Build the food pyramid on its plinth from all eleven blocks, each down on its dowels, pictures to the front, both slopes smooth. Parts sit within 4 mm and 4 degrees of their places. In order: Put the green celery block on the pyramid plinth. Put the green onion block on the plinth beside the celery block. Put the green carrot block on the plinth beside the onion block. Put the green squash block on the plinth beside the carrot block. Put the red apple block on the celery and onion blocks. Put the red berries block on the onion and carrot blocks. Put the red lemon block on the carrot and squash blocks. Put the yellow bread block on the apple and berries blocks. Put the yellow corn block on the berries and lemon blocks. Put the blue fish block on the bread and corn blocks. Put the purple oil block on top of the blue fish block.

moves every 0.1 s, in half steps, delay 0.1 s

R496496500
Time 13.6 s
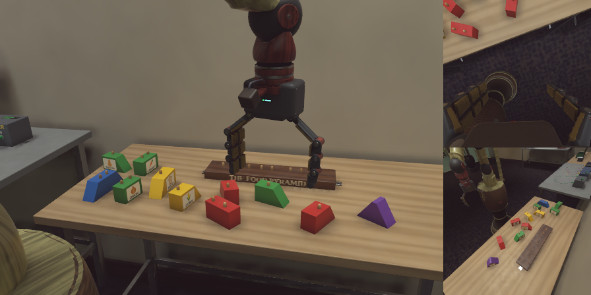C522 R523577404500600500585500447132e444447371

B502499500
B508496500
R500498500 B517493500
B525489500
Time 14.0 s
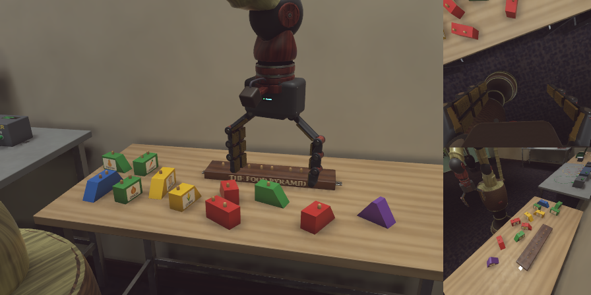C522 R524577405500600501585500447132e445447372

B532486499
B537484499
B540483499
B541482499
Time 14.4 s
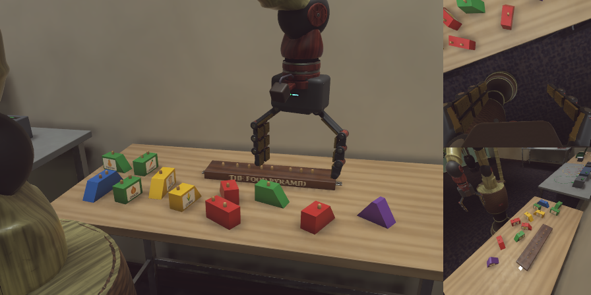C522 R537578414500600500585501447132e457448380

B540482499
B537484500
B533486500
B526489500
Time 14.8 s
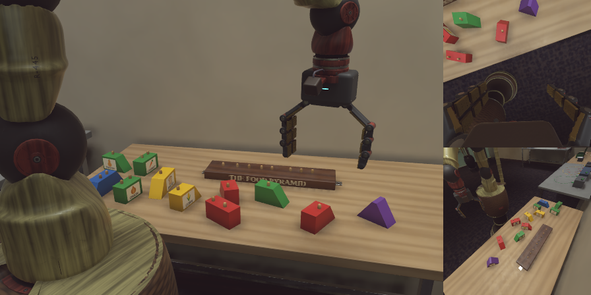C522 R552578423499600500585501447132e471447390

B518492500
B509496500
hold
hold
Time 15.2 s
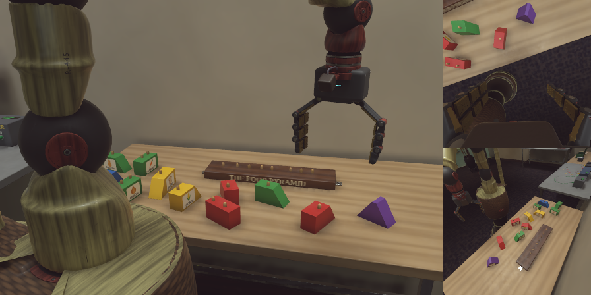C522 R557578427499600500585501447132e477447394

hold
hold
hold
hold
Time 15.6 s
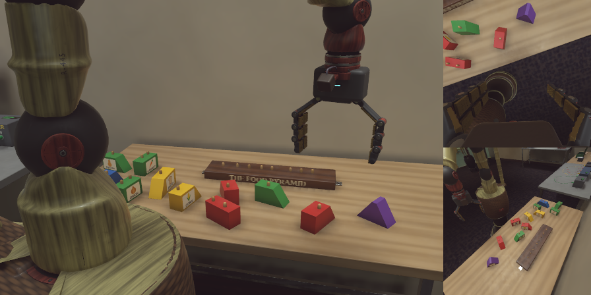C522 R557578427500600500585501447132e478447395

hold
R489508524500496500460
R482520555500490500460
R472536587500474500460
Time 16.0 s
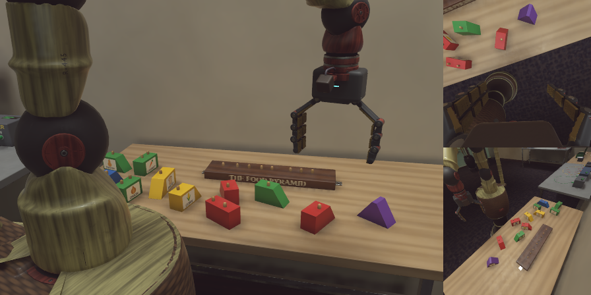C522 R556579430499600500586501448132e478448395

R467542607500454500500
R465546613502436500500
R465544609502424500460
R465542603502420500460
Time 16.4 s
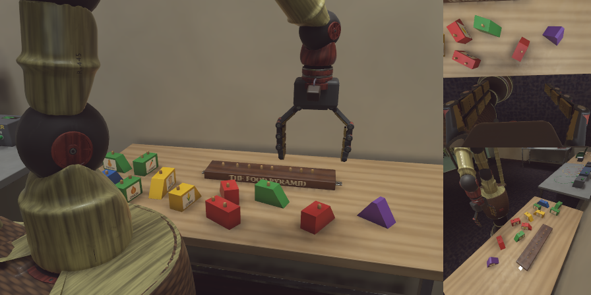C522 R550588452499600499598501481120e482452406

R467540605504420500460
R467542605504420500465
R467544607502418500500
R467546607502418500500
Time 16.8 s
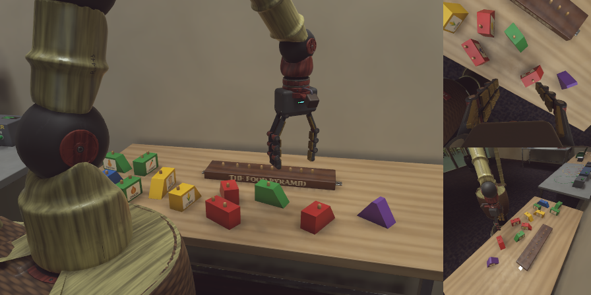C522 R543598474500600499592501538084e485458419

R469548607502422500500
R469552601504436500500
R471552595504452500500
R478550575504472500500
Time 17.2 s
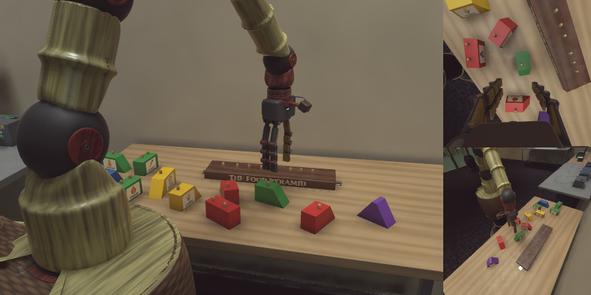C522 R537609496500600499562501578072e487468434

R485546552502488500500
R493538526
R498528508
R502514498504500500500
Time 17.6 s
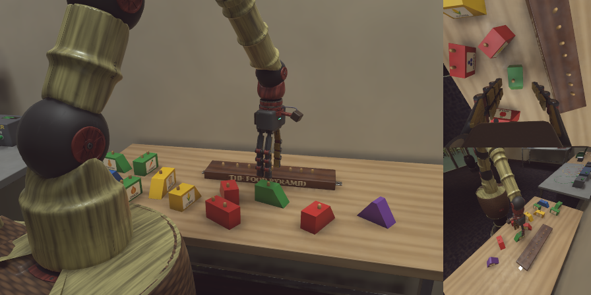C522 R534619506500600498555501583072e489476444

hold
R502498496
hold
hold
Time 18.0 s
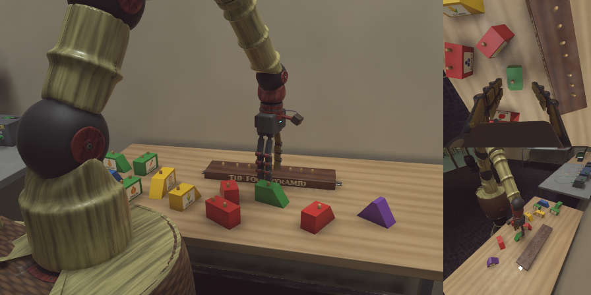C522 R534620506500600500555500584072e489477445

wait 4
R498494496
hold
hold
hold
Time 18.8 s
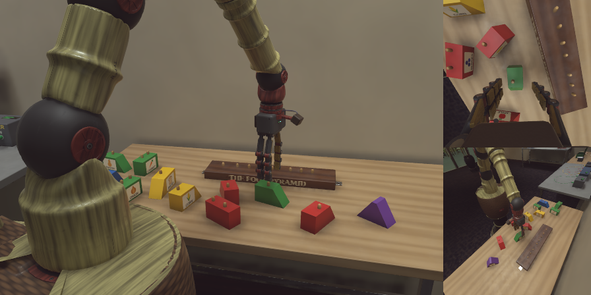C522 R534620506500600500555500584072e489477444

R498518498
R496538500
R492556502
R494556506
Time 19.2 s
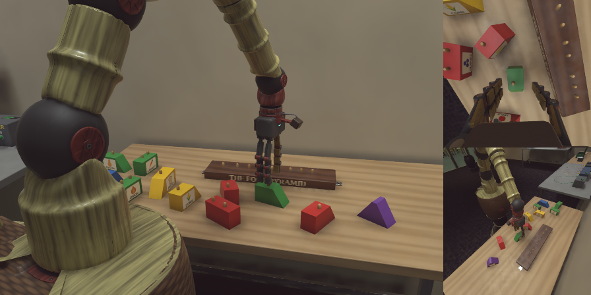C522 R534624506500600500555500583072e490479446

R494550500
R498538498502500500461
R498526496
R500518498
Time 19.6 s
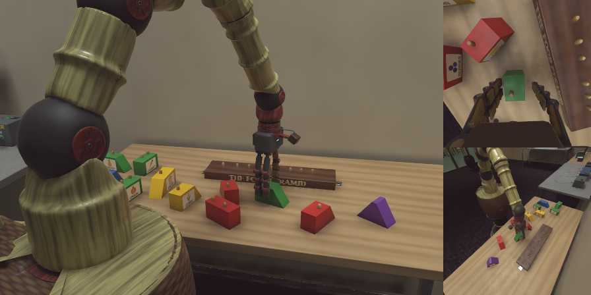C522 R533635507500600500555500584072e492486450

hold
hold
R500496498
hold
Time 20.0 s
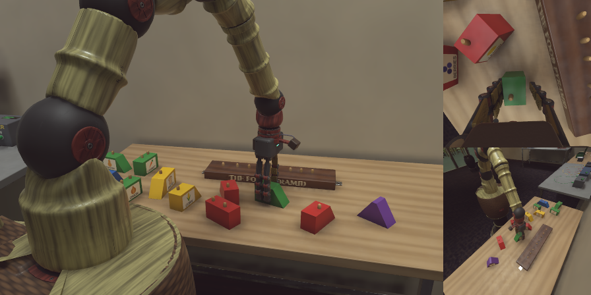C522 R533638507500600500555500583056e493488451

hold
hold
R500470500500504500500
R496442504500510500500
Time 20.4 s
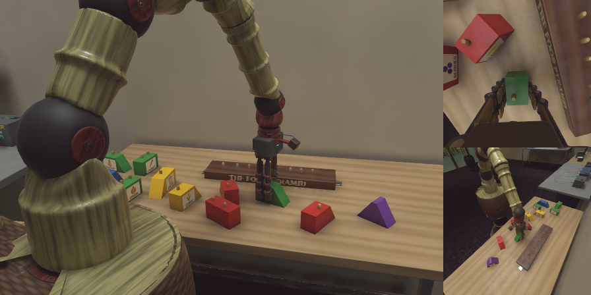C522 R533638507500600500555500583044e493488451

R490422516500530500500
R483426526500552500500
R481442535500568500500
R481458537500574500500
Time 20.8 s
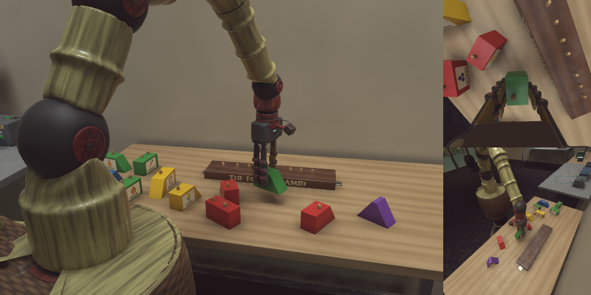C522 R531625510500600500571500570044e489481448

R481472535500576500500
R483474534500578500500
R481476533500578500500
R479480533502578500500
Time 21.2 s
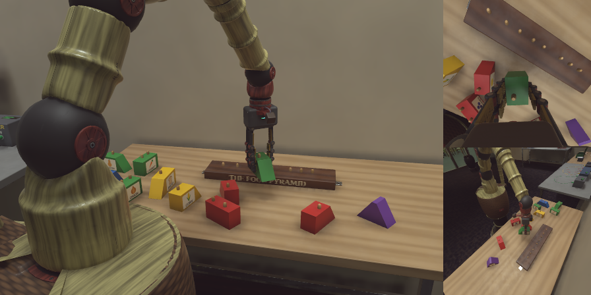C522 R527619518500600499597500523044e485479450

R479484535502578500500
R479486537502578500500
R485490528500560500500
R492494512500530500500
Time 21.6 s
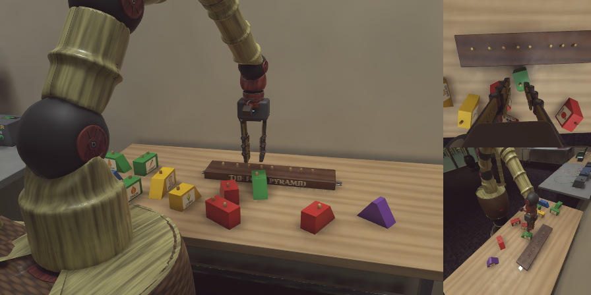C522 R522616525500600500595500468033e483480453

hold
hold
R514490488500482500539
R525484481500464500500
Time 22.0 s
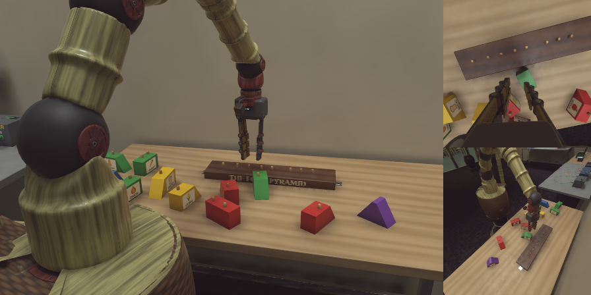C522 R521615527500600499589499455033e482480454

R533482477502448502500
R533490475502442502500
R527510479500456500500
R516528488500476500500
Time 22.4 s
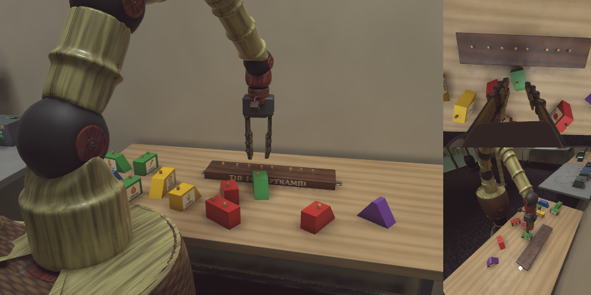C522 R527613523500600500599500487042e485479451

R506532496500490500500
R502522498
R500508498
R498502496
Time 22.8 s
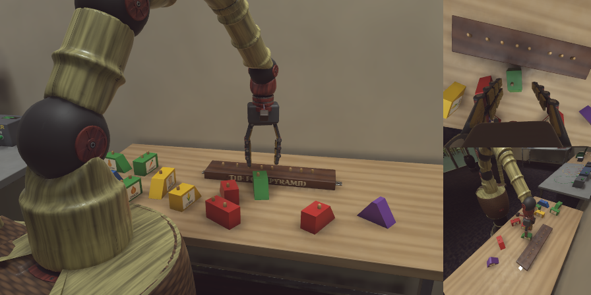C522 R530619523500600500600500498072e487482453

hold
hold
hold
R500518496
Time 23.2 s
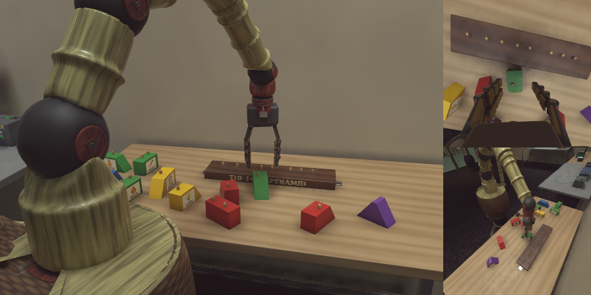C522 R529620522500600500600500498072e487483453

R498540496
R498558494
R498558496
R498552494
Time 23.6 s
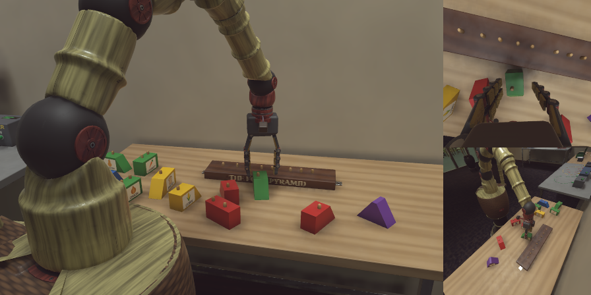C522 R529629522500600500600500498072e488487455

R500540496500500500461
R500526498
R500518496
hold
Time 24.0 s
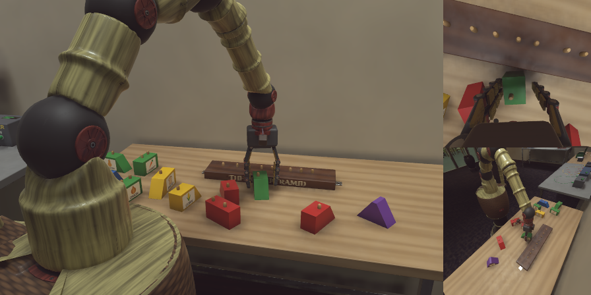C522 R529637522500600499600500498072e490493458

hold
hold
hold
hold
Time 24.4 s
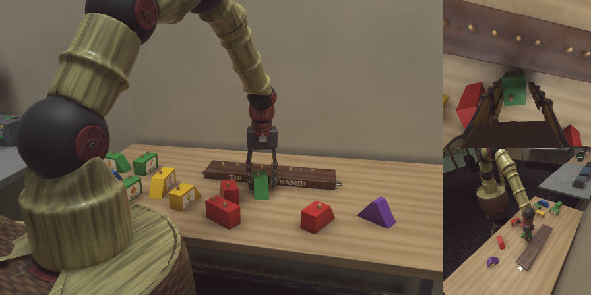C522 R529638522500600500600500498053e490493458

hold
hold
hold
R500468498502504500500
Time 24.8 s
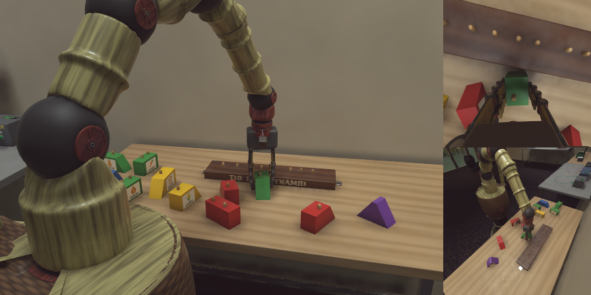C522 R529638522500600500600500498044e490493458

R498438500502510500500
R492412506500532500500
R484412512498556500500
R483424524500574500500
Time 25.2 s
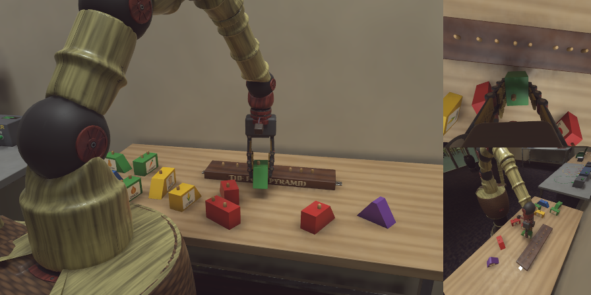C522 R528626523500600500598500482044e488487455

R479442533500580500500
R473460537500582502500
R469466543500582500500
R465474545500582500500
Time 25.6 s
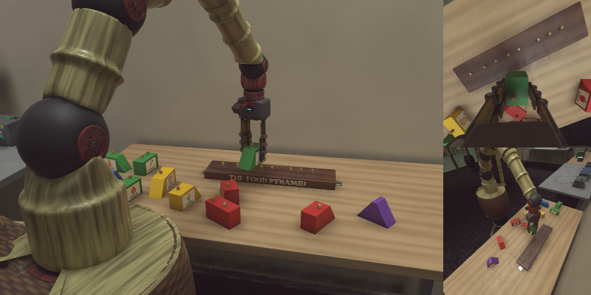C522 R523615530500600500573500432044e483482455

R463482547500582500500
R465488547502582500500
R465494549502582500500
R461504553502580500500
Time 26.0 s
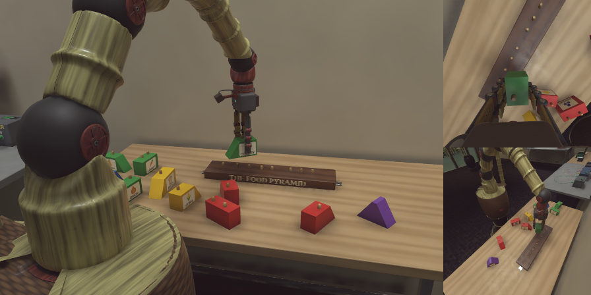C522 R515613540500600499522499403044e479484460

R460516555502576500500
R465536545502554500500
R477548529502530500500
R488546512502512502500
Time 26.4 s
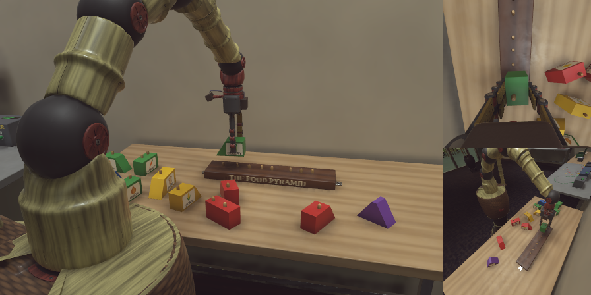C522 R507618551500600499477499403044e476491467

R496530500
R500514496
hold
hold
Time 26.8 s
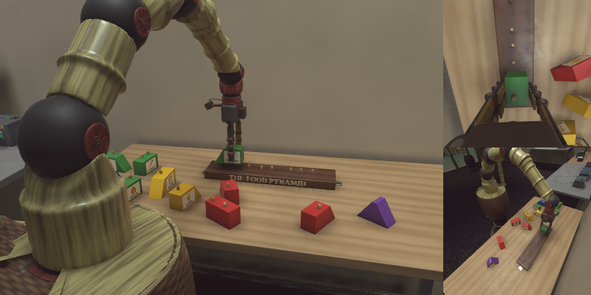C522 R507625552500600500474500403044e476496470

hold
hold
R502496496
hold
hold
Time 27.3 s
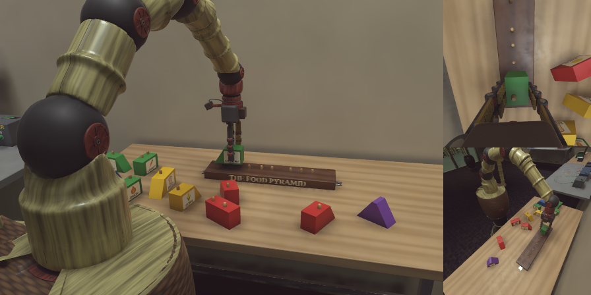C522 R507625552500600500474500403044e476496470

hold
R500498498
R498502498500502500500
R498504498
R500506498
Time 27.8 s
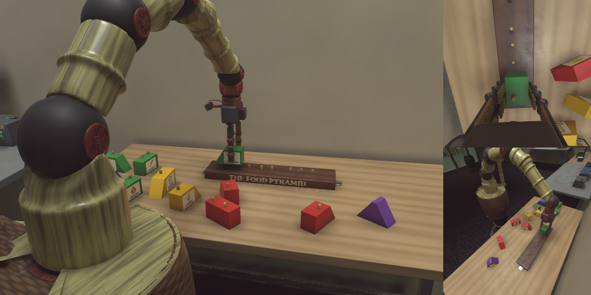C522 R506626552500600500473500404044e476497470

R502506498
R500506496
R500506498
R500506498
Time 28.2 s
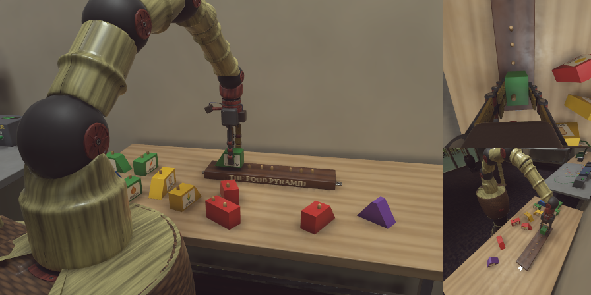C522 R506628552499600500473499404044e476498471

R500506498
R500506498
R500506496
hold
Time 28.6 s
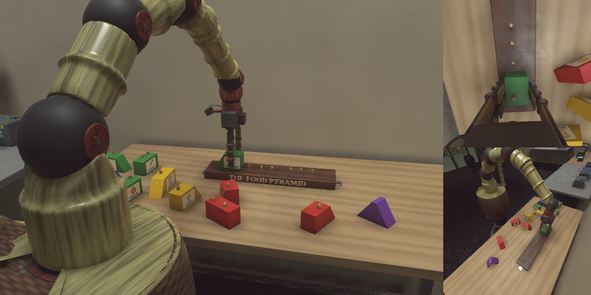C522 R506630553500600500473500404044e476500471

hold
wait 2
R500498496500500498518
hold
hold
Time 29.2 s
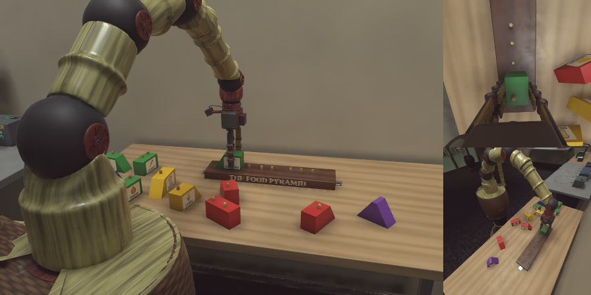C522 R506630552500600500473500404044e476500471

hold
R502498498
hold
hold
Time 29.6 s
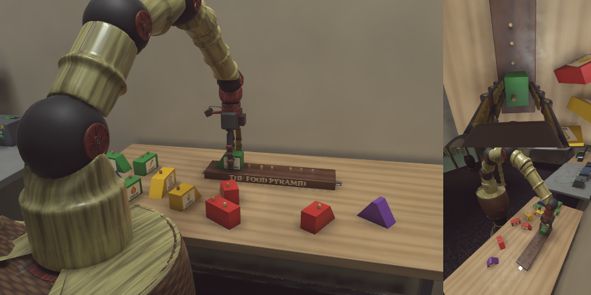C522 R506631552500600500473500404060e476500471

hold
hold
hold
R498466496500500500510
R494434494500498500500
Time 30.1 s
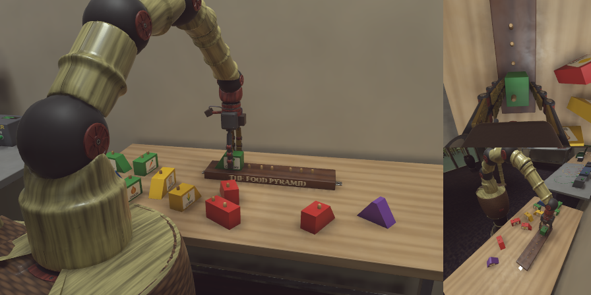C522 R506631552500600500473500404062e476500471

R476400491502488500500
R453392477500476502500
R423404466500460500500
R399430457498448500500
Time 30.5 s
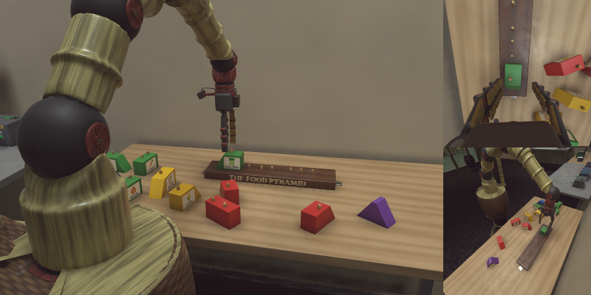C522 R500612550500600501484501401072e472487465

R383460451498438500500
R379480449498434502500
R378498447498432502500
R378508447498432502500
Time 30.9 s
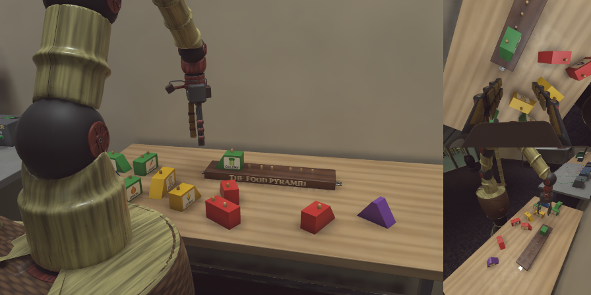C522 R476605540500600501528501404072e460474457

R376512447498434500500
R376514447498434500500
R376514447498436502500
R378516447498440502500
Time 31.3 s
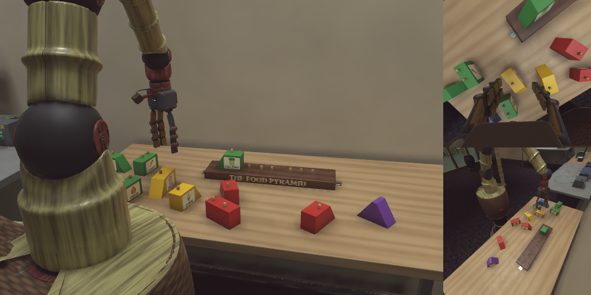C522 R450608530501600500570500428072e447468451

R385520449500452502500
R395526453500466502500
R417528462500482502500
R441532474
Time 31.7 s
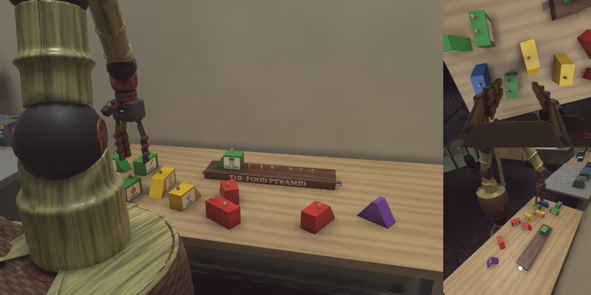C522 R427612520501600501588499453072e436467448

R470534485
R488528492498500502500
R500516496
R500504498
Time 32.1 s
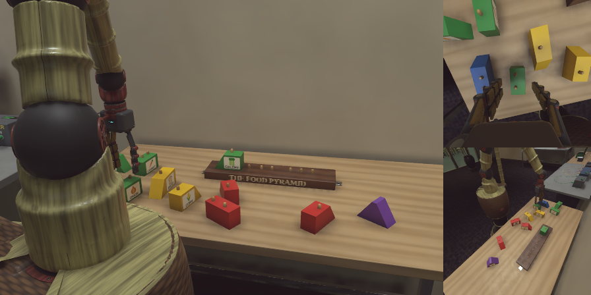C522 R421619518501600500589499454072e431470450

hold
hold
hold
hold
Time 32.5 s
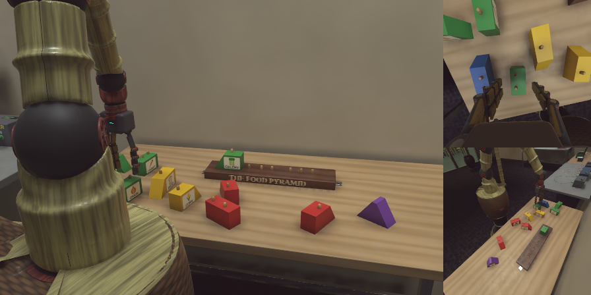C522 R421620518500600500589500454072e431470450

R502518498
R504540496
R504556494
R502556498
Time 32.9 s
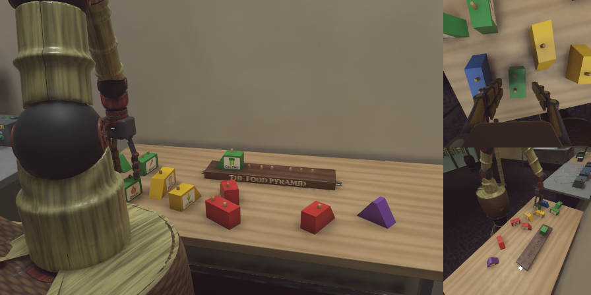C522 R421626518500600499589499454072e431473453

R502550496
R502542496502498502461
R502526496
R500516496502500500500
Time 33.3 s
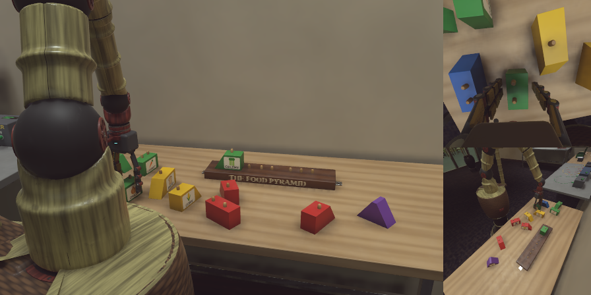C522 R422636518500600500589500455072e431480458

R500506498
hold
hold
hold
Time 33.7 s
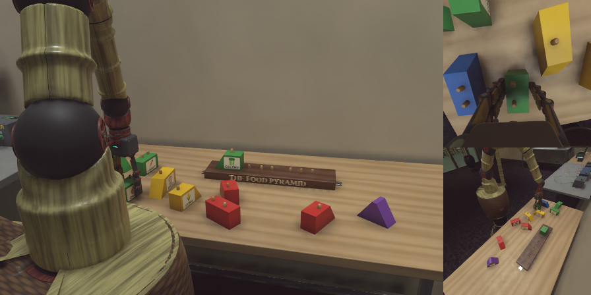C522 R422638518500600500589500454055e430481459

hold
hold
hold
hold
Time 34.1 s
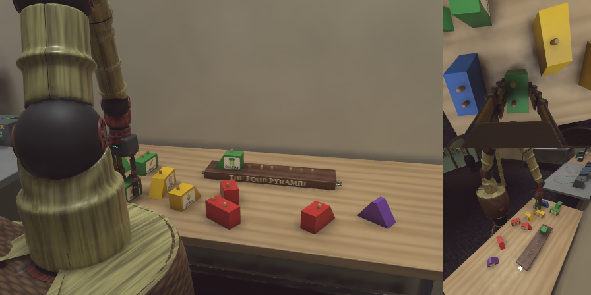C522 R422638518500600500589500454044e431481459

R502468498
R506436500
R518400504
R536386505
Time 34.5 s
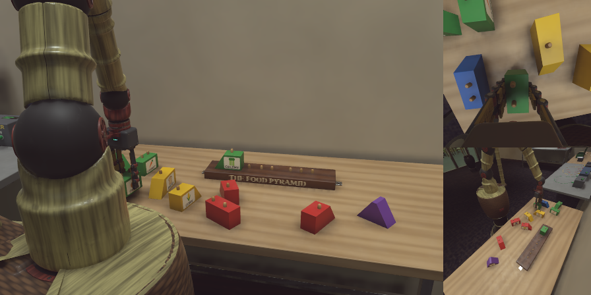C522 R422630518500600501589500454044e431478456

R564390516
R589408522
R609432529
R619448533
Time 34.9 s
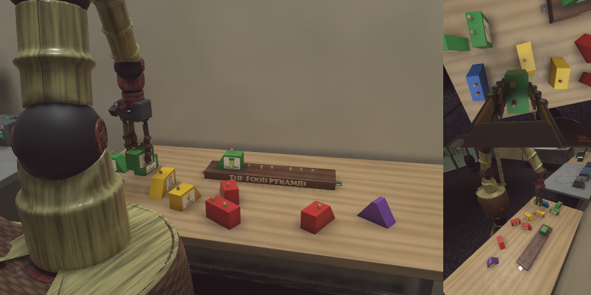C522 R437610522499600501589501454044e439467447

R623458531498506498500
R623458531500516498500
R623458531500532498500
R623458531502548498500
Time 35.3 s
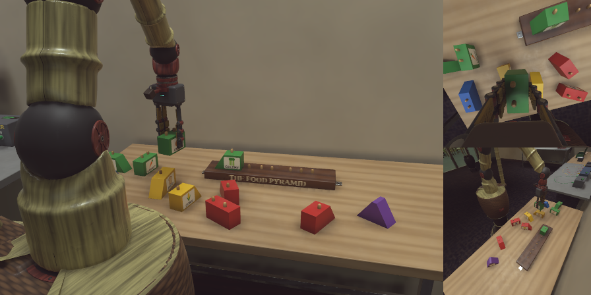C522 R462602529499600500585501448044e450466447

R623458531500560498500
R621458531500568498500
R621458533500572498500
R623460533502572498500
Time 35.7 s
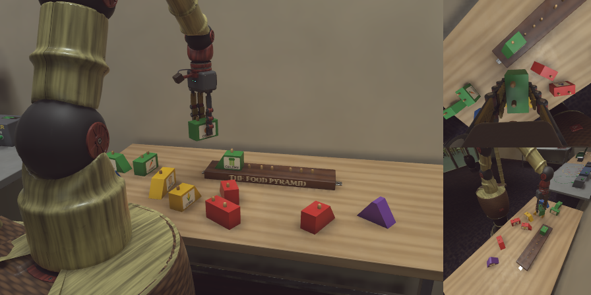C522 R487594536499600500555500416044e461468449

R623460531502570498500
R619466529500570498500
R609494527500566498500
R597532523500558498500
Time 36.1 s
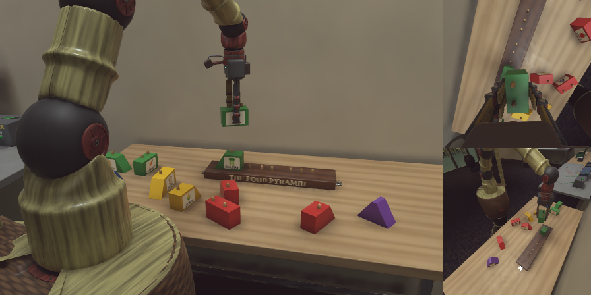C522 R512587543499600499507500400044e473473453

R573576518502548498500
R548604513502536498500
R526616503502522498500
R512608500
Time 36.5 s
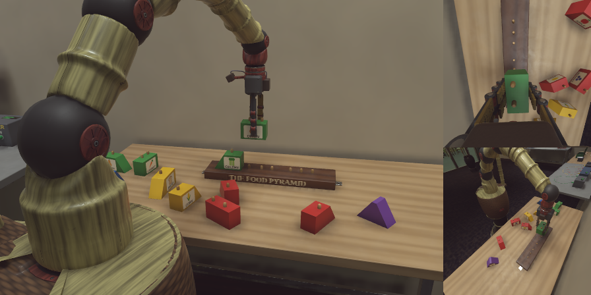C522 R526604547499600499475499403044e483486461

R504592498
R500574498
R498550498
R498532496
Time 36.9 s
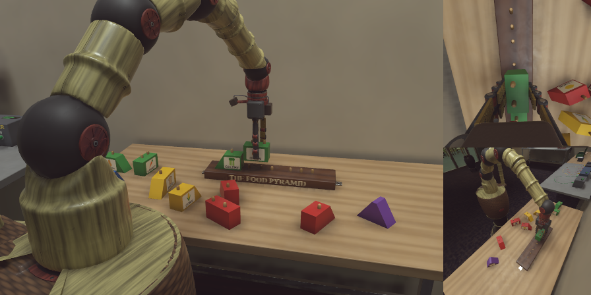C522 R527622547500600499473499404044e486497466

R500514496
hold
R500498498
hold
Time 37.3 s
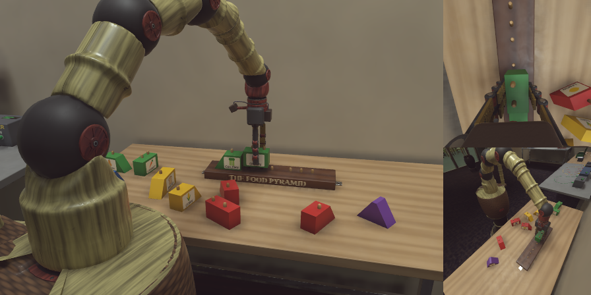C522 R527626547500600500474500404044e487500467

hold
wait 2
R496496496
R492500496
R492502498
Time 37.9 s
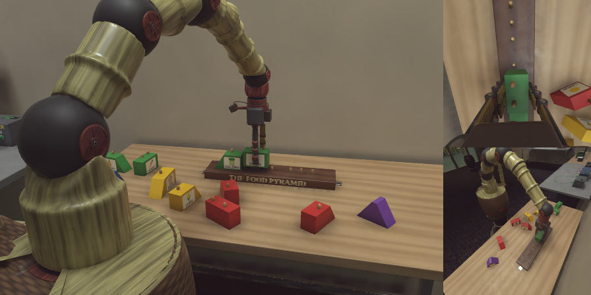C522 R527626547500600500474500404044e486500467

R496504498
R498506498
R500506498
R500504498
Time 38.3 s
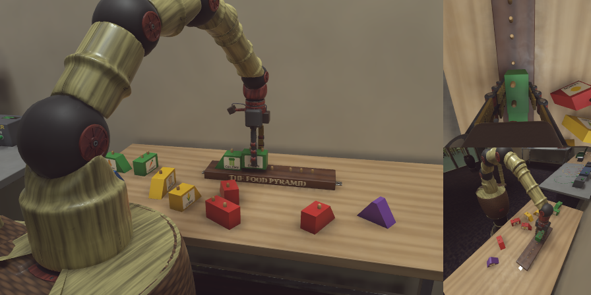C522 R526628547500600500474500404044e486501468

R500504496
R500504496
R500504496
R500502498
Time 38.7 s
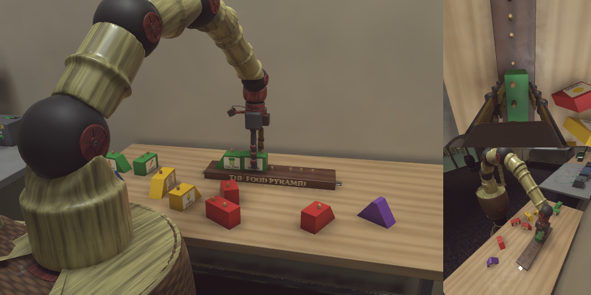C522 R526630547500600500474500404044e486502468

hold
hold
R500498496500500500518
hold
hold
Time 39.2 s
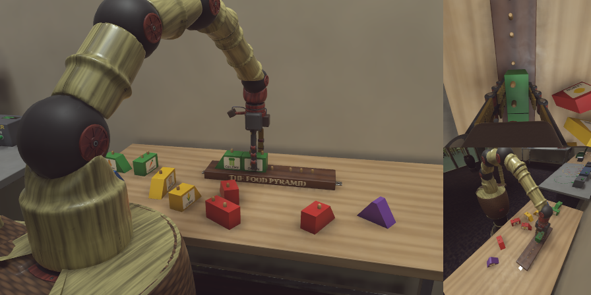C522 R526631547500600500474500404044e486502468

hold
hold
hold
hold
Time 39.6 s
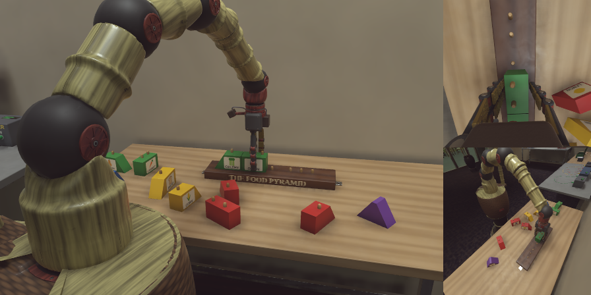C522 R526631547500600500474500404062e486502468

hold
R500468498500500500510
R496438498
R478404505502492500500
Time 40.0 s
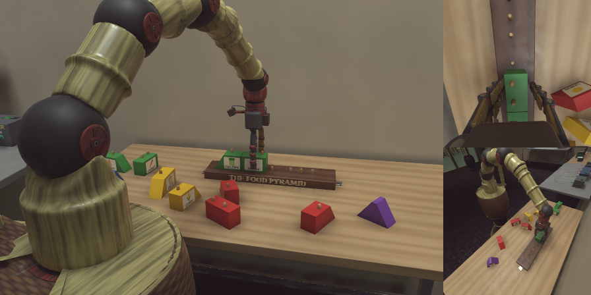C522 R526628547500600500474500404062e486502468

R454394505500482500500
R424404514500466500500
R398428519498454500500
R383458521498446500500
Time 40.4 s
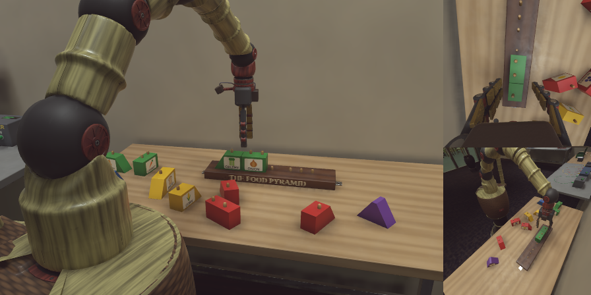C522 R514608549500600501491501400072e479489464

R377476523500442502500
R375494523500438502500
R375502523500438502500
R373508524498438500500
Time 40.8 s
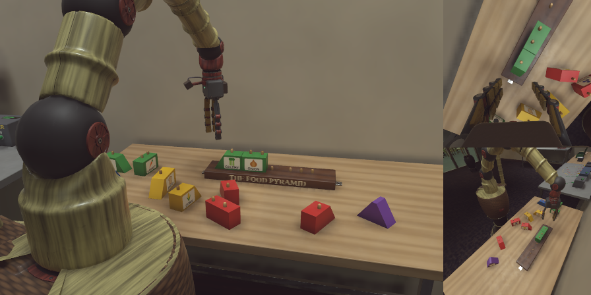C522 R488605555500600500533500405072e466484465

R373508524500438500500
R373508524500438502500
R375510523500440502500
R377512523500444502500
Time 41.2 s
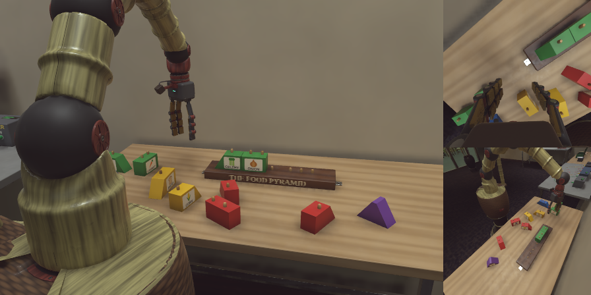C522 R462607560501600500570499429072e453485468

R377516523500450502500
R385518521502462502500
R396522517502474502500
R418526512502486502500
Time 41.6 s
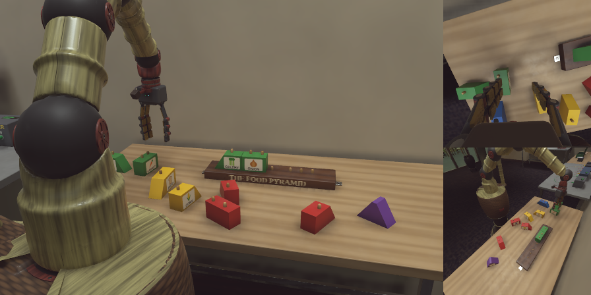C522 R437612566501600500589499455072e441490473

R442530510
R470528505
R492522500
R502512496
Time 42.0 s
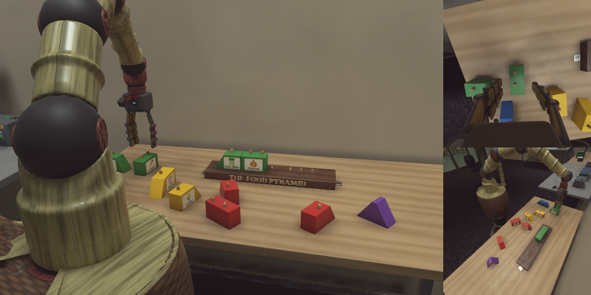C522 R426618568500600500591500459072e434496476

R502504496
hold
hold
hold
hold
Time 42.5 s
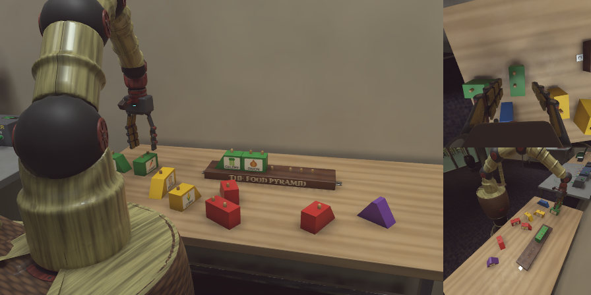C522 R426620568500600500591500459072e434497476

hold
hold
R502494496
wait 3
R502518496500498500500
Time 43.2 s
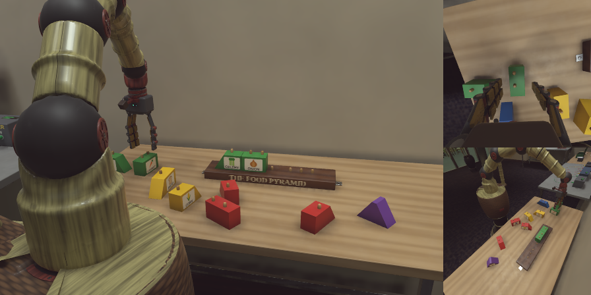C522 R426620568500600500591500459072e434497476

R502540496
R500558496
R500556500
R500550496
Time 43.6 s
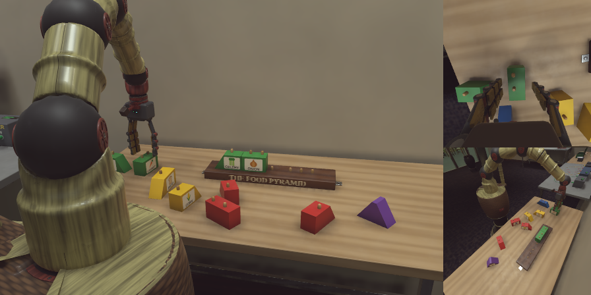C522 R426627568500600500591500460072e434501478

R500540496500500500461
R500526496
R500516496
R502504498502500500500
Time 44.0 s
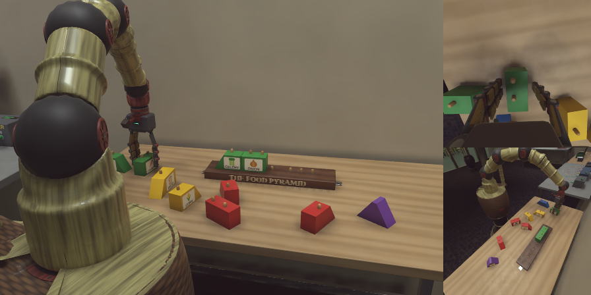C522 R426637568500600499591500459072e434507481

hold
hold
hold
hold
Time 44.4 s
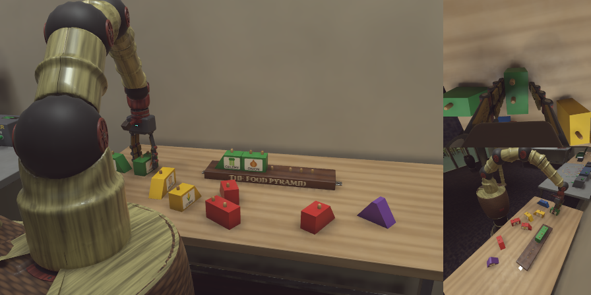C522 R426638568500600500591500459054e434508481

hold
hold
hold
R508472496
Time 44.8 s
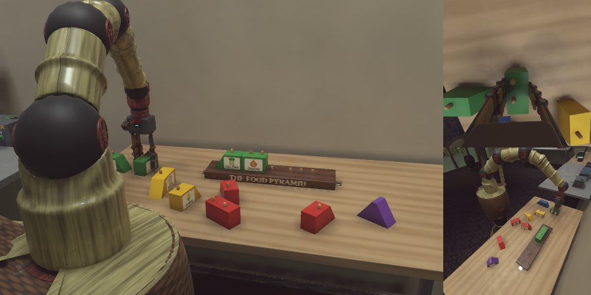C522 R426638568500600500591500459044e434508481

R520446491
R552426487
R585428476500502500500
R607436473500510500500
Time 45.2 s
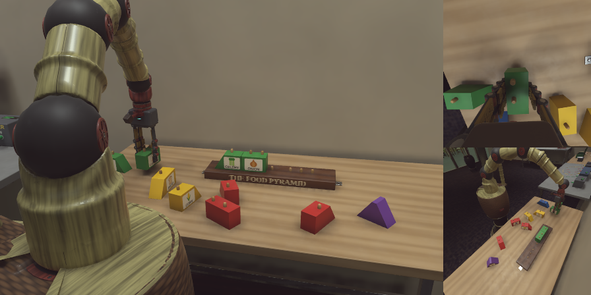C522 R431630567500600501591500459044e437501478

R615444473498522500500
R615450473498536500500
R615450473498546500500
R615450473498554498500
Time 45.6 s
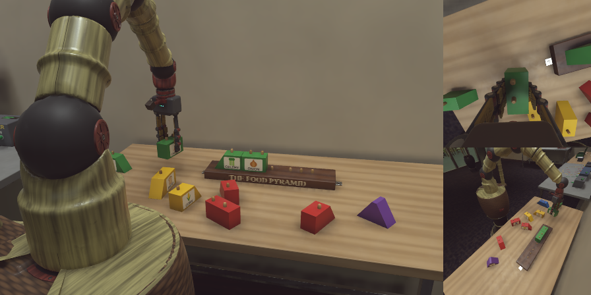C522 R454618562499600501584501446044e449491472

R617448473500558498500
R617450471500560498500
R617450471500560500500
R615450471500560500500
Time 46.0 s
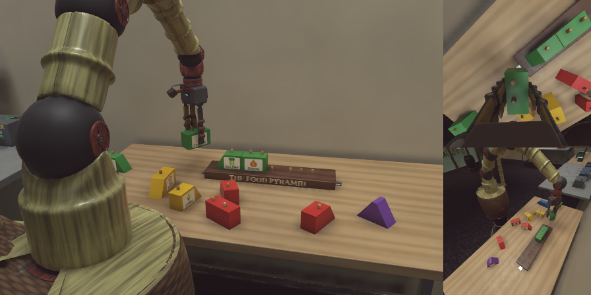C522 R478609557500600501556501417044e460485467

R617450473500560500500
R617448473500560498500
R617450473498560498500
R615450471498556498500
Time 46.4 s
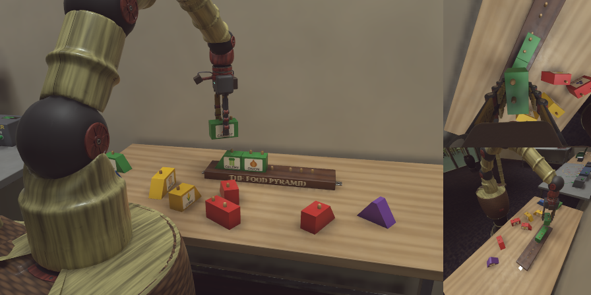C522 R503599551499600501516501401044e471482462

R615452471500550500500
R615454473500538500500
R611464473500528500500
R601496475500516498500
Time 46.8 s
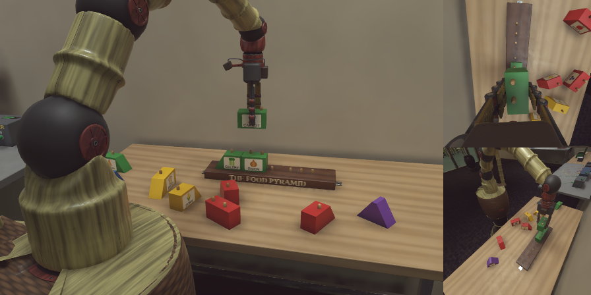C522 R527590546499600500481500402044e482482458

R585534478
R564578482
R544604489
R524612491
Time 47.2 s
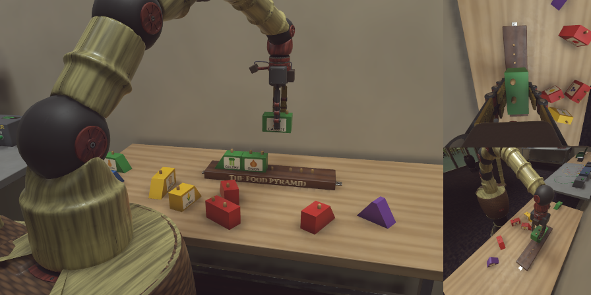C522 R545596542499600500473500404044e492489458

R512602494
R502586494
R498568496
R498548498
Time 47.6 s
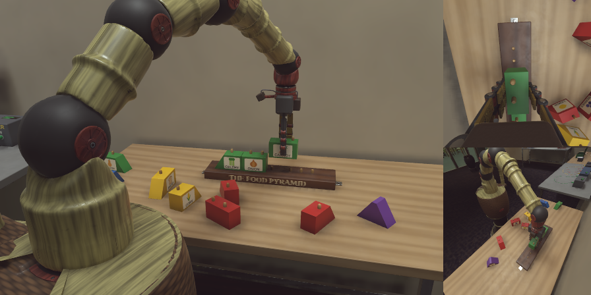C522 R549618541500600500473499404044e497501462

R498530498
R498514496
R498502498
hold
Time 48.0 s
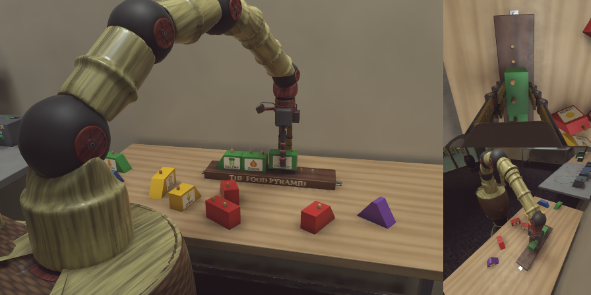C522 R549626541500600500474500404044e498505464

hold
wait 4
R498496496
hold
hold
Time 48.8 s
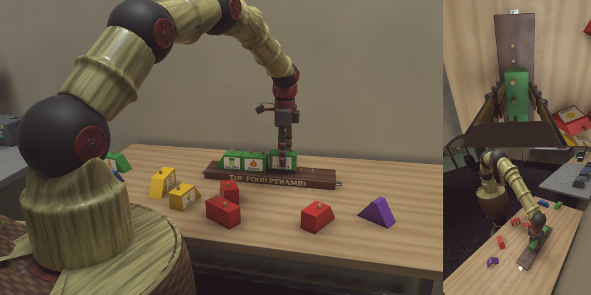C522 R549626541500600500474500404044e498505464

hold
R498496498
R494498500
R492500500500502500500
R494504500
R498504498
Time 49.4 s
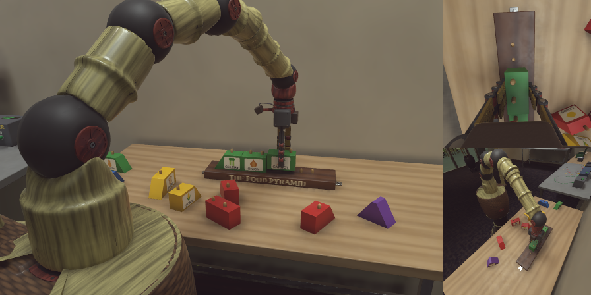C522 R548627541500600500473500404044e497505464

R502504496
R502504496
R500506496
R500506498
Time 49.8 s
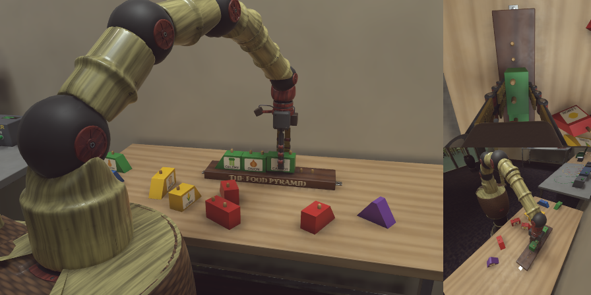C522 R547629541500600500473500404044e497506464

R500504498
R500502498
hold
hold
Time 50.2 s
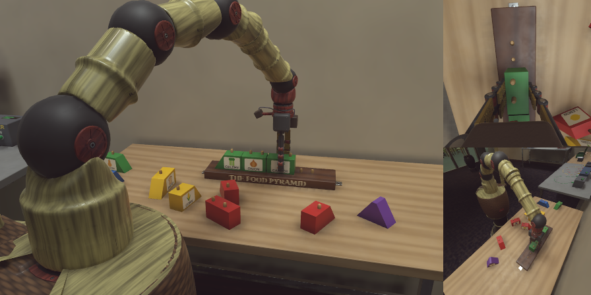C522 R547630542500600500473500404044e498507465

R500500496500500500518
hold
hold
hold
hold
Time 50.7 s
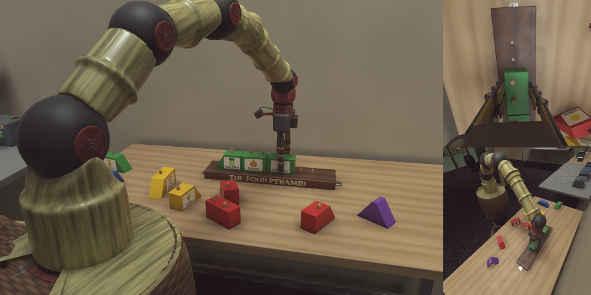C522 R547631541500600500473500404047e498508465

hold
hold
hold
hold
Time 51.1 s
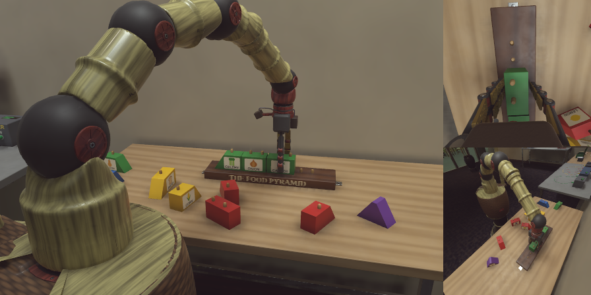C522 R547631541500600500473500404062e498508465

hold
R498468498502500500510
R494438498
R478404503
R454396505
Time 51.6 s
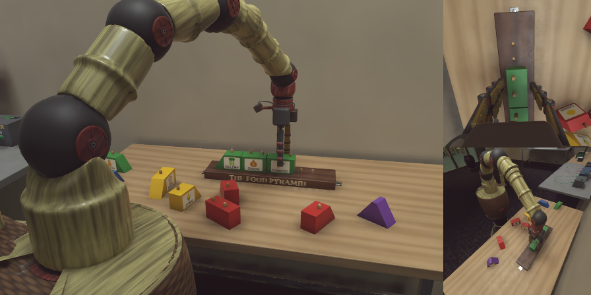C522 R547623542500600501473501404062e497503463

R424402514498502500500
R400424519498504500500
R383450523498504500500
R377470525500504502500
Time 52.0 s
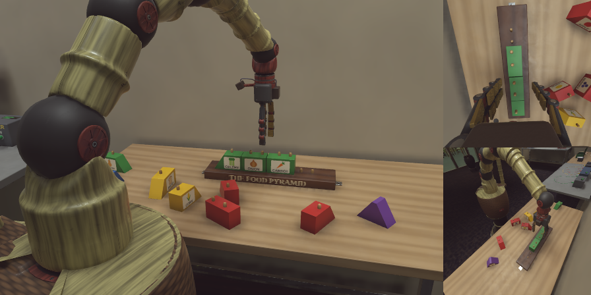C522 R530605545501600501471501404072e487490461

R373488526500504502500
R375498525500506502500
R373502524500506502500
R375504523500506502500
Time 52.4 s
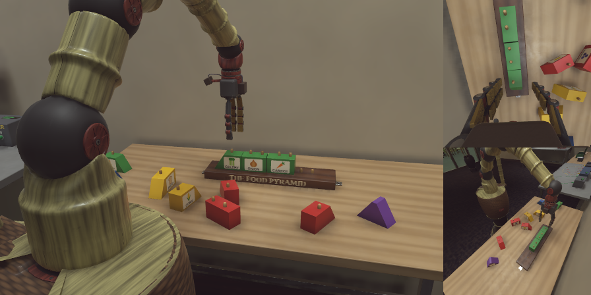C522 R504604551500600500468500405072e474484462

R375504523500506502500
R375506525500506502500
R373506526500506502500
R375504525
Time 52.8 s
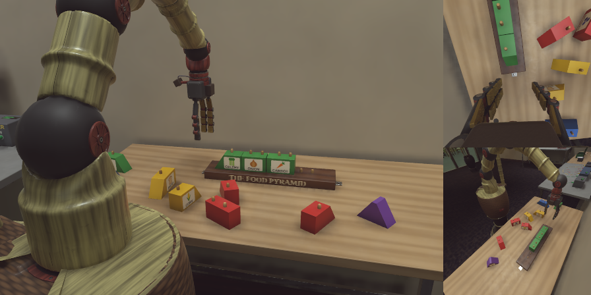C522 R477605557500600500464500407072e461484466

R375504523502504500500
R375504523502506500500
R373504524500506502500
R375504525500506502500
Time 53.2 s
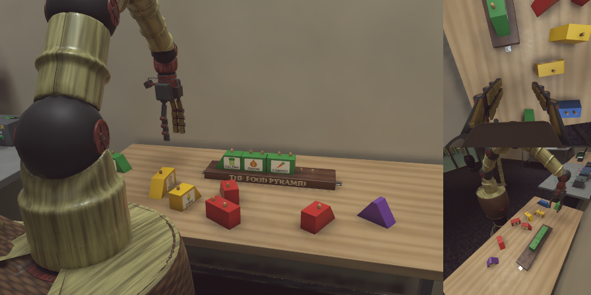C522 R451607562501600500460500408072e448486469

R375506525502506502500
R375506523502504502500
R375506523502504502500
R377508523
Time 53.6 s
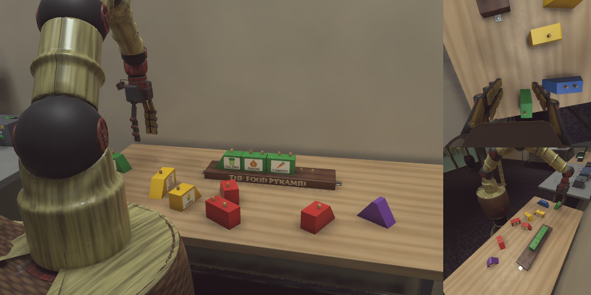C522 R425609568500600500457500410072e435491473

R385514521500502502500
R396518519
R420524514
R442528510
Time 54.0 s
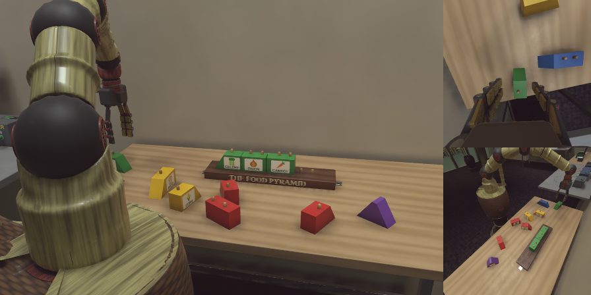C522 R401613573500600499456499410072e423500478

R472528503
R490522498
R502512496
R502504496
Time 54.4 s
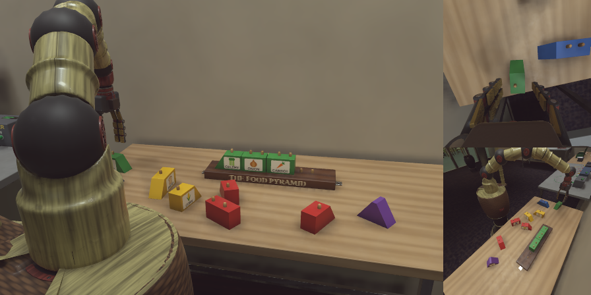C522 R395619574500600499456499410072e418507480

hold
hold
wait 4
R502494496
hold
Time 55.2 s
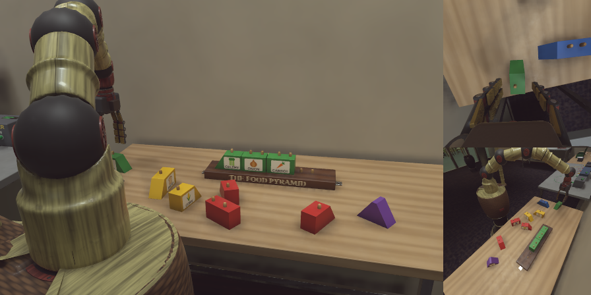C522 R396620574500600500456500410072e419507480

hold
R502496496
hold
R502500496
R500516496
R500538496
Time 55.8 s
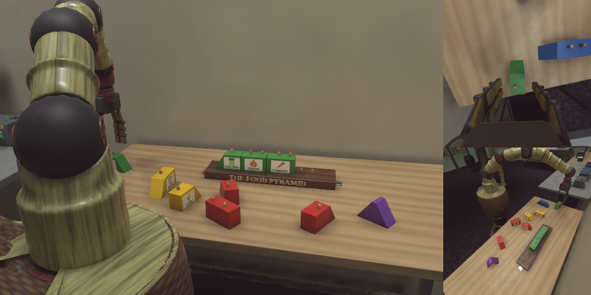C522 R396620574500600500456500410072e419507480

R500554496
R500558496
R502552494
R502540496502500500461
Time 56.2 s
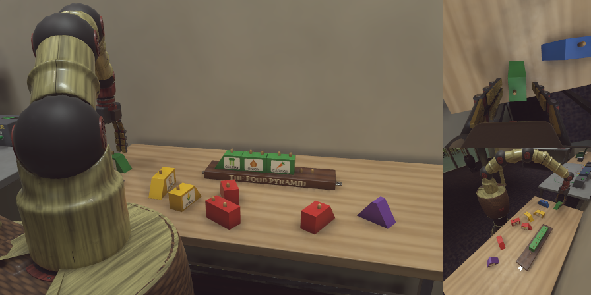C522 R396630574500600499456499410072e418514482

R502526496
R500516496
R500506496
hold
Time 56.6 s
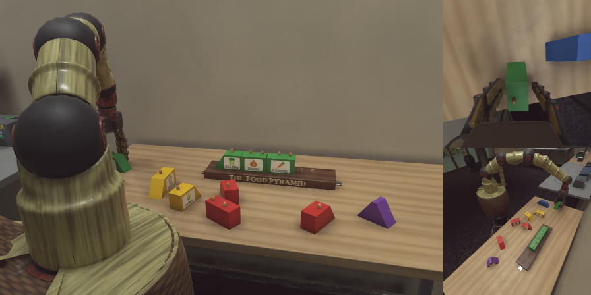C522 R396637574500600500456500410071e418518483

hold
hold
hold
hold
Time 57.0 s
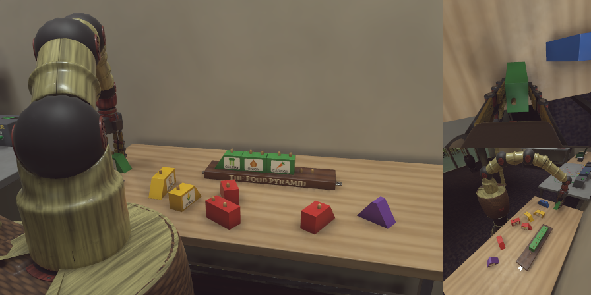C522 R396638574500600500456500410045e418518483

R502468496
R506438496
R520406495
R542398487
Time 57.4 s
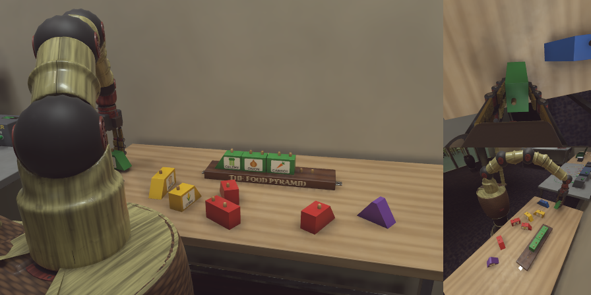C522 R396633574500600500456500410044e418514482

R574416482
R599446475498498500500
R617470471
R623474471498498500500
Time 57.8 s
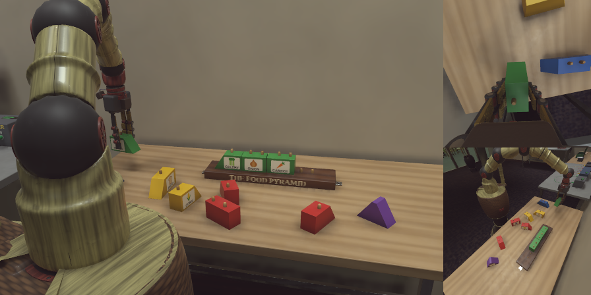C522 R410617571499600501456500410044e426500477

R625474471500496498500
R625474469500496498500
R625474469500496498500
R627474468500496498500
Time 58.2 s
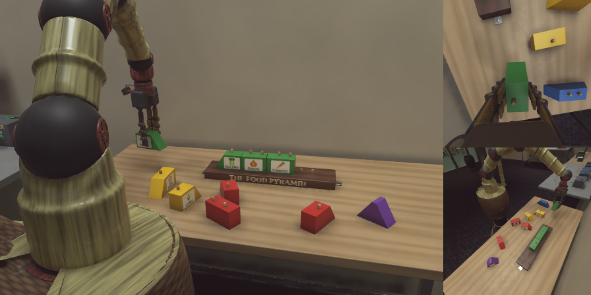C522 R435613565499600500458500409044e439491473

R627476468498496498500
R625476469498496500500
R623476471500496500500
R625476469500494498500
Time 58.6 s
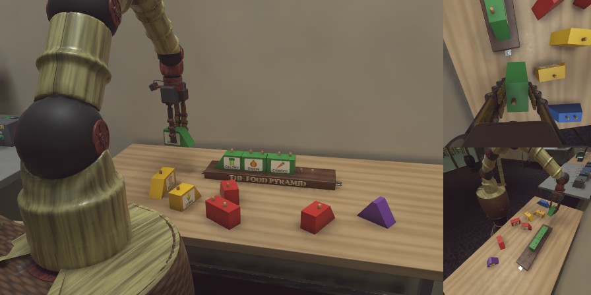C522 R462609559499600500461500408044e452486468

R625474469
R625474469500496498500
R625476469500496500500
R625476471500496500500
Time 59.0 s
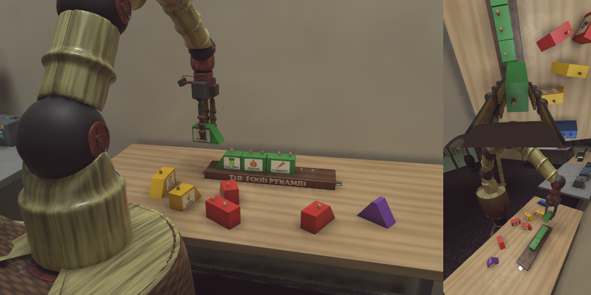C522 R488605553499600500464500407044e464483464

R625476471500496498500
R625478469498494498500
R625476469
R625474469500496498500
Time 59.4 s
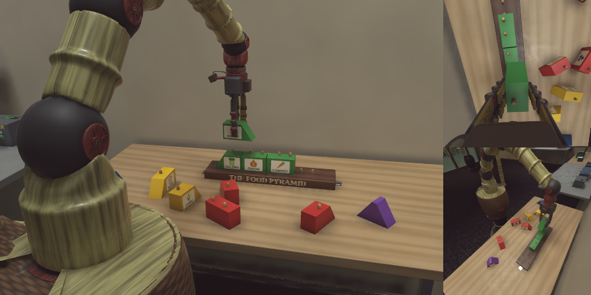C522 R514601548499600500467500405044e477483461

R625476469500496498500
R623476469500496498500
R623476471500496498500
R619480471
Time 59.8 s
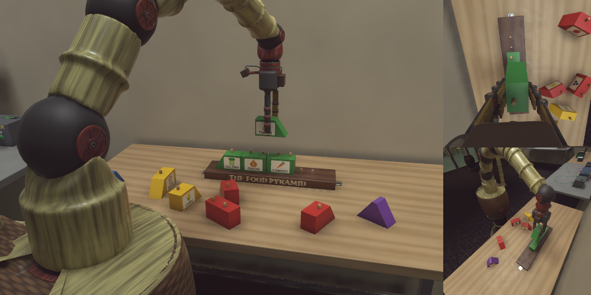C522 R540596542499600500470499405044e489487458

R607486473502496500500
R589502476
R567540480500498498500
R548580487
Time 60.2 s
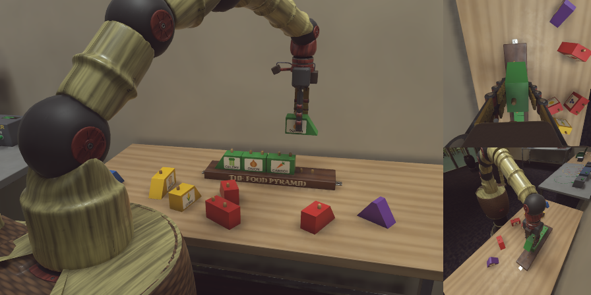C522 R562595537499600500473500404044e501494456

R528604493
R514604498
R502588498
R498568498
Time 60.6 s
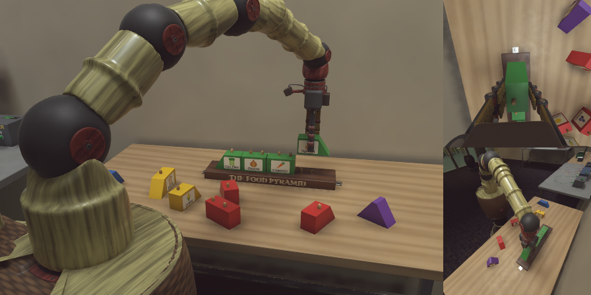C522 R570614535499600499473499404044e507507459

R496546498502498500500
R496532498
R498514498
R498504498
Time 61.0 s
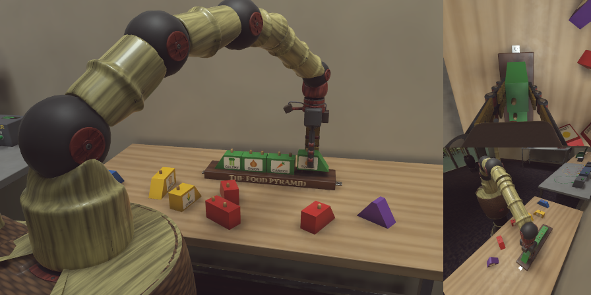C522 R570626535499600500474500404044e509513460

hold
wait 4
R496496498
hold
R496496498
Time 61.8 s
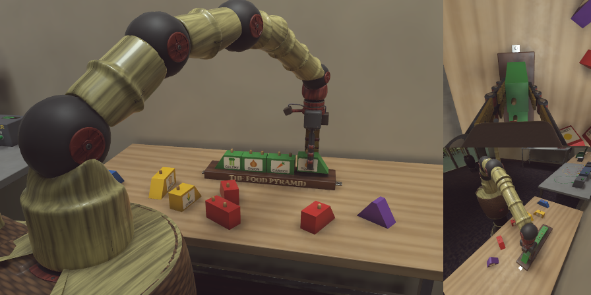C522 R570627535499600500474500404044e509514460

hold
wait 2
R494496498
R490498500
R490500500
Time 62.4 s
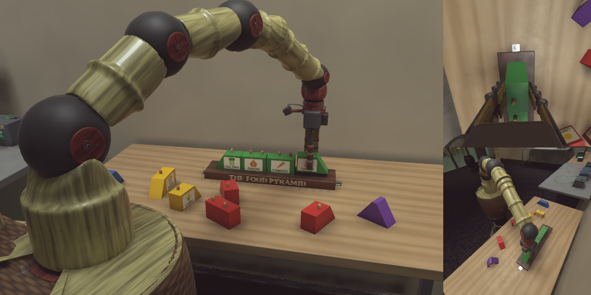C522 R570627535499600500474500404044e509514461

R494502498
R498504498
R500506498
R498506498
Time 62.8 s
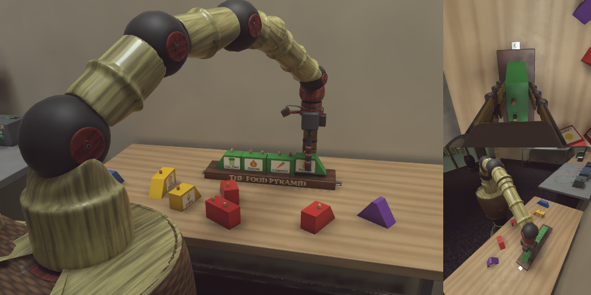C522 R569628536500600500474500404044e508514461

R498504496
R498504496
R498502498
R498500498
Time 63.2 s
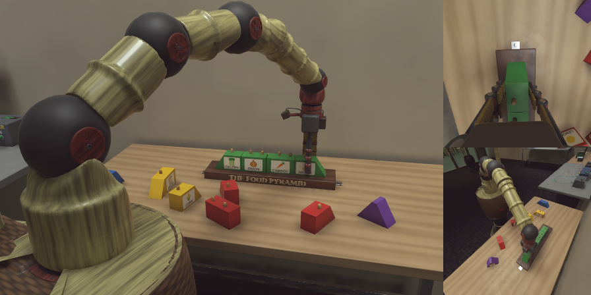C522 R569630536499600500474500404044e509515461

hold
hold
R498502498500500500518
hold
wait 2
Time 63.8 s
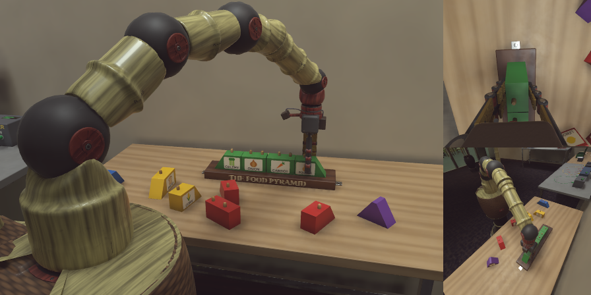C522 R569630536500600500474500404044e509515461

hold
hold
hold
hold
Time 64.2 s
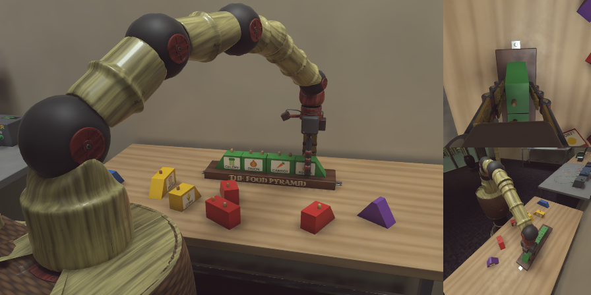C522 R569631536499600500474500404056e509516461

hold
hold
hold
R500496498
hold
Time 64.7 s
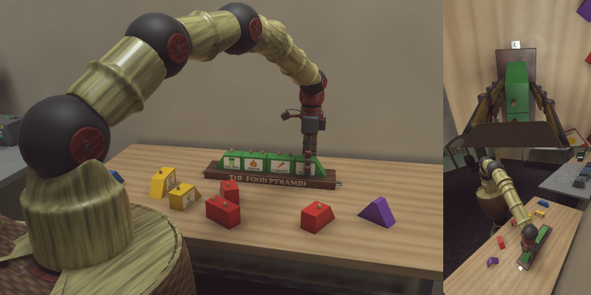C522 R568631536500600500474500404062e509516461

hold
hold
R498470496500500500510
R498440494
R499406480500496498500
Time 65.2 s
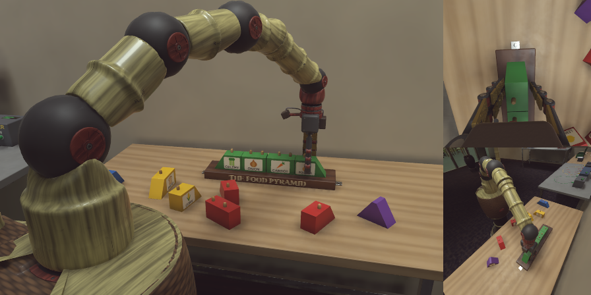C522 R569628536500600500474500404062e508515461

R495398458500490500500
R492404432500470500500
R489426408498450502500
R489456390498434502500
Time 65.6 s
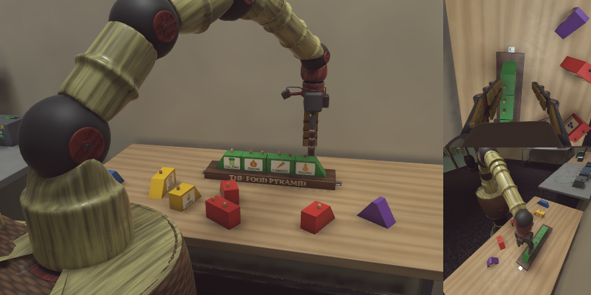C522 R567609526501600501488501401072e505497454

R487482384498428502500
R487502382498426500500
R487510384498426500500
R485516382498428500500
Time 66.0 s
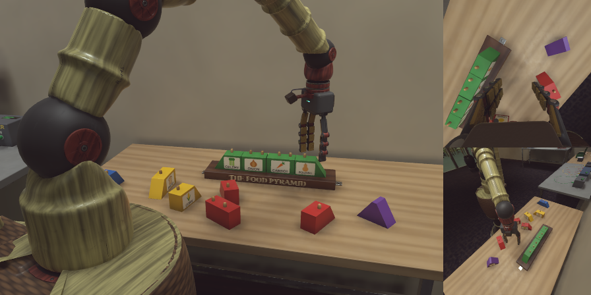C522 R565606503500600501539501408072e502481440

R485520382496438500500
R485524390498458500500
R487526402498478502500
R490532424498492502500
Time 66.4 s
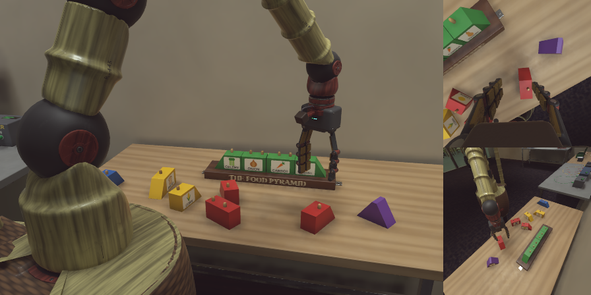C522 R562611480500600501570501429072e500474429

R493534448498498500500
R493532474
R498524490
R498512498
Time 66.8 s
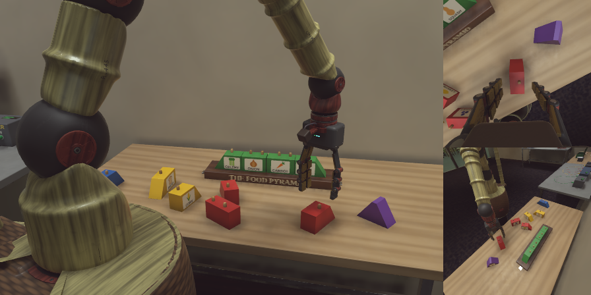C522 R561618470500600501572501430072e502474425

R498504500
hold
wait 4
R496496500
Re510502512
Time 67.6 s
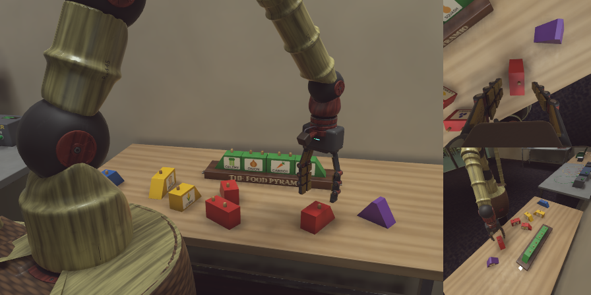C522 R562620470500600500572500430072e503476426

hold
hold
hold
R498516500
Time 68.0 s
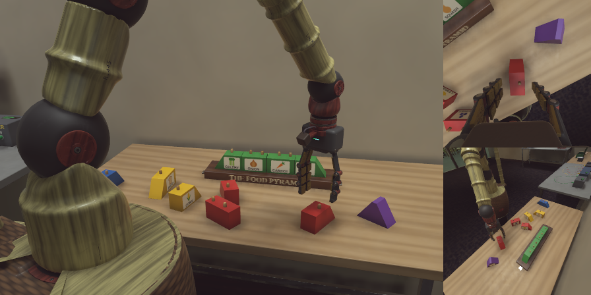C522 R561620471500600500572500430072e503475426

R498538500
R496556498
R498558500
R498552500
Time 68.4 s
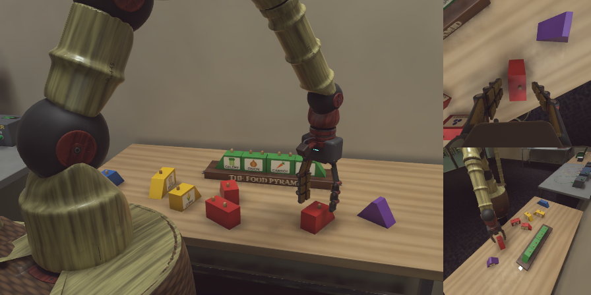C522 R561629471500600500572500430072e506480428

R496540498500500500461
R498526498
R498516498
hold
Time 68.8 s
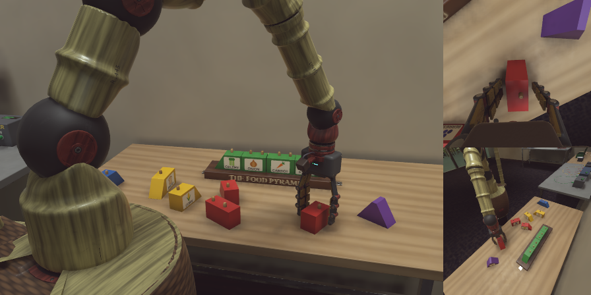C522 R561637471499600500572500430070e509486431

hold
R498496500
hold
hold
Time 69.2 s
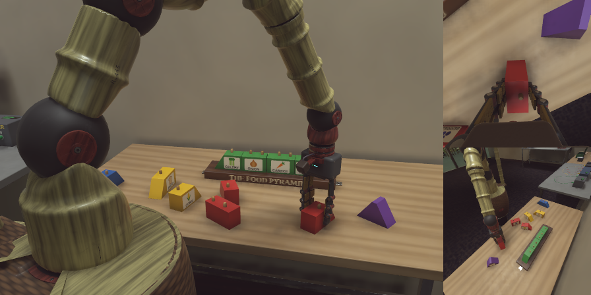C522 R561638471499600500572500430045e509486431

R494470506500498498500
R486442516500494498500
R471420547502480500500
R452418571500464502500
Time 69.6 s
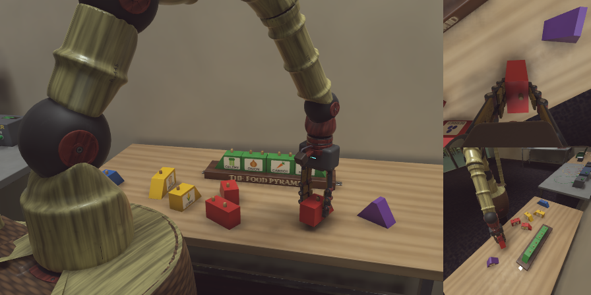C522 R560631473500600500574500432044e507483430

R444430588500444500500
R446446590500430500500
R448458585500422500500
R450462583500420502500
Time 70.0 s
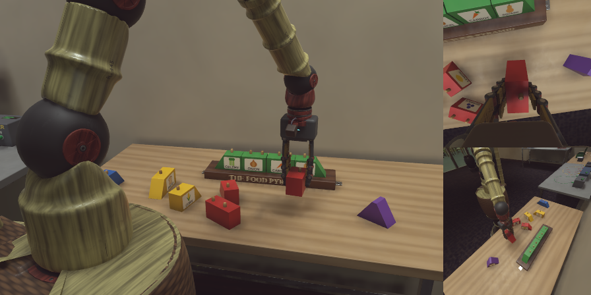C522 R549618491500600500595500469044e497476435

R450464581500420502500
R450466581502420500500
R450470581502420500500
R450470581500420500500
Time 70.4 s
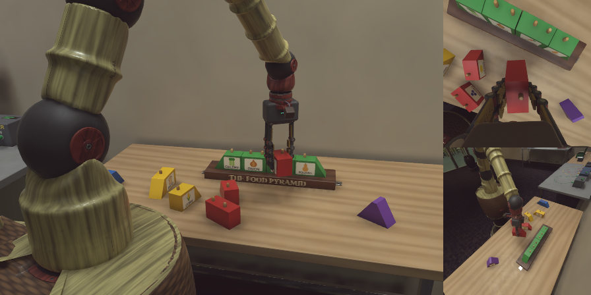C522 R539612508500600500597500526044e490476442

R452470581500422502500
R450470581502422502500
R448472585502420502500
R446474590502422500500
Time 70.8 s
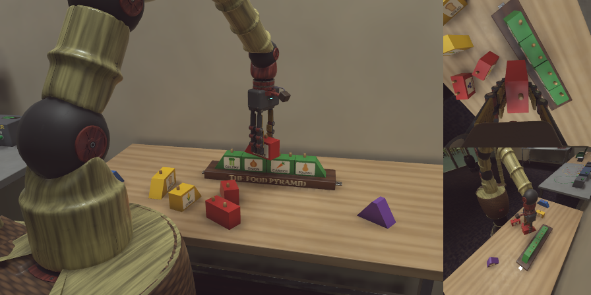C522 R529606526500600500567500574044e485478449

R445482594502434500500
R445494592502452500500
R454514573502472500500
R469530549502488500500
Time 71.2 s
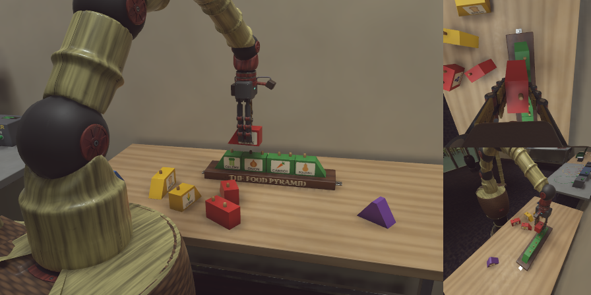C522 R517605545500600499530500595044e479484459

R487534520502496502500
R498526502
R502512494
R500504494
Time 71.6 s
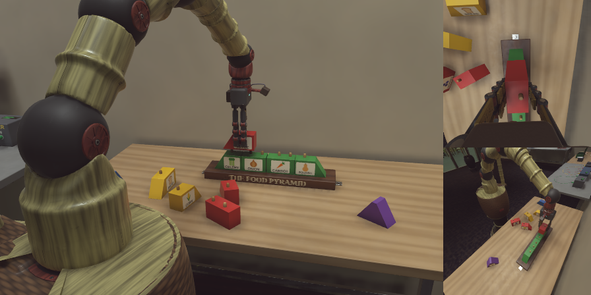C522 R514611550499600500526500596044e478490465

hold
hold
hold
hold
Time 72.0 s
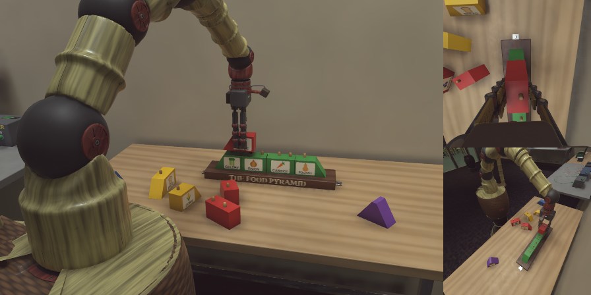C522 R514612550500600500527500596044e478490465

hold
hold
hold
R502494494
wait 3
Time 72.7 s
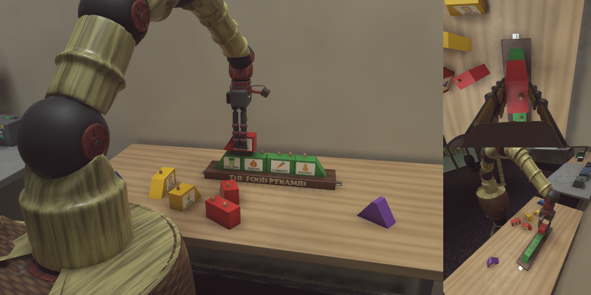C522 R514612550499600500527500596044e479490465

R502498498
R504500498
R504504498
R502506498
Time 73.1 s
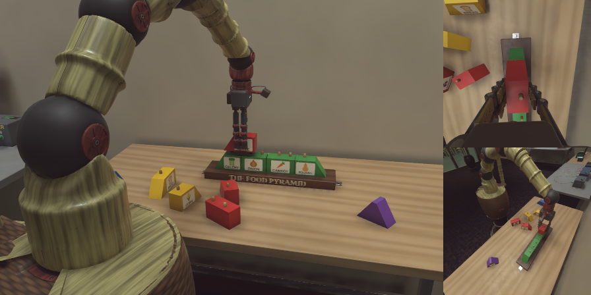C522 R515613550499600500527500596044e479491465

R500508496
R500508496
R500506496
R502506496
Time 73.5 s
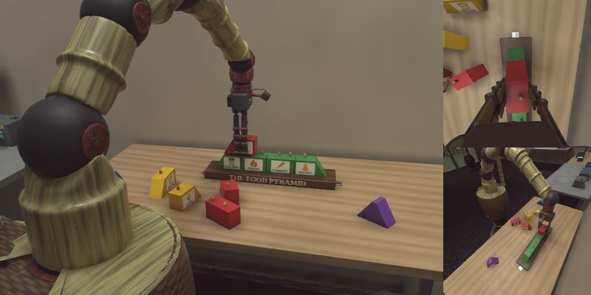C522 R515615550499600500527500596044e479492466

R502504496
hold
hold
R500498498500500500518
hold
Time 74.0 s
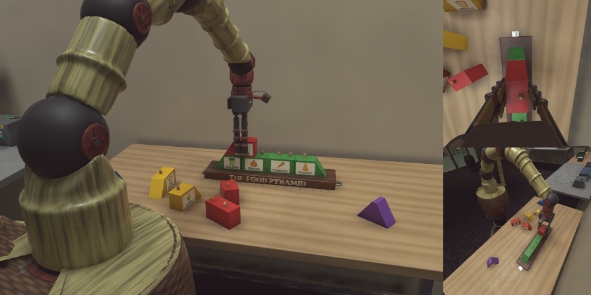C522 R515617550500600500527500596044e479493466

hold
hold
hold
R500496496
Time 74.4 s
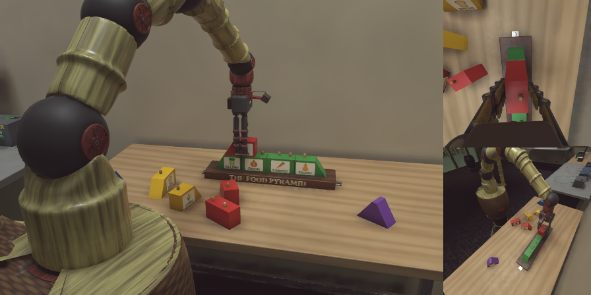C522 R515617550500600500527500596054e479493466

hold
hold
hold
hold
R500468496500500500510
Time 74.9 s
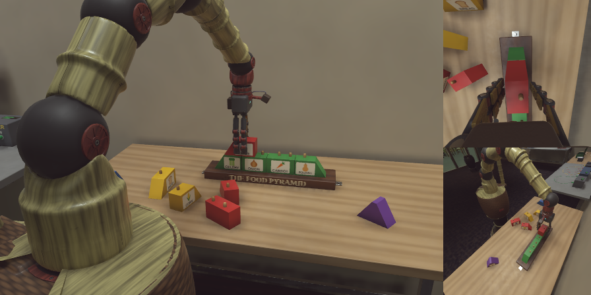C522 R515617550500600500527500596062e479493466

R500434496
R500396492502504500500
R500378486500508500500
R497368476500514500500
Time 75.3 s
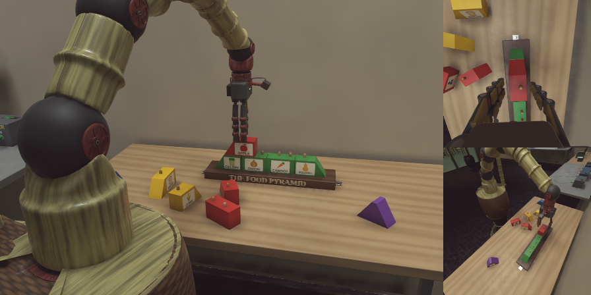C522 R515602549500600501528499596062e478487463

R493374462498518500500
R486394440498520500500
R482420418498520500500
R475468397498522502500
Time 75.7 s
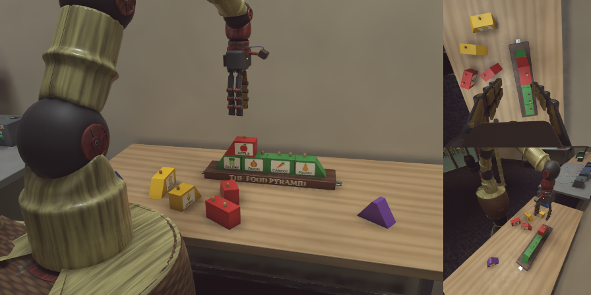C522 R513579540500600501540499592072e474472452

R473508385498524502500
R471548383498524502500
R471562389498524500500
R471574393498524500500
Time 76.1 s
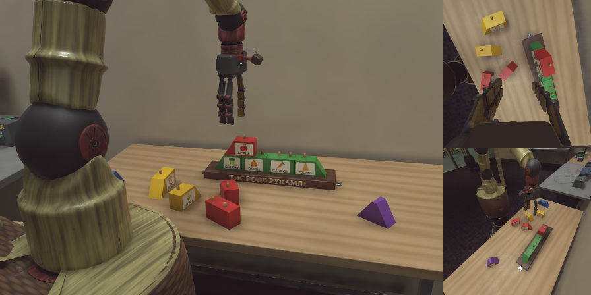C522 R507583518500600501555499584072e469460436

R473574395498522500500
R475574395498522502500
R475574397500520502500
R475574405500514500500
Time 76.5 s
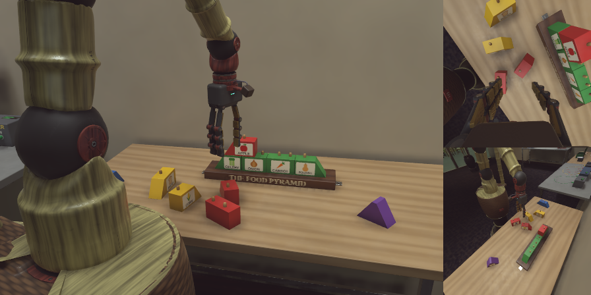C522 R501599496500600500568500573072e467458429

R478570415500510500500
R484562434
R489556454
R495542476498500500500e517518528
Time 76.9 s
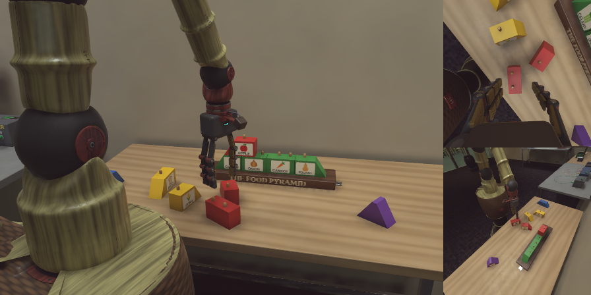C522 R497613481500600501572500569072e467459426

R498530490
R502514498
R500506496
hold
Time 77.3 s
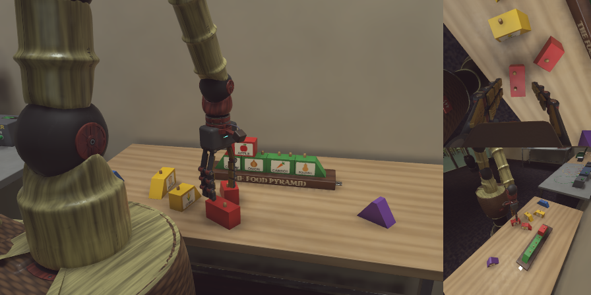C522 R497620479500600500573500569072e470462430

hold
hold
hold
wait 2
R500518496
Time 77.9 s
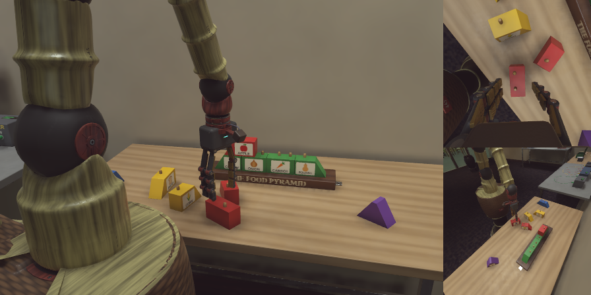C522 R497620479500600500572500569072e470462430

R500540498
R500558498
R502558500
R500552498
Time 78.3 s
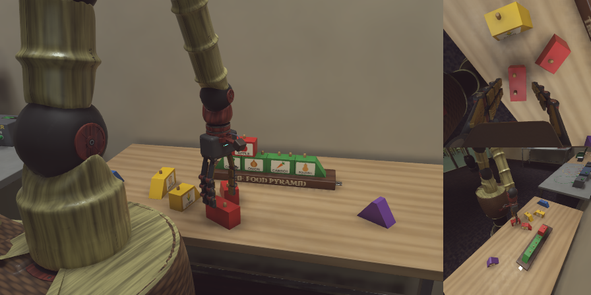C522 R497627479500600499573501569072e472467434

R500540496502500500461
R500526496
R500516496
hold
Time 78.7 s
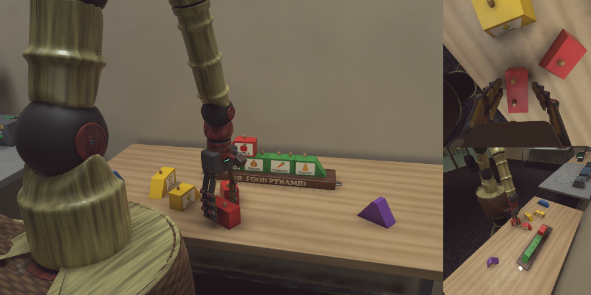C522 R497637479500600500573500569072e475473439

R500500498
hold
hold
hold
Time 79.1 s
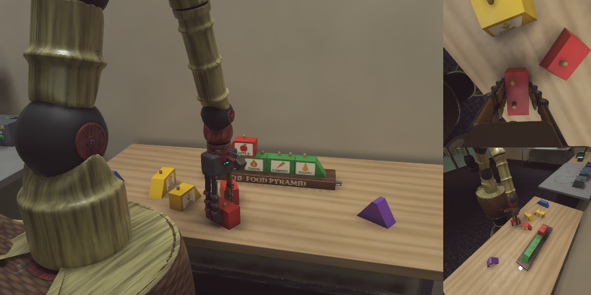C522 R497638479500600500573500569045e476474440

R500468496
R502436498500502500500
R506396502500510500500
R506376504500520500500
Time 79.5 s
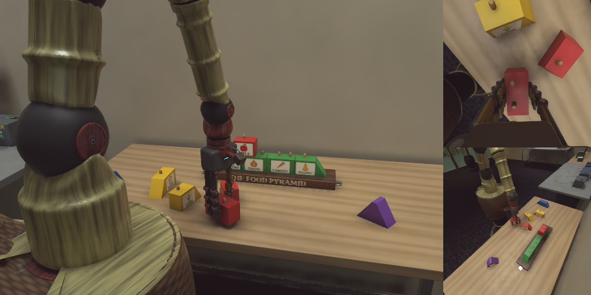C522 R497632479500600500573500569044e474470437

R512364514500536500500
R517366520498550500500
R523370529498564500500
R529376537500574500500
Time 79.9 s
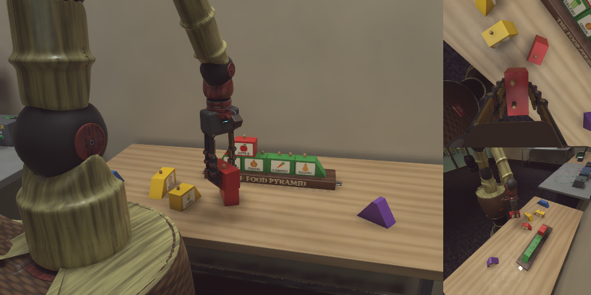C522 R499606481500600501587499550044e466456423

R535386547500580502500
R540394557500582502500
R546406567500582500500
R552418577500580500500
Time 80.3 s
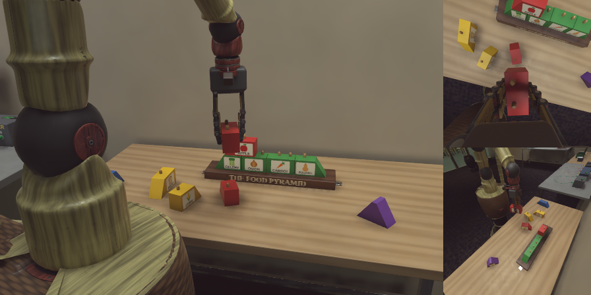C522 R505583491500600500600500497044e464450418

R558432582500580500500
R562444588500580500500
R565456592502580498500
R565468594502580498500
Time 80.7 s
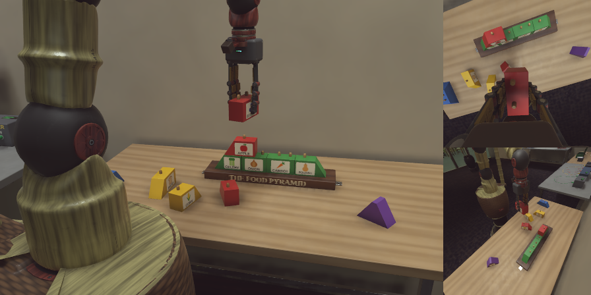C522 R517569508499600499582500442044e470453427

R565488594502580498500
R565510594502580498500
R558544584502580498500
R550574573504578498500
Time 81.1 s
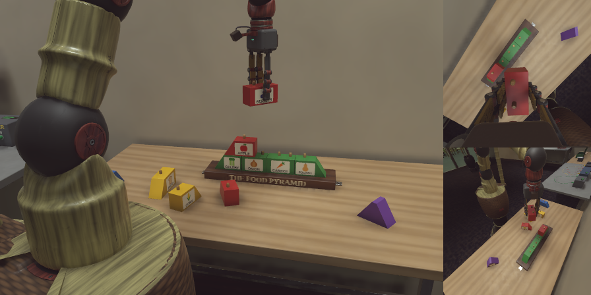C522 R530567529499600499537499407044e479465443

R537604551504570498500
R527616535504558498500
R516618518504542498500
R510610510502528498500
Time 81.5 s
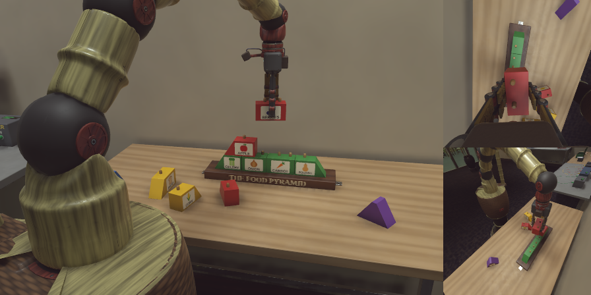C522 R539586542499600499487499401044e488482456

R504596502502516498500
R500578498
R500552496
R500532494502500500500
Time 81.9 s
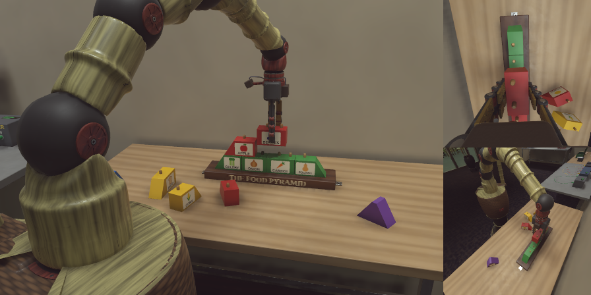C522 R540607544500600499473499404044e491492461

R500516494
hold
hold
hold
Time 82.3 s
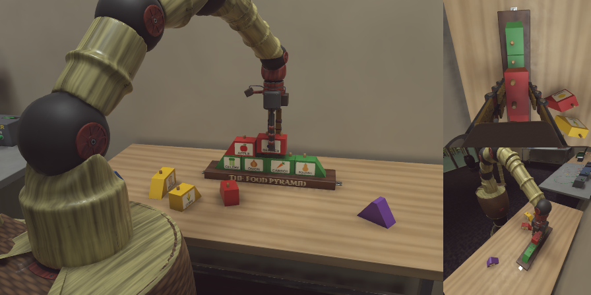C522 R540612543500600500473500404044e491495462

hold
R500496498
R496498498
R492500498
R492502498
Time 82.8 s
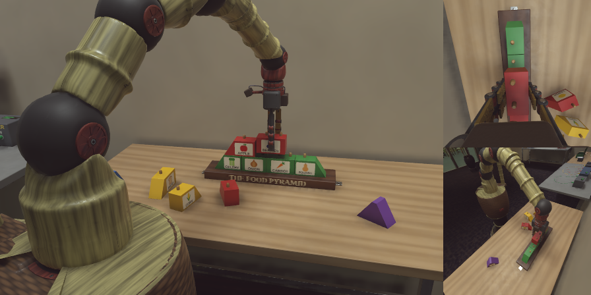C522 R539613544500600500473500404044e491495462

R496504498
R500508498
R500510498
R500508498
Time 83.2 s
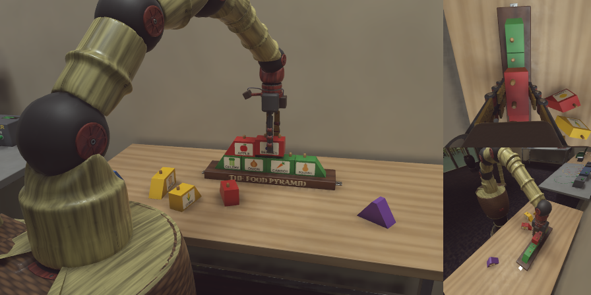C522 R539615544500600500473500404044e491495463

R500506496
R500504496
hold
hold
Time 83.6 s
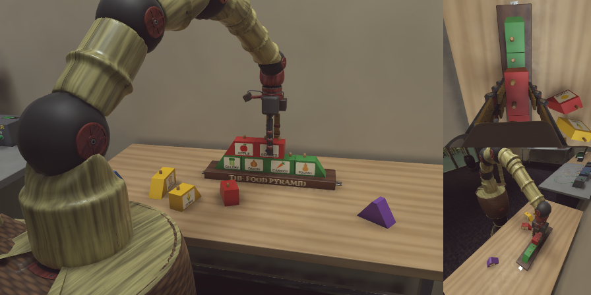C522 R539617544500600500473500404044e491497463

R500500496500498500518
hold
hold
hold
hold
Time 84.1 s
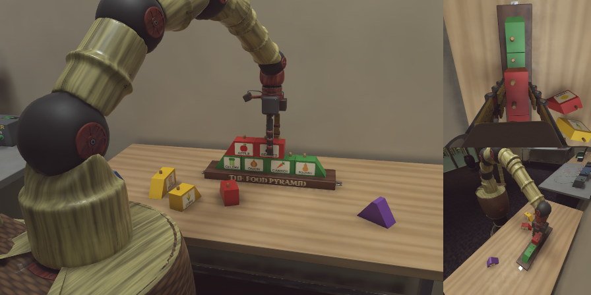C522 R539617544500600500474500403044e492497463

hold
hold
hold
hold
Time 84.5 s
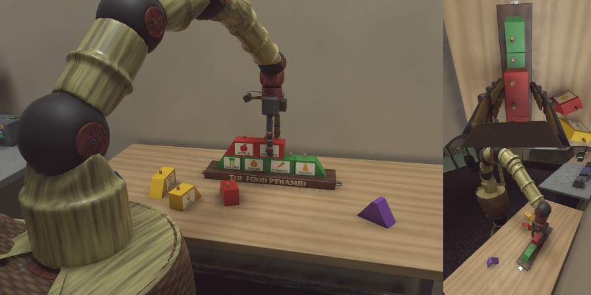C522 R539617544500600500474500403062e491497463

hold
R500468498500500500510
R500438498500496500500
R498402496502480500500
R494390490500462500500
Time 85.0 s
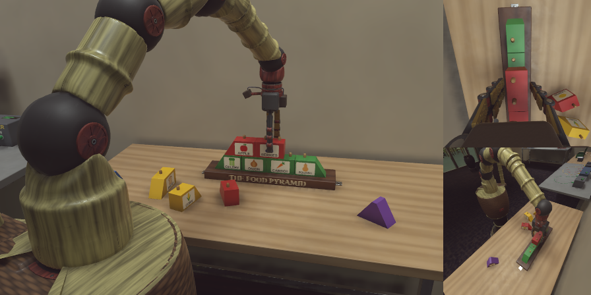C522 R539612544500600500475500403062e491494462

R488390484500444500500
R481406479498432500500
R469426467498426500500
R459446457498424502500
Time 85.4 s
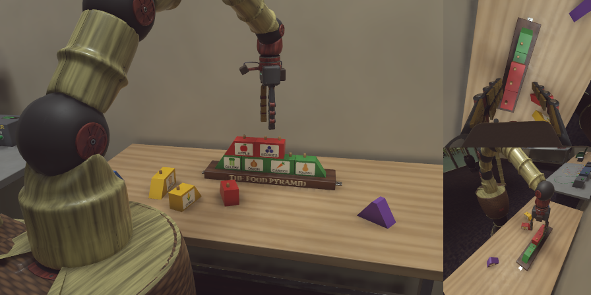C522 R536591541500600501511501401072e486481456

R449478447498424502500
R446506443498424500500
R446530445498424500500
R451542449498424502500
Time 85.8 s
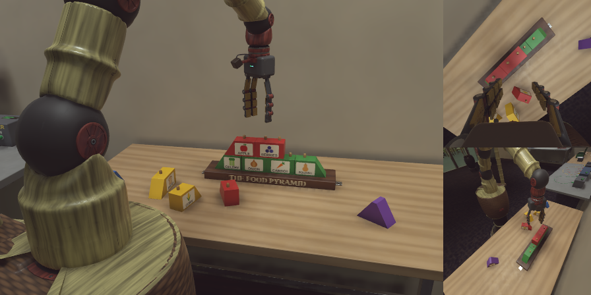C522 R526585532500600501562500421072e480471448

R453550451498424502500
R455550451500424500500
R453552449500424500500
R451556447500426500500
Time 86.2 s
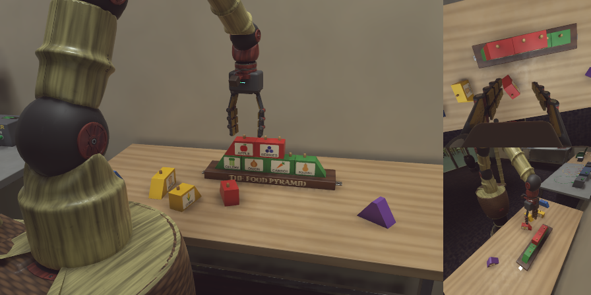C522 R516596522500600500594500465072e475468444

R451562449500436502500
R453566451500450502500
R461564461500472500500
R473556471500488500500
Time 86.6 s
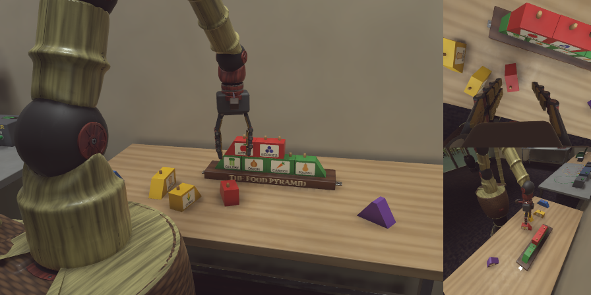C522 R506609512500600500599500511072e473468443

R488540484
R498528492
R500512498
R500504498
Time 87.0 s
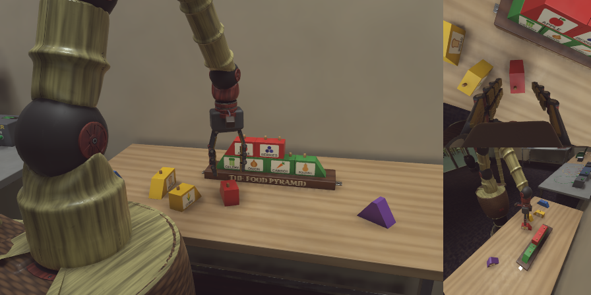C522 R502619509500600500599500516072e473471445

R500498498500500500500
hold
hold
R500516498
R500538496
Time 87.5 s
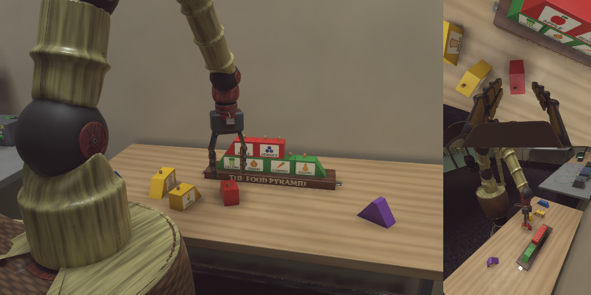C522 R502620509500600500599500516072e473472446

R500556496
R502558498
R500552498
R500540496502500500461
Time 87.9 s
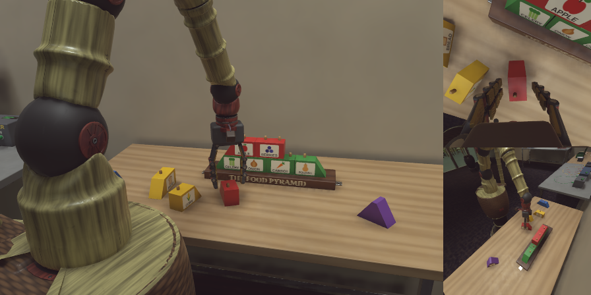C522 R502630509500600500599500516072e475478450

R500526496
R500516496
R500506498
hold
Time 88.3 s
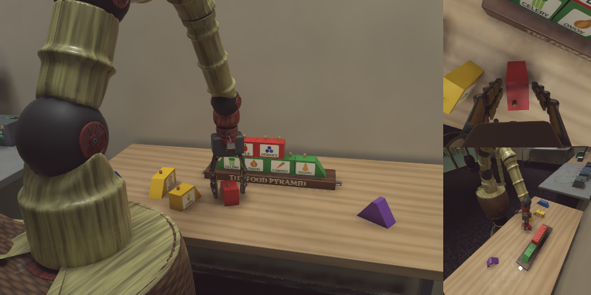C522 R502638509500600500599500516072e477482453

hold
hold
hold
hold
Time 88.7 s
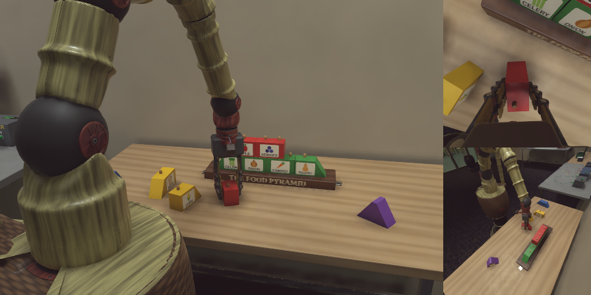C522 R502638509500600500599500516045e477483453

hold
hold
R502470498
R508440500
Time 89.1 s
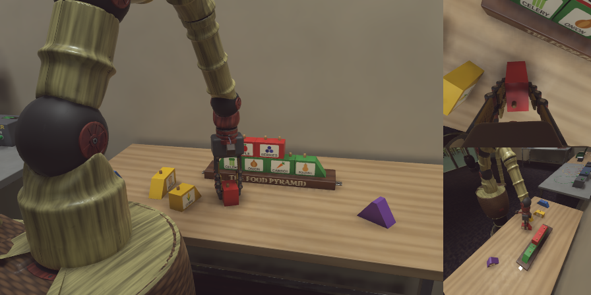C522 R502638509500600500599500516044e477483453

R522408507500502500500
R534392513498508500500
R551386523498522500500
R561390528500540500500
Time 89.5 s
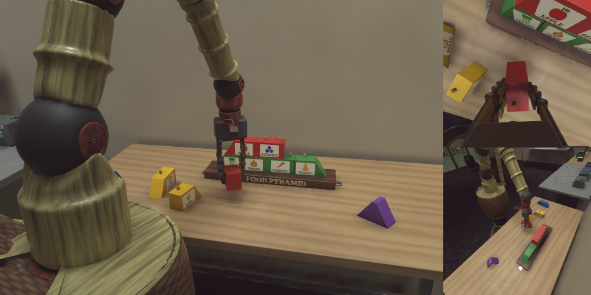C522 R506622510500600500599500514044e475474447

R567402530500556500500
R567408530500568500500
R565416530500574500500
R567418530500576500500
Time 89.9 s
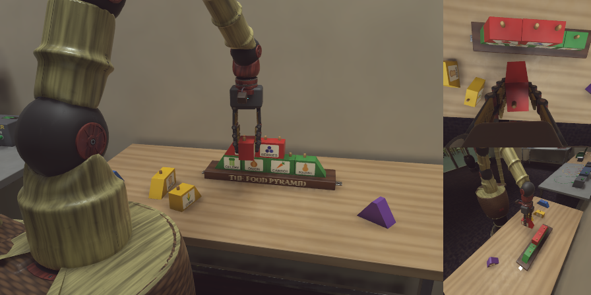C522 R519602517500600500597500477044e478469443

R567422530500576500500
R569424530500576500500
R569426532500576498500
R571428532500576498500
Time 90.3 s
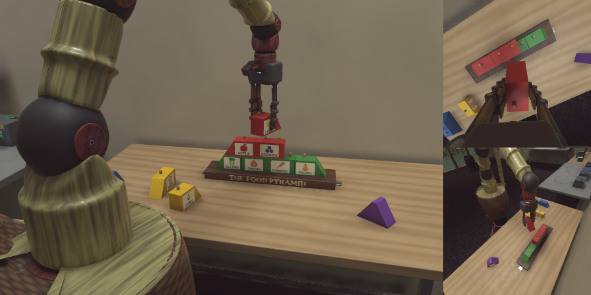C522 R533586524499600500571500430044e483469444

R575440534502574498500
R579458536502574498500
R577498536502572498500
R571540532500568500500
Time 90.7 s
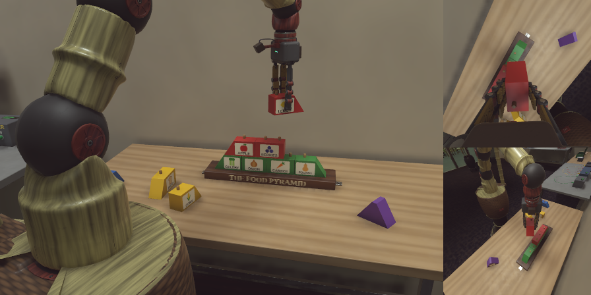C522 R548574531500600500525500403044e490475448

R553582523500560500500
R534604515502550498500
R516612506502532498500
R506602500502516498500
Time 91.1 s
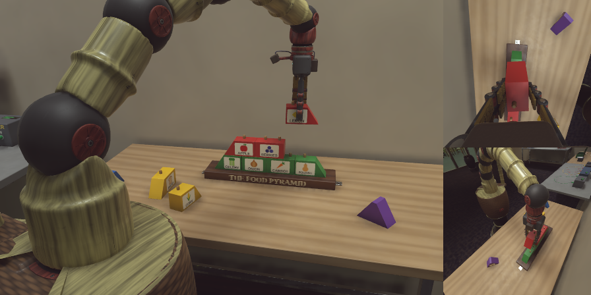C522 R560589537499600499481499402044e499491456

R502584498502506498500
R500566498
R498546496
R498530496
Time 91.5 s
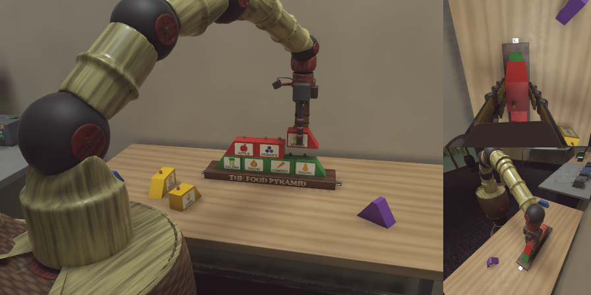C522 R561607538499600499473499404044e502500459

R498514496
hold
hold
R498496498
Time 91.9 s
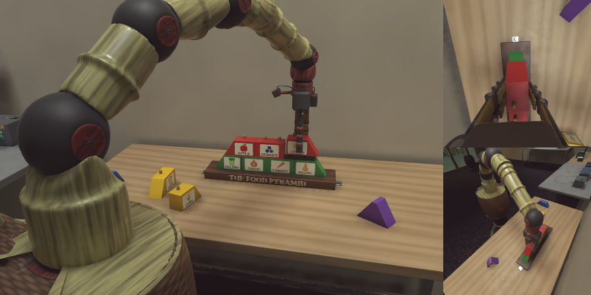C522 R561612538500600500473500404044e503501460

R498496498
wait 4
R498496498
hold
hold
hold
R496496498
R492498498
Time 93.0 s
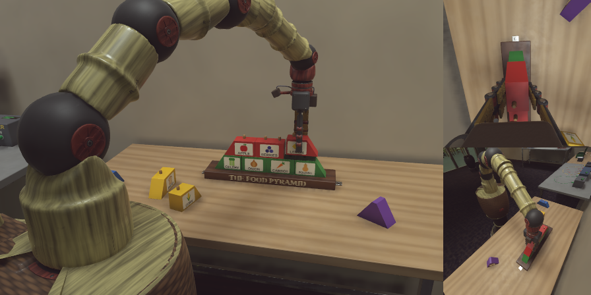C522 R561612538500600500473500404044e502502460

R490500498500498500500
R492502498
R496506498
R498508498
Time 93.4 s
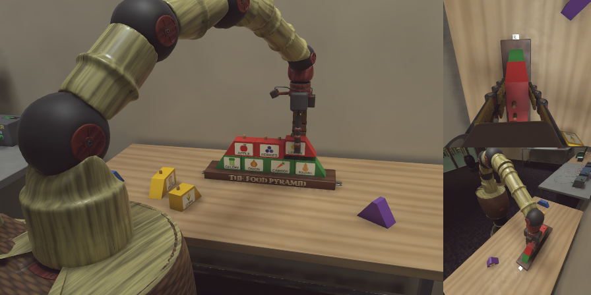C522 R560613538500600500474500403044e502501460

R500508496
R498508496
R498508496
hold
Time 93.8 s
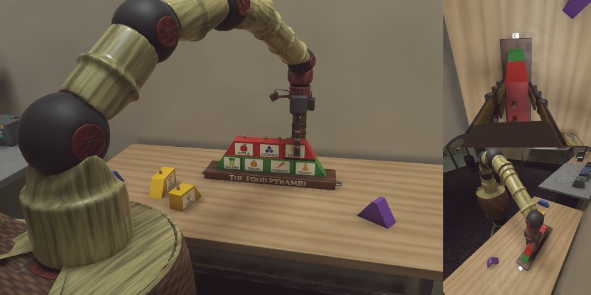C522 R560616538500600500474499403044e502503461

R500498498
hold
hold
R500498498502500500518
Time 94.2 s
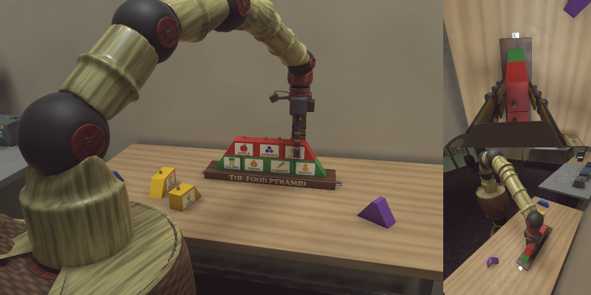C522 R559617538500600500474500403044e502503461

hold
R498498496500500500500
hold
hold
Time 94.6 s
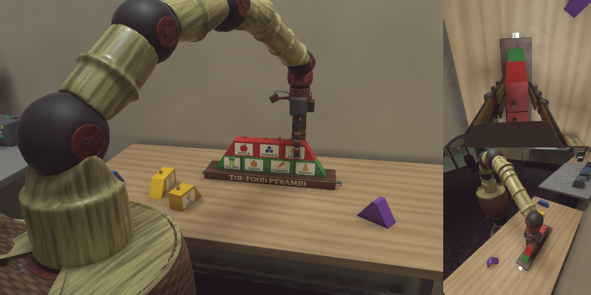C522 R559617538500600500474500403049e502503461

hold
hold
hold
R500496498
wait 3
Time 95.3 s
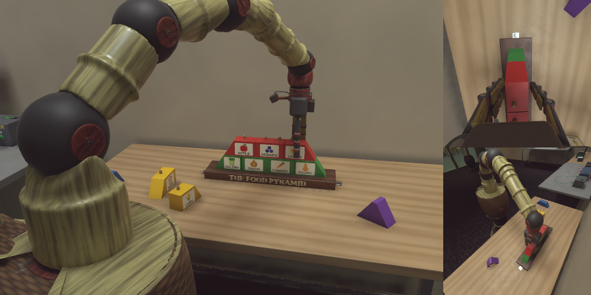C522 R560617538500600500474500403062e502503461

R498468498500500500510
R494436498500498500500
R484398498502492500500
R464384493500484500500
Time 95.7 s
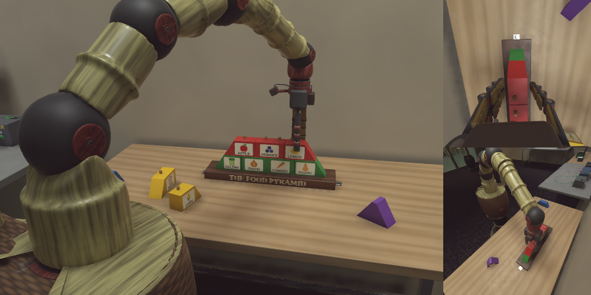C522 R559609539500600500475500403063e501500460

R436388494500472500500
R406414493498460500500
R382452491498448500500
R370480492498442500500
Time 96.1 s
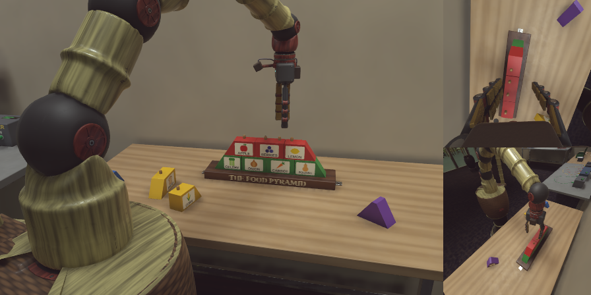C522 R544589537501600501498501400072e492483454

R368508490498440502500
R370522490498440502500
R372532488498440502500
R372532488500438502500
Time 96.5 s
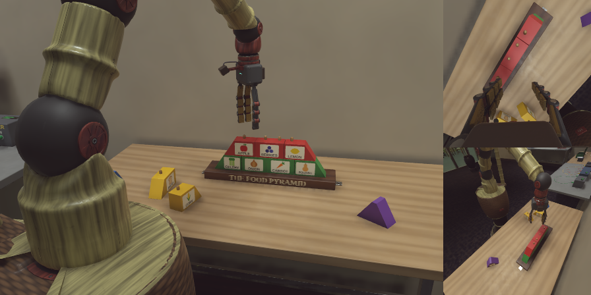C522 R517592536501600500540500408072e478473451

R372532488500438502500
R372532490500440502500
R372534490500440502500
R374534489500442502500
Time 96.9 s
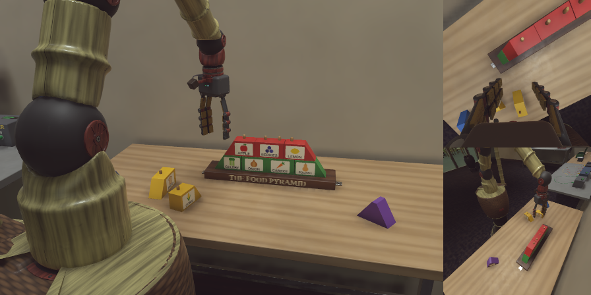C522 R490599534501600500575500434072e465470451

R376536487500448502500
R378536489500454502500
R384538489500466502500
R394540491500476502500
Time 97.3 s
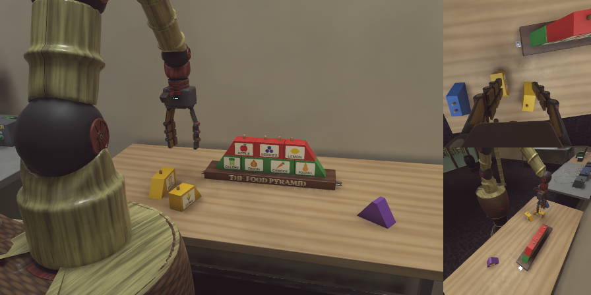C522 R464607532501600500594499465072e454470452

R418542490500488502500
R442542494500496502500
R470536497
R490528498
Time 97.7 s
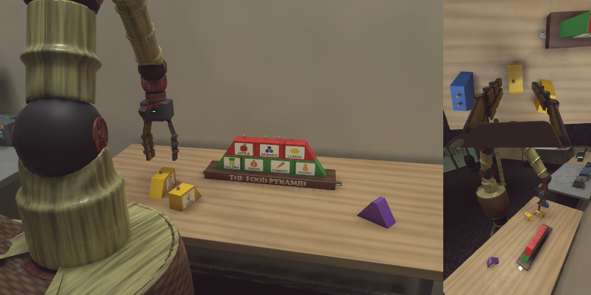C522 R448616531501600500596499473072e446473455

R502516496
hold
hold
hold
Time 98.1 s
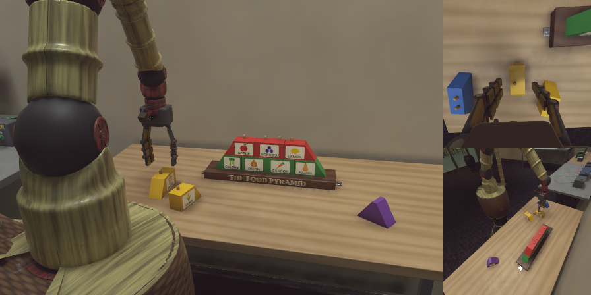C522 R448620531500600500596500473072e445475457

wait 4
R502496498
hold
hold
hold
R502518496
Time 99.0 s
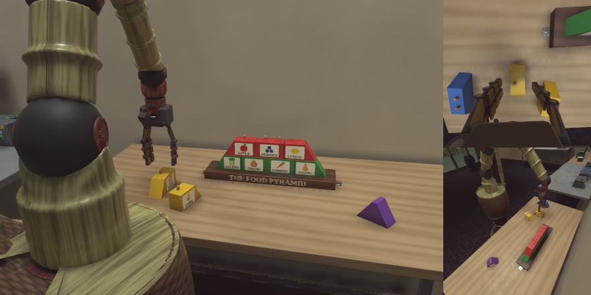C522 R448620531500600500596500473072e445475457

R500540496
R500558494500498500500
R500558498
R500550496
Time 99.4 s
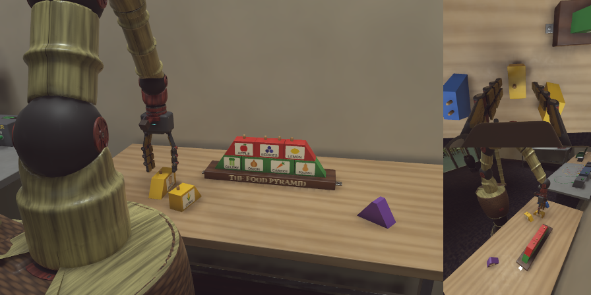C522 R448627531500600500596500473072e445480460

R500540496502500500461
R500526496
R502516496
R502504498
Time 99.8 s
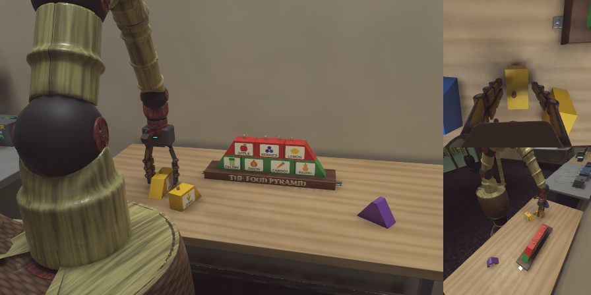C522 R448637531500600500596500473072e446486464

hold
R500496498
hold
hold
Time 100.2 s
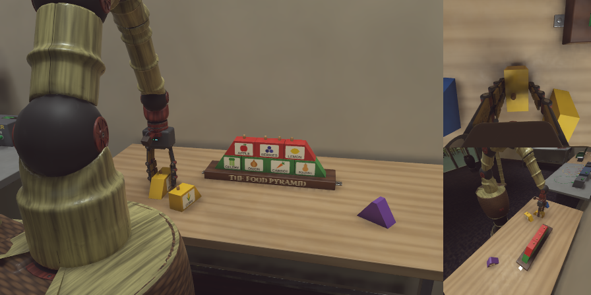C522 R448638531500600500596500474051e446486465

hold
hold
hold
R502468498
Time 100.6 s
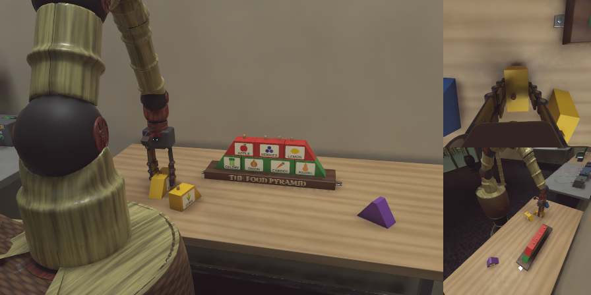C522 R448638531500600500596500474044e446486465

R506438498500504500500
R520402501500514500500
R536386503498526500500
R560382510500544500500
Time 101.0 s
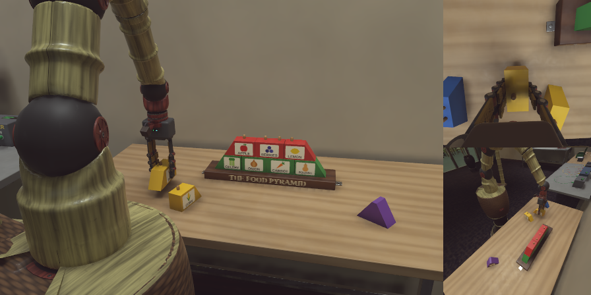C522 R450628531500600500595500470044e446480460

R580394514500562500500
R599412517498572500500
R609426521498576500500
R615440523500578500500
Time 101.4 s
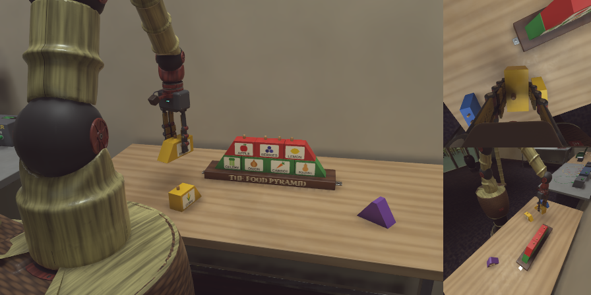C522 R465606534500600500576500435044e453471453

R619448521500578498500
R623456521500578498500
R623460521500576498500
R625466523502574498500
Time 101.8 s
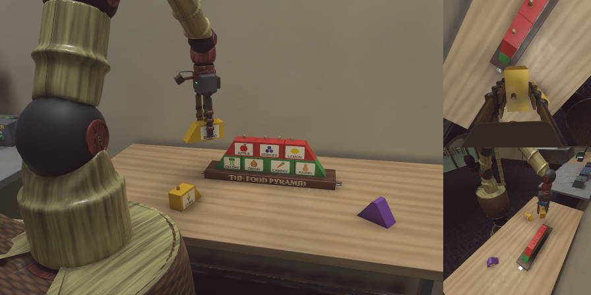C522 R489596539499600500530500405044e464471453

R625470523502568498500
R619480521500554498500
R607492519500536498500
R580514514502518498500
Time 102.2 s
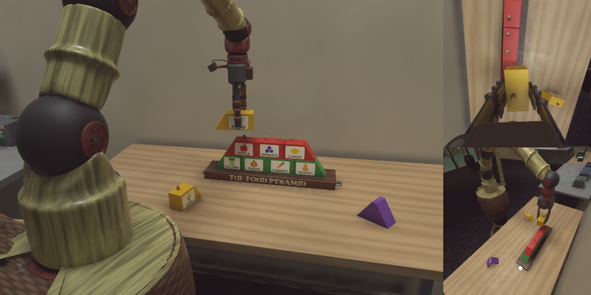C522 R515591544499600499482499402044e476477456

R552532507502508500500
R526534501
R508526498
R500512498
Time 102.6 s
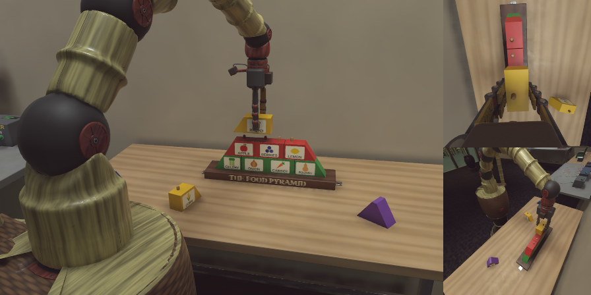C522 R527597547499600499473499404044e483485460

R498502496
hold
hold
hold
R500498498
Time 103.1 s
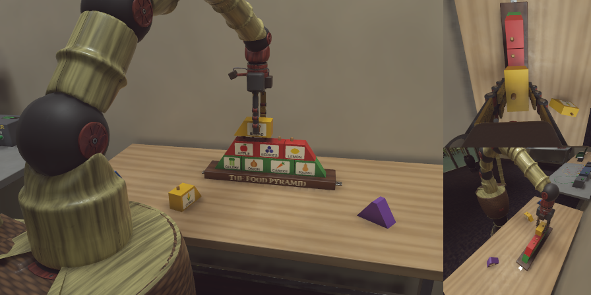C522 R527599547500600500473500404044e484486461

R500500496
R500504496
R500506496
R500506496
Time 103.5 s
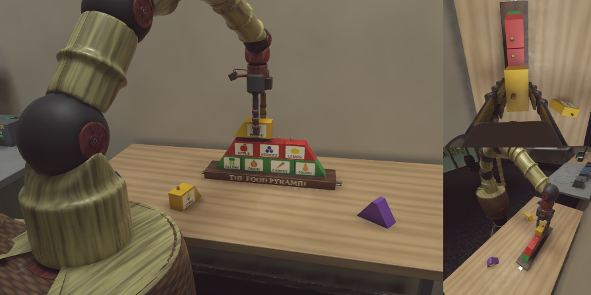C522 R527600547499600500473500404044e484486461

R500506496
R500508496
R500508496
R500504496
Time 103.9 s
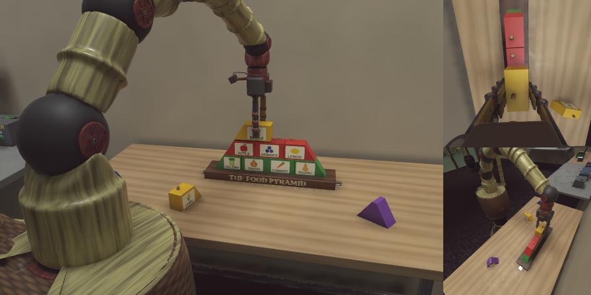C522 R527602547499600500473500404044e484487461

hold
R500498496
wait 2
R500500496500498500518
hold
R500500496500500500500
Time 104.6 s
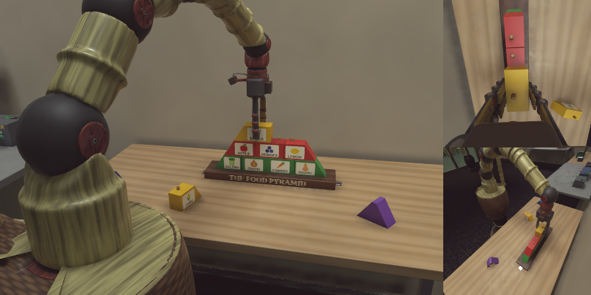C522 R527603547500600500474500403044e484488461

hold
hold
hold
hold
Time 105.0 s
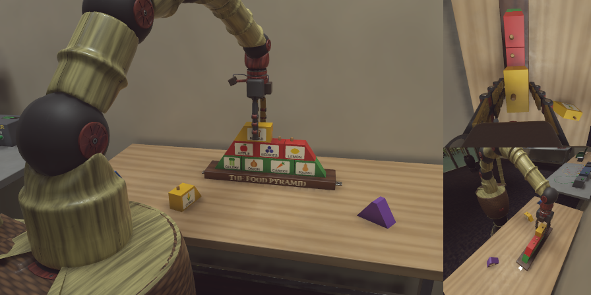C522 R527604547500600500474500403062e484488462

hold
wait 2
R500468498500500500510
R498436496500498500500
R490402488502488500500
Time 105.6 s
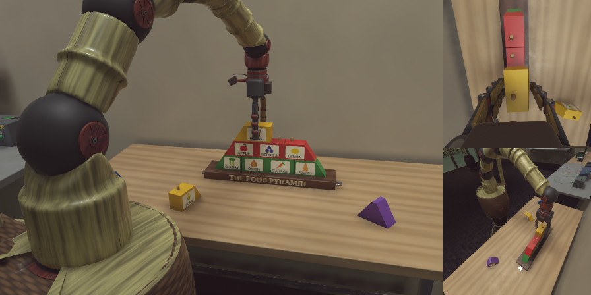C522 R527602547500600499474499403062e484487461

R475392477500478500500
R453404461500466500500
R431438448500454500500
R412484434498442502500
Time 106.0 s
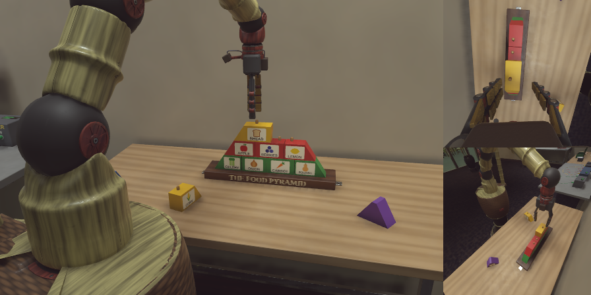C522 R522582543500600501488501401072e478474453

R406518431498436502500
R406546431498434502500
R408556433498434500500
R410562432498434500500
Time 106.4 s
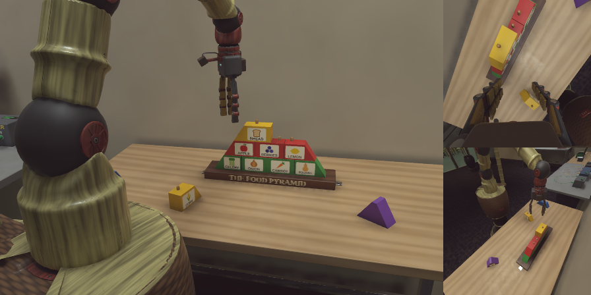C522 R503584530500600501532501405072e468464443

R412564432498434502500
R414566432498438502500
R414568434500442502500
R420566440500456502500
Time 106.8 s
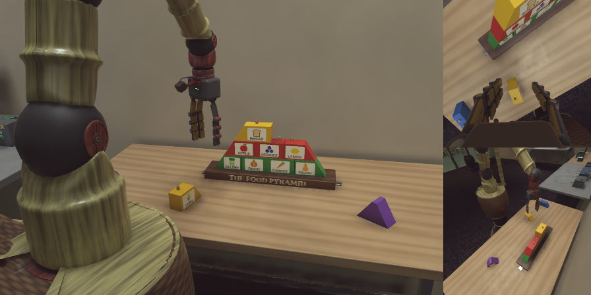C522 R485599516500600500571500430072e460461439

R431564448500470502500
R449558459500484500500
R465552471
R482540485500498502500
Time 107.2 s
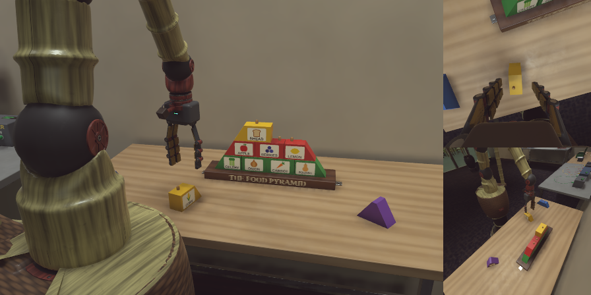C522 R470613506501600500586500449072e455463439

R494528492
R500514496
R502502498
hold
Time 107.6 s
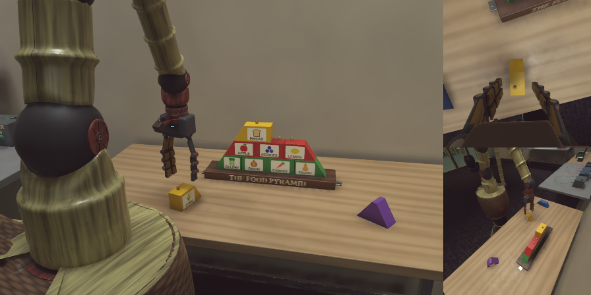C522 R468620504500600500587500450072e455466442

hold
hold
R500518498
R500540498
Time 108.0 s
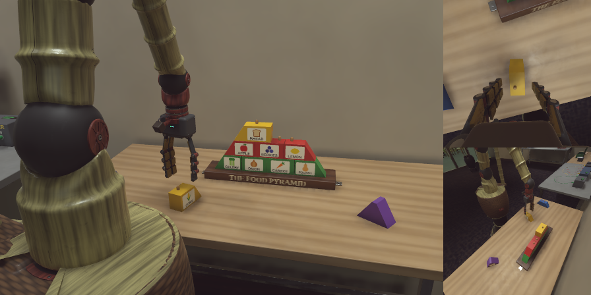C522 R468620504500600500587500450072e455466442

R500558496
R500558498
R500552494
R500540498502500500461
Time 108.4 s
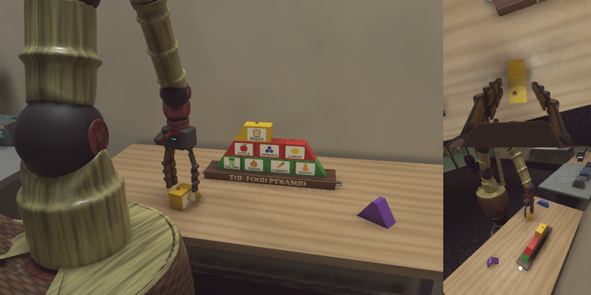C522 R468631504500600499587500450072e456473449

R500526498
R500518494
hold
R500500498
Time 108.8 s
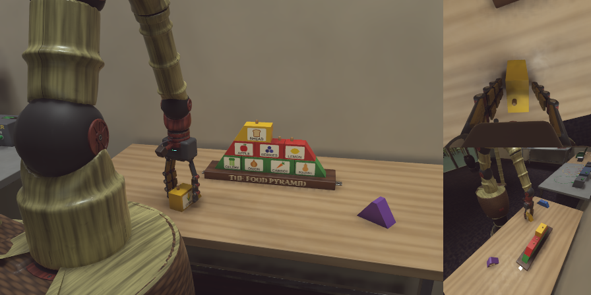C522 R468638504500600500587500450069e457477452

hold
hold
hold
R508470500
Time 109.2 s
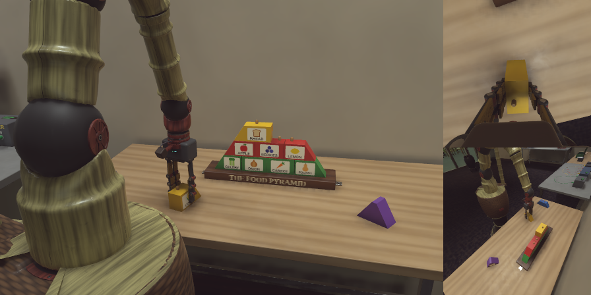C522 R468638504500600500587500450045e457478452

R518442505
R538414517500502500500
R559404520498504500500
R577396530500514500500
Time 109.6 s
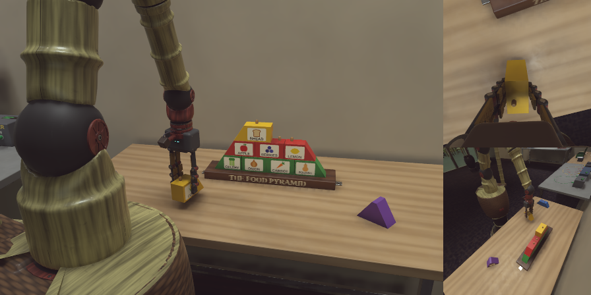C522 R471629506500600500586500450044e458472448

R583400532500526500500
R583404536500540498500
R585406536500550498500
R585406536500558498500
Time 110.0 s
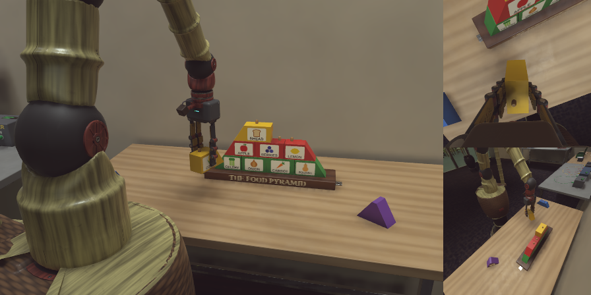C522 R487609512499600500577501436044e463465442

R587404536500562500500
R587406534500564498500
R587408534500562498500
R585408534500562498500
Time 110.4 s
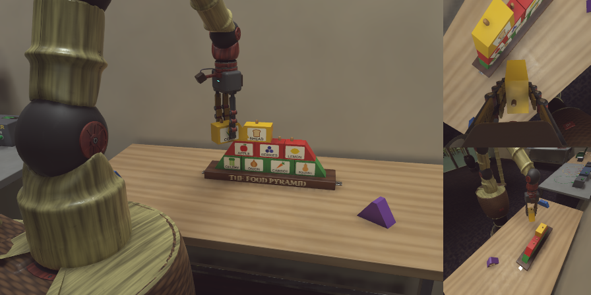C522 R505590520499600500542500409044e469463440

R585406534500562500500
R585408534500560500500
R587410534500556498500
R591424537500544498500
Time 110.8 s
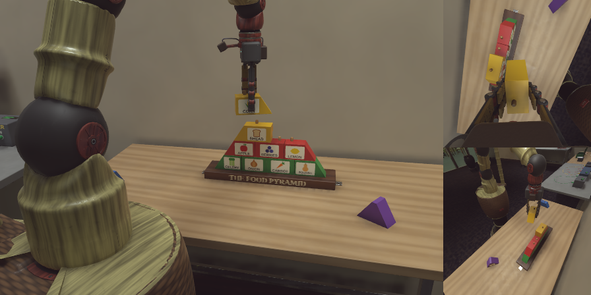C522 R523571528499600500499500400044e476464441

R593442537502532498500
R589486536502518500500
R579530530
R559578522
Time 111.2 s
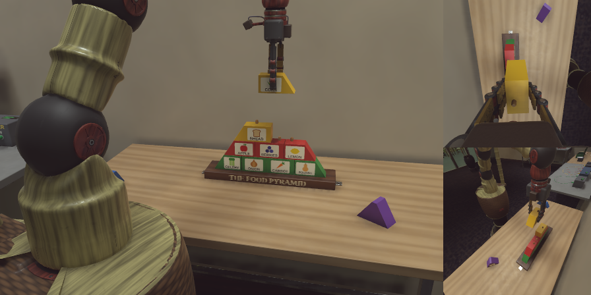C522 R541560536499600500474500403044e486472448

R538606515
R520614505
R508606500
R502588498502500498500
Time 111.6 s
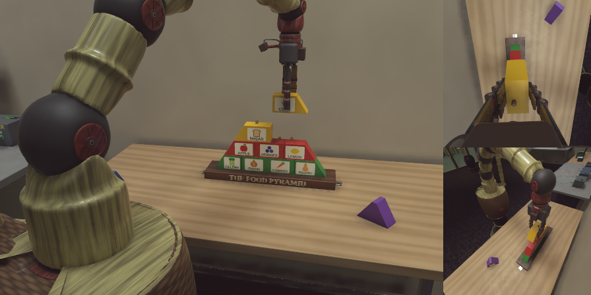C522 R551580540499600499474499404044e494485455

R498572496
R498550498
R498530498
R498514496
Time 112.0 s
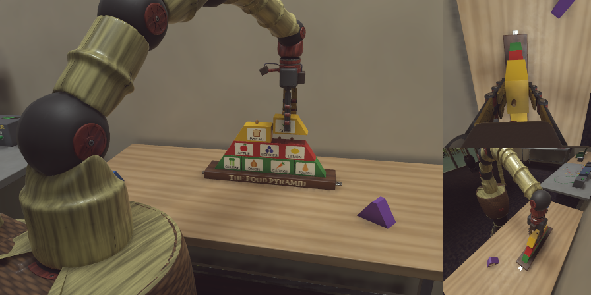C522 R552596540500600500473500404044e495491458

hold
hold
R500496498
hold
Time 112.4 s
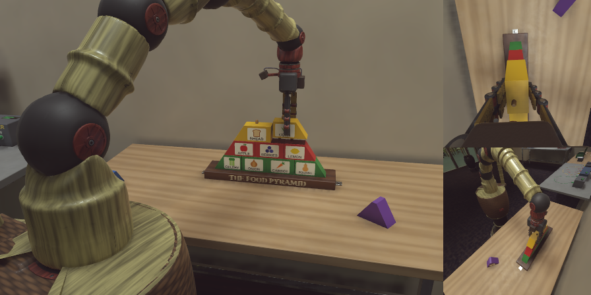C522 R551598540500600500473500404044e496491458

hold
hold
hold
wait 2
R498496496
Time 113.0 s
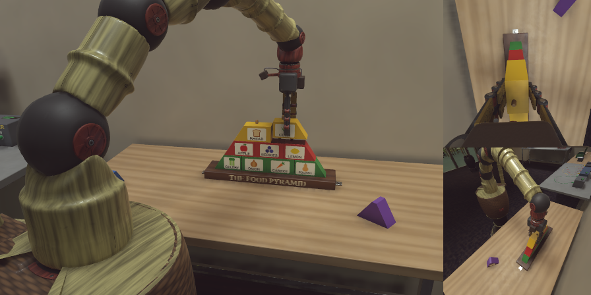C522 R551599540500600500473500404044e496492458

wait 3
R498496498
R494498500
R492500500500498500500
R494504498
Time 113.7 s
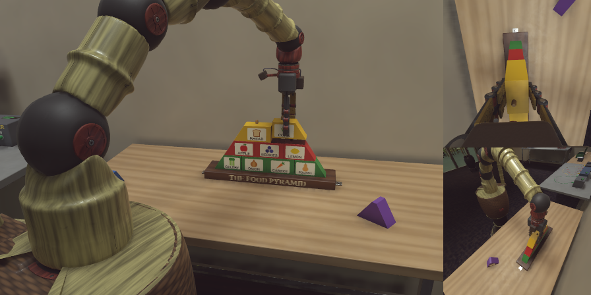C522 R551599541500600500474500404044e495491458

R496506498
R498508496
R500508496
R500508496
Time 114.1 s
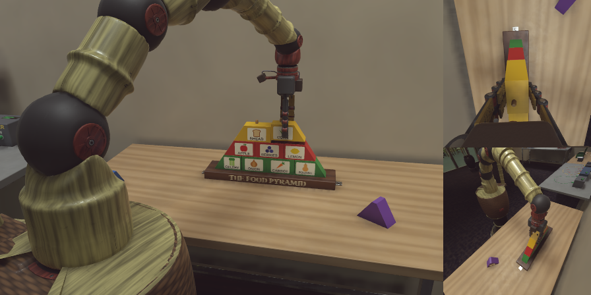C522 R550601541500600500474500403044e495492459

R500506498
R500502498
hold
hold
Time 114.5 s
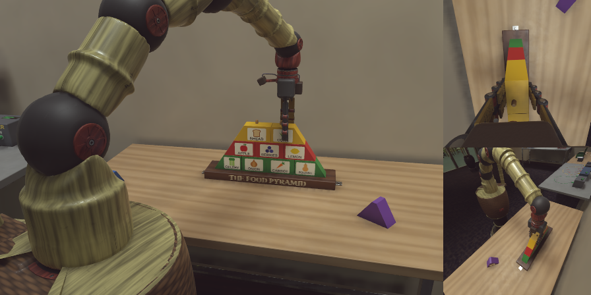C522 R550603541500600500474500403044e495493459

R500496496500500500518
hold
hold
hold
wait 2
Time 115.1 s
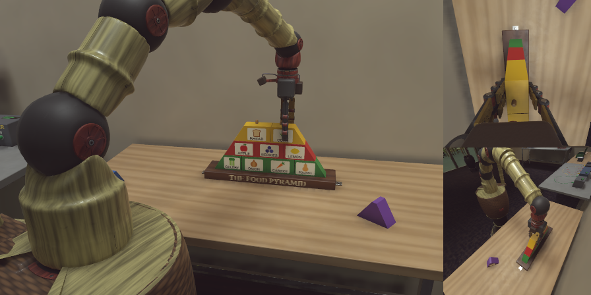C522 R550603541500600500474500403051e496493459

hold
hold
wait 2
R498466498500500500510
R494434496
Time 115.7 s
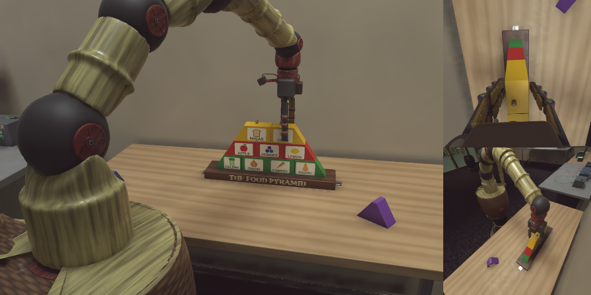C522 R550603541500600500474500403062e496493459

R482396496502496500500
R464384493500490500500
R434390492500484500500
R404416489498478500500
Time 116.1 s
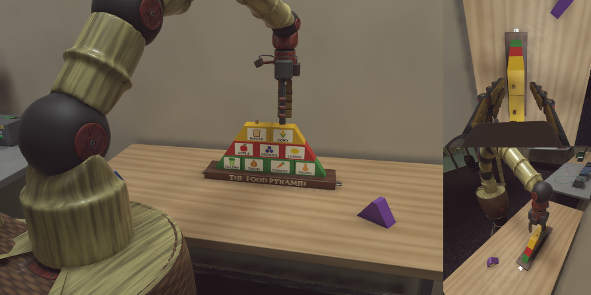C522 R546585541500600501477501403064e491483455

R380454487498472500500
R370484488498466502500
R368512486498460502500
R372526488500458502500
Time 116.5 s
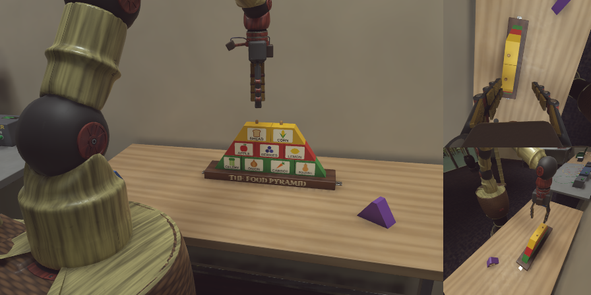C522 R523574539501600500497500400072e478470449

R372534486500458502500
R372534486500458502500
R372536486498458502500
R372536486498458502500
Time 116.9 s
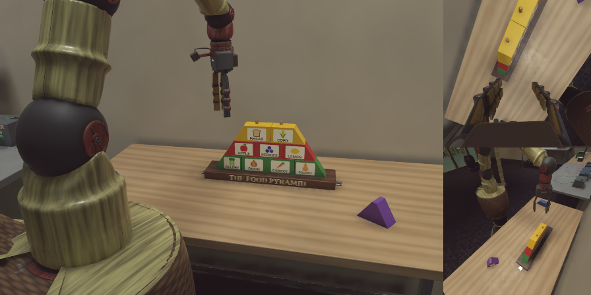C522 R497581536501600501527500404072e465465446

R372536486500458502500
R372534486500458502500
R372534486500458502500
R372534488500456502500
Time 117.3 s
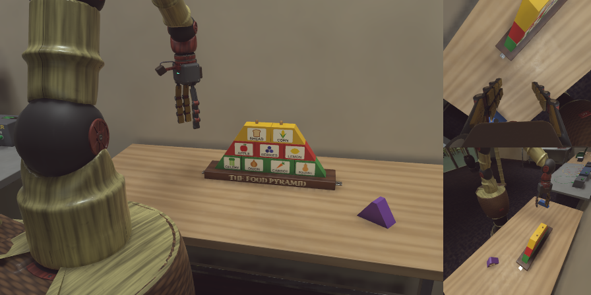C522 R470589534501600500554500416072e454464446

R372534488500456502500
R374534487500458502500
R374536485500460502500
R374536485502462502500
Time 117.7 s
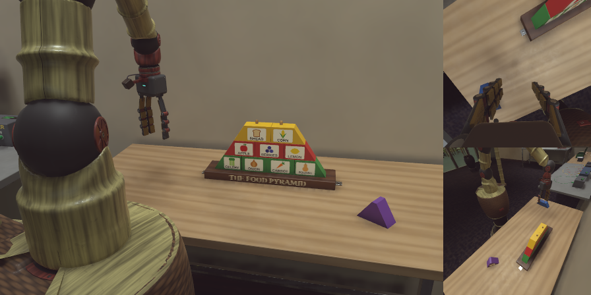C522 R443597532501600500577499437072e442465447

R372538486500468502500
R374540485500474502500
R382542487500482502500
R394542489502488504500
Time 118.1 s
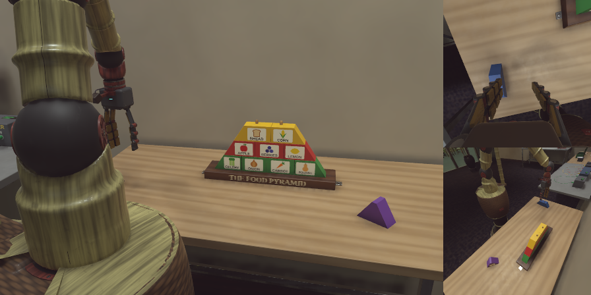C522 R416606529501600500590499457072e430469450

R416542492502494504500
R442542494
R470536497500500502500
R490528496
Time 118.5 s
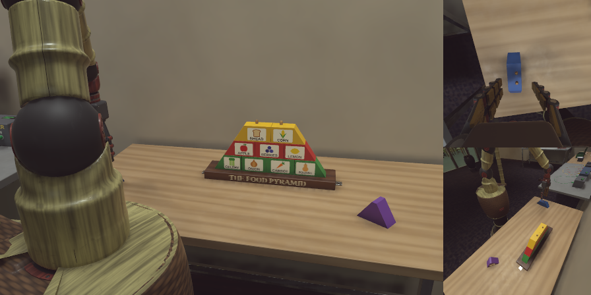C522 R398615528501600500593500462072e420474453

R500514498
hold
hold
R502496498
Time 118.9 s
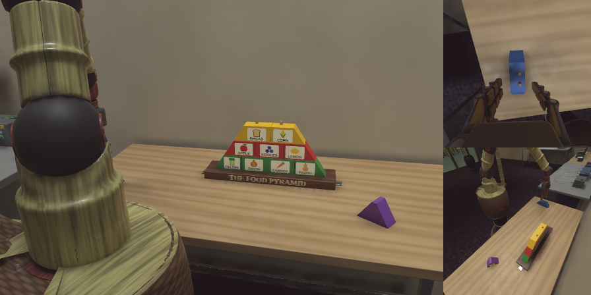C522 R396620528500600500593500462072e419477455

hold
hold
hold
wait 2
R500518496
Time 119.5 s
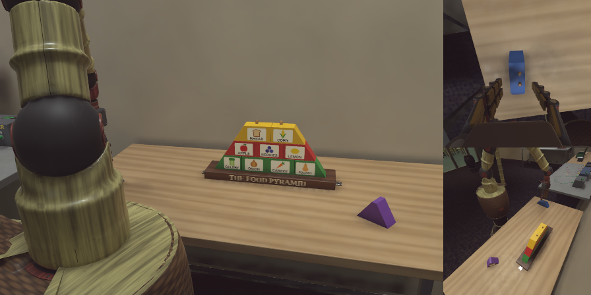C522 R397620528500600500593500462072e419477455

R500540496
R502556496
R500556500
R502552496
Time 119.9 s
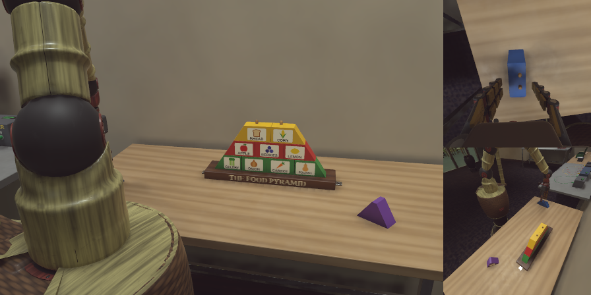C522 R396627528500600500593500462072e418481458

R500540496502500500461
R500526496
R500516496
R502506498
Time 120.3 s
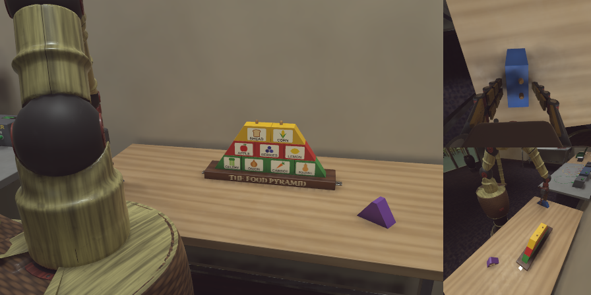C522 R396637528500600500593500462072e417487462

R502498498
hold
hold
hold
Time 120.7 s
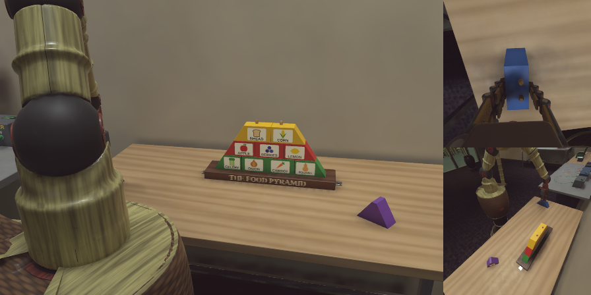C522 R397638528500600500593500462047e417488462

hold
R512470500
R528444501500498500500
R560424506500494502500
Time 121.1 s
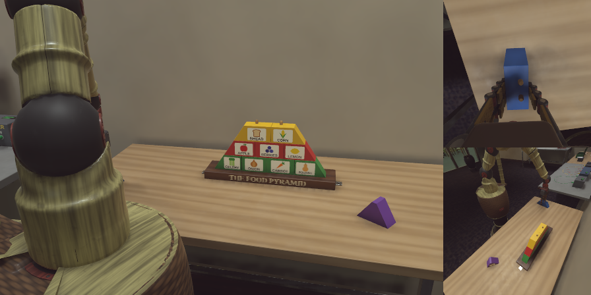C522 R397637528500600500593500462044e417487462

R592422505500488500500
R614426509500478500500
R618430513500470498500
R620438513498460498500
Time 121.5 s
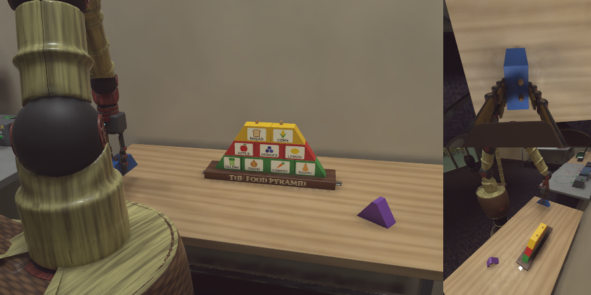C522 R414622530499600501596501471044e428477457

R620438513500454498500
R622440511500448498500
R624440511500446498500
R624442511500446498500
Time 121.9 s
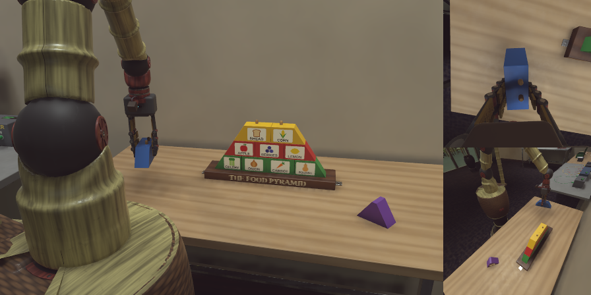C522 R439610533499600500600501502044e441471453

R624440513500446498500
R622440511500446498500
R622440511500446498500
R624440511502446498500
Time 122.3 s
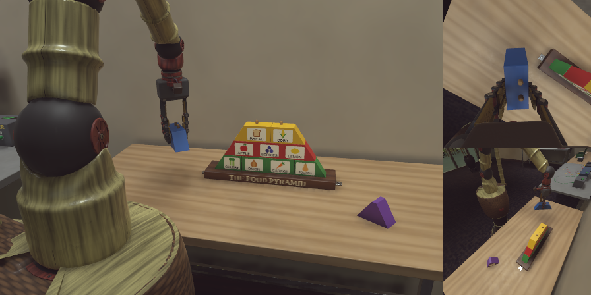C522 R464599535499600500592501540044e453468450

R624440513502444498500
R624440513500444498500
R622442511500446498500
R622442511500448498500
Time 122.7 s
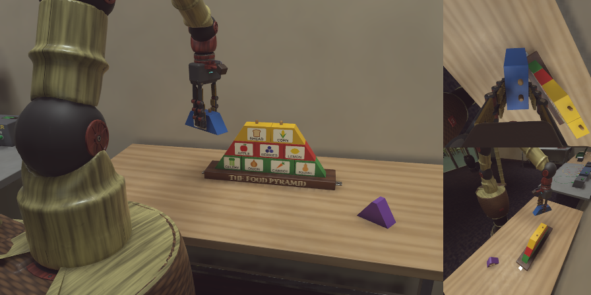C522 R490587538499600500569501572044e463467449

R624444511500450498500
R626448513502458498500
R626458511502466498500
R620480509502474498500
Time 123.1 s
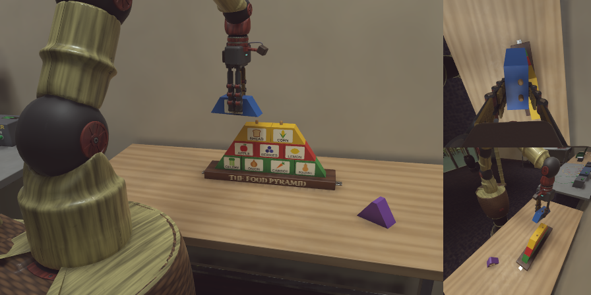C522 R515577541499600500540501592044e475470451

R608502509500482498500
R576530506
R542546503502498498500
R514546500
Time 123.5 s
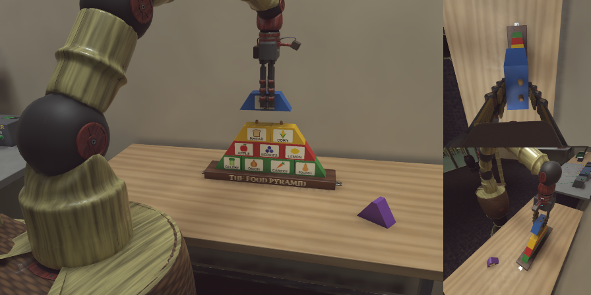C522 R537577543499600499527501596044e486480455

R502530498
R498514496500500500500
R498504496
hold
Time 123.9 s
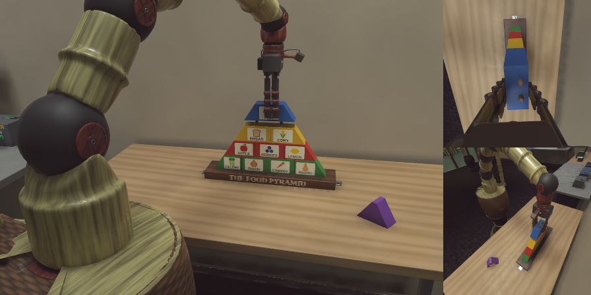C522 R539585543500600500526500596044e488483456

hold
hold
hold
R500498496
R500500496
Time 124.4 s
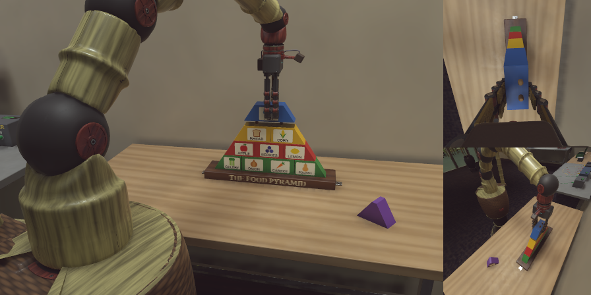C522 R539585544500600500526500596044e488483457

R498504496
R500504496
R500506496
R500506496
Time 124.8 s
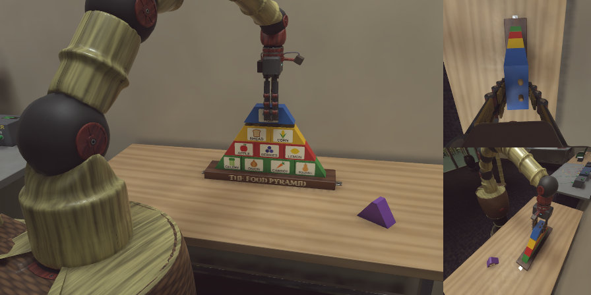C522 R539587543500600500526500596044e488483457

R500508496
R500508496
R500504496
R500500496
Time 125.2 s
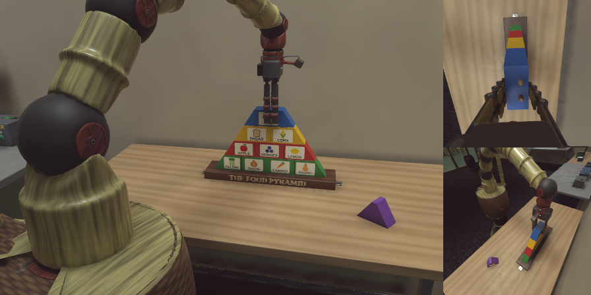C522 R539589543500600500526500596044e488484457

hold
hold
R500500498500500498518
hold
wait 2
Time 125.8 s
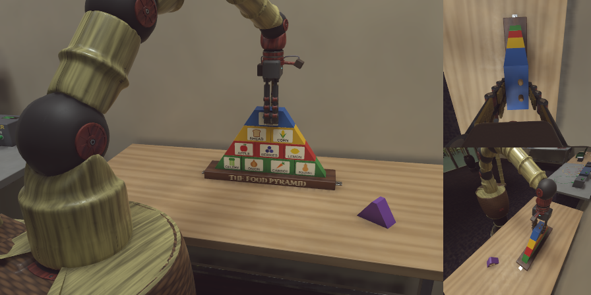C522 R539589543500600500526500596044e488484457

hold
R500494496500500500500
hold
hold
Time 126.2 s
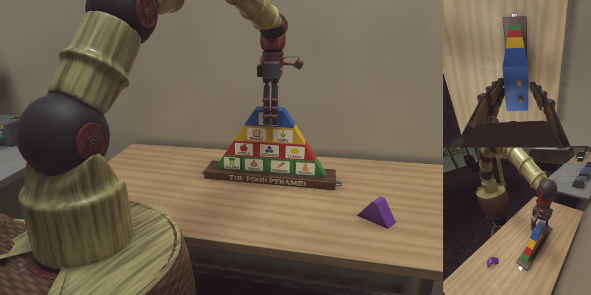C522 R539590544500600500526500596062e488484457

hold
hold
R502470496500500500510
R504438494
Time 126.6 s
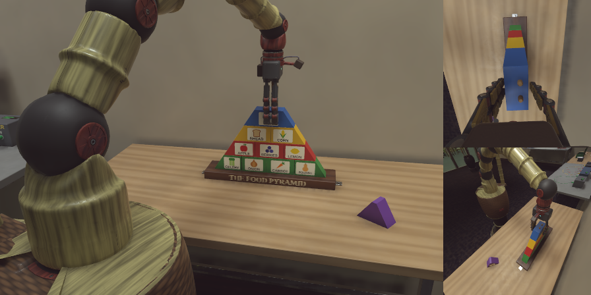C522 R539589543500600500526500596062e488485457

R510404488502502500500
R517396476500506500500
R537412459500510500500
R552448445500512500500
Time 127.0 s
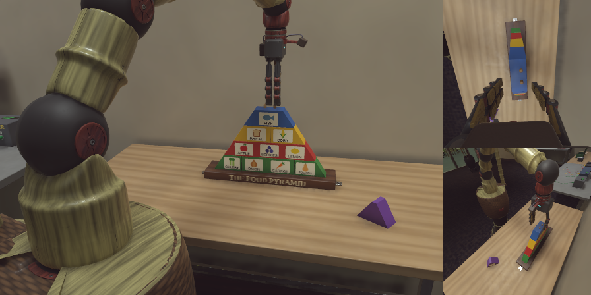C522 R542571541500600501529499596072e487478453

R568496428498518502500
R576530416498522502500
R580552412500524500500
R580552412500524498500
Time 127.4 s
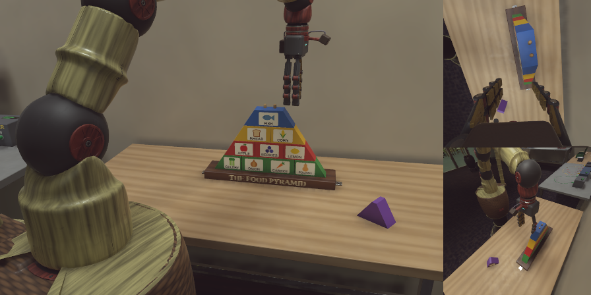C522 R556572526499600500541500591072e492475446

R578552412500524500500
R578554414500524500500
R578556414500524498500
R576556414498524498500
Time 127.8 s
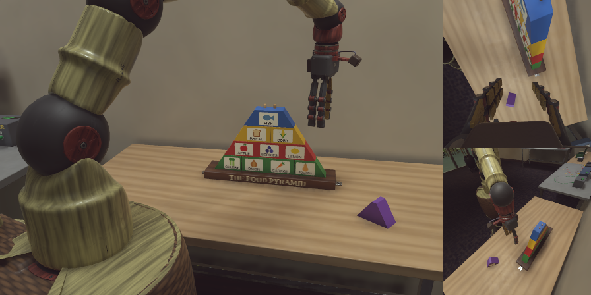C522 R573584508499600501557500582072e501477439

R576554414498524498500
R576554414500524498500
R574558416500522498500
R572560418500518498500
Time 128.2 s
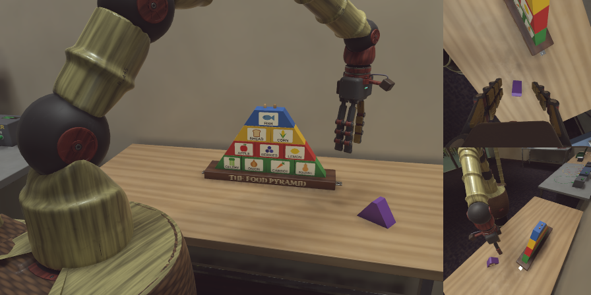C522 R589596491499600500570500571072e511482433

R562566430500514498500
R550568445500508498500
R529566465500504498500
R515558482
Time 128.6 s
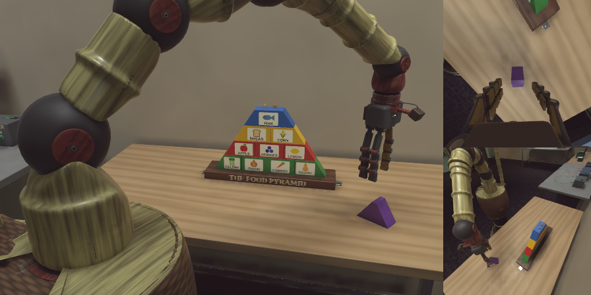C522 R602611477499600500576500565072e521491428

R504544492
R498530496
R496512500
R496504500
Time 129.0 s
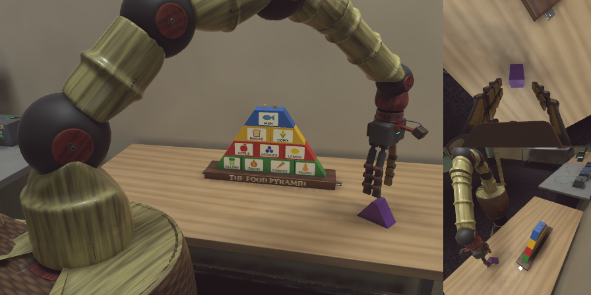C522 R603620476500600500576500565072e525497428

hold
hold
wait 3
R494494500
R494494502
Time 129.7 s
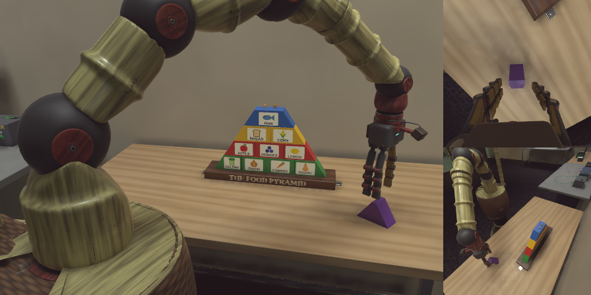C522 R603620476500600500576500565072e525497429

hold
hold
hold
R496518498
R496538498
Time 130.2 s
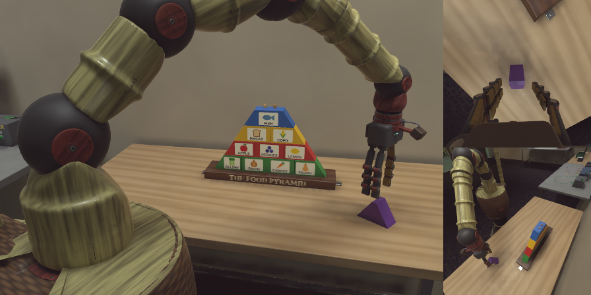C522 R603620476500600500576500565072e525497429

R494556498
R498554502500500500500
R496550500
R496538500500500498461
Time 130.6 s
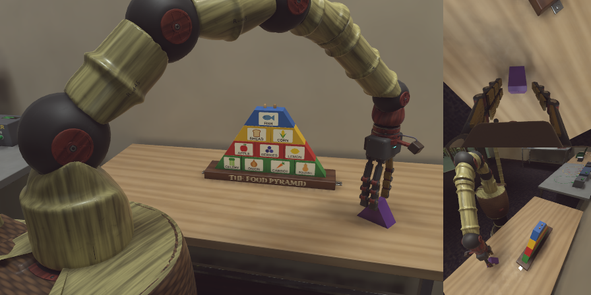C522 R603631476499600500576500565072e527503430

R496526498
R496514498
R498506498
hold
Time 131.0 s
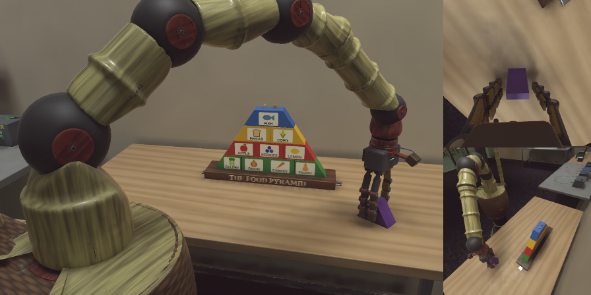C522 R603637476500600500576500565072e528507431

hold
hold
hold
hold
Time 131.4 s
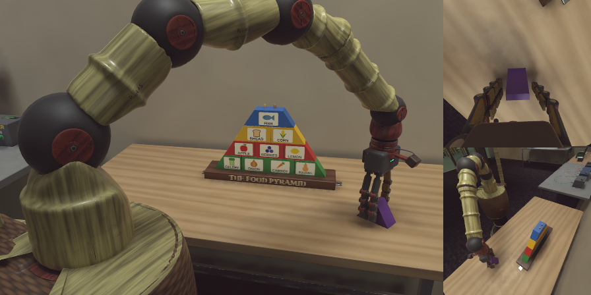C522 R603638476500600500576500565068e528508431

hold
hold
hold
R496466500500502500500
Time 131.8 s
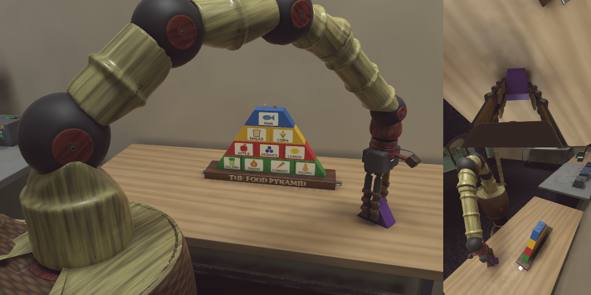C522 R603638476500600500576500565045e528508431

R494432500500504500500
R490394508500514500500
R480376513500528500500
R471370527500548500500
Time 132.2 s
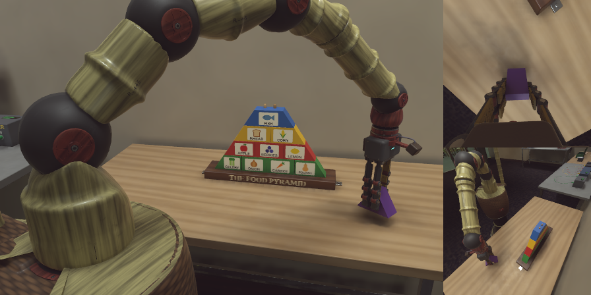C522 R602627476500600500579500561044e525500430

R461376537500566502500
R455394545500576502500
R451408549500580502500
R445420554500582502500
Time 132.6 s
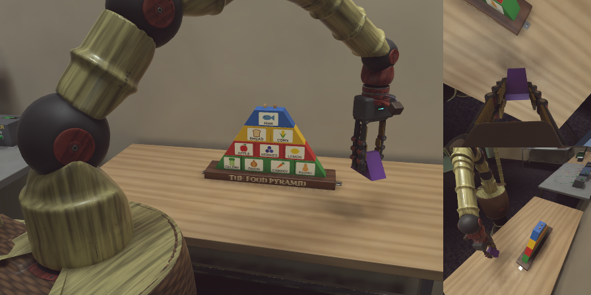C522 R595603484500600501597499523044e516486430

R442426560500582500500
R436434564500582500500
R434440566500582500500
R432446568500580502500
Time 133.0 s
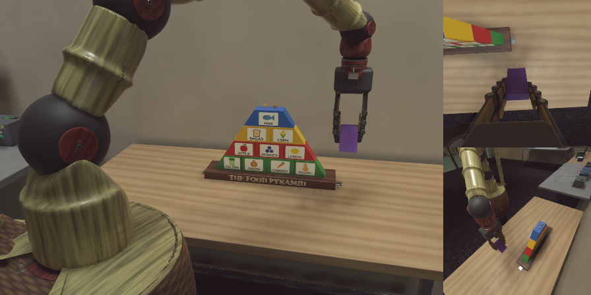C522 R583588496500600500594500465044e507478433

R432450570500580502500
R432450570502582500500
R432448570502582500500
R430450568502582500500
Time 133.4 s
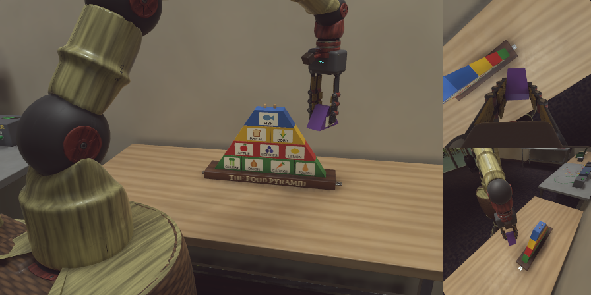C522 R570578510500600500559500419044e500475439

R430452570500580500500
R426452576500578500500
R422452582502572502500
R420462582502556502500
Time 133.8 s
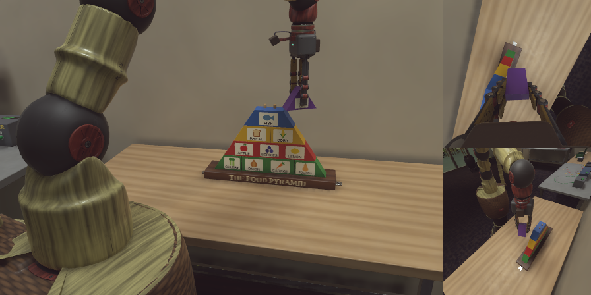C522 R555569526500600499506499400044e492473445

R424474576502540500500
R440498558500522500500
R459518539502510500500
R480532517
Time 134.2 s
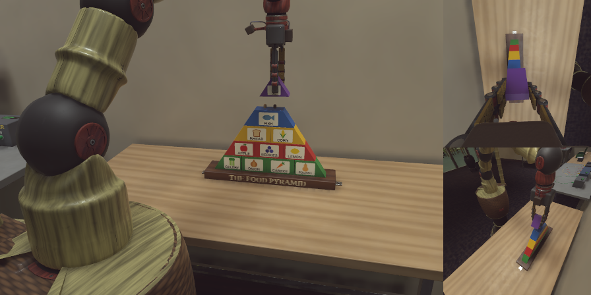C522 R540564542501600499475499403044e486476452

R496528502
R502514494
R500502496
R498498496
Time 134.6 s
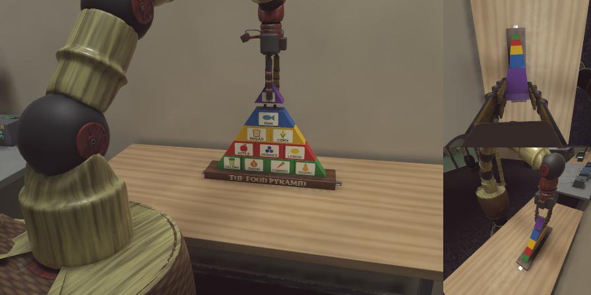C522 R538570544500600500474500404044e485478454

hold
hold
hold
hold
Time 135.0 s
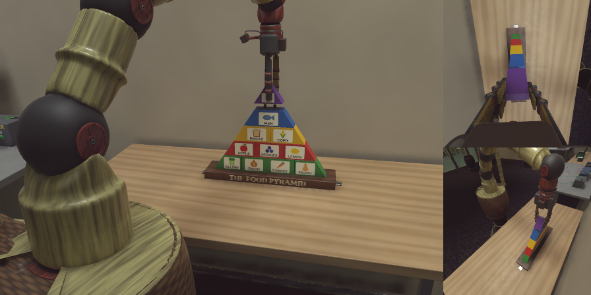C522 R537570544500600500474500404044e485478454

hold
R502496496
R504496494
hold
R502496494
hold
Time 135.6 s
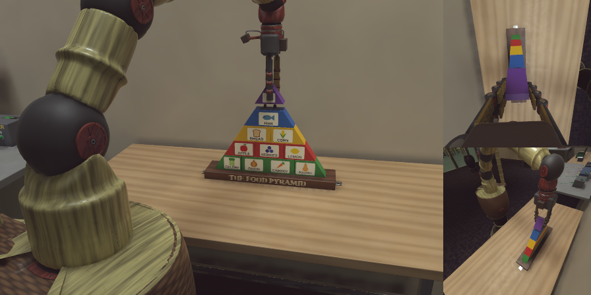C522 R538570544500600500474500404044e486478454

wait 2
R500500496
R498504498
R498506498
R500506496
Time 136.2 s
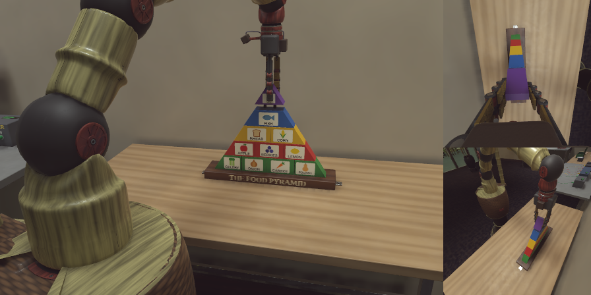C522 R538571544500600500474500404044e486478454

R500506496
R500506496
R500506496
R500506496
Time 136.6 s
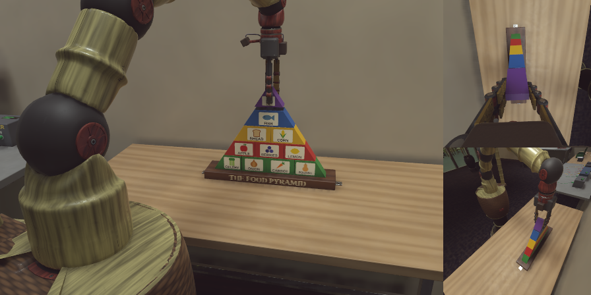C522 R538573544500600500474500404044e486478455

R500506496
R500504496
hold
hold
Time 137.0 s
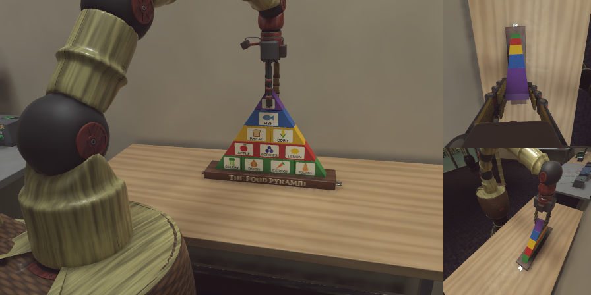C522 R538575544500600500474500404044e486479455

R502498496500498500518
hold
hold
hold
hold
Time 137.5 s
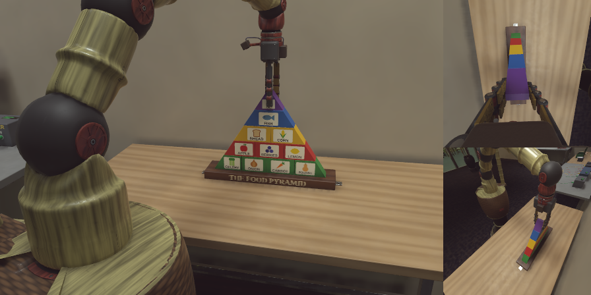C522 R538575544500600500474500403044e486479455

hold
hold
hold
hold
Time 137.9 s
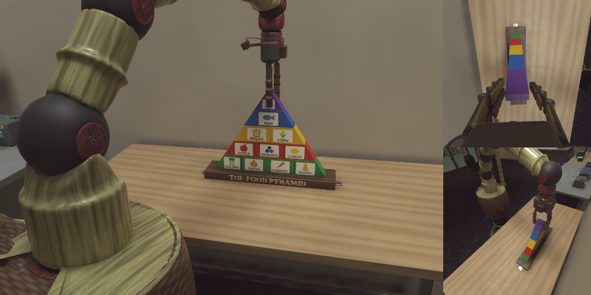C522 R538576544500600500474500403062e486479455

R500496498
hold
hold
R500490496500500500540
R500464496500500500540
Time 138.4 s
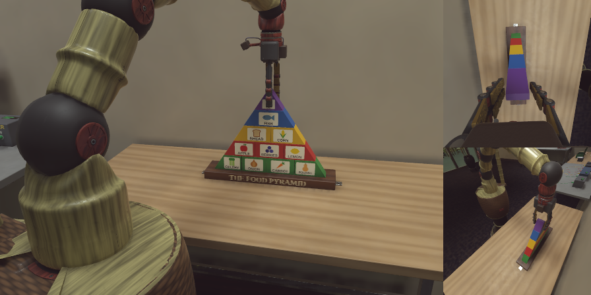C522 R538575544500600500474500403062e486479455

R500434492500500500540
R493408470500500500540
R486404442500500500540
R478412415500500500540
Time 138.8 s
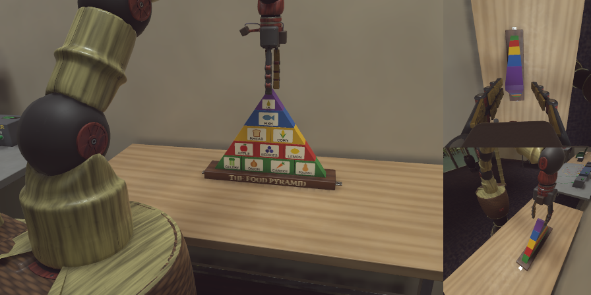C522 R537562541500600500475500403073e484475452

R473436395500502502540
R475460401500502502540
R480474417498500502538
R484488442
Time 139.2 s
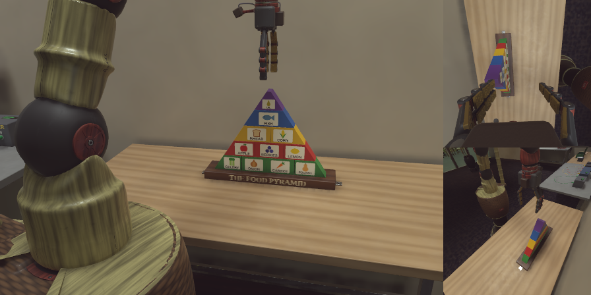C522 R531550521500600501474501403107e477459435

R491492462
R497496480
hold
hold
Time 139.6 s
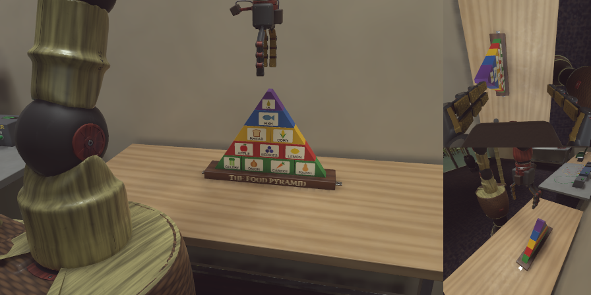C522 R530549515500600500474500403132e474454429

R500498496
hold
hold
hold
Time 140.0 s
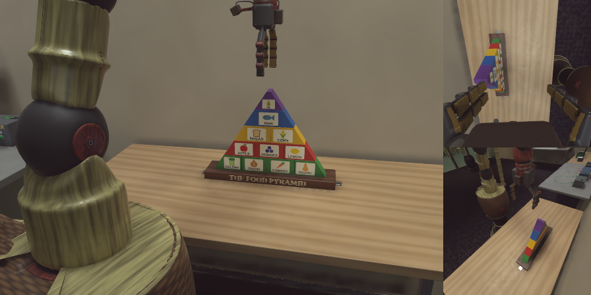C522 R530549515500600500474500403132e474454429

hold
hold
hold
hold
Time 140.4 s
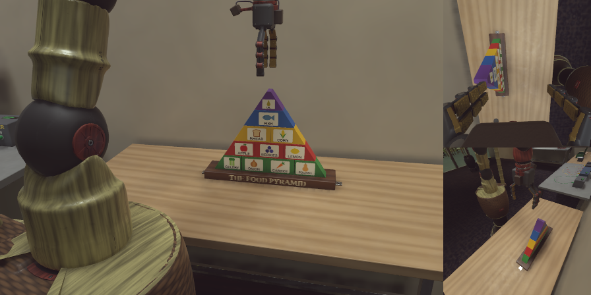C522 R530549515500600500474500403132e474454429

done
